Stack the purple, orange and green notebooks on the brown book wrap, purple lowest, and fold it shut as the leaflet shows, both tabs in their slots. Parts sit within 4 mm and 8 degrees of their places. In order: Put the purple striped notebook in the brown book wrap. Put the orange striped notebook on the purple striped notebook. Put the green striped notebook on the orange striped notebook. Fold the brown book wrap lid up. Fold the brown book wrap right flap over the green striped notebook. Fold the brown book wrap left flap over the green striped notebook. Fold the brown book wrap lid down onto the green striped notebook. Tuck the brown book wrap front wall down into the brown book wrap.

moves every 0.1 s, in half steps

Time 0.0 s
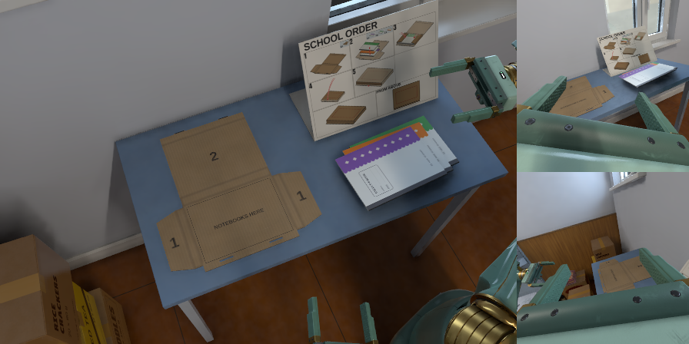C562 R587690393402507482482501598110e679741433 L535735300497507600591542500110e582784227

hold
R503492498 L502492499e502492496
R505476496e508476494 L503478498e504476489
R504460495501500502500e513460490 L504462495501500502500e505458484
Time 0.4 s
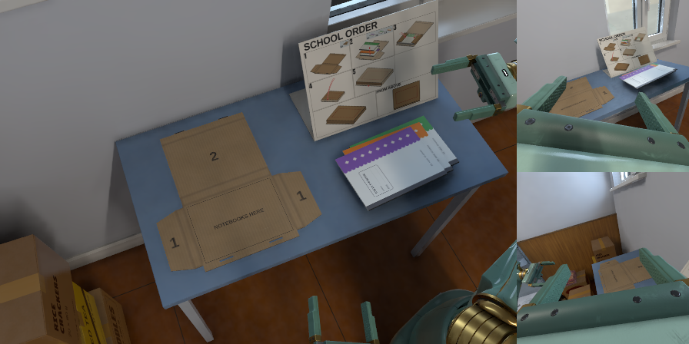C562 R588687393402507482482501598110e679738433 L535732300497507600591542500110e582782226

R502456496e516456488 L502458496e504452482
R498468501e513464487 L500466500500500500500e501456484
R496486505499500498500e508482494 L498484504e501472489
hold
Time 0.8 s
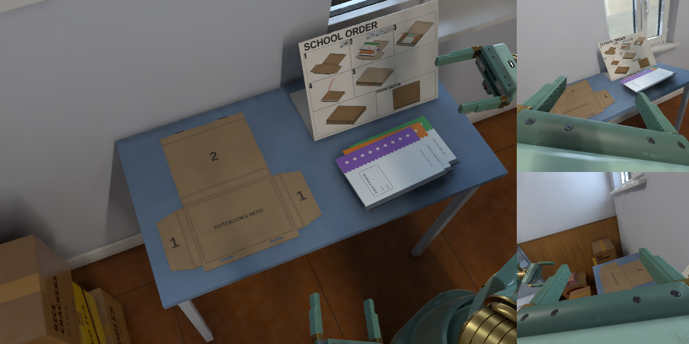C562 R587682393402507482482501598110e682731431 L535727300497507600591543500110e583773223

L498500501
hold
hold
hold
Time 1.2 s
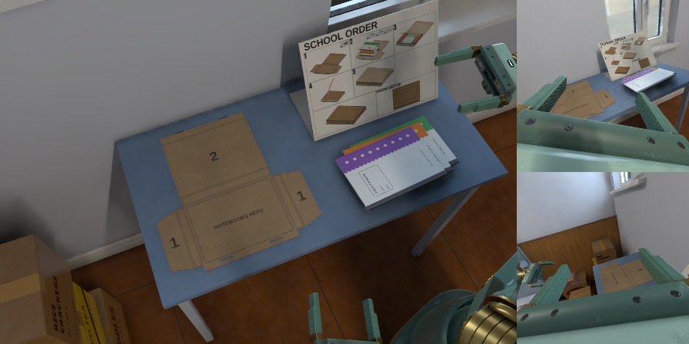C562 R587682393402507482482501598110e682731431 L535727300497507600591543500110e583773223

B500502499
B499505497
B499510495
B498516493
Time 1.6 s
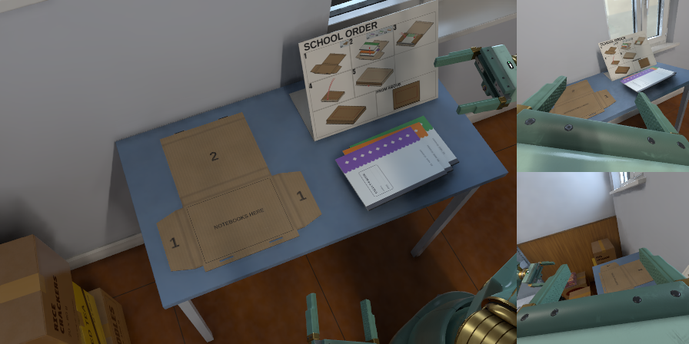C562 R587682392402507483483501599110e681731429 L533726299498507600590543499110e581773222

R499500498 B497522490
B497526487
B497530485
B496535483
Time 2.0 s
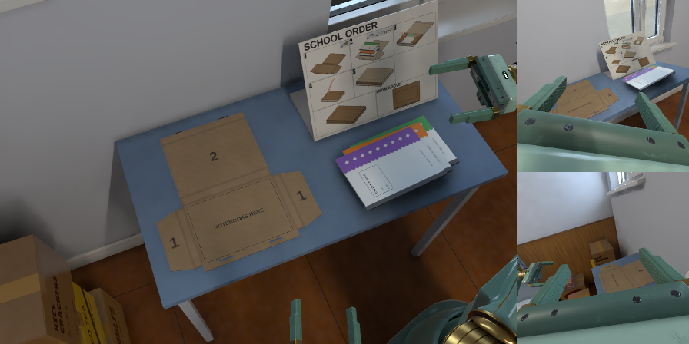C562 R582682386401507487487501599110e679731421 L525727296502507600590543496110e571773217

B496540481
B496544479
B495547477
B494550475
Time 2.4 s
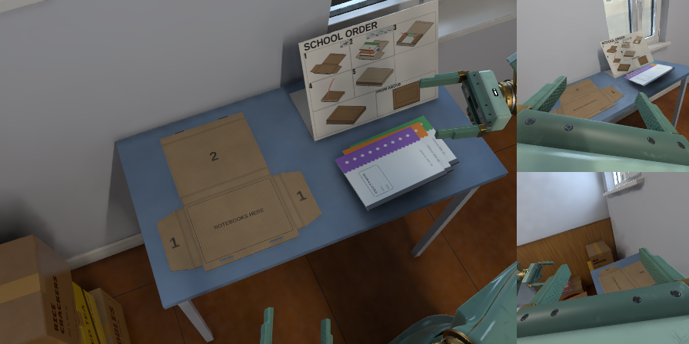C562 R575682378400507493493501600110e674731407 L512727291508507599590543490110e553773210

B494552474
B495555474
B495557473
B494558472
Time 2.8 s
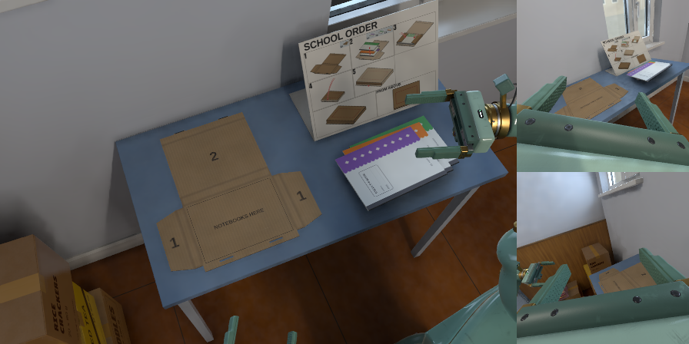C562 R565682368400507501501501600110e666731389 L495727287516507599589542483110e531773202

B494558471
B494559471
B494559472
B494559472
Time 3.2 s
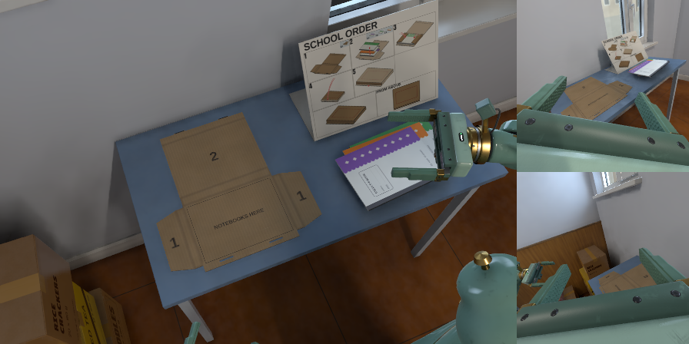C562 R554682358401507509509501600110e656731371 L478727283524507597587542476110e506773196

B495557472
B495556473
B494554474
B494551475
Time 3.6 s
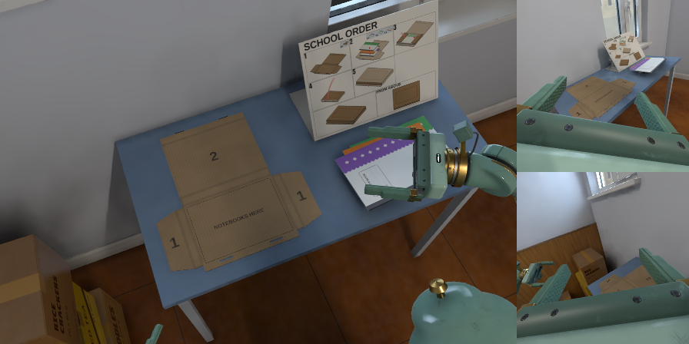C562 R542682350402507517517501599110e646731355 L461727281532507595585542469110e482773192

B495548477
B496545478
B496541480
B496537482
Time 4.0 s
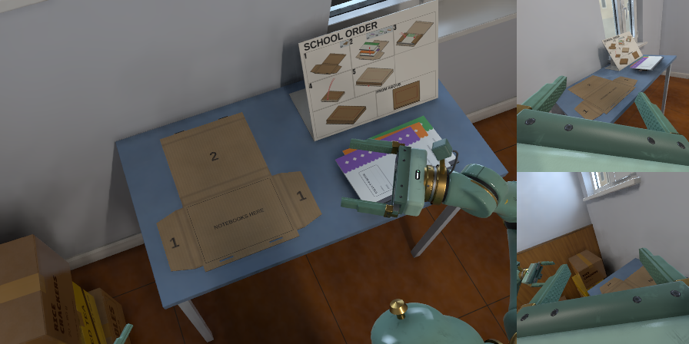C562 R533682344403507523523501597110e636731342 L447727280537507593583542464110e462773190

B496533484
B497528486
B497523489
B498518491
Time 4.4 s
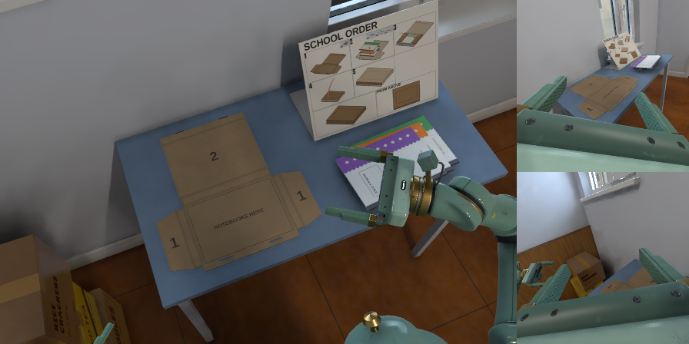C562 R527682341404507527527501596110e630731334 L439727280541507591581542460110e450773190

B498513494
B499508496
hold
hold
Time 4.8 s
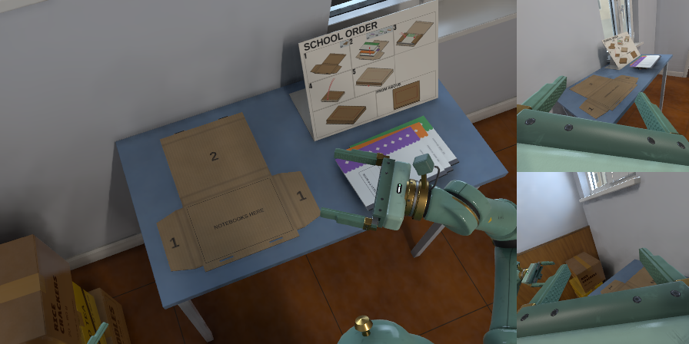C562 R526682340404507528528501596110e627731332 L437727281542507591581543460110e445773190

hold
hold
R508530527503494500496 L495478529493522498496
R517562555507486502492 L491456560486542495492
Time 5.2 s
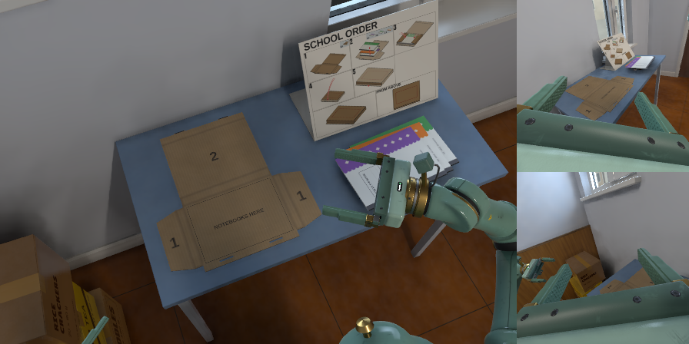C562 R527686343403506525525499597102e629733331 L437724284551509585577540450102e441771192

R521578570508484504500 L492446585481544492500
R522574561511486507496 L497448594480536490496
R525568549511490511500 L500456601483522491500
R524566544511494514497 L502470610486506488496
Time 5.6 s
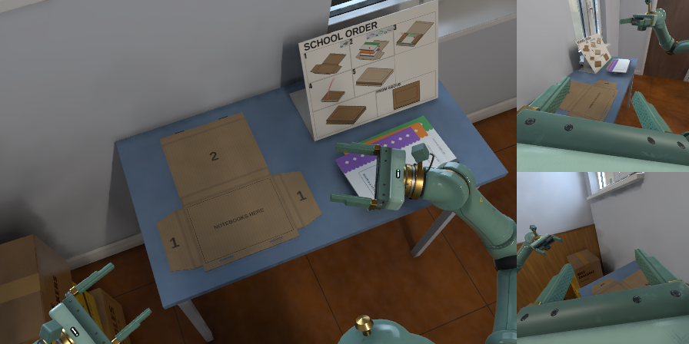C562 R532701356401499516516493598095e634749324 L436714304570515570565527429094e415749208

R526566540511498517500 L500488611492490483500
R531564537510500520496 L497500604498480478500e479460532
R540566535510506525500 L495506588505472474500e492486519
R547568537509512528495 L493508576509468473495e498504514
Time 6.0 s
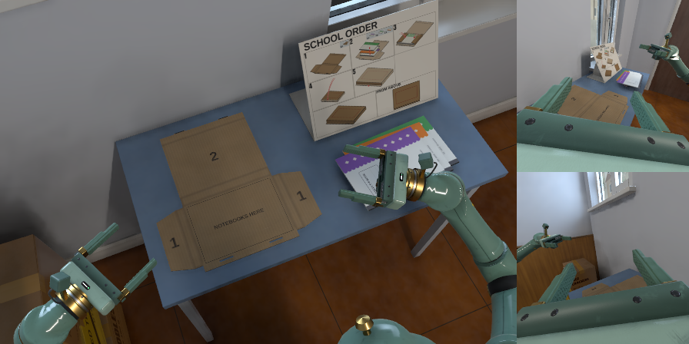C562 R539715364403482517519489597086e634764314 L436714325562505578577514438089e410739216

R553574540506522531500 L492508565512468470500
R562578541502530532495 L491504557514468466500
R569578540496538534500 L491502547516468462500
R574574536491544535495 L491500537516468462496
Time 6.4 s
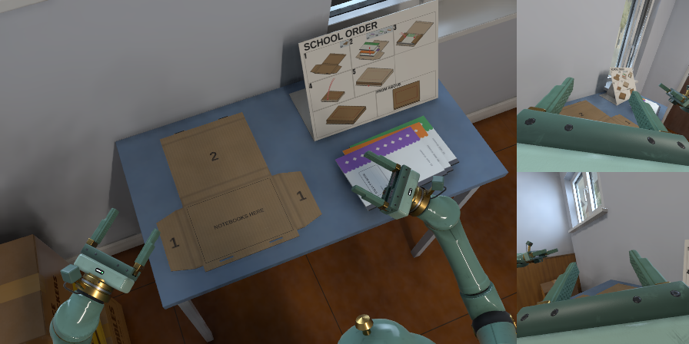C562 R553732373416461538543497590076e628783295 L434715337542485589590499457085e411745219

R572562531487546535500 L489500531515468461500
R567546524483546536495 L487500525515470458500
R565530518479542539500 L486504521514470459500
R564518514479540542495 L483508518511470459497
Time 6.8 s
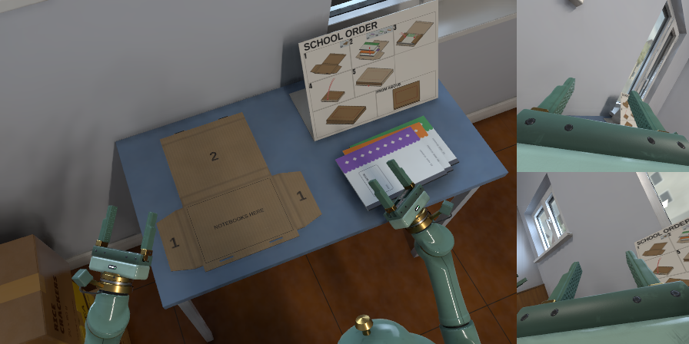C562 R567741378445450566566522572066e615794276 L431716342515468594594475476082e413752221

R562506508479536544500e415518442 L482514516507470459500
R559498505477532546496e426510454 L481522515502470460500
R558492500478526550500e446504466 L481534517496470462500
R557490499478522553495e470502475 L486544521489470460495
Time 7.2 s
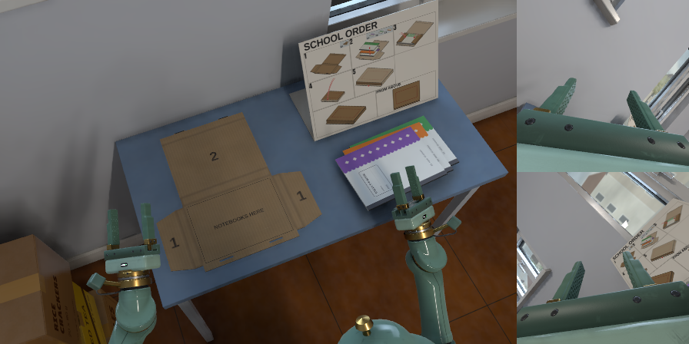C562 R580742379478450584566555551057e601797266 L426722346485469594586448496077e414755226

R552496498478516553500e502500486 L494554528484472459500
R545498496478512550495e521500494 L502566532477474460500
R536510497474506548500e530500500 L507580535466476463500
R529516498471502548495 L511588537457482467496
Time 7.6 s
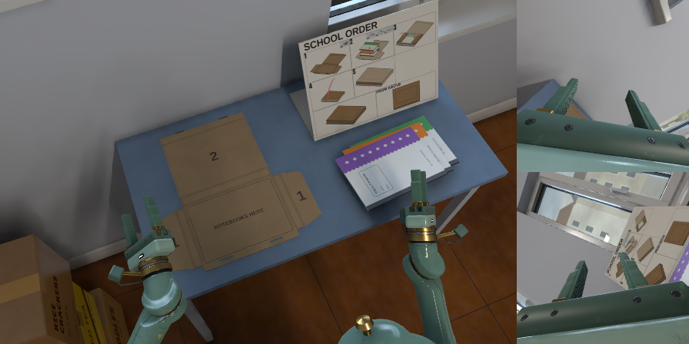C562 R589744378500462593545583534047e604797264 L427737353463495593567429523073e419762238

R523522497470496549500 L514594535451490472500
R518528497468492547494 L516596531446496476500
R513534497468486540500 L514592525444502480500
R507540499469482532494 L513588520445508482496
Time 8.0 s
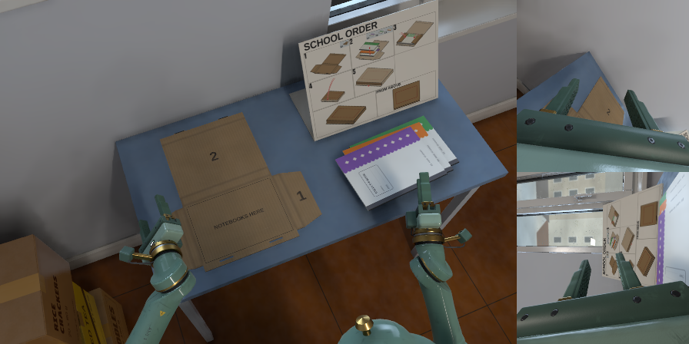C562 R592750378502485599514598515035e610796264 L430757360464535586555434550069e422763250

R504546499469478522500 L512580516447516483500
R504552499467474516495 L511572511450520481500
R508552497466472509500 L509562505453524478500
R511554494466470501495 L511552501458528475496
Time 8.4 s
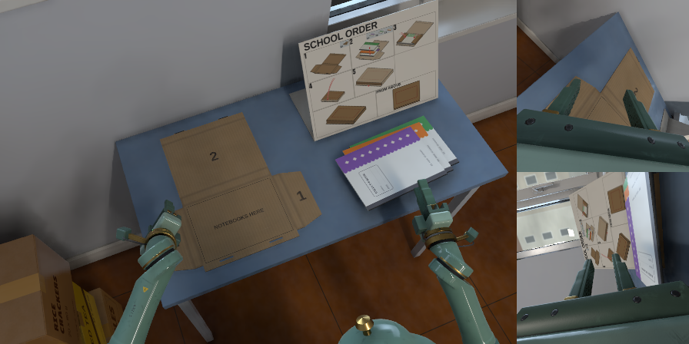C562 R593761378484508598504600493025e627792265 L433772362484567572557446563065e421759257

R515552491465470497500 L510536500465530471500
R522548486464470493495 L510524497473530468500
R525540483465470491500 L509508495482532463500
R527532482467472490500 L506496495489530463500
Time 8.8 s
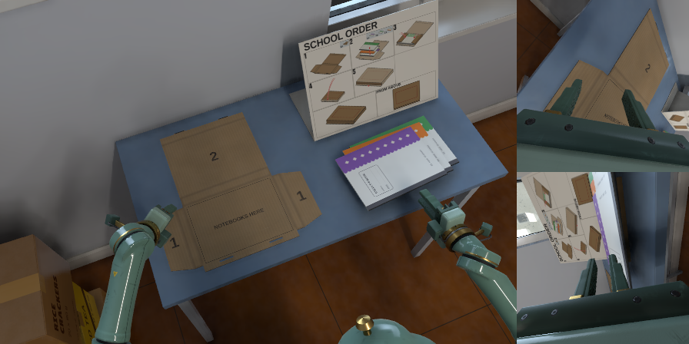C562 R598771375465532588513595470020e653777268 L435776362516579559558444559065e420754260

R519518488478482494500 L505492496495520474500
L503494498
hold
hold
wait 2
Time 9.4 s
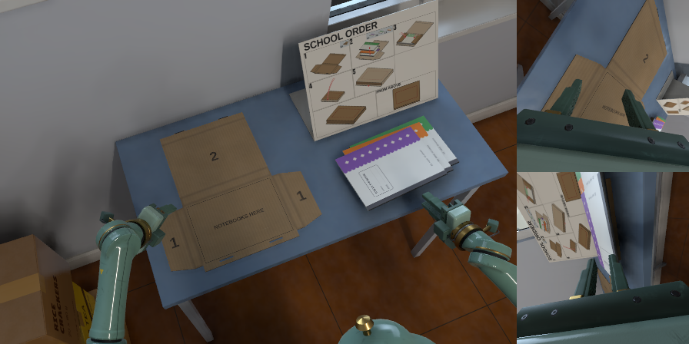C562 R600772374461539584516592465020e662767270 L435775362526578557557440556065e420753261

R499496498
hold
R502498499
hold
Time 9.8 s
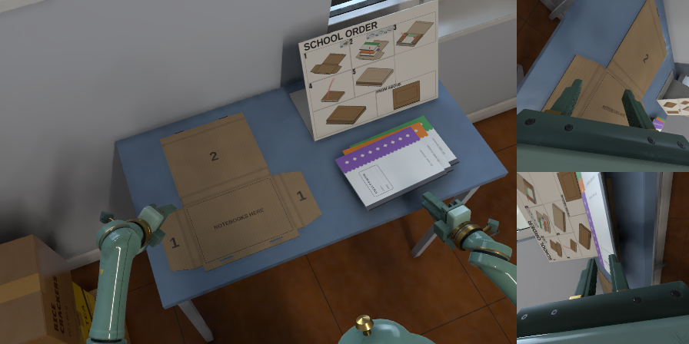C562 R600772374461539584516592465020e662767270 L435775362526578557557440556065e420753261

hold
R496518505509500505500
R495538509520500510500
R491550512526500510500
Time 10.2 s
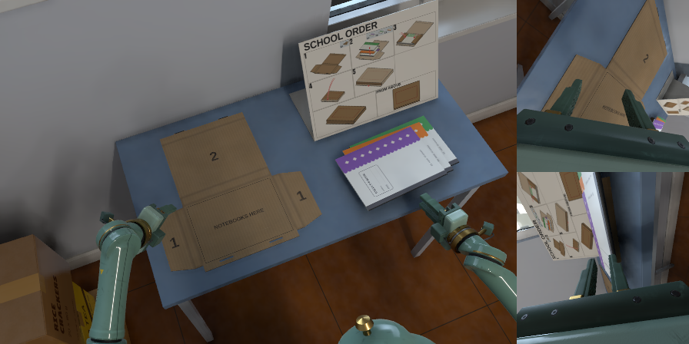C562 R599777376460530587512596473020e659771267 L435775362526578557557440556065e420753261

R491548515526500510500
R487536525521500511500
R481524535516500508500
R481512535509500505500
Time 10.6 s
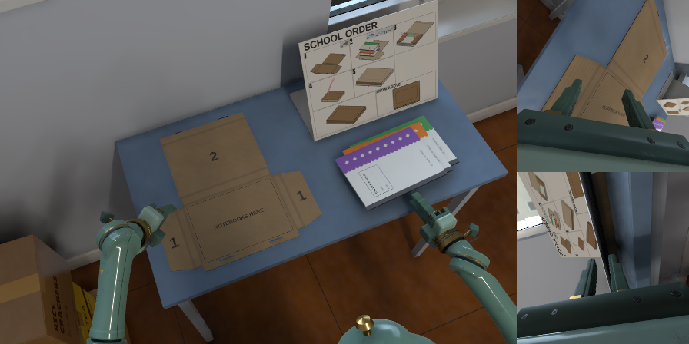C562 R596784382458515590506599487020e651779266 L435775362526578557557440556065e420753261

R486502528504500502500
R488498524
R489498521
R493500513
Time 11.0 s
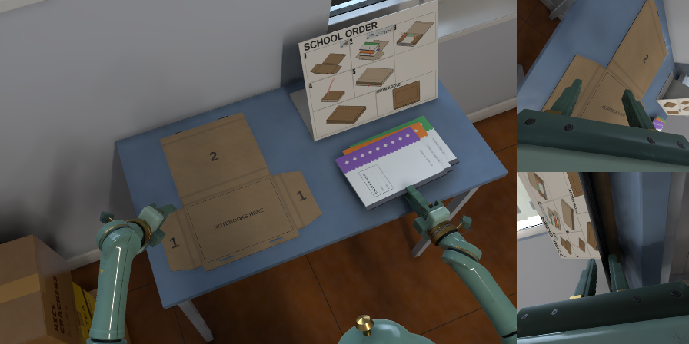C562 R594784386458514590506599488020e647781271 L435775362526578557557440556065e420753261

R498498504
hold
R500498500500500500480
R500500500
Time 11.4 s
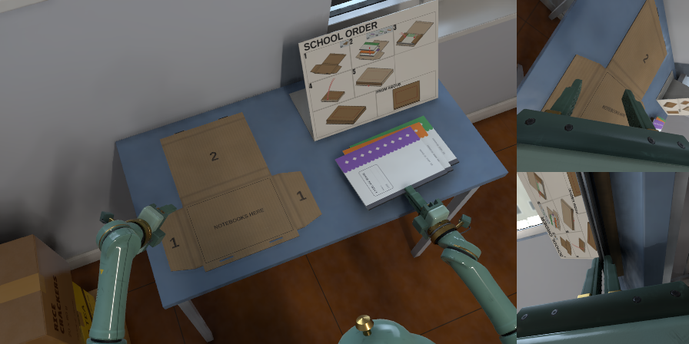C562 R593784387458514590506599488006e647781272 L435775362526578557557440556065e420753261

hold
hold
hold
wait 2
R502452499e505496506 L499494498502502496500
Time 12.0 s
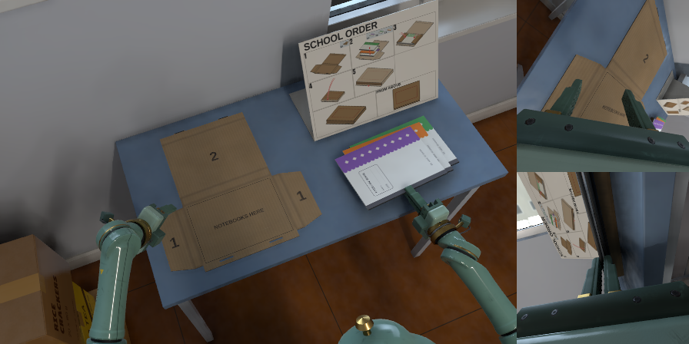C562 R593784387458513590506599488006e647781272 L435775362526578557557440556065e420753261

R496408498497498500500 L499490498502504493497
R469400489490488497500 L497490500504504492500
R437416481486478498500 L499490498504504492500
R415436472482476496500 L499490498503504490500
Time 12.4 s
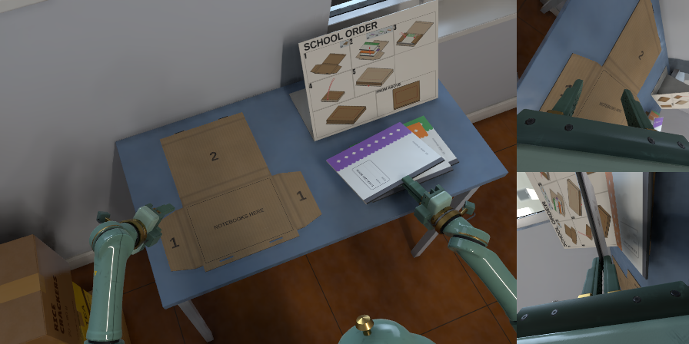C562 R585765385450522584509598480005e652774280 L435773362533575558555435553062e419753261

R407448468481476495500e497472568 L498488497503504490500
R405456465482480493500 L499488498504506492500
R403462463484484495500 L499490498504506492500
R401470463485490494500 L499490498503504490500
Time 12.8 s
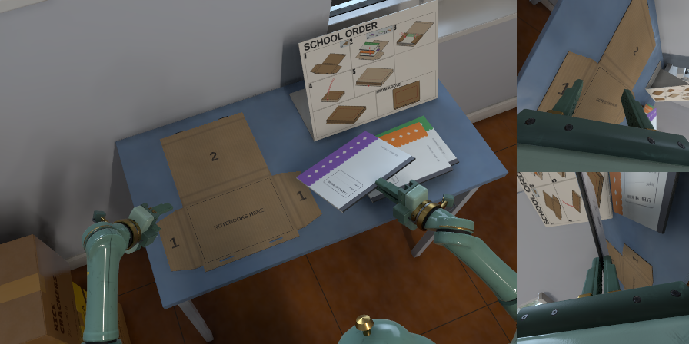C562 R565757377442536573517593468005e648771294 L434771361540571558552430549062e419753261

R401476463489496493500 L498488497503504490500
R402484462494502492500e405528551 L496488498504504492500
R404490461496506495500 L499488498504506492500
R402500462500510497500 L499490498501506492500
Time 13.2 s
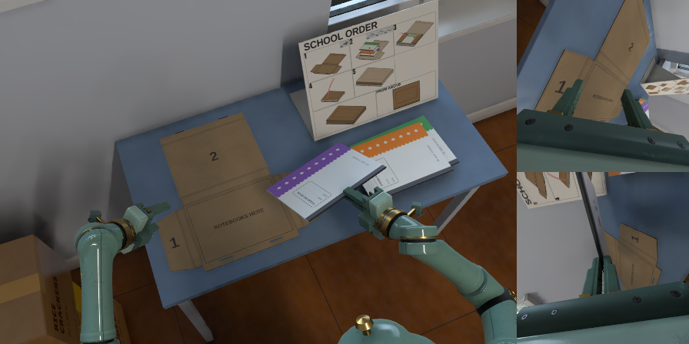C562 R544755370446542573521590463005e630775306 L434769361546567558549426546062e419752261

R403506463503514498500 L499488498501504492500
R406512464504516499500 L499488498504504492500
R406518464507516499500 L499488498504504492500
R407526465507516499500 L500490497504504492500
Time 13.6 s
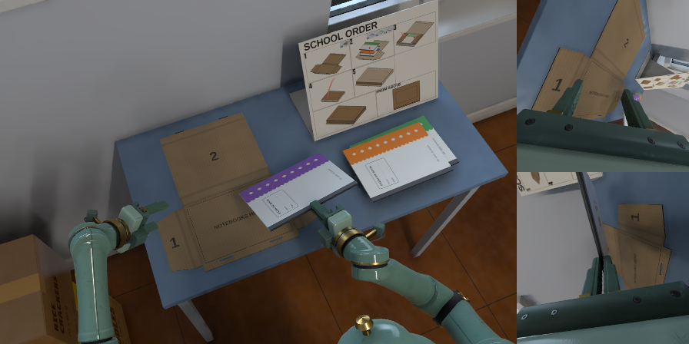C562 R524759363456540580518591464005e605782305 L433767361552563558546423543062e420752262

R409530467508516501500 L499488498503506490500
R410534469511514501500 L499488498503506490500
R411540473512512503500 L499488498504504492497
R410546476511508504500e442498484 L500488497504504492497
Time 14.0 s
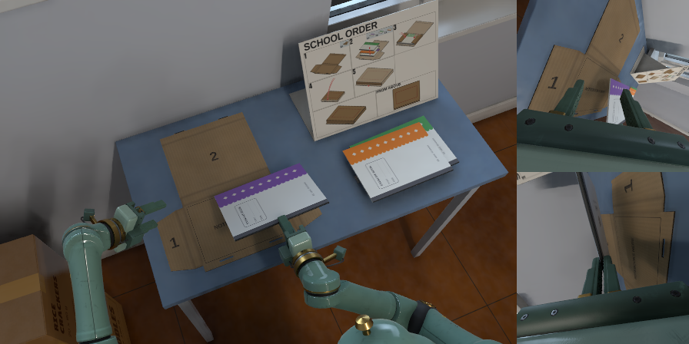C562 R505767357465534588513594469005e588785299 L433765361558558557543419540059e420752262

R410548479509504505500e446492489 L498490497504504492500
R411550483509500505500e448488492 L499492498
R418548485509498505500e451486492
R449532489e469490496
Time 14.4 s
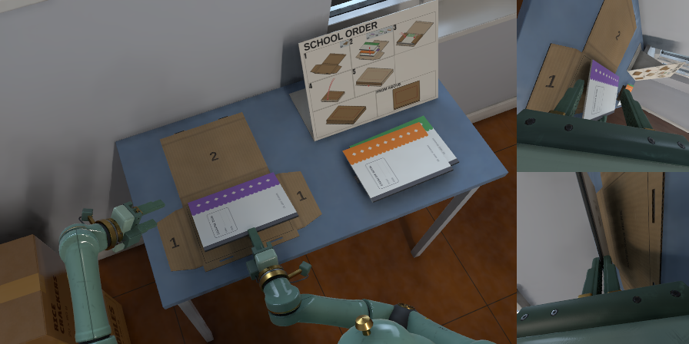C562 R487777354465526590510596475005e576783297 L433764361560556557541417538059e420752263

R482514496e488496501
hold
hold
hold
hold
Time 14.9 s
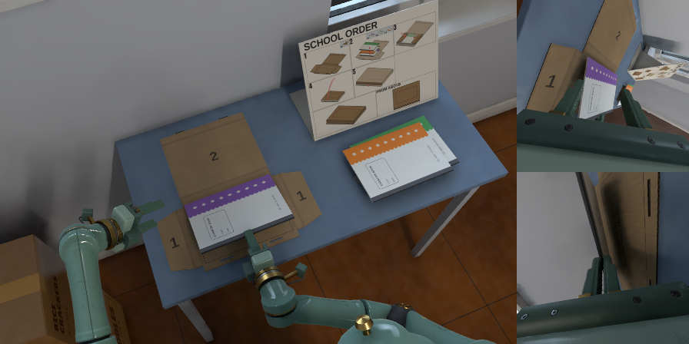C562 R486778354465527590510596475005e575782297 L433764361560556557541417538059e420752263

hold
R502498499 L500498497
hold
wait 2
R500508500500502500500
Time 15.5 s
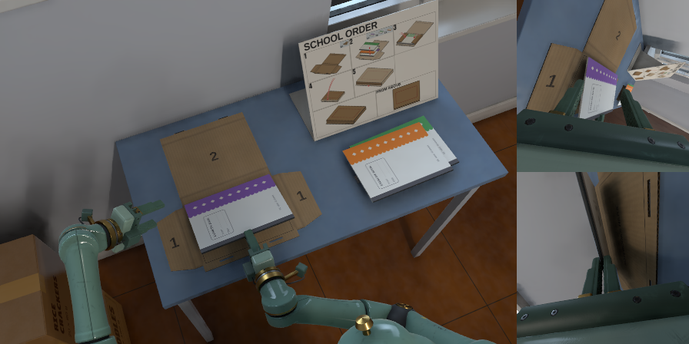C562 R486778354465527590510596475005e575782297 L432764360560556557541417538059e420752262

R499516498499504498500
R500516497
R502510499500502500517
R502506499500500500500
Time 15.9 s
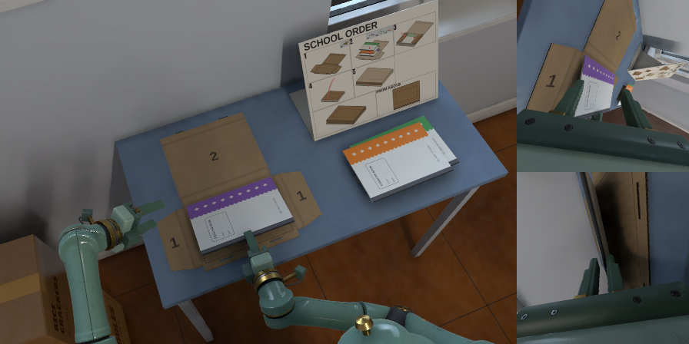C562 R486781354467528590510596474023e574783296 L433764360560556557541417538059e420752262

hold
hold
R502500499499500498500
R502506499485500494500
R502516499471500489500
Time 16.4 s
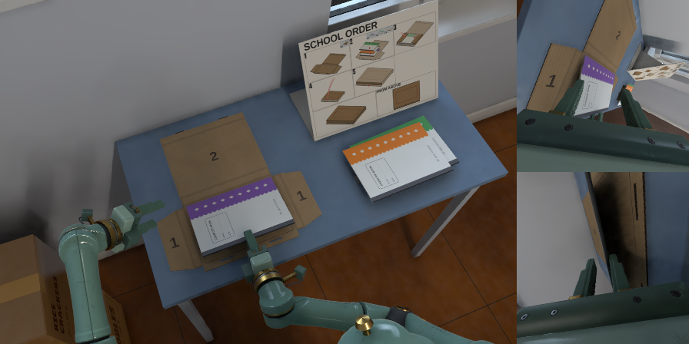C562 R486782354467532589512595470022e574783295 L433764361560556557541417538059e420752262

R502526496463500485500
R502534496461502485500
R502530496461502485500
R502520496465500487500e470482503
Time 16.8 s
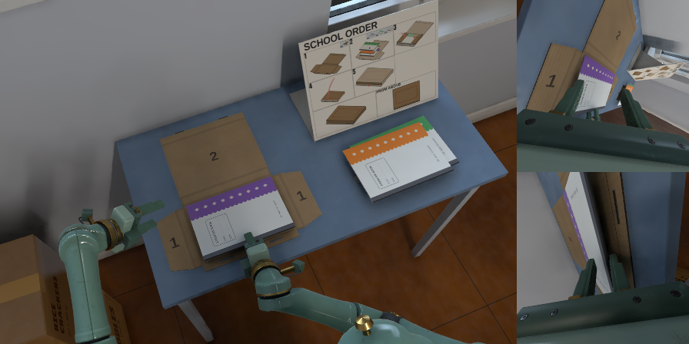C562 R487788353473559576521581445022e567781292 L433764360560556557541417538059e420752262

R503508490478500492500e487486513
R505502491492500496500e499494511
R506498488e503502500
R506498485
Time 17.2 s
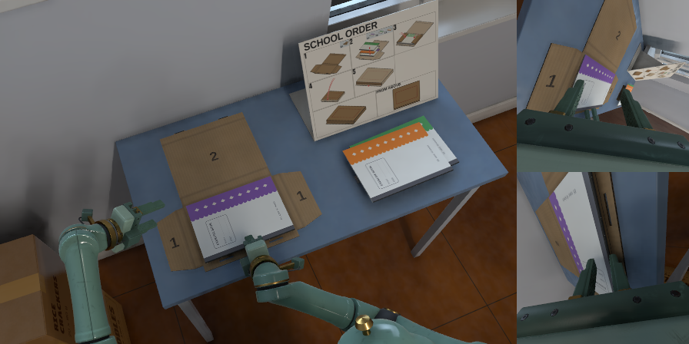C562 R487790351475567570524574438022e566780294 L433764361560556557541417538059e420752262

R510496474
R514492466
R510492474
R504496489
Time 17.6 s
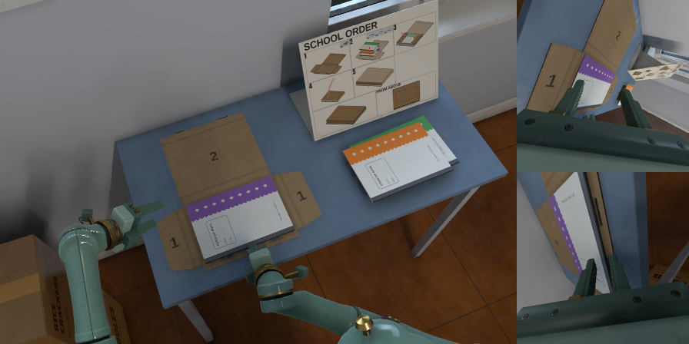C562 R489789346475567570524575438022e567782290 L433763360560556557541417538059e420752262

hold
hold
R542480503497500500500
R585462508496500501500
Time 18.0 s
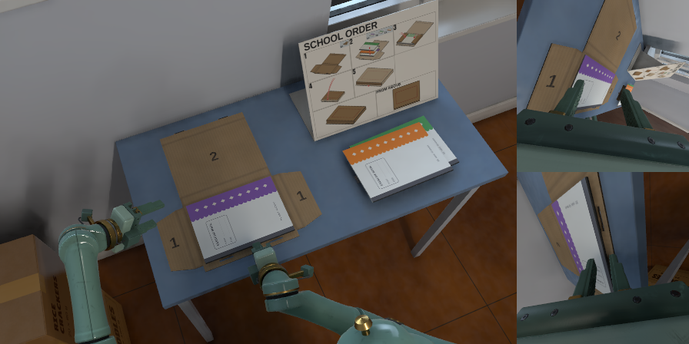C562 R495786346475568569524574437022e568783289 L432764360560556557541417538059e420752262

R607464518
R609474527498498501500e568524506
R610482534500496500500
R609484537501496502500
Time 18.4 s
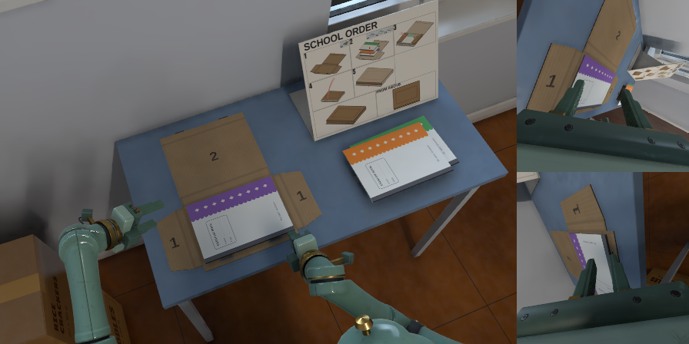C562 R517781352472568568525573437022e581788289 L432764361560556557541417538059e420752262

R609486537500494503500
R609484537501494504500
R608484538501494504500
R607486536501494504500
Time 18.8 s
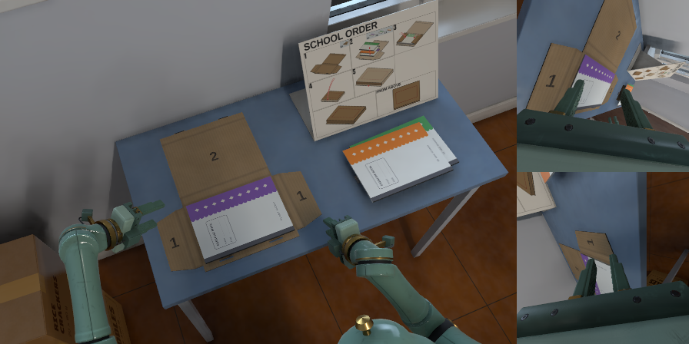C562 R537778358467567567525574438022e599790291 L433764360560556557541417538059e420752262

R608488535504496505500
R610490534506498505500
R610490534509500505500
R610492534511500504500
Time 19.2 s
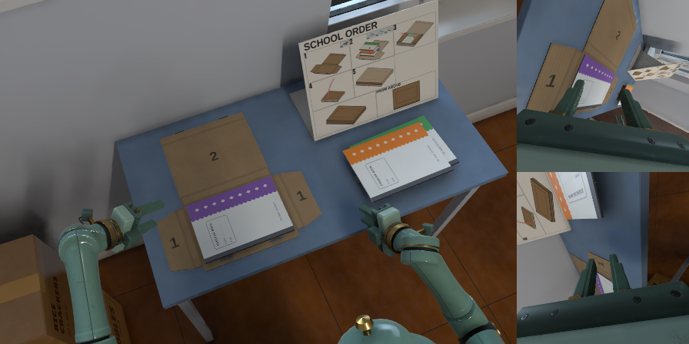C562 R563776367463562569523578442022e621788290 L433764360560556557541417538059e420752262

R610494534514502505500e595480459
R611494533519504505500e582484446
R611494533522506506500e572484439
R613496534524508504500e562482439
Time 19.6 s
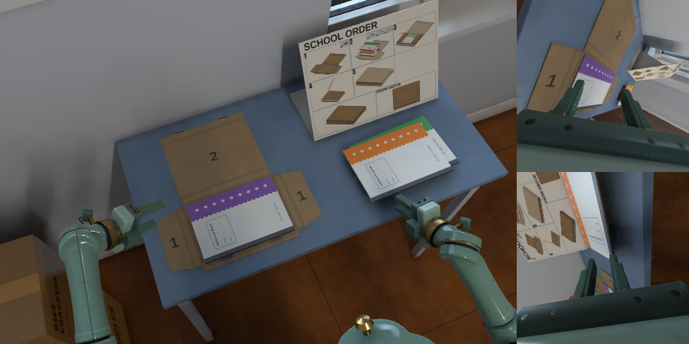C562 R586774374463551578518586453022e639784280 L433764360560556557541417538059e420752262

R614494533524508504500e550482441
R606494529522508503500e540486447
R567496519517506502500
R525498506
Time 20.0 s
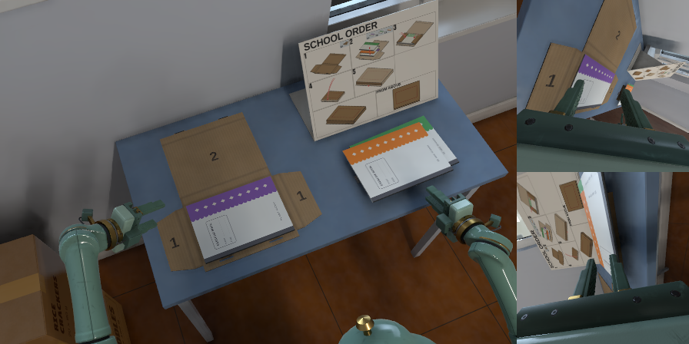C562 R604773379465539585515592464022e648780270 L433763360560556557541417538059e420752262

hold
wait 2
L500498500
R499500498
hold
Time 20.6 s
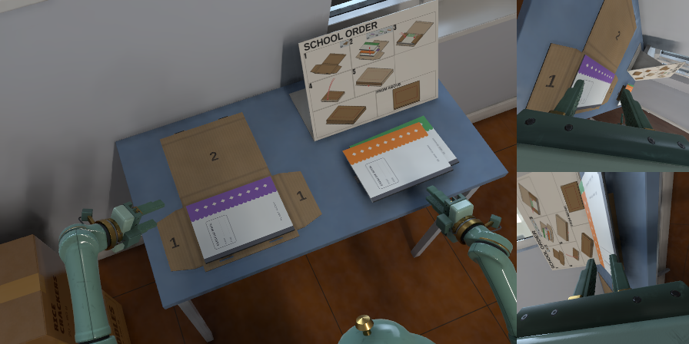C562 R603773379466539586515592464022e648781270 L433763361560556557541417538059e420752263

R499500498
hold
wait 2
R498520504509500505500
R495540509520500510500
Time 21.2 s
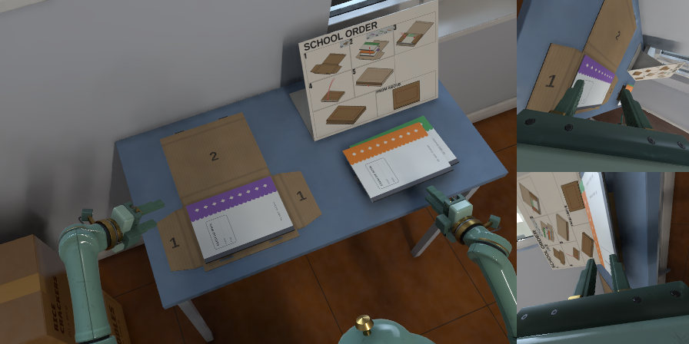C562 R603775379465536586514593466022e647782268 L433763361560556557541417538059e420752263

R493548511526500510500
R493546513526500510500
R488536524522502508500
R485524537518502507500
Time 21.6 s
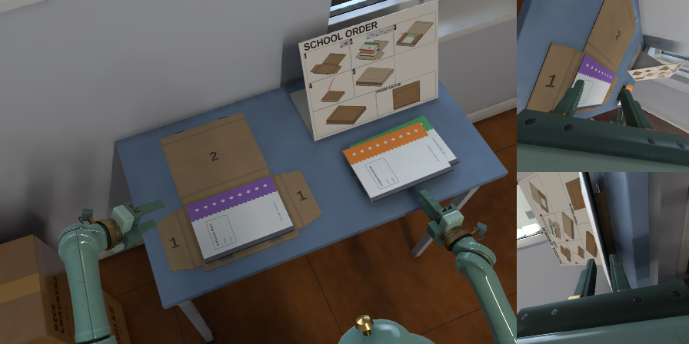C562 R601784383463518591507598483022e641786264 L433763361560556557541417538059e420752263

R485512537
R488502530
R490498526
R490498523e484504522
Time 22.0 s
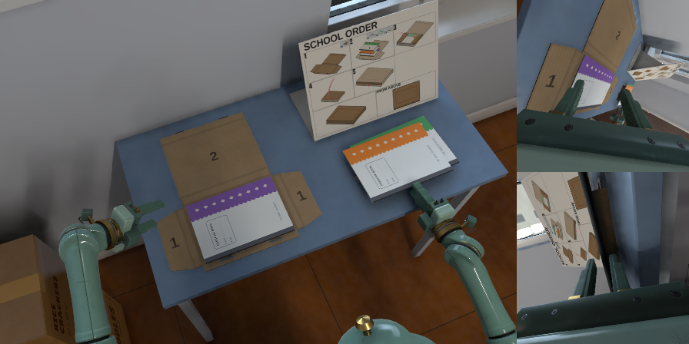C562 R598786390463514592505599487022e638787270 L433763361560556557541417538059e420752263

R495500514500500500500e488504514
R498498504
hold
R500498500500500500478
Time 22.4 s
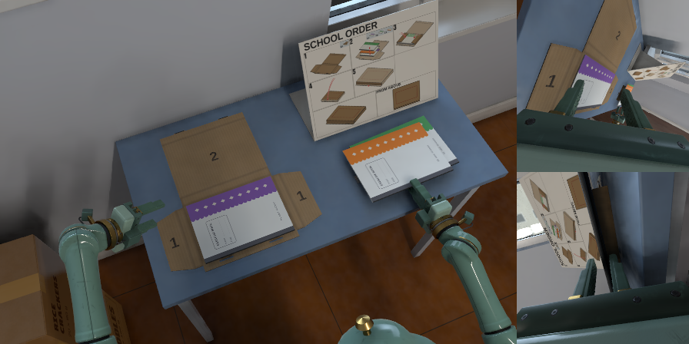C562 R598786392463514592505599487022e637787271 L433764361560556557541417538059e420752263

hold
hold
hold
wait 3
R502500499
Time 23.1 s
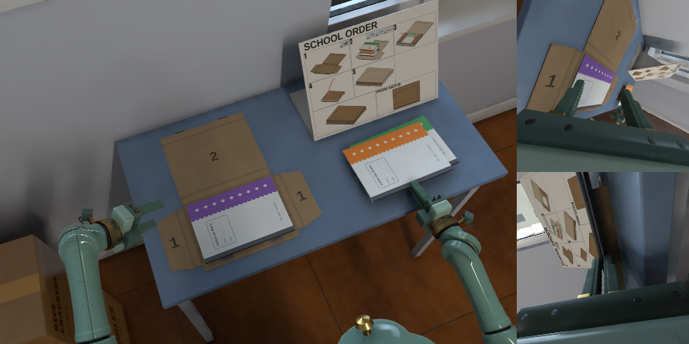C562 R598786392463513592505599487006e637787272 L433763361560556557541417538059e420752263

R503500498
hold
hold
hold
R500454500 L515496491500506497497
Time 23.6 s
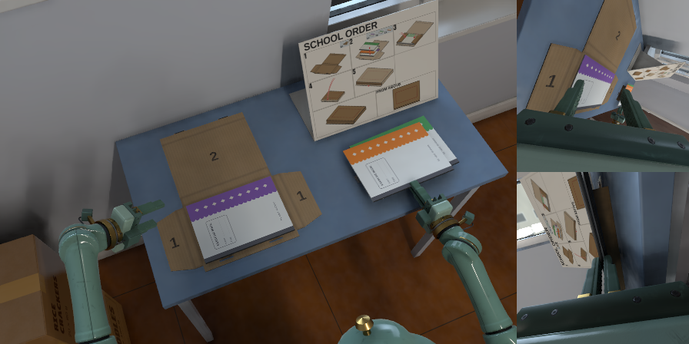C562 R598786392463513592505599488006e637787271 L432763361560556557541417538059e420752263

R496408495499498498500 L529492482502510493493
R472402476496488498500e512490519 L536488477504512492500
R442420454495476496500 L536488477505512494496
R421444437494468495500 L538490478505514494500
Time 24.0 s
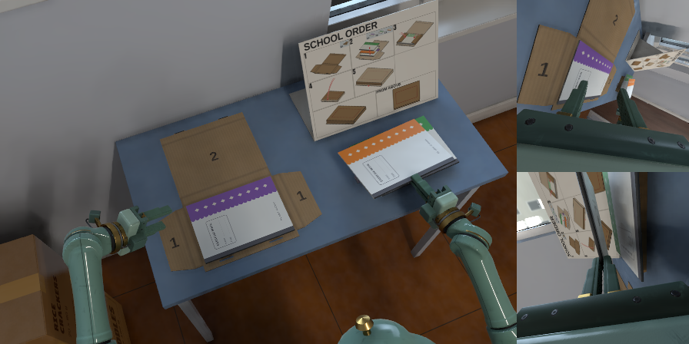C562 R592769387456518588508598484005e640785275 L439762357567552554540414533048e420754260

R412460429495464494500e540472512 L538488478504514492496
R411472430494462495500e533472517 L536488477502512493500
R411480437495460496500e530470525 L534490479502512493496
R416484446497460500500e526470533 L536490477504512492500
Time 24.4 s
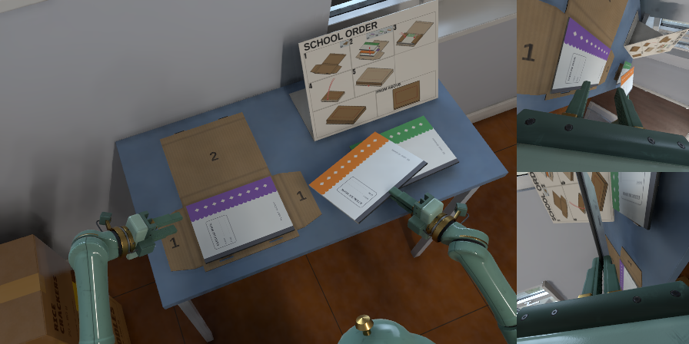C562 R574763373436524573517597483005e647779279 L447760352574547548538412527040e420755258

R420488456498460504500e520472535 L536490477505512494496
R426490464499460506500e511476540 L536490477505512494500
R428492469501460507500e501480540 L536488477504514492496
R431494473502460509500e491488540 L536490477504514492500
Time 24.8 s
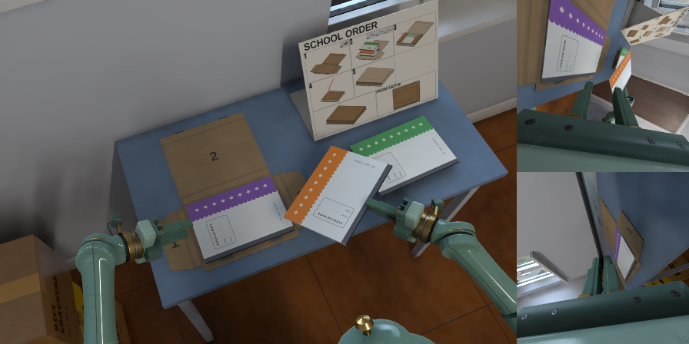C562 R558761365417523551519597487005e649774287 L454758347580542543536409521032e420757256

R433494476503462510500 L536488477505512494496
R434496477501462512500 L536488477504512495500
R437496481501462512500 L536488477502512493496
R438498482501462512500 L536490477504514492500
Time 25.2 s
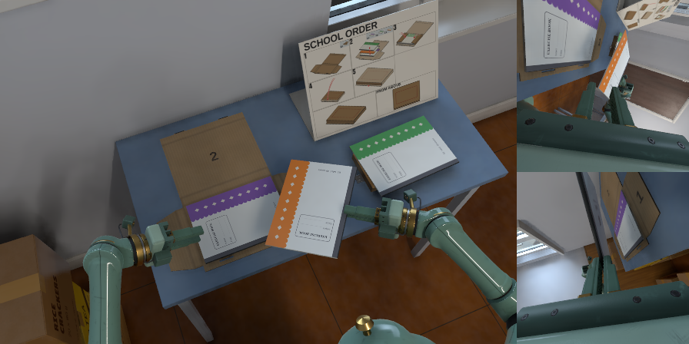C562 R544760361405517526516598493005e643774296 L461755343585537537533407516024e421759255

R441498482503464510500 L534490476504514492496
R441498482503464510500 L534490476504512492500
R441496482501464512500 L533490477504512495500
R443496481501464512500 L520492487502508496500
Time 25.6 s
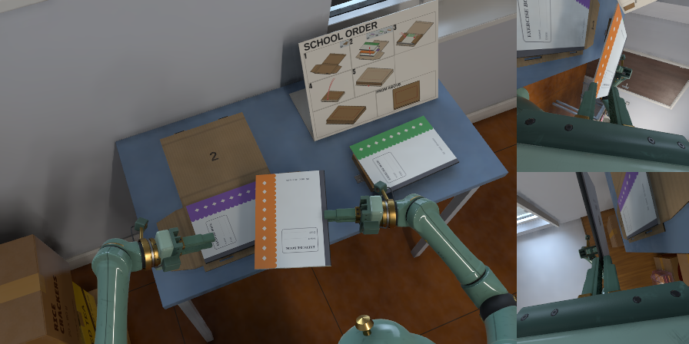C562 R531760357400510499510600497005e630776304 L468753338590532530530405510020e422761254

R444496483503464510500
R444496483503464510500 L502498499
R447498483500466510500
R467498487501478507500
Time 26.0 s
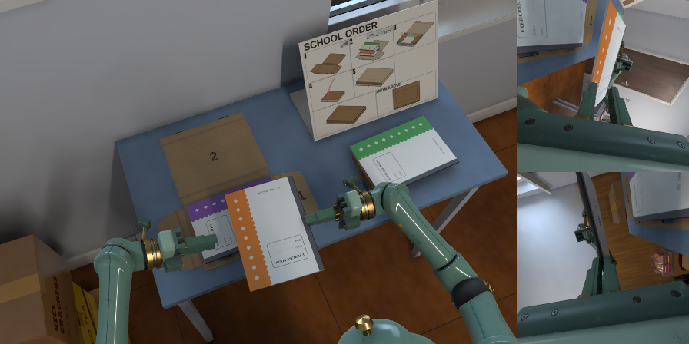C562 R520760354404502472502600500005e615775312 L469753338591531529529405510020e422761254

hold
R502498499
hold
L500502497502500499500
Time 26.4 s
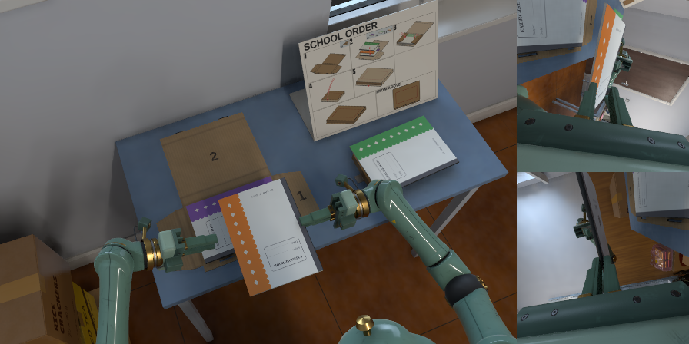C562 R518760353405502469501600501005e613774313 L469753338591531529529405510020e422761254

L504514495506500488500
L509526493509500475500
L511532491510500470500
L514532492511498469500
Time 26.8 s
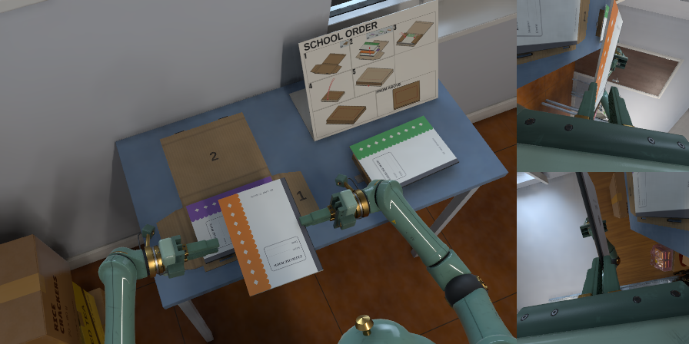C562 R518760353405502469502600501005e613774313 L471758336594516530515401505020e426768251

L525526496510498470500
L537520502508500474500
L539510508507502482500
L535500509
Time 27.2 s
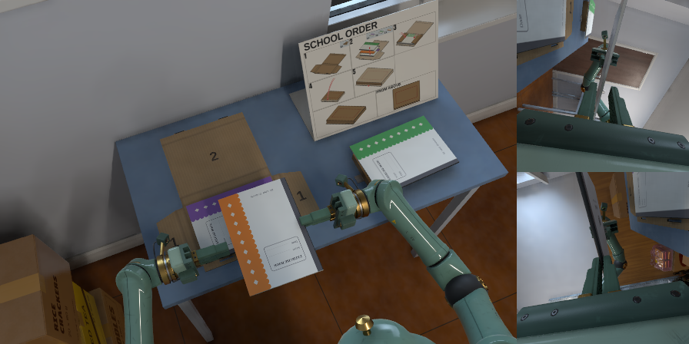C562 R518760353405502469502600501005e613774313 L477762337595497531497400499020e435777250

L532496508502500496500
L529496508502500496500
L519498505
hold
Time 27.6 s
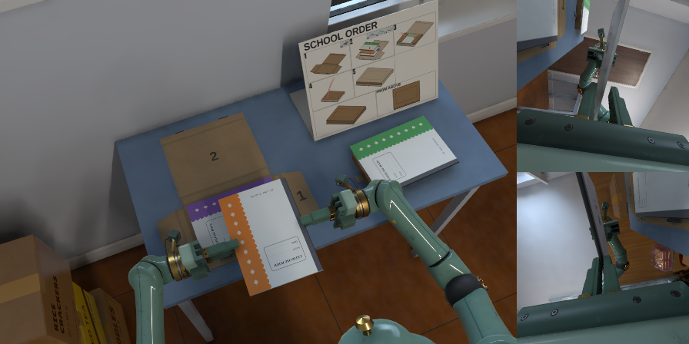C562 R518760353405502469502600501005e613774313 L482761339595494531494400497020e439779252

hold
L500500497500498500480
hold
L502500499500500500500
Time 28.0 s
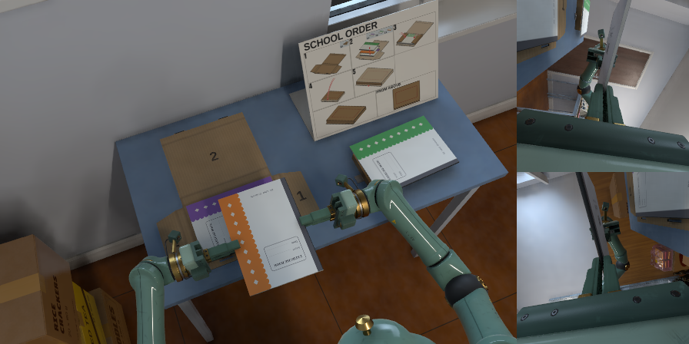C562 R518760353405502469502600501005e613774313 L482762339595494532494400497003e439780251

L500498500
hold
hold
R499498498500500500517
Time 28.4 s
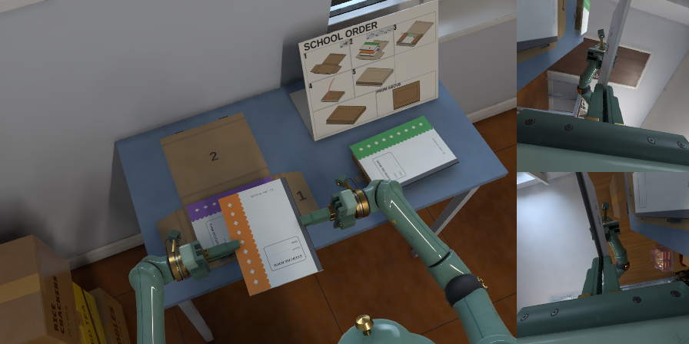C562 R518760353405502470502600501005e613774313 L482761339595494532494400498004e439780252

hold
R502500499
R502500499
R522500508
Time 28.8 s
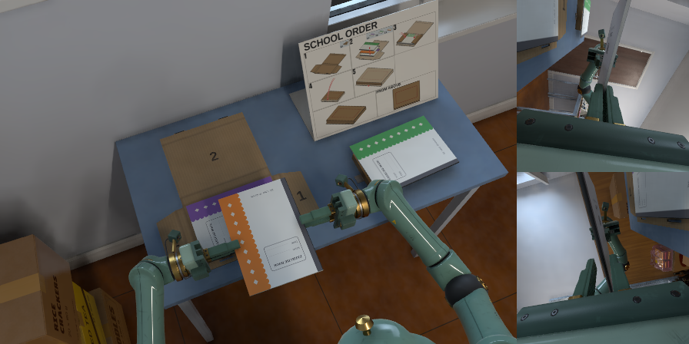C562 R518760353405502470502600501022e613774313 L482762339595494531494400498004e439780252

R557500524502502496500
R571502543503506488500 L502498503494494502500
R557504557506510478500 L506496511486484508500
R532506561507512469500 L507496515481476512500
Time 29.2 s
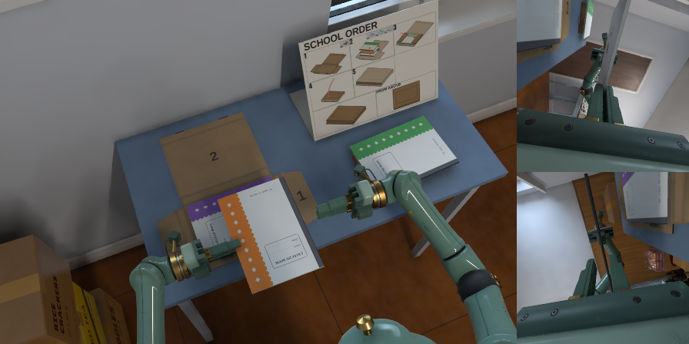C562 R530761361404510474510599502022e620770315 L483762340593499537497400503004e438779250

R517508561507514467500 L505496516481474515500
R505506562508516468508 L504494515481472515500
R497506565507516469500 L501490514482472516500
R484504568506518468517 L501490512484470515500
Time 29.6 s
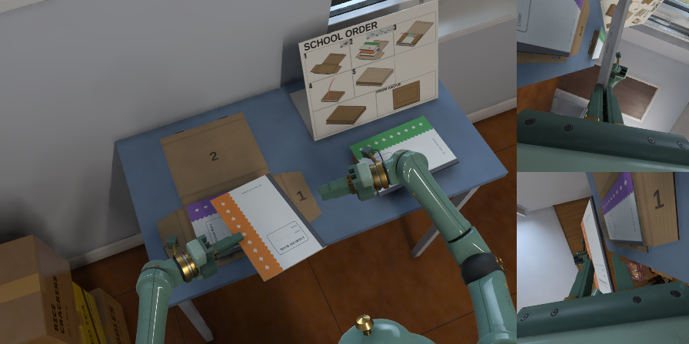C562 R532762375407533485532594505030e619761323 L484761344583516553507402518004e433777247

R469504572506520468500 L500490510485470517500
R458504576504520469517 L500492510487470515500
R452504578505522471500 L500490510489468516500
R458504560504518476500 L500490510493468513500
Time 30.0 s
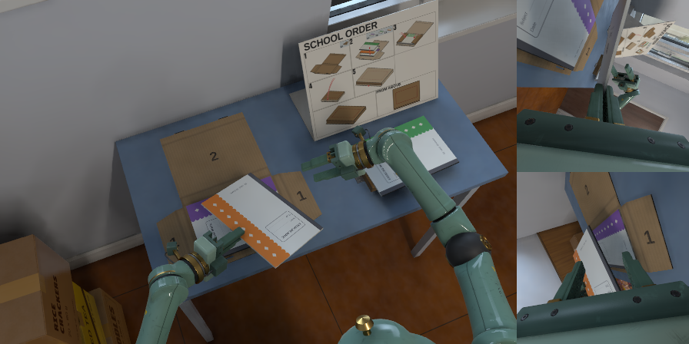C562 R524763391415553498553585501060e607750331 L484760346566532568514406531004e429772246

R479500529 L501490507493468513500e505502514
L501492507494466512500
L502492509494464512500
L500494510496464511500
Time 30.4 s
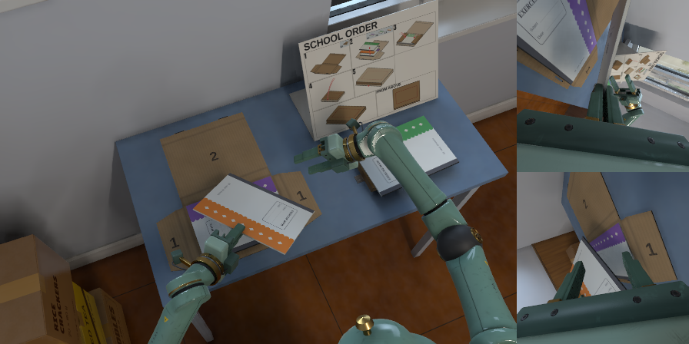C562 R522764395418557502557582500060e603747332 L484759348543541580514409539004e431774250

L500498510497466510500
L502500509500466510500
L501500507502464509500
L501502507503464508500
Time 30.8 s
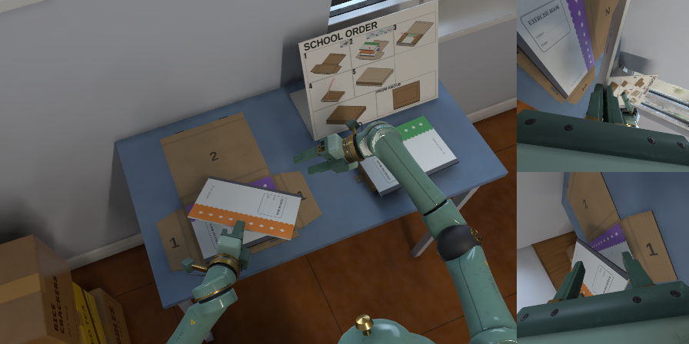C562 R522764394418557502557582500060e603747332 L483759350518545588509411544004e439778257

L503506508505464509500
L505512509506464508500
L506518508509464505500
L505528506514466505500
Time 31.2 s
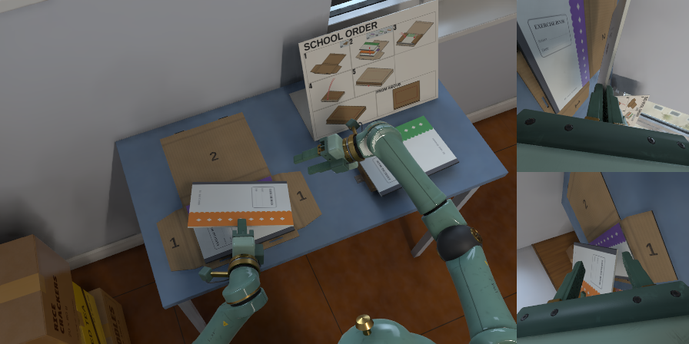C562 R522764394418557502557582500060e603747332 L483761353491541591502409542004e453785260

L506536505518468504500
L510548503521470501500
L512562499525472496500
L510554497519482495500
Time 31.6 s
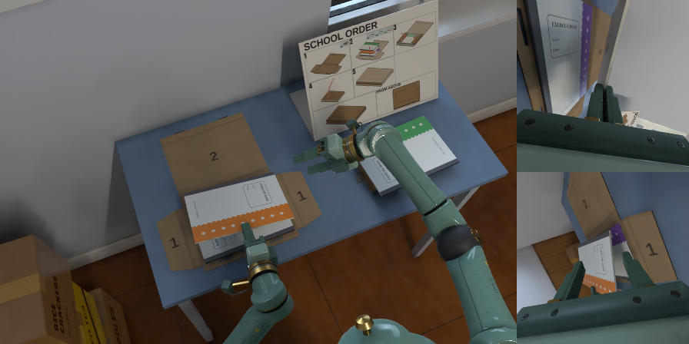C562 R522764394418557502557582500060e603747332 L485772354469529591493404528004e461790255

L506528498510492497500
hold
hold
hold
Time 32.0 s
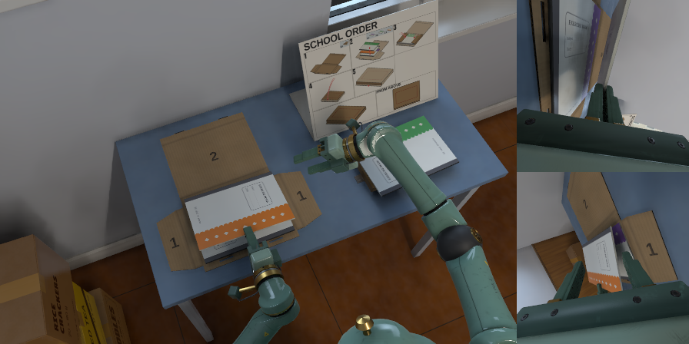C562 R522763394418557502557582500060e603747332 L486775354466525591491403524004e463791253

L500514500496498498500
L501528502492494496500
L502528499
L500516497499498498518
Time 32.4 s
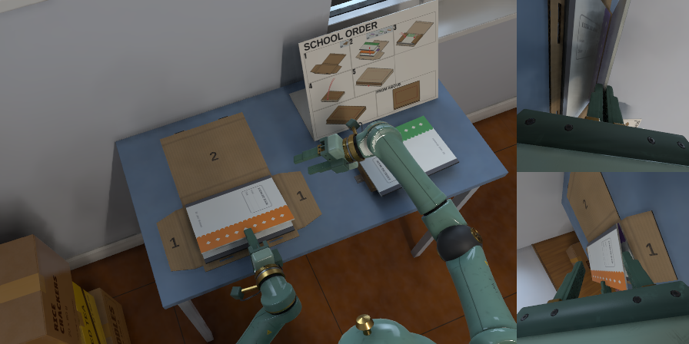C562 R522764395418557502557582500060e603747332 L486780354464530588488405527004e465792252

R499498498 L500508497500500500500
hold
hold
L500498500497500500500
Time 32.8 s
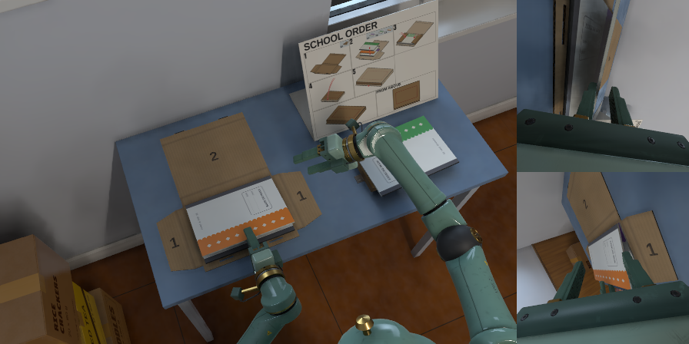C562 R521764394418557502557582500060e603747332 L486781354464530588488405527022e465792252

L499506498486500495500
L500516497471500489500
L502524496465500487500
L502524496463498485500
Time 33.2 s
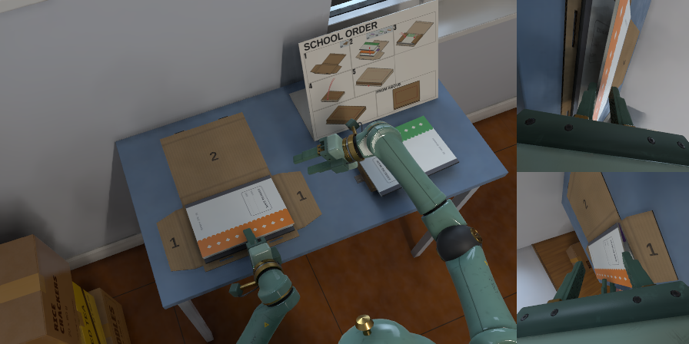C562 R521764394418557502557582500060e603747332 L486785353467549581481413546022e470792254

L502522496463498485500
L502518493466500486500
L504510489478500492500
L505502486
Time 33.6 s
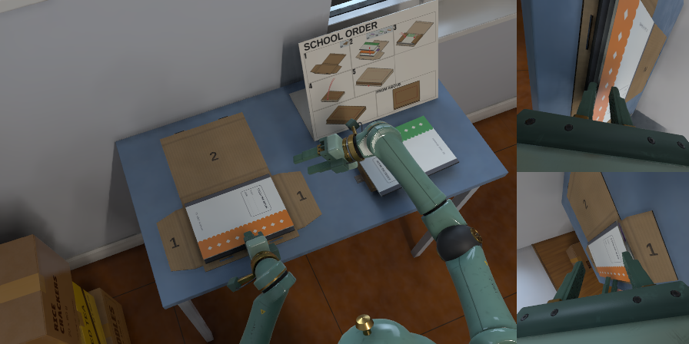C562 R521764395418557502557582500060e603747332 L486788352472566569475425562022e480792258

L505500484
L507500479
L511496471
L515492463
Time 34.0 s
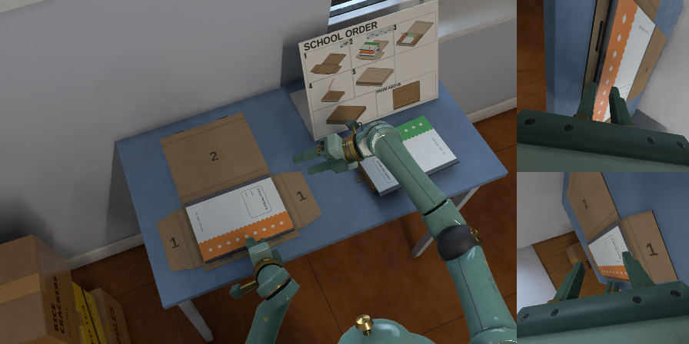C562 R521764395418557502557582500060e603747332 L488788347472566569475425561022e482793255

L512494473
hold
hold
hold
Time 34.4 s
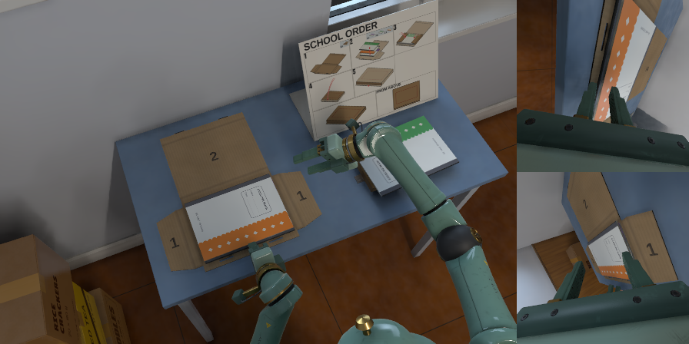C562 R521764395418557502557582500060e603747332 L489788345471566569475425561022e483794253

R541504494503504513491e552528485 L487474515502506503500
R583512489508508527483e596560464 L474452532505512506500
R603518486513514530500 L473458546505518506500
R596514484515518529494 L473480554505522506500e436480535
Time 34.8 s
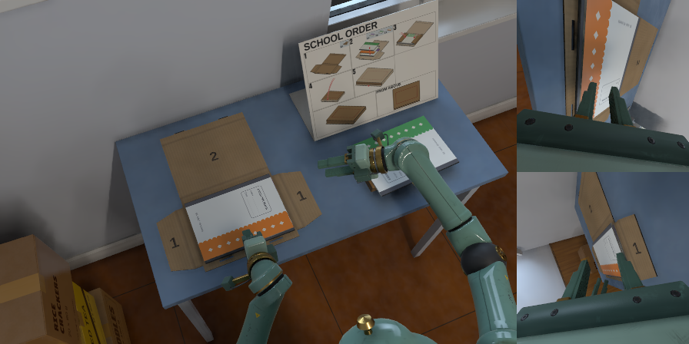C562 R535766393411545510545589501043e618756326 L485781351475564573482423561022e479792259

R584512481518524524500 L470494556506526505500
R577512481517528519496 L469498554506528505500
R571510481517530515500 L468498550507528502500
R567510481517532512496 L467498549507528502500
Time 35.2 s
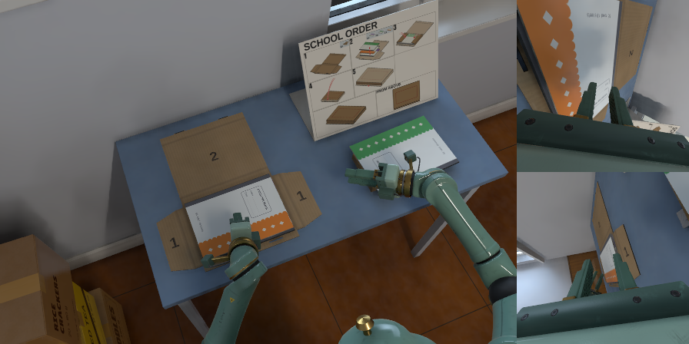C562 R553769389411528535532595506029e635768310 L478780364489559580498420559022e463787263

R563508484517532512500 L467496549506528501500
R565508485516534511497 L468494553504528499500
R566508487513534510500 L472492559502528499500
R569506487512536509497 L478494563500528500500
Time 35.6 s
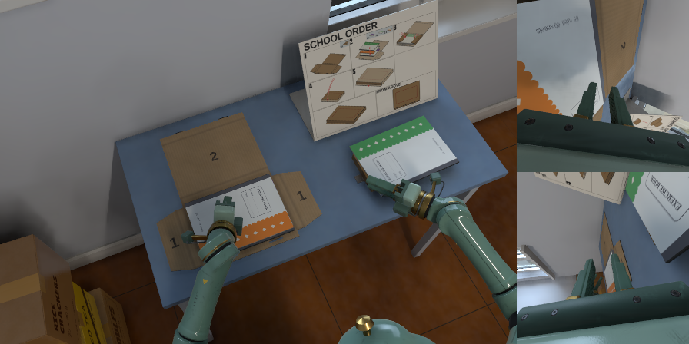C562 R567770386420517558527596509023e645773294 L473779376505557582510418557022e451780268

R574506491509536508500 L483496563497528500500
R578506490505536509500 L486498564494528499500
R584508494499536508500 L489500564494528499500
R587508498493536508496e488532436 L491504560494528499500
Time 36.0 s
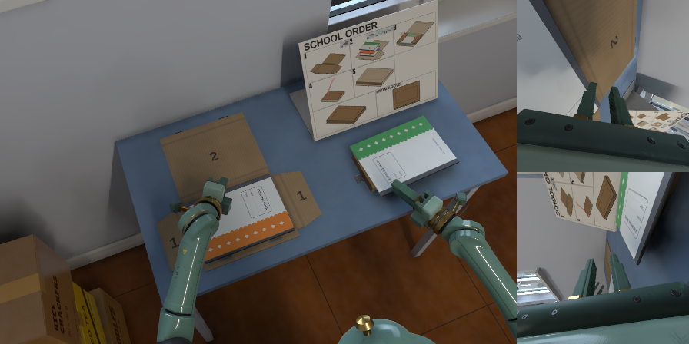C562 R583772384437512576524597504019e650776279 L470779389521560577521420556022e446769278

R587508501485534507500e478532449 L493508553493526498500
R585510502476530506500e482524463 L495516546492526499500
R581508503472528504500 L501528534493526501500
R575508505468524502500 L506536521493526501500
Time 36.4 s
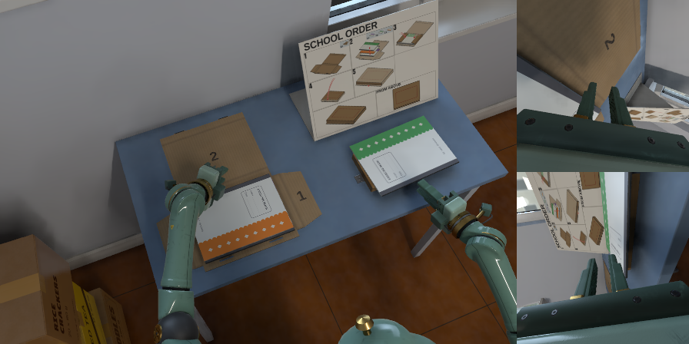C562 R600774384453524585519597483019e647781271 L470784399536563568532423555022e449760289

R569506505467522500500 L505526509494516499500
R562506502469520499497
R540502499480512500500
hold
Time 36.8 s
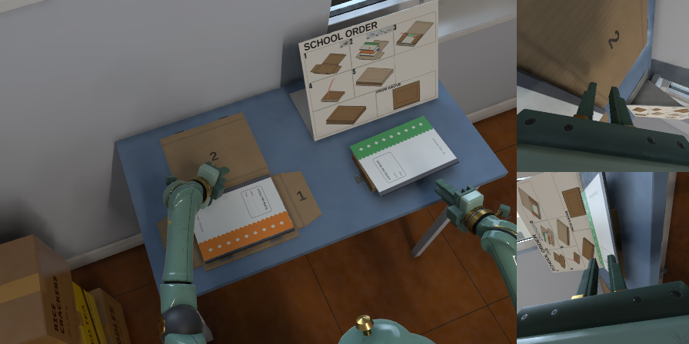C562 R611774385462539584516592465016e652777273 L471786399539564566534424555022e451757291

hold
R500500500
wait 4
R499498498
hold
hold
hold
L507506499
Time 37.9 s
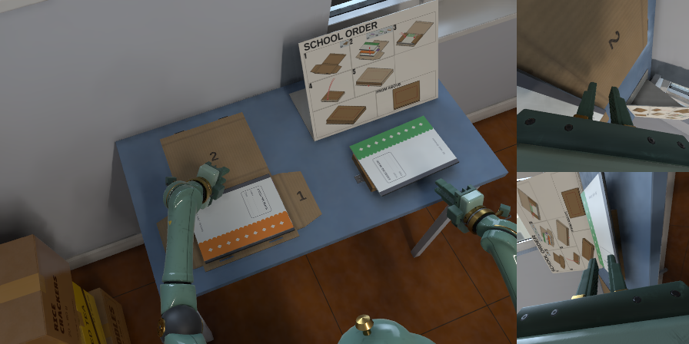C562 R611775385462539584516592465016e652777273 L470786399539565566534424555022e451757291

L512514499
L510516497
L508510494
L505502491
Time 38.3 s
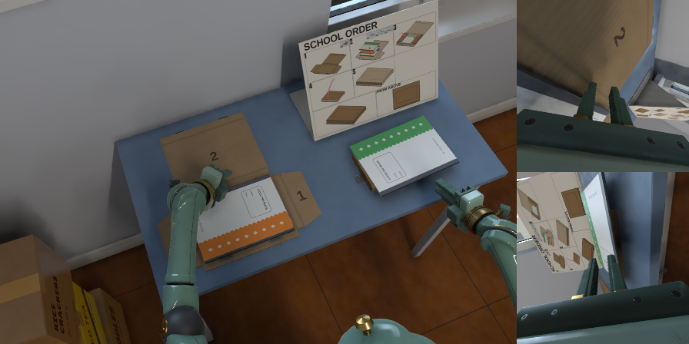C562 R611775385462539584516592465016e652777273 L472789399539565565534424555022e452759291

L504498489502498499500
L503498490
L504500492
hold
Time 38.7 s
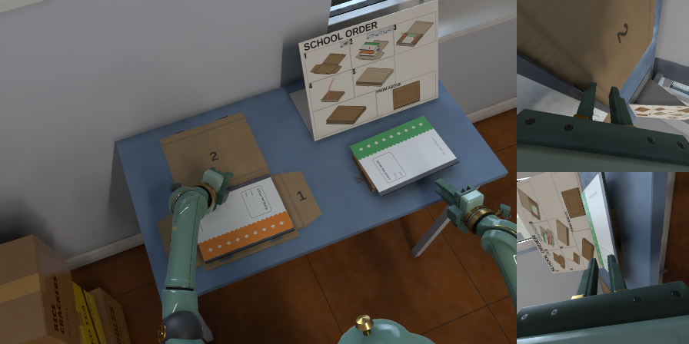C562 R611775385462539584516592465016e652777273 L473789397539564566533423555022e451761289

L500498497
L498492501
L495482504499502498507
L478458492502504499500
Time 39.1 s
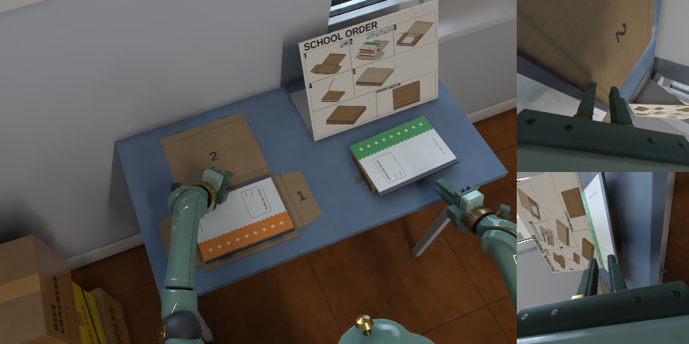C562 R611775385462539584516592465016e652777273 L473787397539564566533423555022e451760289

L456440473502508499514
R499498498 L442440454503510498500
L439450444504512495506
L437462435504514495500
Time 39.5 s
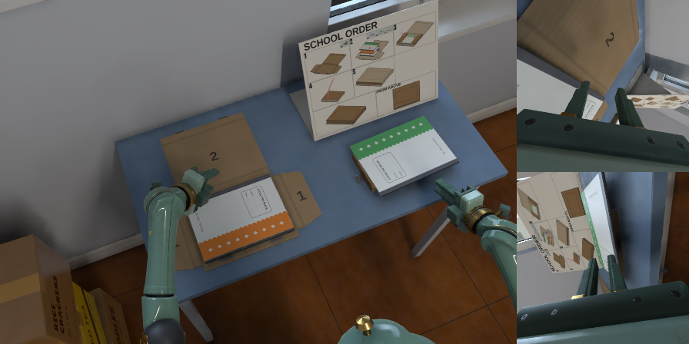C562 R610775385462539584516592465016e652777273 L462776389544562565535421551042e441759284

L436466433503514498506
L433470430503514498500
L435472429502516496506
L435474429502516496500
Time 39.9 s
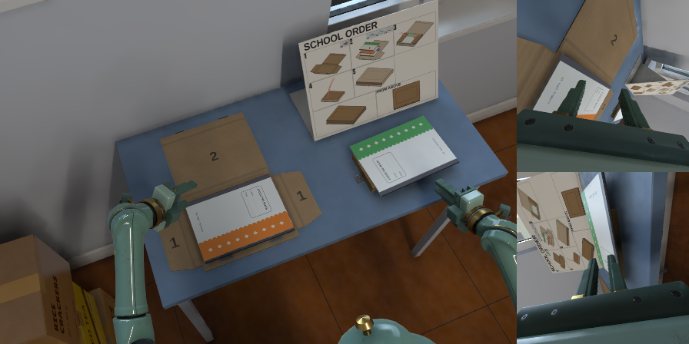C562 R611775385462539584516592465016e652777273 L449769375552559562538419545054e430758273

L436472431504514495506
L435472429504514495500
L439474434502514496500
L461484457502510499500
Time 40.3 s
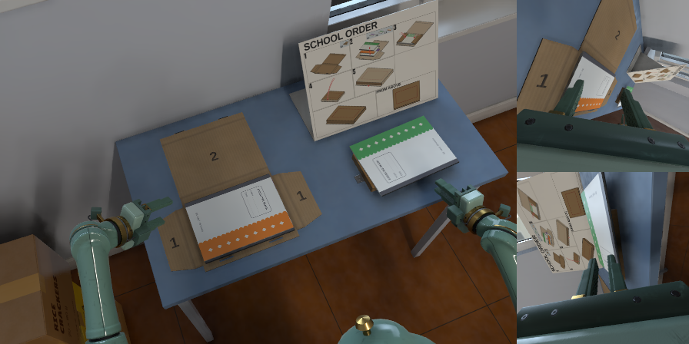C562 R610775385462539584516592465016e652777273 L435764361559556558540417539060e422755264

L487494483
hold
hold
L525510529495494504494
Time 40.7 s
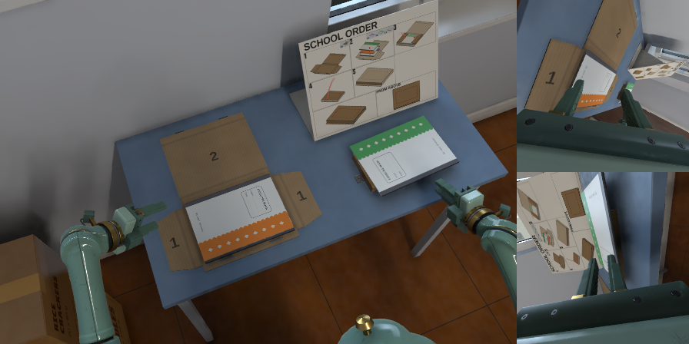C562 R611775385462539584516592465016e652777273 L434763359560556557541417538060e421755262

L551520559491488507487
L566526575489484509500
L565526574490484510494
L563524572490484510500
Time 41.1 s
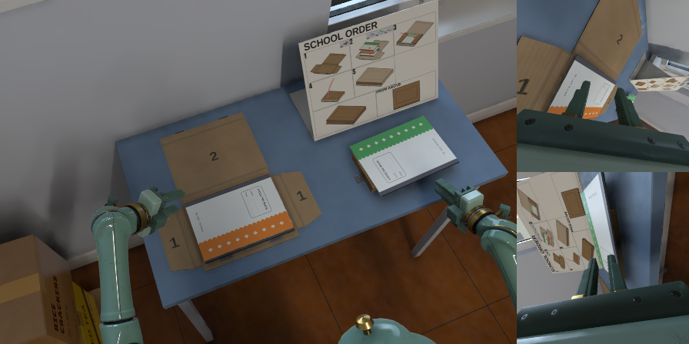C562 R611775385462539584516592465016e652777273 L444768371553562558541422547041e428755273

L563524572489484511493
L565528571489482511500
L564530569489482511494
L564536567490484510500
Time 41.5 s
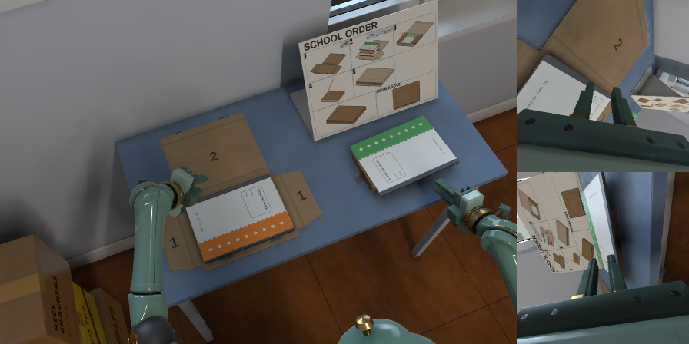C562 R611775385462539584516592465016e652777273 L459775388540572557540430559028e440753287

L563544562489484511494
L558560549487486510500
L549566533489490509500
L528548516493494508500
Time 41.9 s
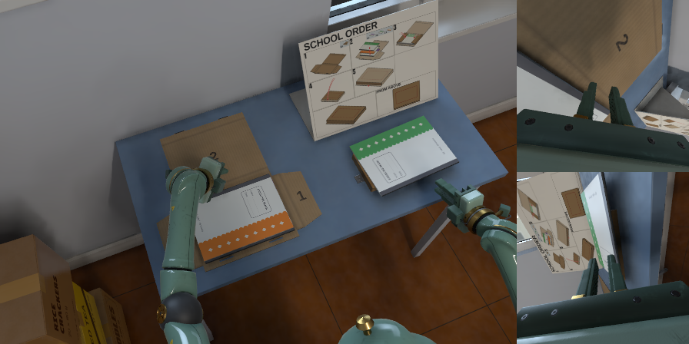C562 R611775385462539584516592465016e652777273 L471787398531579553539438569022e454749297

hold
hold
hold
L502506499
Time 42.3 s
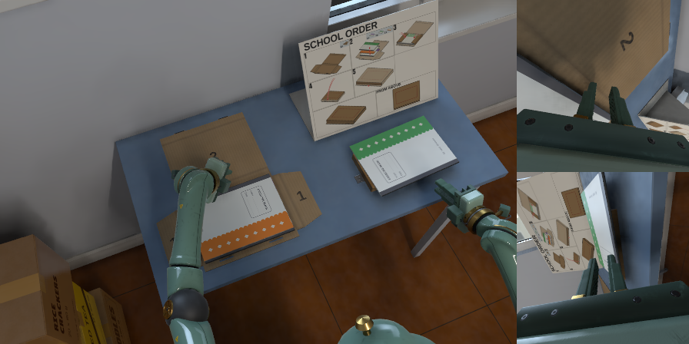C562 R610775385462539584516592465016e652777273 L472789399529580553539440570022e456749298

L505510496
L505508491
L504502489
L504502489
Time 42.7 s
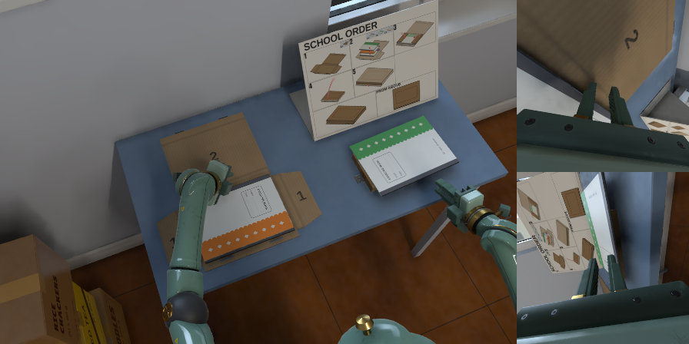C562 R611775385462539584516592465016e652777273 L473790398529580553539440570022e455751297

L505500491
L504500492
L502500493
hold
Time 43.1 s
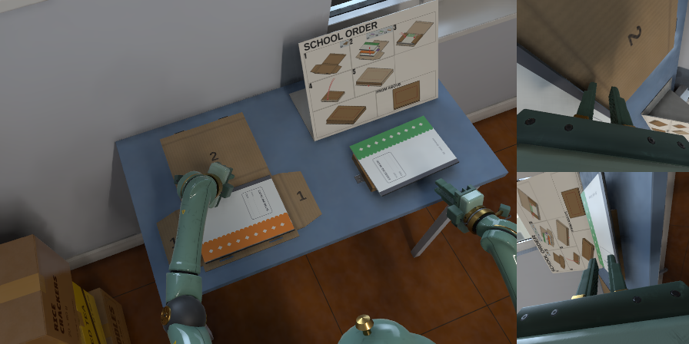C562 R611775385462539584516592465016e652777273 L474791396529580553539440570021e454753295

hold
hold
R495520504511500504500e476522486 L498492504
R492540509520500510500e461536472 L490480510502500499508
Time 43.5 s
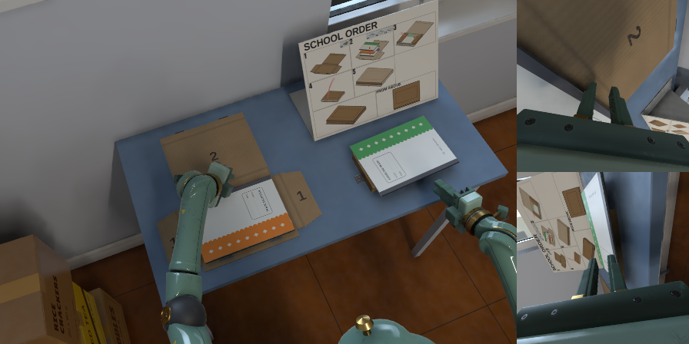C562 R610778386461534586514594469016e650779272 L473790397529580553539440570026e454752296

R491550512524500512500 L465460510509508495500
R491546515526502510500 L438446502518514494506
R487536525522502508500 L423446479518518494500
R483524536516502508500 L425456455514518492506
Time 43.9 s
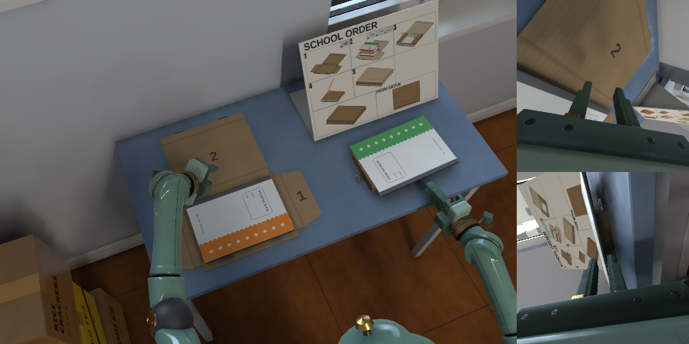C562 R608786391460517590507599485016e645783269 L460780395537573558543431559041e447750293

R484512538509500505500 L433462436510516490500
R484504532 L442464426505514491506
R486496531 L449464418503512490500
R486498528500500500484e475508527 L451466414503512490506
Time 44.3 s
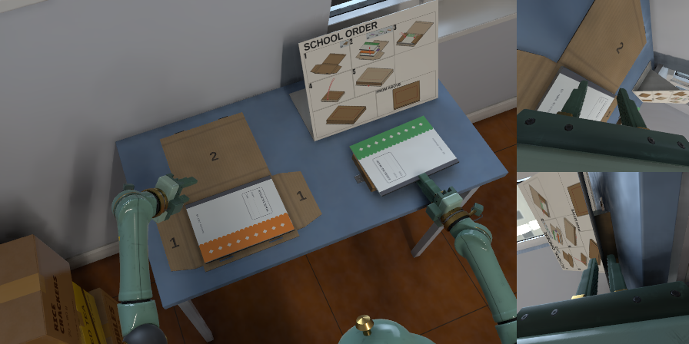C562 R604787398459514590505599487014e643783276 L448772380547567557543426552053e434754281

R492500516e482508516 L451466414504512489500
R498500504e491504505 L450466415507512487507
R500500500499500498500e498500501 L443468420512514486500
L442470428513516487500
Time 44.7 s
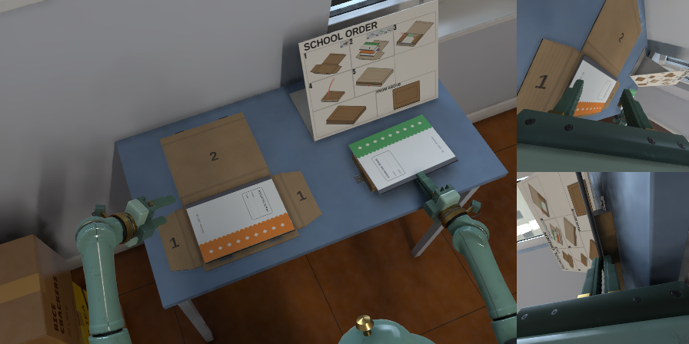C562 R604787399460513590505599488006e641783278 L436765363557559557541419542060e424755266

L463480455509512493500
hold
hold
hold
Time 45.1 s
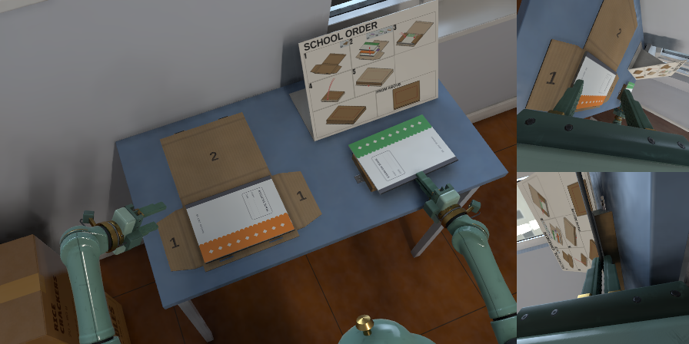C562 R604787399460513591505599488006e641783278 L433764359560556557541417538060e421755262

hold
hold
hold
R502502499
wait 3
R500452500
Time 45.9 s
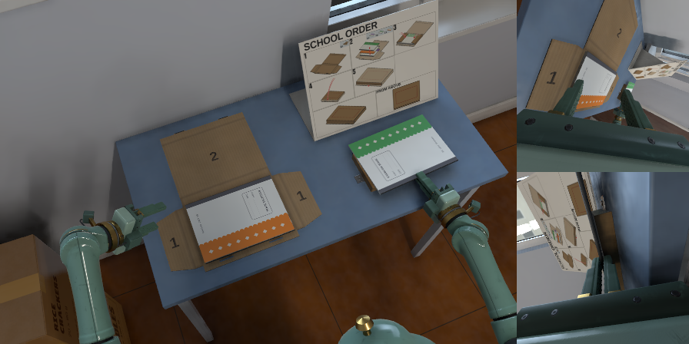C562 R604787399460513591505599488006e641783278 L433764359560556557541417538060e421755262

R498408497497498500500
R471402482490490497500e493498518
R439420467488482497500
R417440455484480495500 L499500498
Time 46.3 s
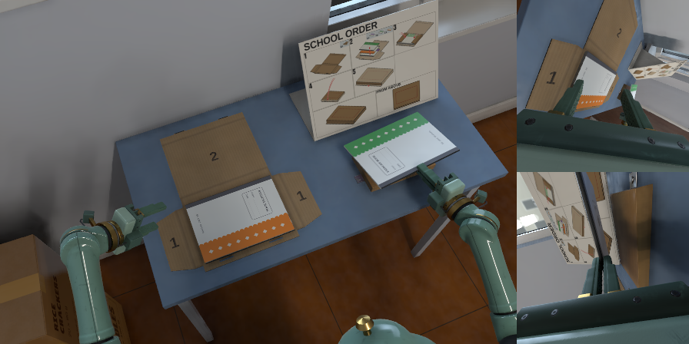C562 R598770396454520587508598481005e640783281 L433764359560556557541417538060e421755262

R409452451481480495500
R406458451481484495500e489490541
R403460453482486493500e477492548
R402464455485490491500e464494555
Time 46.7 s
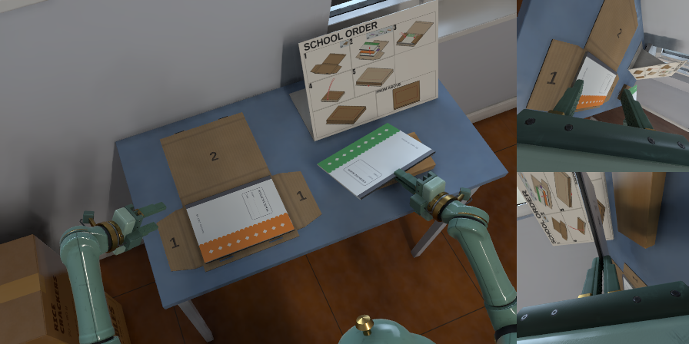C562 R579762386447535577516594469005e638781290 L433764359560556557541417538060e421755262

R401466457485494491500e454492558
R403472459487500490500e437496559
R401476460490504490500e422498556
R399484462493508491500e409504545
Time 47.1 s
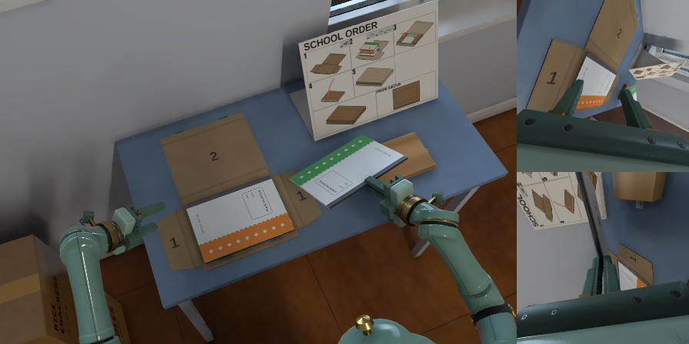C562 R558756378450547573523588459005e625780302 L433764359560556557541417538060e421755262

R399488464495510494500e397504534
R400494466496512495500e392506520
R402498467499512496500e391506506
R400504469503514498500e398506496
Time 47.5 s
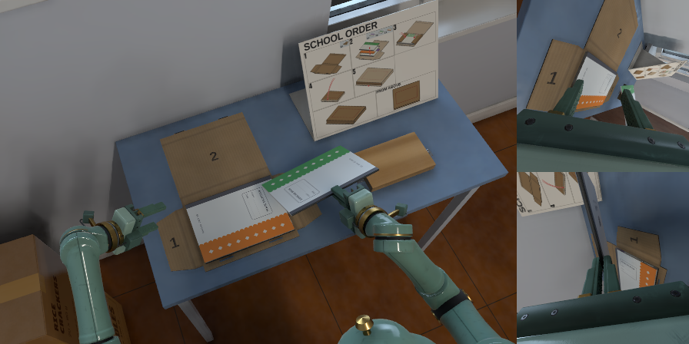C562 R537756371460551576524586455005e603781307 L433764359560556557541417538060e421755262

R400510469506514498500
R402518467510512500500
R403526469511510501500
R404534471511508504500
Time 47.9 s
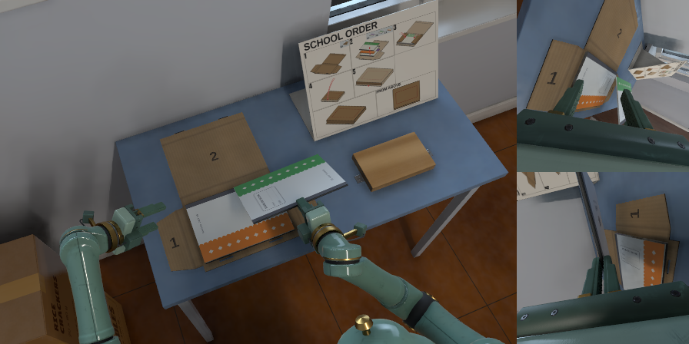C562 R516760365468547582520588457005e586781304 L433764359560556557541417538060e421755262

R406538469513506507500
R407542468516502508500e467496490
R410546469517500509500e472494494
R411550470519498511500e472492494
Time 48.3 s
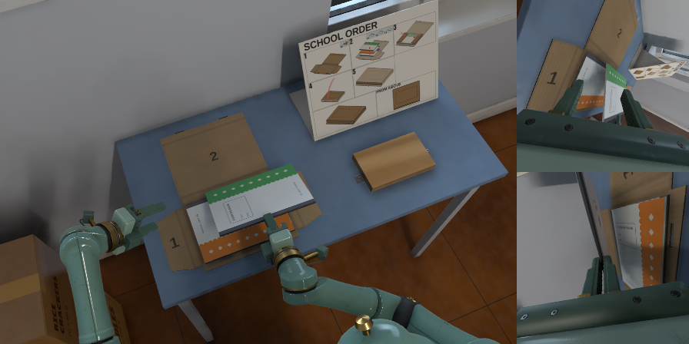C562 R496768359470536588514593467005e577781301 L433764359560556557541417538060e421755262

R418550472517496512500
R448534482512494509500
hold
hold
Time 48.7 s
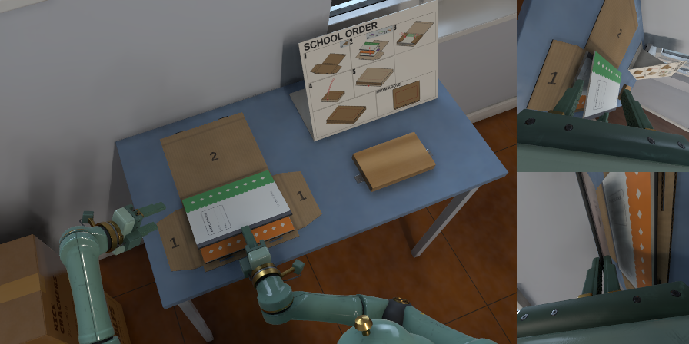C562 R485775355466526590509597476005e573780300 L433764359560556557541417538060e421755262

hold
hold
R502500499500502500500
R504504495
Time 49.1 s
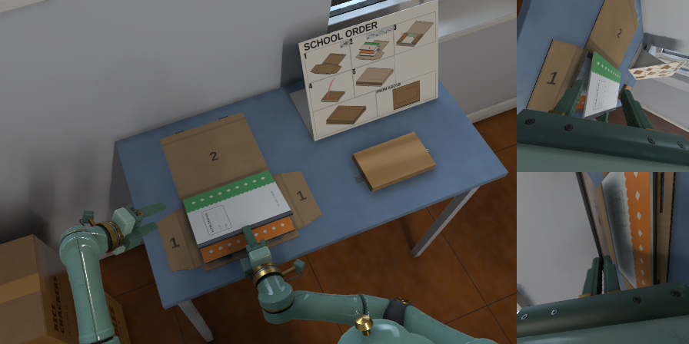C562 R485775356466527590509596475005e573780300 L433764359560556557541417538060e421755262

R507512487499500498500
R509516483
R507514489499500498500
R502508496500500500517
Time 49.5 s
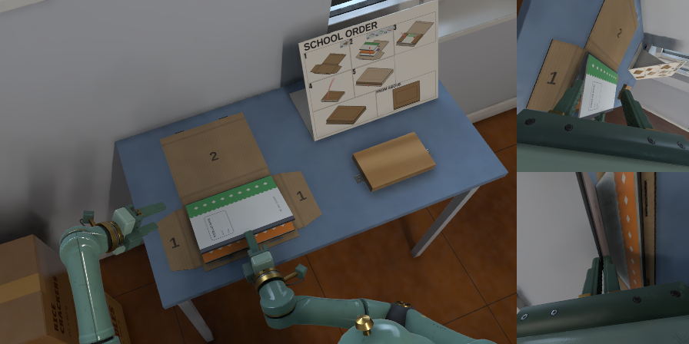C562 R486778353466528590510596474005e575781298 L433764359560556557541417538060e421755262

R500504500500500500500
hold
hold
R502502499492500496500
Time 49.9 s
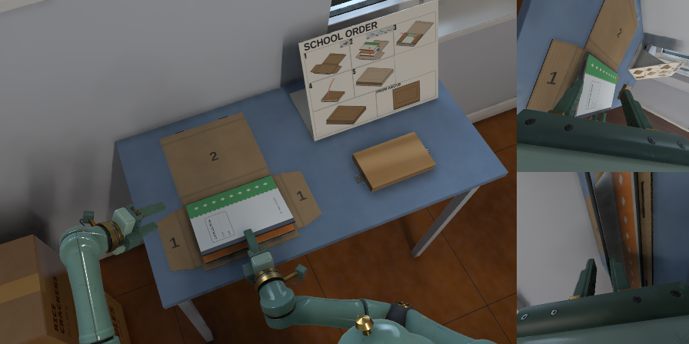C562 R486779353466528590510596474022e575781298 L433764359560556557541417538060e421755262

R502510499478500492500
R500520497467502487500
R502528496462502487500
R502530496461500485500
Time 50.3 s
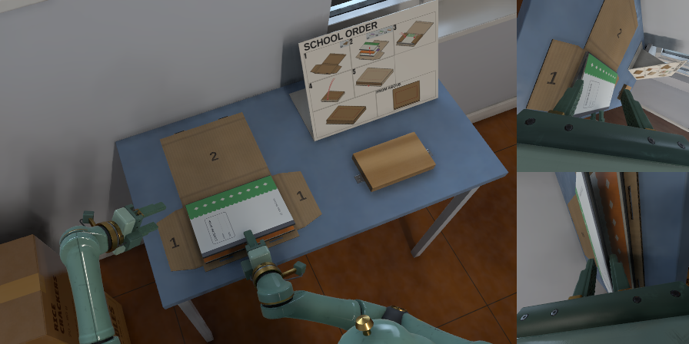C562 R487783353470549582517587454022e570781295 L433764359560556557541417538060e421755262

R502524496462500484500e466484496
R502514493470500488500e475482507
R504506492e493490511
R505502491e504500505
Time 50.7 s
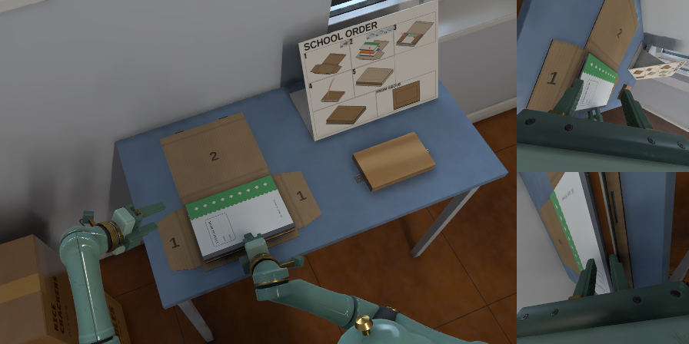C562 R487787352475567570524574438022e565778295 L433764359560556557541417538060e421755262

R506502488e506504498
R507500479
R513494467
R514476466
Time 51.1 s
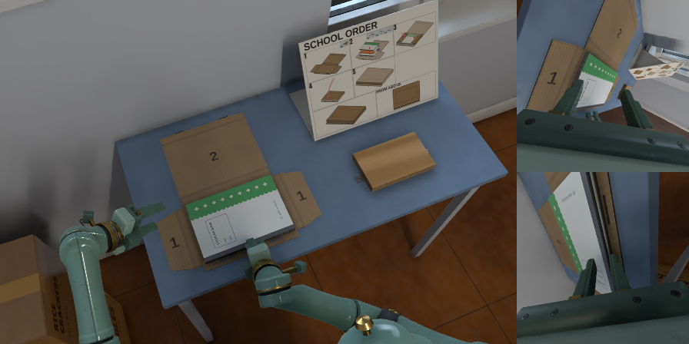C562 R489787348474567570524575438022e567780293 L433764359560556557541417538060e421755262

R510450474
R505446486e479490499
R502468496e488490507
Re496496505
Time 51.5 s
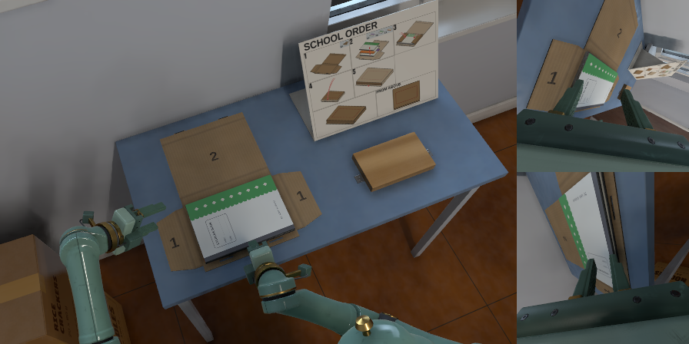C562 R490779344474567570524575438022e564780291 L433764359560556557541417538060e421755262

hold
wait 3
R499498498
hold
hold
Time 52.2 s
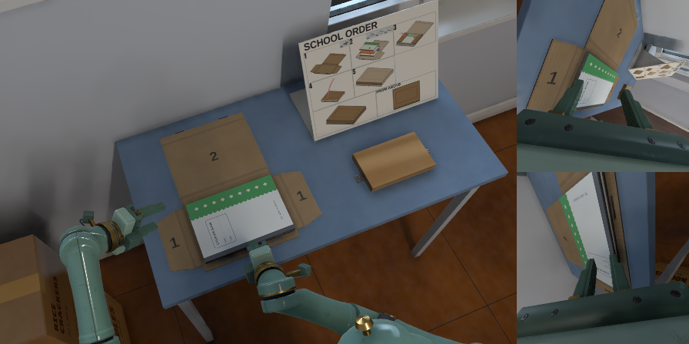C562 R490778344475567570524575438022e564780291 L433764359560556557541417538060e421755262

hold
Re502496509
Re508492524
Re512488531
hold
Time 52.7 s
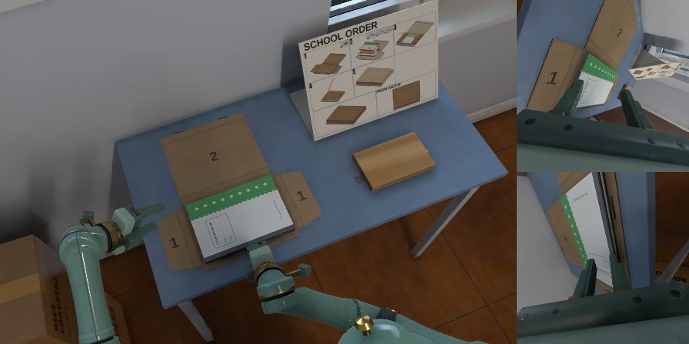C562 R490778344475566570524575438022e565778295 L433764359560556557541417538060e421755262

hold
hold
hold
B501501499
B505503498
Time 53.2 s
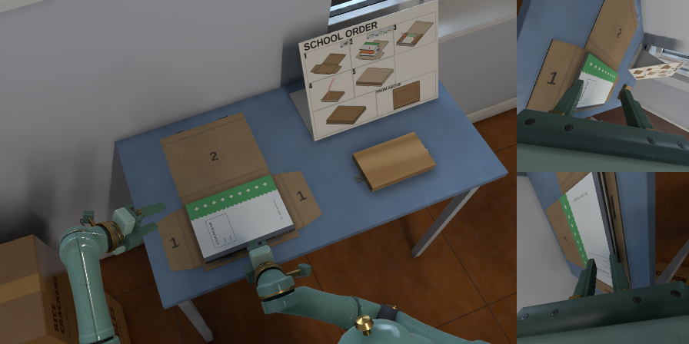C562 R490778344475567570524575438022e566778296 L433764359560556557541417538060e421755263

B509506496
B513509494
B516511493
B519512492
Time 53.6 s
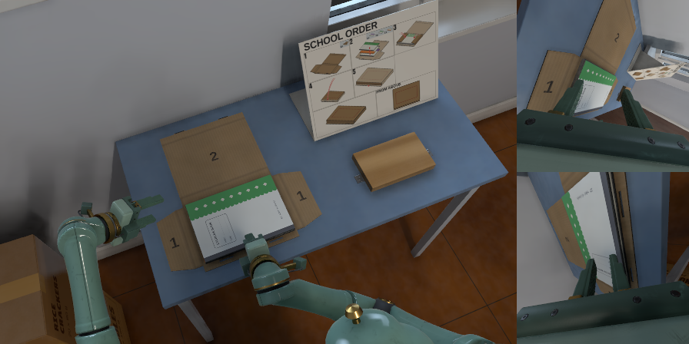C562 R487778349476567571523575437022e562778300 L431764365561556556542417538060e418755269

B521513491
B523515490
B523515490
B522514491
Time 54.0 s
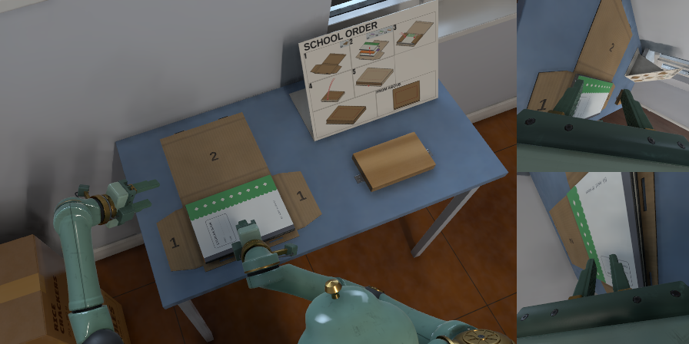C562 R483778359478567571521575437022e557778307 L427764376563556554543417536060e411755280

B521513491
B519512492
B515510493
B511507495
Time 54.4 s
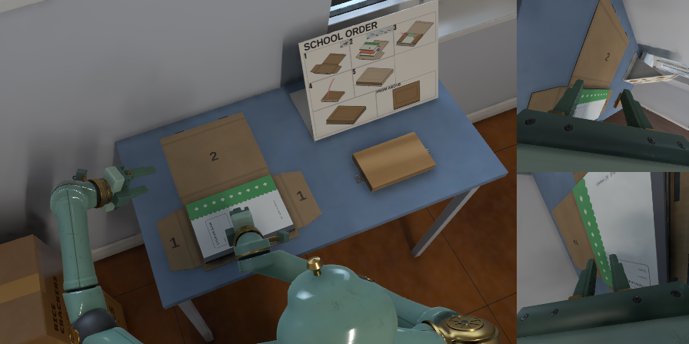C562 R480779367479567572520575436022e552778313 L424764385564556552544417535060e406755290

B507505497
hold
hold
hold
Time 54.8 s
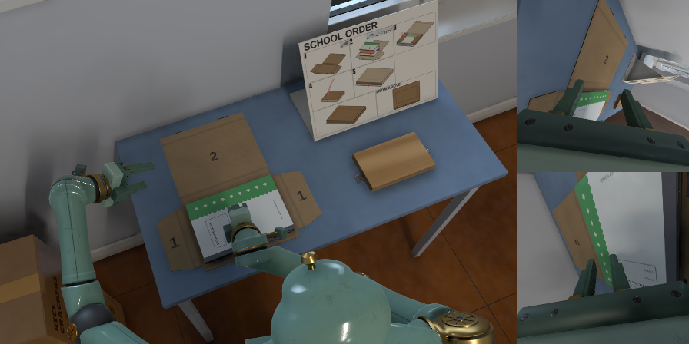C562 R479778368480567572519575436022e551778315 L423764387564556552544417535060e405755292

R502498499
hold
hold
R497500500503498500493 L501500504500496500503
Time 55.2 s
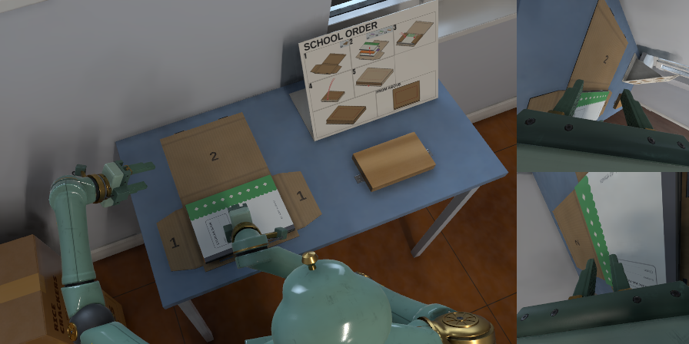C562 R479778368480567572519575436022e551778315 L424764387564556552544417535060e405755292

R483506501514492505500 L499512538497476502500
R468512504525484509488 L499526574492456503500
R469512512527480512500 L500530586492446506500
R472508516524474514485 L498526580493442508503
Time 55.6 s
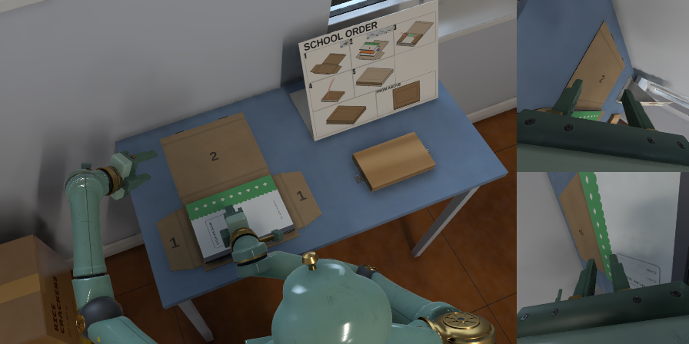C562 R474780370470555578520584449022e557777320 L423769400548560564535420549063e409756296

R478506517518468514500 L500520568495440509500
R482506519512464509489 L501516560497440512500
R486510521501462502500 L502516554501442512500
R487514523495462494500 L498516552506442511503
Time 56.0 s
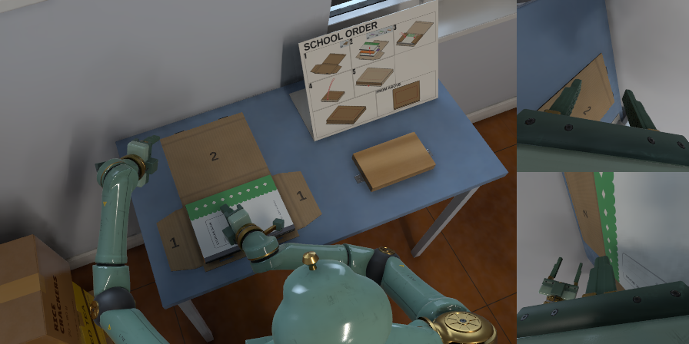C562 R470782374449546573526589462000e568773330 L423773413515565575516424563066e415758302

R488526527487466487500 L493518553512442509500
R490538533482472483500 L487524555521444507500
R496538524487484490500 L478538557530450500500
R499532508 L473550554535458496500
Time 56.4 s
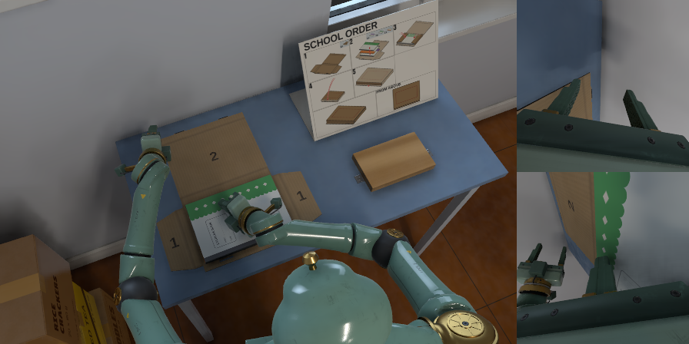C562 R468789380441557558541582460000e571765337 L420779425483556581494417555069e426762309

R500526500 L482544532525476496500
R501530502 L496532511
R501530502 L498518501
L498510501
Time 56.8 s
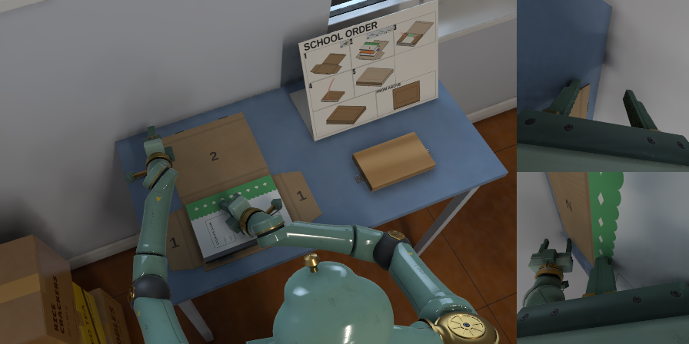C562 R468790380440554559539584462000e571766336 L418786428475547585487412545069e431764310

hold
hold
R501536502 L504504505
R501542502 L511502507
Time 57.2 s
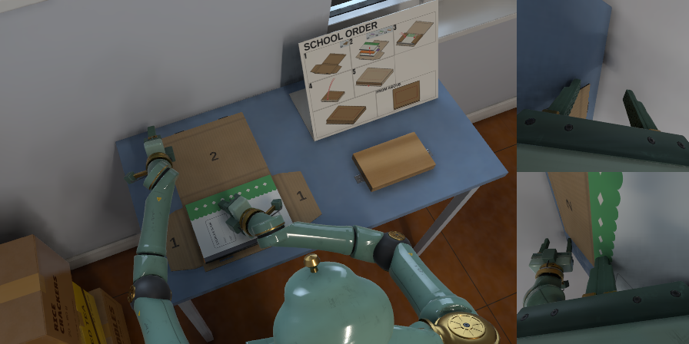C562 R468790380440554559539584463000e571766336 L418786429474547585487412545069e431764310

R501544502 L517502509
L517494509
R501542502491500492500 L515458506502500499500
R501542502 L517416499
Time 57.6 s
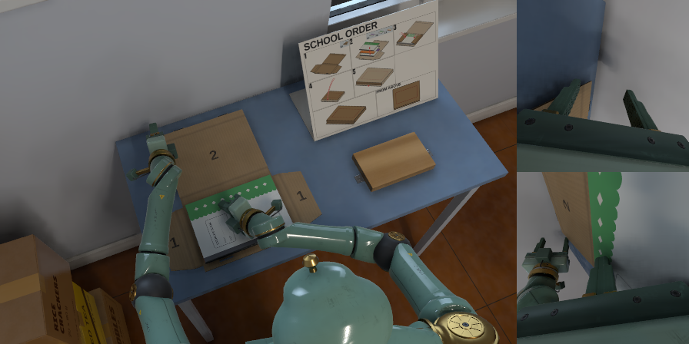C562 R467790380439553559538585463000e572767336 L420780429473547584488412545069e432764311

L520394487
L524396479
L530402470501500494500
L534406459
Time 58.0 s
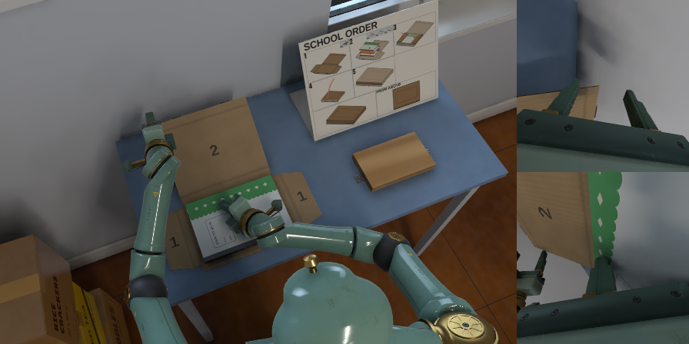C562 R468790380440553560538585463000e571767336 L423759422473547584488412546070e430762311

L539412449e506510495
L534426446504504495503
L507458459504516495500
R500540497 L474494477502528496507
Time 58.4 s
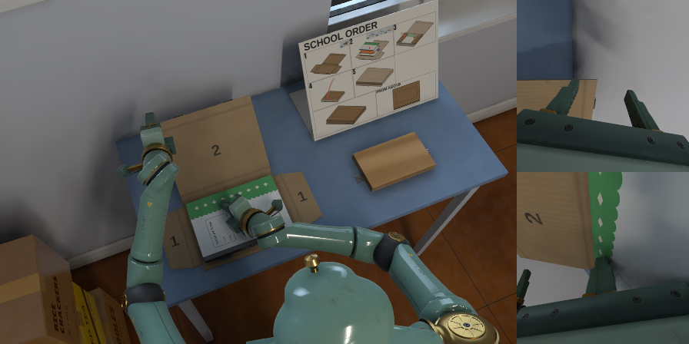C562 R468790380440553560538585463000e571767336 L427747411479546586491411545079e428764308

R500526497494498495500e501494507 L465522494505534496500
R500510497496498495500e503490508 L476538506506536498507
R500494497e501490507 L488546514509534498500
R504482492499500498500 L493546513510534500508
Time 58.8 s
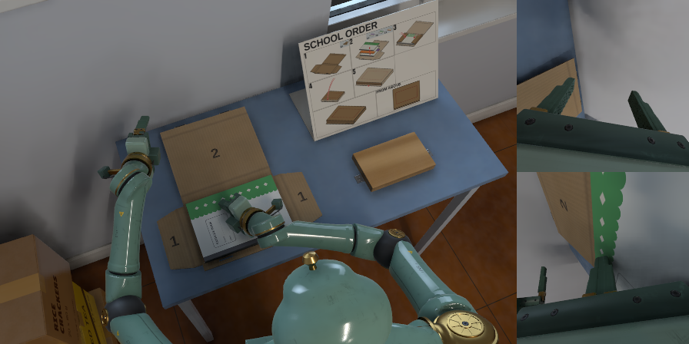C562 R468789380440554559539584462000e572766337 L422755413501542591501409542094e418764300

R521476461502508503500 L494548512510534500500
R540476431508518507500 L495548514512534499509
R551486415509524508500 L497558520510534497500e500498500
R551496415510524510500 L496568528512530496507e519502518
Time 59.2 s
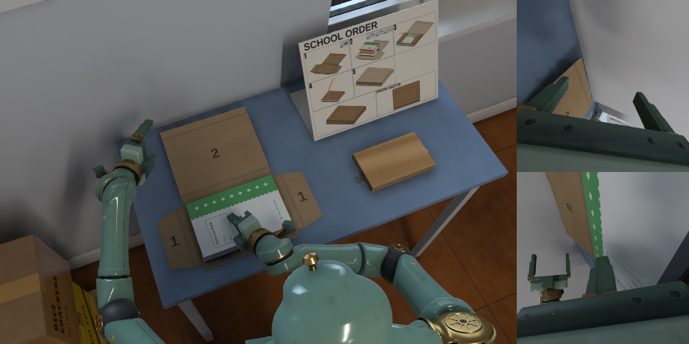C562 R476785366445548569530588463000e575774330 L422766417524535591509406534110e415764297

R551508415512524509500 L496576541513522497500
R550516421512524509500 L495572546513512497500
R532512447508516507500 L502548532
hold
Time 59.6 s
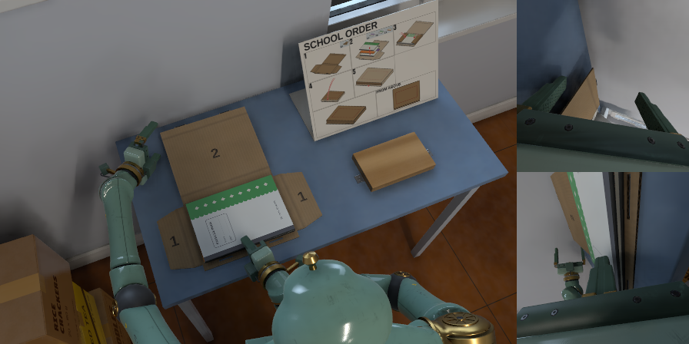C562 R484787353452540578521591465000e579785317 L421778424532528591509404526110e423764305

L498502501
R500502500 L499500498500500500500
L500500500
hold
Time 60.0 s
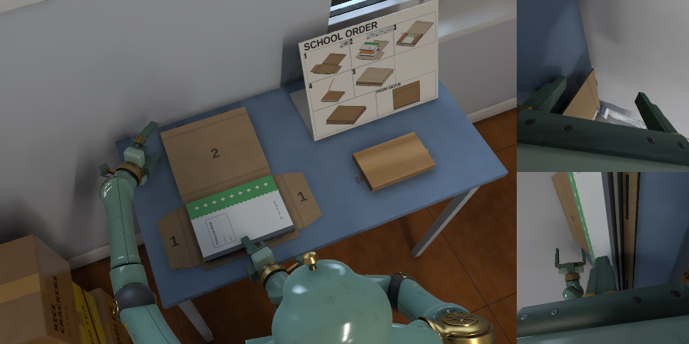C562 R484787353452540578521591465000e579785316 L421778424532528591509404526110e424764305

hold
hold
hold
R502502499
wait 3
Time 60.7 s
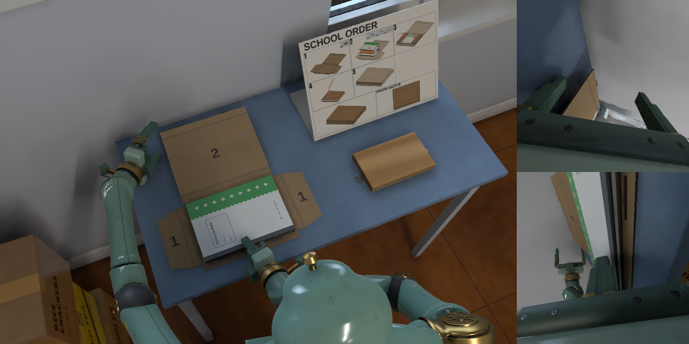C562 R484788353452540578521591465000e579785316 L421778424531528591509404526110e424764305

R500510500500504500500 L523504510500502500500
R500520500 L546508520500504500500
R501524502 L553506522
R501528502499502498500 L541496517500502500500
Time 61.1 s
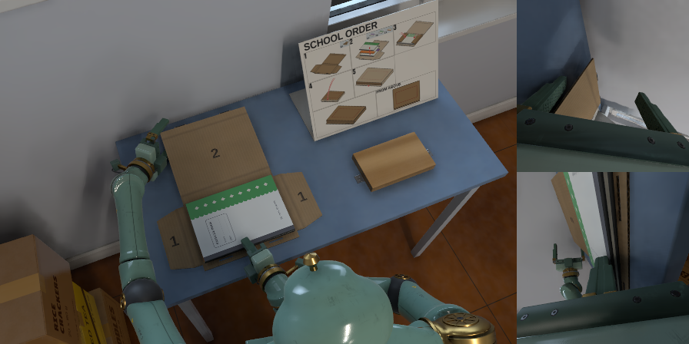C562 R484789353453539580519592466000e579786315 L429779428533528590510404526110e427764308

R501528502e502500503 L525460509500510500500
L512420503500518500500
L509402485500520500500
L514402466499518498500
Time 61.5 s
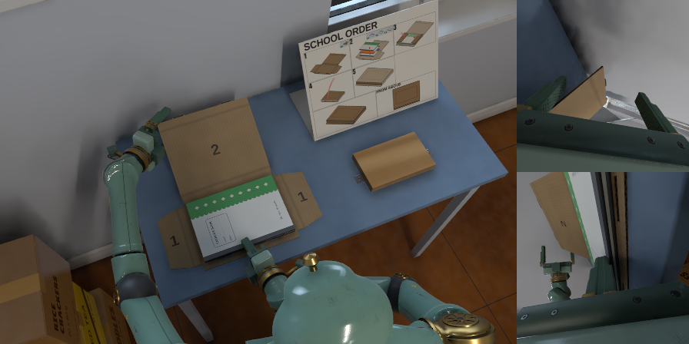C562 R484790353454537580518593467000e579785316 L433764426543528586513404524110e425759310

L519410450499516498500
L523416439500518497500
L529426430502518499500
L533434421500518500500
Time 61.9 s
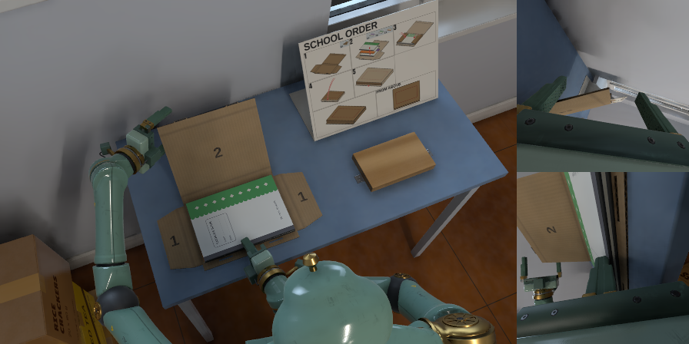C562 R484790353454537580518593467000e579785316 L438747412553528580516404523110e416758303

L535442415499518498500
L536454409499518498500
L538468405500518497500
L540480401500518497500
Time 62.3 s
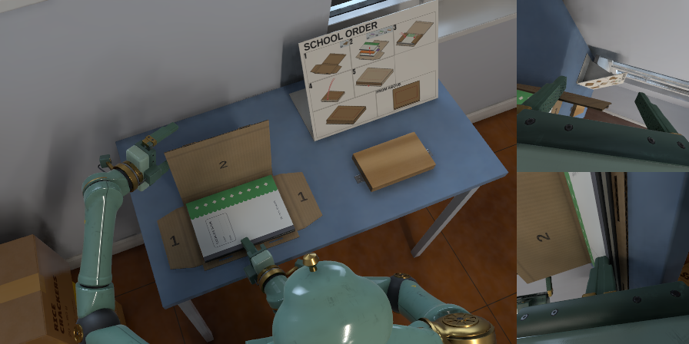C562 R484790353454537580518593467000e579785316 L444739395560528575518404521110e407758291

L540496398499518498500
L538508399499518498489
L537526403500518497500
L533540406500518497486
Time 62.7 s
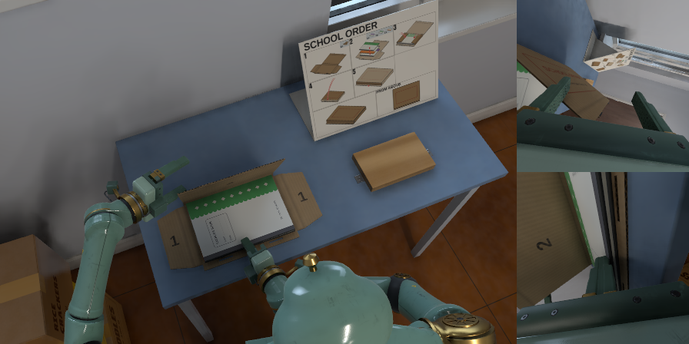C562 R484790353454537580518593467000e579785316 L452741372570527567520404518087e401760276

L530556411500516497500
L526568419502514496495
R501526502 L523580429500512497500
L520576444499508498507
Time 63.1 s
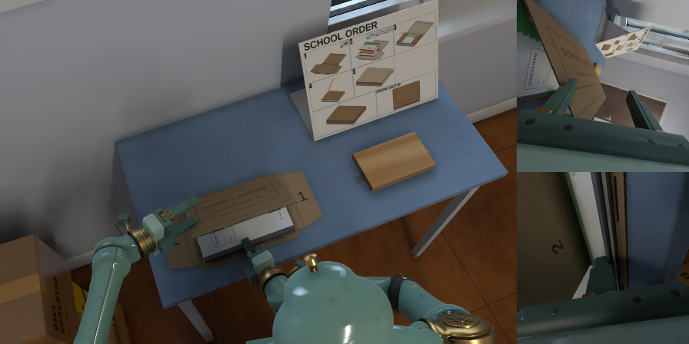C562 R484790353454537580518593467000e579785316 L458755355575525561520403515079e403767258

L503520490499502498500
L486458541498498501514
L477428571497492502500
L474430581497488502509
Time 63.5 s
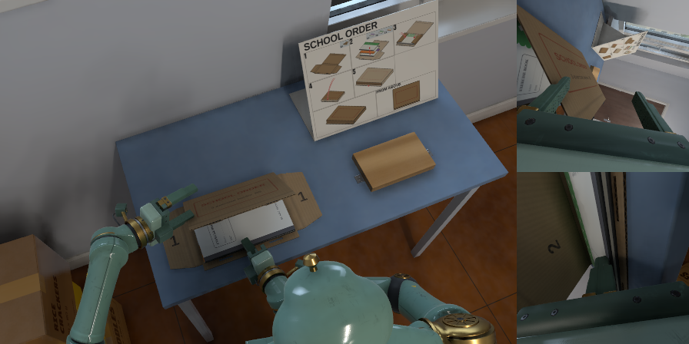C562 R484790353454537580518593467000e579785316 L455747363574526563520403516108e401764263

L470440589497486502500
R500524503 L468452596497484502500
R501516502 L464468601498484501500
R501504502 L458482603500482500500
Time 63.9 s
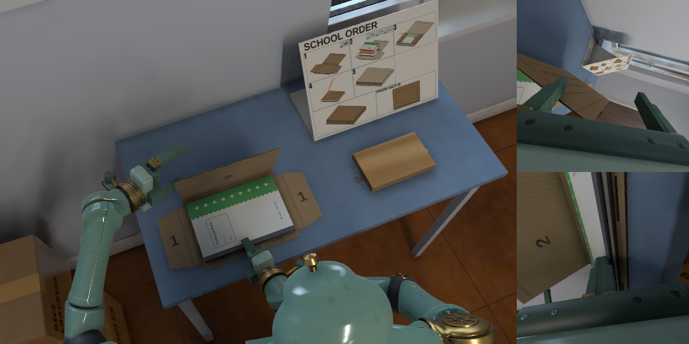C562 R484789353454538580519592467000e579786316 L449738383567528569520404520108e401758281

R501494502 L446500600500482500500
R504484505 L436514585500482500500
R521468527492498493500 L426530542498482501500
R540456552487496487500 L424544493497482502500
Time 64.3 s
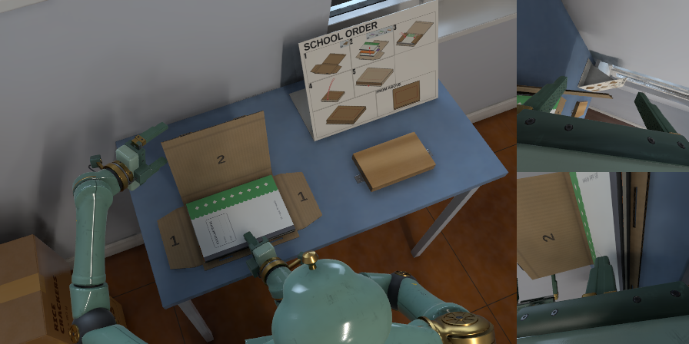C562 R487785357455544578523590463000e579785317 L435742397558529576517404523108e405757291

R551466569485492484500 L439558451495480504500
R554482577485488487500e555456558 L461568427494480505500
R557492577483482488500 L477572414492480506500
R563496572484478489500 L483574412492482506500
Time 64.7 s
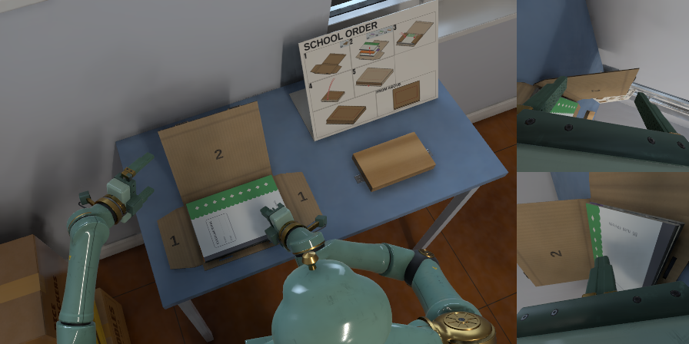C562 R498781373452557567536582456000e590777328 L427756381545535582517406530108e399760271

R572498563487474493500 L488578416491482505500e494510394
R578500556490472497500 L490584425489480506500e506516407
R580504554494474502500 L495596438488478504500e521528423
R579510553499476506500 L497600454490480503500e532540443
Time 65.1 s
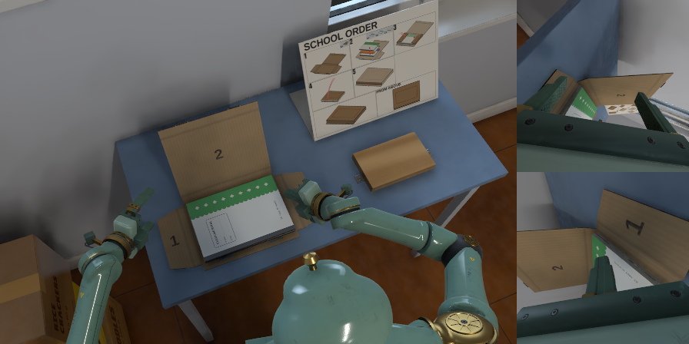C562 R514781385442561554545579458000e611764333 L425774367532542585515409539108e400763251

R574520556503480508500 L500578474494486502500
R568532561506486508500 L501546492
R561548562507492509500 L502518499
R550560555508498507500 L500516500497500500504
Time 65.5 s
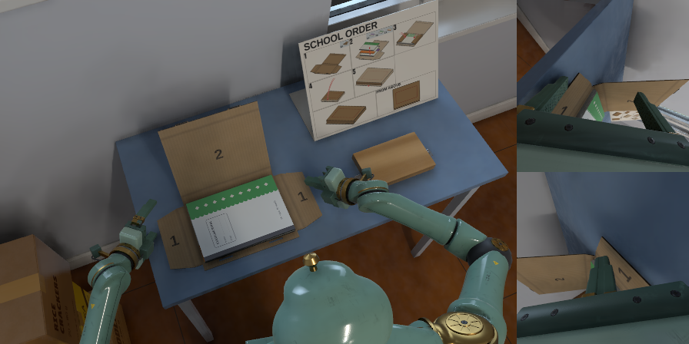C562 R528788397434555551543584466000e624759329 L425781365527543586514410540105e404768247

R529554534505500504500
R507538509
R499520498
R499518498499502498500
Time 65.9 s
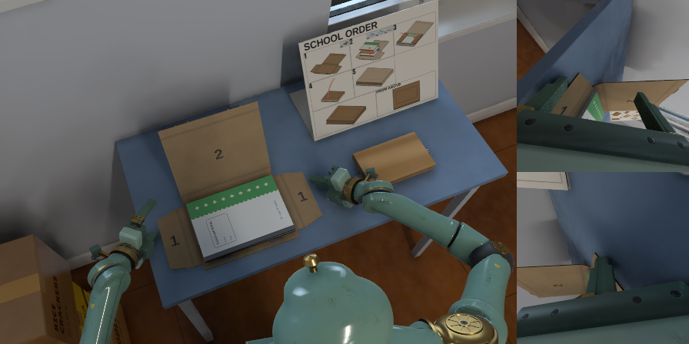C562 R531793400432551553541586469000e625760328 L425781365528543586514410540107e404768247

hold
hold
hold
hold
R489510493 L508506504497502500500
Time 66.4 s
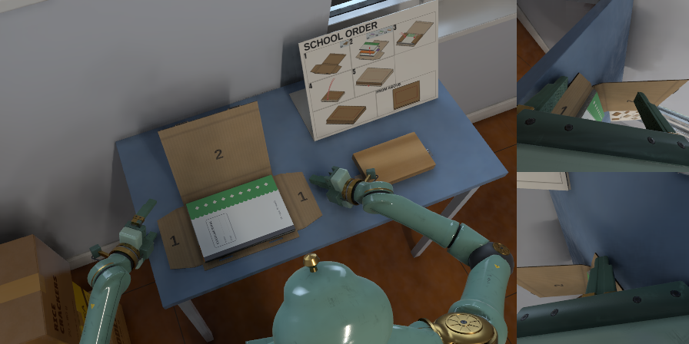C562 R531793400433551553540586469000e625761327 L425781365528543586514410540107e404768247

R481502489496502495500 L515498509
R473502485 L521498511497502500500
R473496488 L521494511
R478476492498498501500 L516472505
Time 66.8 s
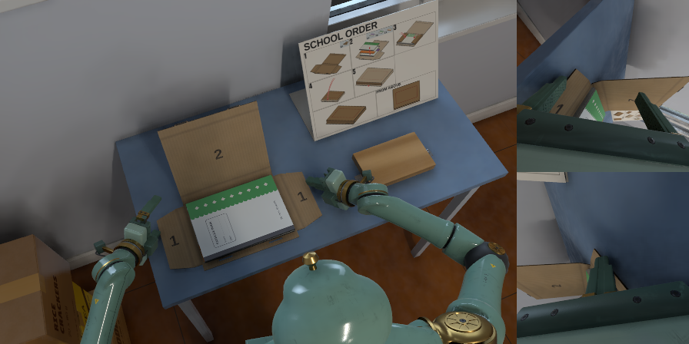C562 R528792399435553554542585467000e623762328 L428780366527545585516411542110e404768249

R474450490500494503500 L521448507502502496500
R466438486500492503500 L527438509
R458442482500490503500 L538440513e497496532
R448452479500490503500 L548448516e505508539
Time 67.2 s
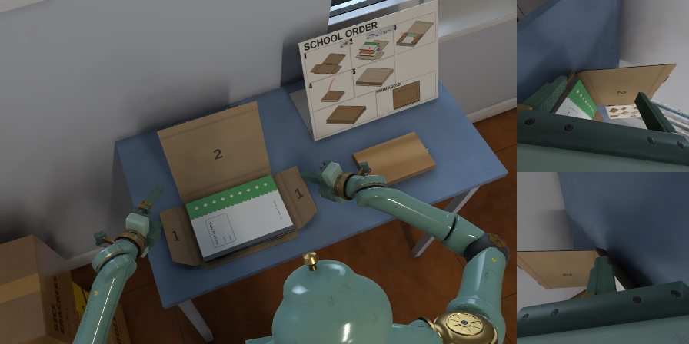C562 R523780397432553551543585469000e622758331 L433767368528545585516411542110e401764254

R442460477500492503500 L556456520504502495500
R439472477500492503500 L560470522
R447480480500492503500 L550480519502502493500
R495480496501490502500 L501480504500498487500
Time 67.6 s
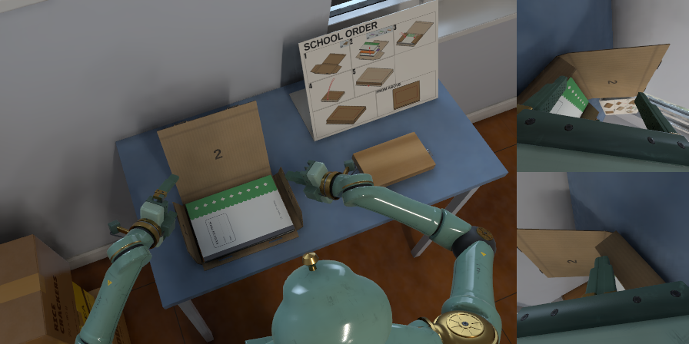C562 R512774393428552547543586472000e616758335 L442761371530544585515410542110e402766263

R545478516501488502500e539472495 L446480486497494482500e480474467
R574498524501486502500 L416498474497494480500e480472445
R577528524500486503500 L414528473494494479500e492486441
R564560521500488503500 L423562482494492479500e508508451
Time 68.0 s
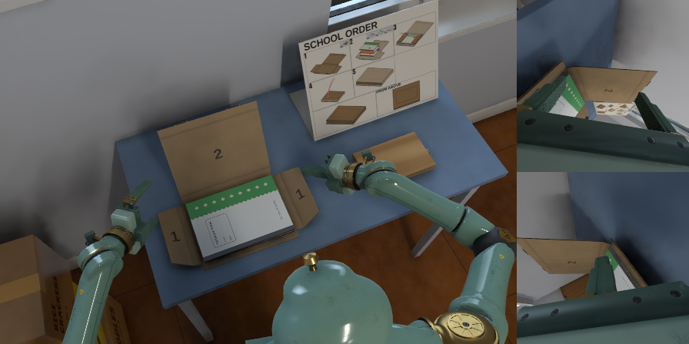C562 R527776398424550541544586476000e625752333 L426763367532543584500411545110e399761254

R548580516501488502500 L442580487494492482500e520526464
R519582505501488502500 L471582495495494484500e527536482
R499568498501490502500 L493568501495494486500e526534495
R492540496501494502500 L504544502497496492500e517520499
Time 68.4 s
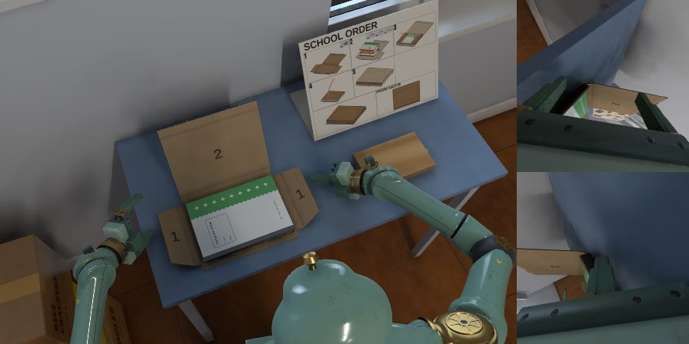C562 R530792399420549535545587480000e626757329 L420779366533543584488413548110e404768249

R498514497 Le506506501
R500500497
hold
R494498499 L503500500499500498500
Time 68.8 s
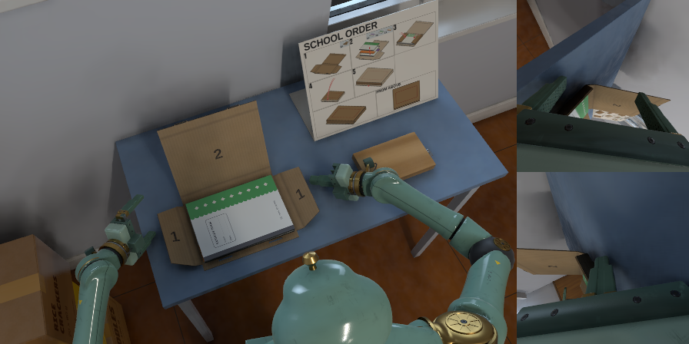C562 R530792399420549535545587480000e625758329 L420779366533542584488413548110e404768249

R474498490500496500500 L523500510498498494500
R454494483500492500500 L543498520496496488500
R454480483501488502500 L544484524490488475500
R465462487502486503500 L533470523485482461500
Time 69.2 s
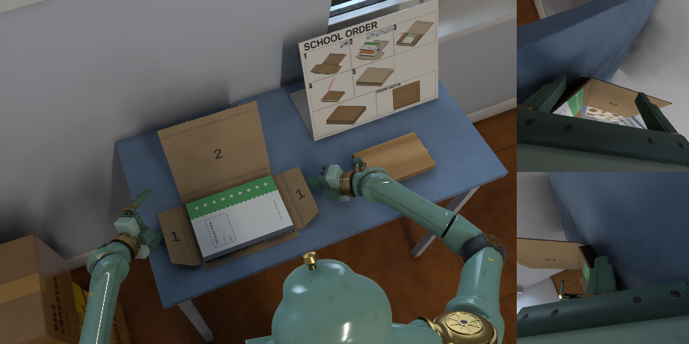C562 R522790397418548530545588484000e621759331 L428778370534542584473419552110e405770253

R466456486502486503500 L525462519484482457500
R454456483500486503500 L522468516485482458500
R444466480500486503500 L525476516487482460500e511512527
R444478480501488502500 L529488515486484463500e518518527
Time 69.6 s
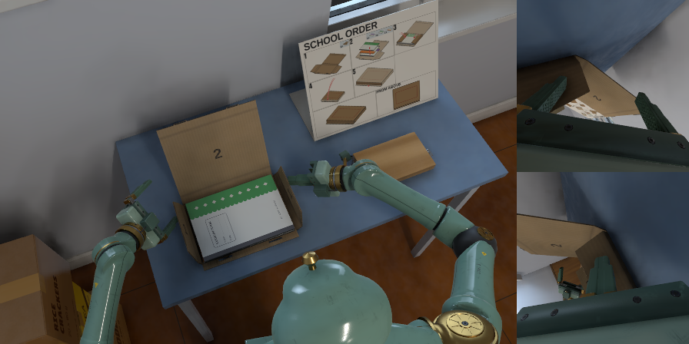C562 R512782393414547522545588489000e616757335 L433772374535542584445437555110e406771259

R463490485501492502500 L523494510492490476500e513512517
R485494491
hold
hold
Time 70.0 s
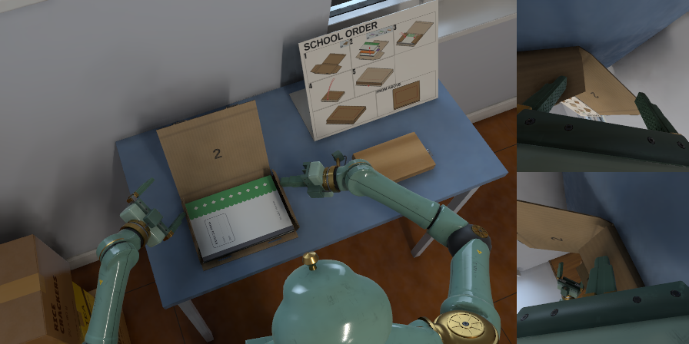C562 R509781392414546520545589490000e614757337 L435772375536542584439443554110e408772261

hold
R477502490498494501500 L515510506493494485500
R454506483500490503500 L527520512488488469500
R451506482501488502500 L527528512486486463500
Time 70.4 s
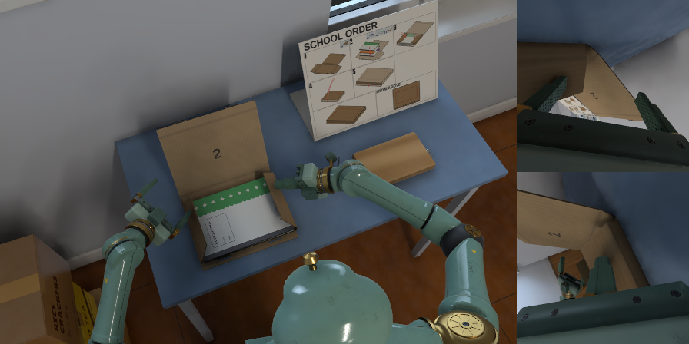C562 R503782390412545516545589492000e610759337 L438775377537541583429455554110e410774263

R463506485501490502500 L519528508487486467500
R474508490500492503500 L512530503488488474500
R480516490500492503500 L510530503490490477500
R488522494500490503500 L508530501493494485500
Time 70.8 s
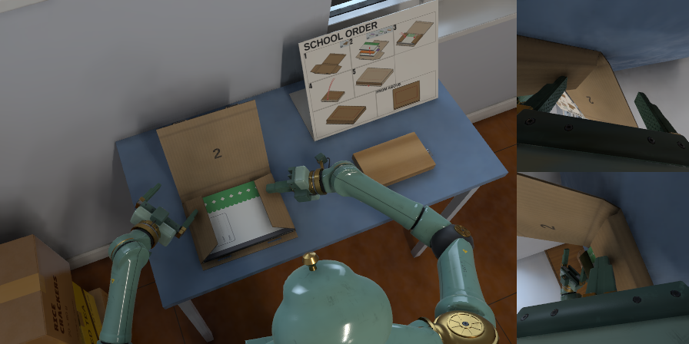C562 R499784388411544510544590495000e605761338 L440780378538541583418473551109e414778263

R492524496500492503500 L504528499
R499524498500496500500 L498526497
R503522500 L489526493
R507518502 L484520492e503504490
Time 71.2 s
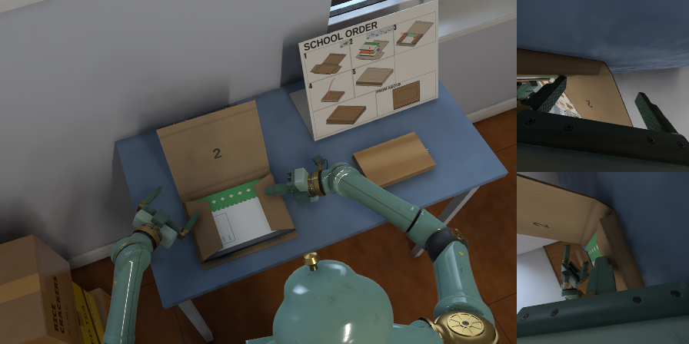C562 R498787388410543508542590497000e603763337 L439783377539539584417476550110e415779262

R508516504 L481516492
hold
R507516502499500496500
hold
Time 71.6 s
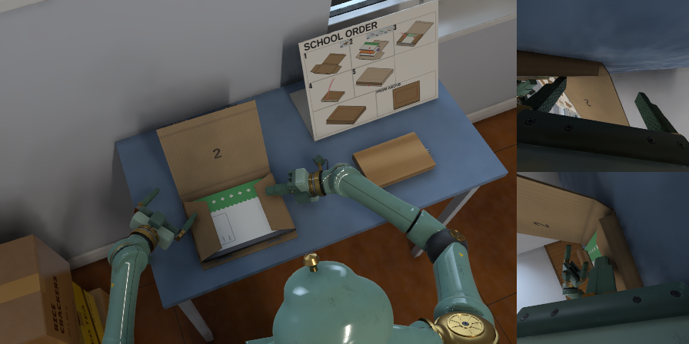C562 R499787388409542508542591497000e603764337 L438783377539538584416477550110e416779261

hold
hold
L492514496
hold
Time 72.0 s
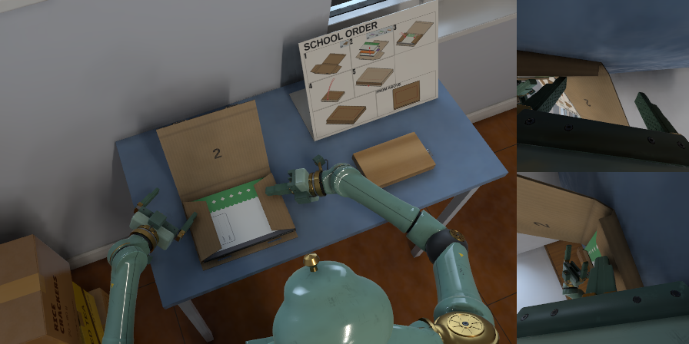C562 R499787388409542507542591497000e603764337 L438783377539538584416477549110e415779261

hold
hold
R500516500 L493514498
R494516499
hold
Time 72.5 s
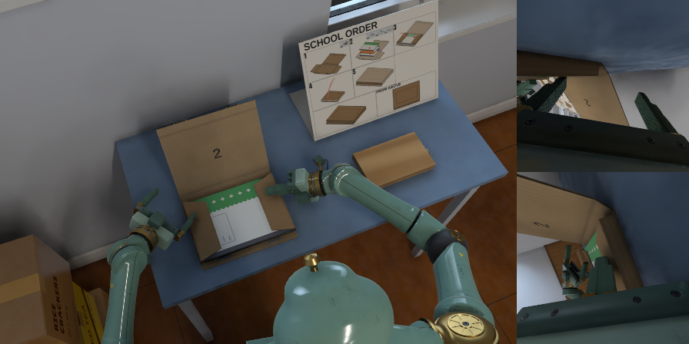C562 R498787388410542508542591497000e603764337 L438783377539539584416477550110e415779261

hold
R497516500
hold
hold
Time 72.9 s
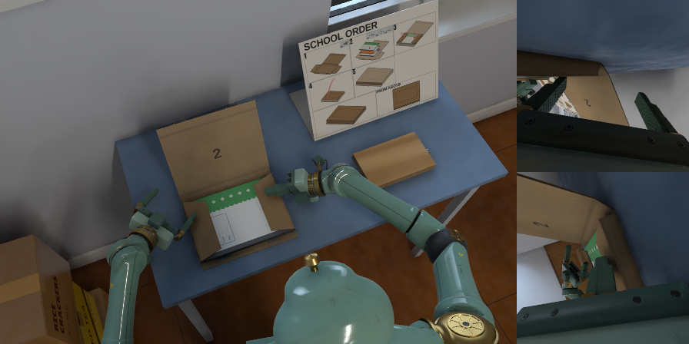C562 R498787388410542508542591497000e602764337 L438783377539539584416477550110e415779261

hold
hold
hold
hold
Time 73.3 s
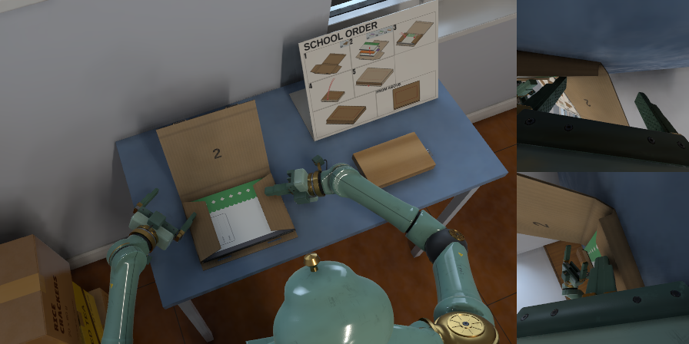C562 R498787388410542508542591497000e602764337 L438783377539539584416477550110e415779261

L510522513493528501500
L522528526489554496500e476466574
L525528529486566495500e490466601
L527524525490566500500
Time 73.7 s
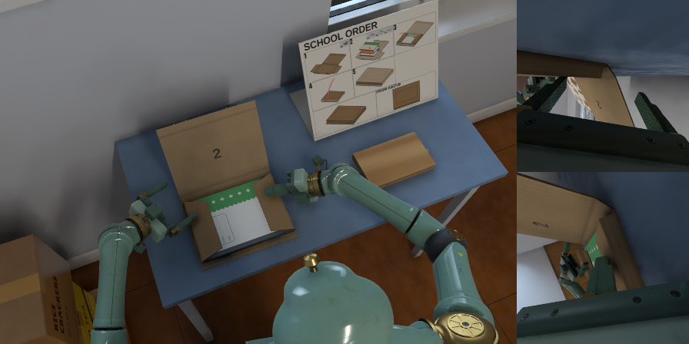C562 R498787388410542508542591497000e602764337 L442785380565539565434486574109e412774274

L527514519505562509500
L527504512519556518490
L524496502536544527500
L519490495551534534483
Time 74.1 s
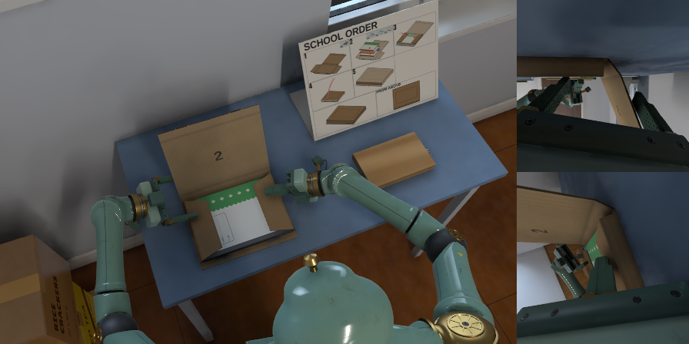C562 R498787388410542508542591497000e602764337 L448783382584539539470474592100e415768290

L517492487559528533500
L518494481560524532479
L518502474560524532500
L515506471562524531474
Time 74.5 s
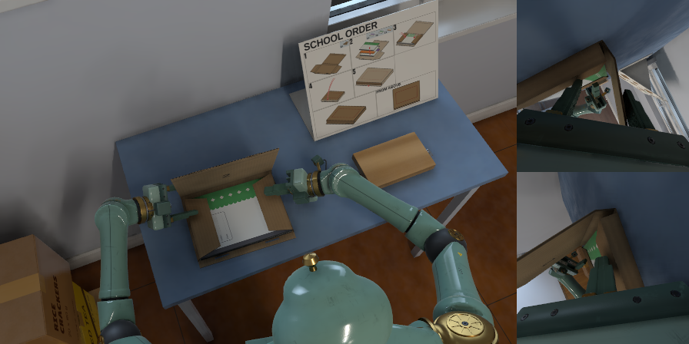C562 R498787388410542508542591497000e602764337 L451781378582541541495435576063e416772286

L513516467560524532500
L510522470554522531500
L506518478533516520500
L501514489512508509500
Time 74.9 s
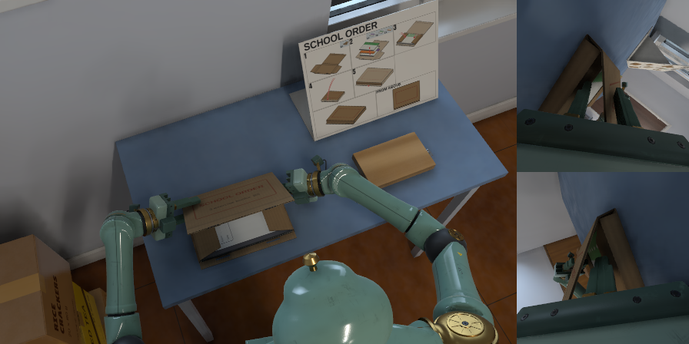C562 R498787388410542507542591497000e602764337 L453783373580540545517413547037e419778279

hold
L499514496500502503500
hold
hold
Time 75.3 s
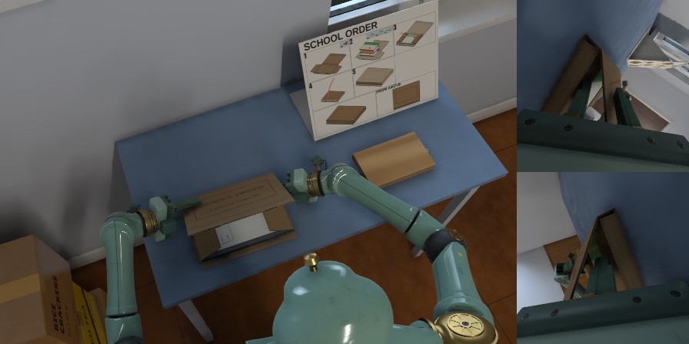C562 R498787388410542507542591497000e602764337 L453783373580539546517412545037e419778279

R503500500500500497500
R509484498502502499500
R544472499506512498500e559478495
R583466499511524491510e596464484
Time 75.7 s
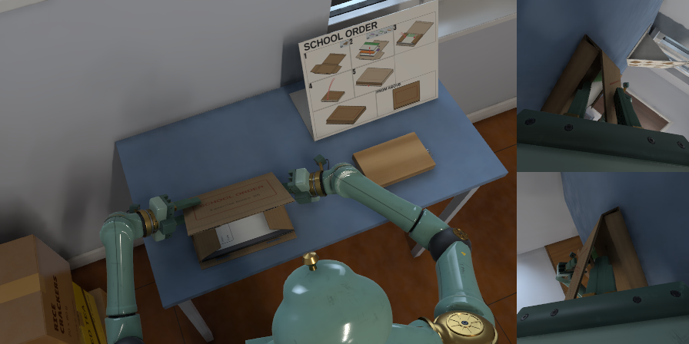C562 R501784387410543511543590497000e607762336 L453783373580539545517412545037e419778279

R586454497511536484508e599452484
R567442491508542481512
R545434480503546480500
R532430470495548481510
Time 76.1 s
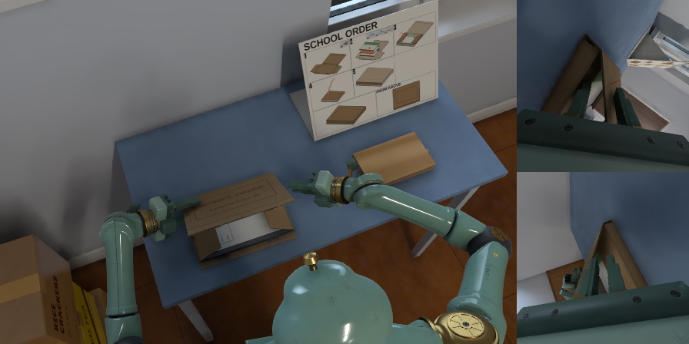C562 R516773385423552537552585489014e623754334 L453783373580539545517412545037e419778279

R522426453485546481500
R511424436478542482511
R498428423469536483500
R482436418464530483506
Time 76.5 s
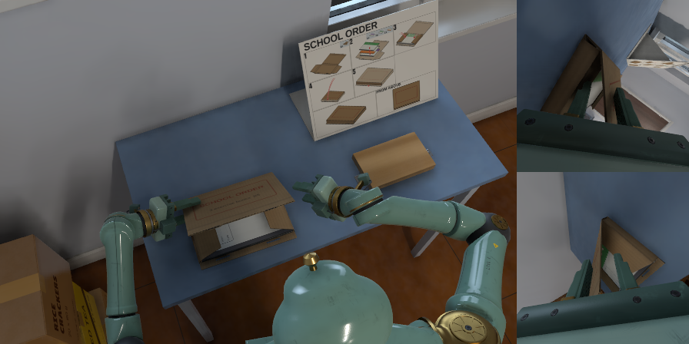C562 R519758372443566549553575461035e618745341 L453783373580539545517412545037e419778279

R456454423463524481500
R429468431468522482500
R411484440474520482500
R402496449481518485500
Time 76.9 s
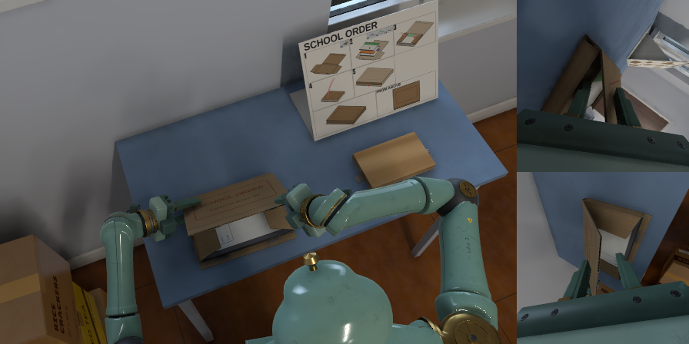C562 R506751357459582540552557436041e595727353 L453783373580539545517412545037e419778279

R398506460487518487500
R399512467490520487503
R403528489497518490500e378488483
R415542508501516492500 L499512496
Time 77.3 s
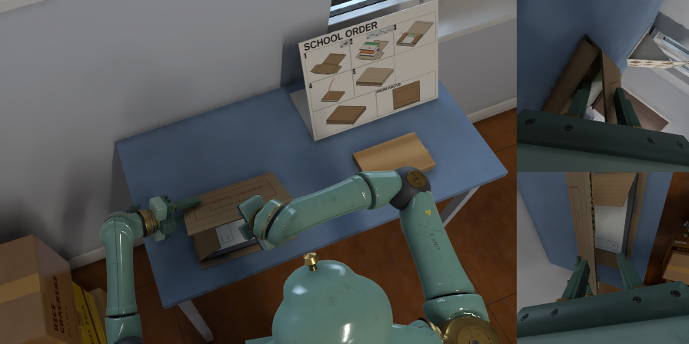C562 R485754351473588539547547426044e567717352 L453783373580539545517412545037e419778279

R451544502 L500502497
R486532488 L500490497498502504511
R503520485 L500478500
R504514489 L493470498
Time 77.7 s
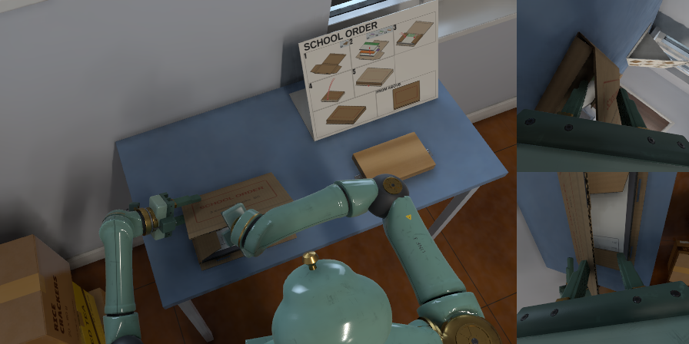C562 R479761350476588540545547424045e560721350 L453780373580540545519413546048e418777280

R503512490500500500500 L458470485
R504516489 L428470472496498498514
R507532479501502502500 L438472479475492491500
R511548469502502503500 L472472496455484484514
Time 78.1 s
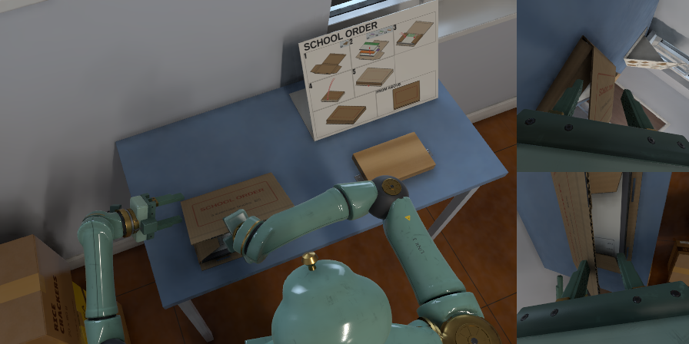C562 R480765348476588541544548424045e561723350 L443774369580542543516416552062e410771277

R513558467504502502500 L495476509444480483500
R511562471504502502500 L505482514442480484511
R507562477504502502500e499546493 L522492516441480485500
R507562482502502503500 L540500519440480488510
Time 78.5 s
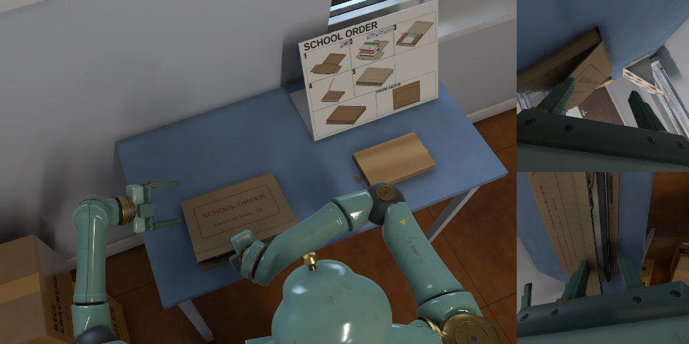C562 R482778342475586545542551425045e560730349 L444771372580549535498444583087e405762283

R506556485502502503500 L561508523440480491500
R505548491 L575518525439482494509
R504528495 L586528527441480495500
R502512499502500499500 L592538527445478497504
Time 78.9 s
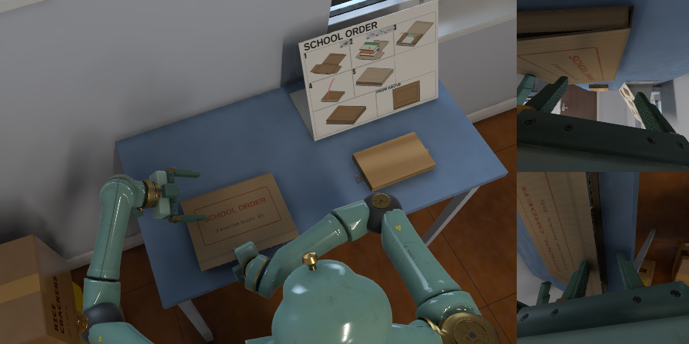C562 R483787340474585546541553425045e561737348 L459775377579558521484486598106e409758295

L596546527456476496500
R502500499500500500500 L591552523468478494500
L559546508484486495500
R500498500 L525534493
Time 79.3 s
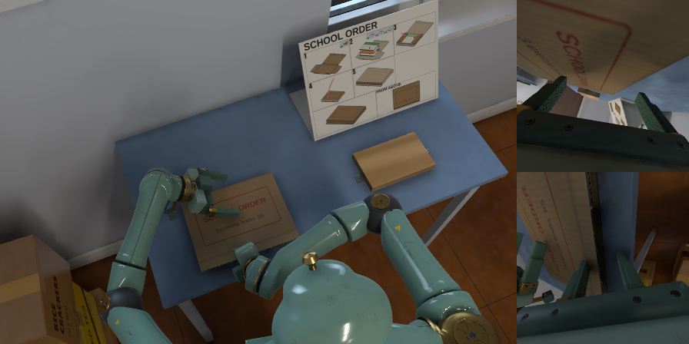C562 R483788340474585547541553426045e561737348 L477784381578560517471512595110e418761302

R500490497504500502500 L503526488
R500480497507502502500 L501522492501500502500
R499474508508504504500 L500516497
R495472519506506505500
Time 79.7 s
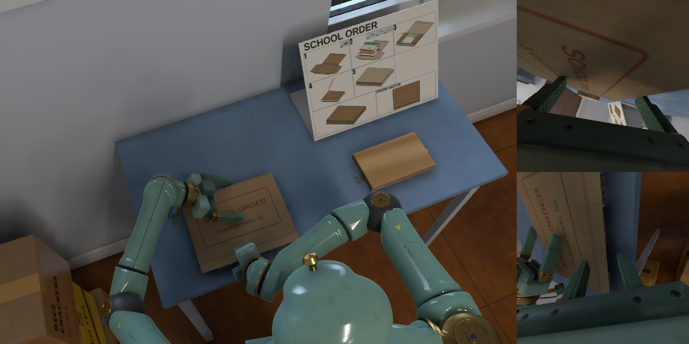C562 R483784341473582550539557427044e560735348 L477788380578560517470512595110e418763301

R495482516505506504500
hold
R498498501
hold
hold
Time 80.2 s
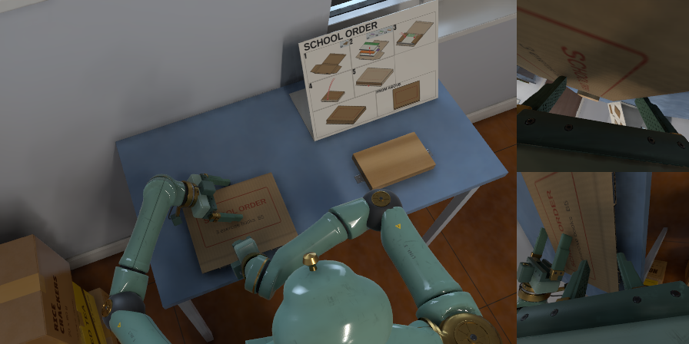C562 R482782343474581553536559428044e560734348 L477788380579559517470513594110e418763301

hold
R498504507
R494510512 L499510498502500503500
R494520515 L501508502494492502500
R494526515 L505506504487484500500
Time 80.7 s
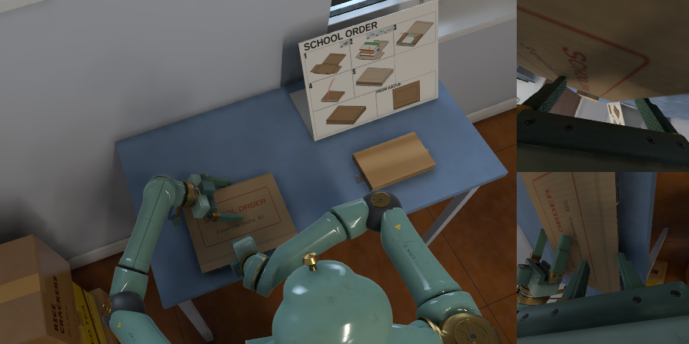C562 R481784345474581553536559428044e560735348 L477788380579560517468516593110e418763301

R495526516 L508500504483480498500
R496526518 L508496504485480497500
R494522525 L506498501490488497500
R493518531
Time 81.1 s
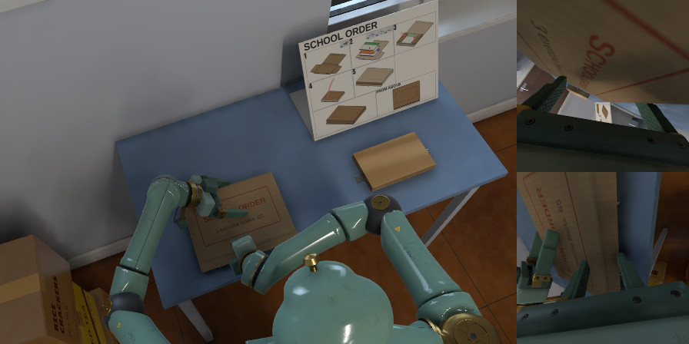C562 R480788347474581552536558427045e560738348 L479788381577560521456526586110e418763301

R494514528 L501502494497500500500
R495510526
R496508524
L502502493
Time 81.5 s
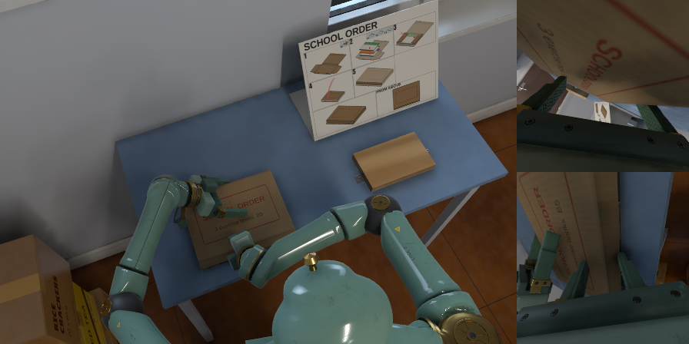C562 R479789349474582551537557426047e560738347 L479788382577560521456526586110e418763301

hold
hold
R496508521
R496510524
R495510526
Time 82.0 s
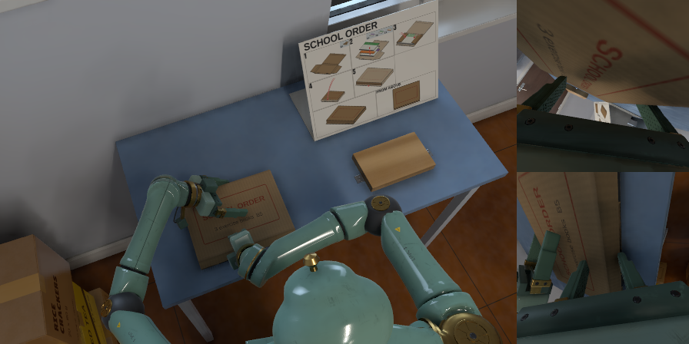C562 R479789350474583550537556426047e560738347 L479788382577560522456525586110e418763301

R495510529
R493508531507500502506
hold
R495506529
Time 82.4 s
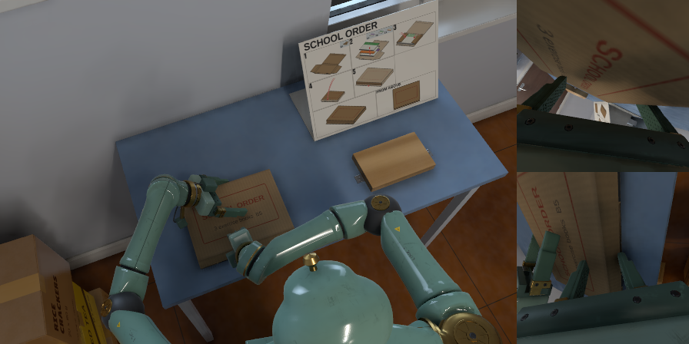C562 R479789350475584549537555425048e560738347 L478788382577561522456525586110e418763301

R495504529
hold
R495502529
hold
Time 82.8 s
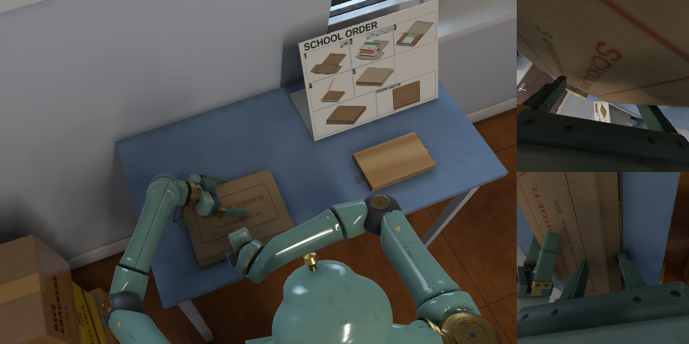C562 R479789351475584549537555425048e560738348 L478788382577561522456525586110e418763301

hold
R497500525
hold
hold
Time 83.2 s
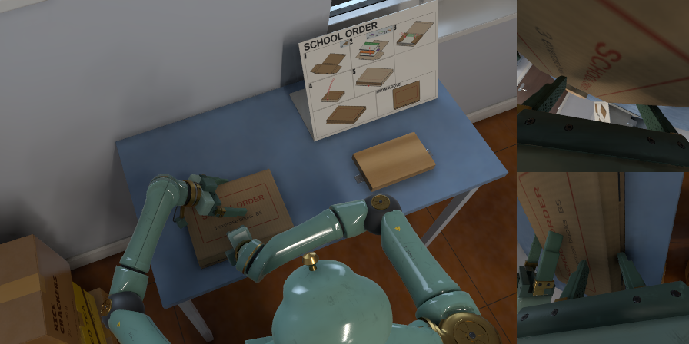C562 R478788351475583549537555425047e560738348 L478788382577561522456525586110e418763301

R497502522
hold
hold
R497506522
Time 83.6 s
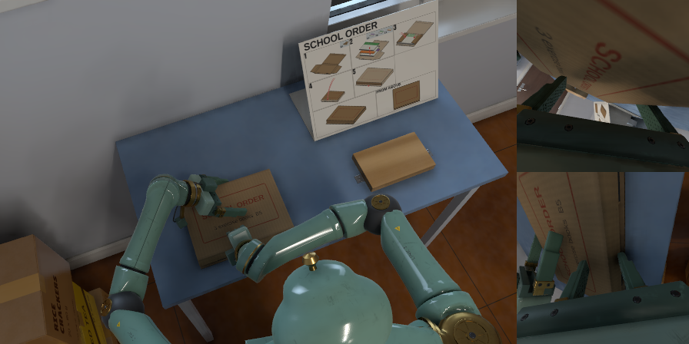C562 R478788351475583549537555425047e560738348 L478788382577561522456525586110e418763301

R497508522
R497508525
R495506526
hold
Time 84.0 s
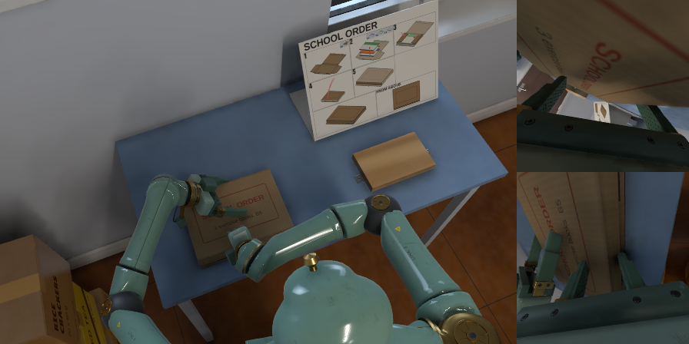C562 R478788351475584549537555425048e560738348 L478788382576561522456525586110e418763301

R495504526
hold
R497502525
hold
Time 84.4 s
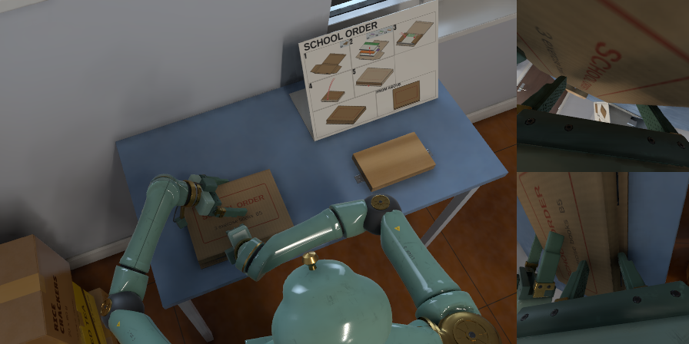C562 R478789352475583549537556425047e560738348 L478788382577561522456525586110e418763301

R499496518
hold
R499494518
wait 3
R506494498 L505498496
R514488479 L497492502
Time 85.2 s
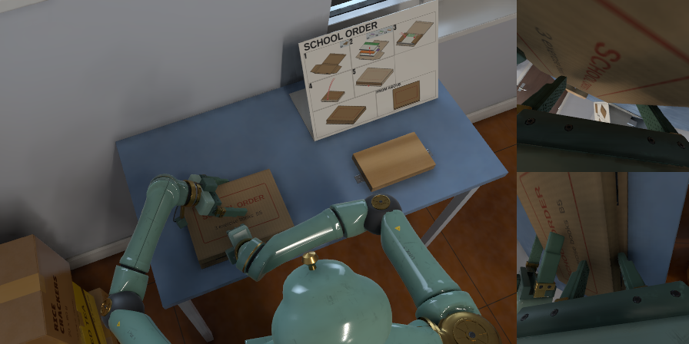C562 R479789352474582551536557426045e561738348 L478788382577561521456525586110e418763301

R531468466507498502500 L475462497500500500500
R550446464507500502500 L449432489507498502500
R564436478510500503500 L427424478512496503500
R573436497512498506500 L418432470518494504500
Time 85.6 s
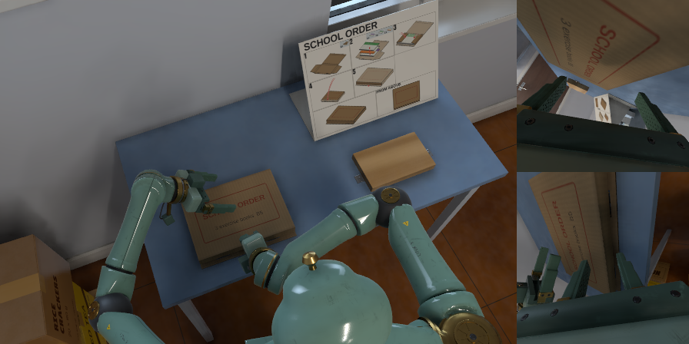C562 R488779346472578555535562430043e566732350 L469777380576561525455521587110e411758298

R579438510513498507500 L413440466521496507500
R579438514516498508500 L412442465519496508500
R578438516516498508500 L412442465519496508500e455474439
R574442514515498506500 L417446465519496508500
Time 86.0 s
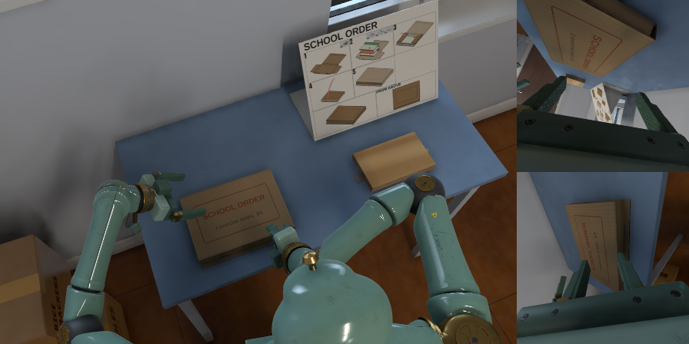C562 R504766348466570563533571438043e583725353 L451765373571560536450506587110e400752285

R547462509 L447466478512498506500
R518484504503500500500
R502498503 L497500500500500500500
L500500500
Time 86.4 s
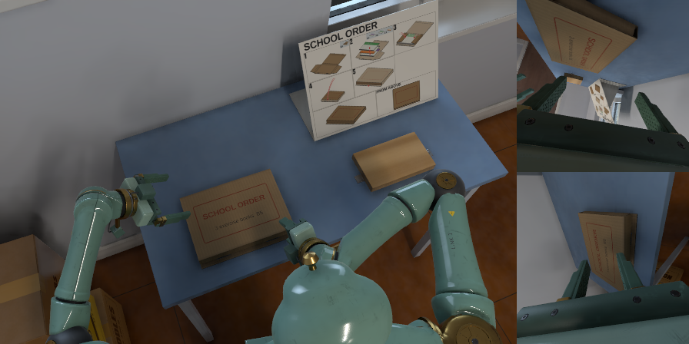C562 R510762350464567565532574441043e590722353 L444761371569560540449500586110e397750280

hold
hold
hold
L500500500
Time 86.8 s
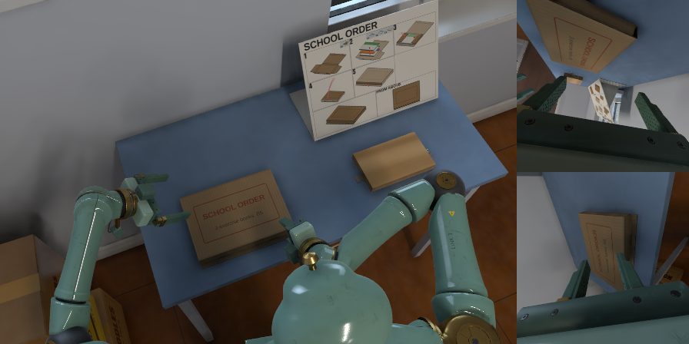C562 R510762350464567565532574441043e590722353 L444761370569560541449500586110e397750280

L500500500
hold
hold
hold
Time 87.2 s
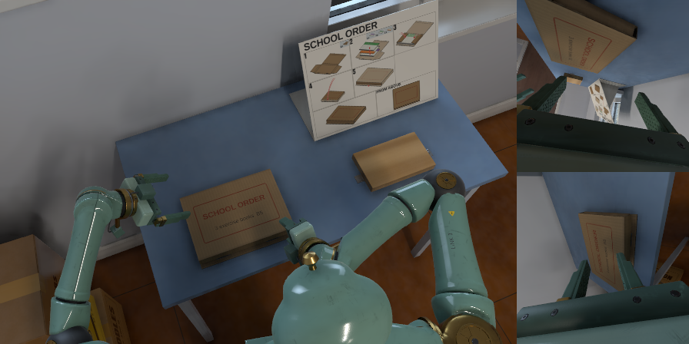C562 R510762350464567565532574441043e590722353 L444761371569560541449500586110e397750280

hold
hold
hold
hold
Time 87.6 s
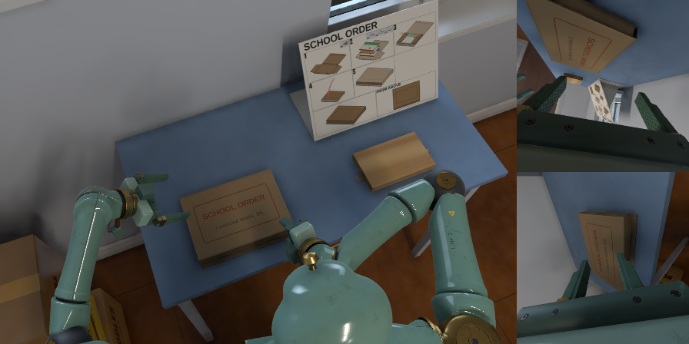C562 R510762350464567565532574441043e590722353 L444761371569560541449500586110e397750280

done
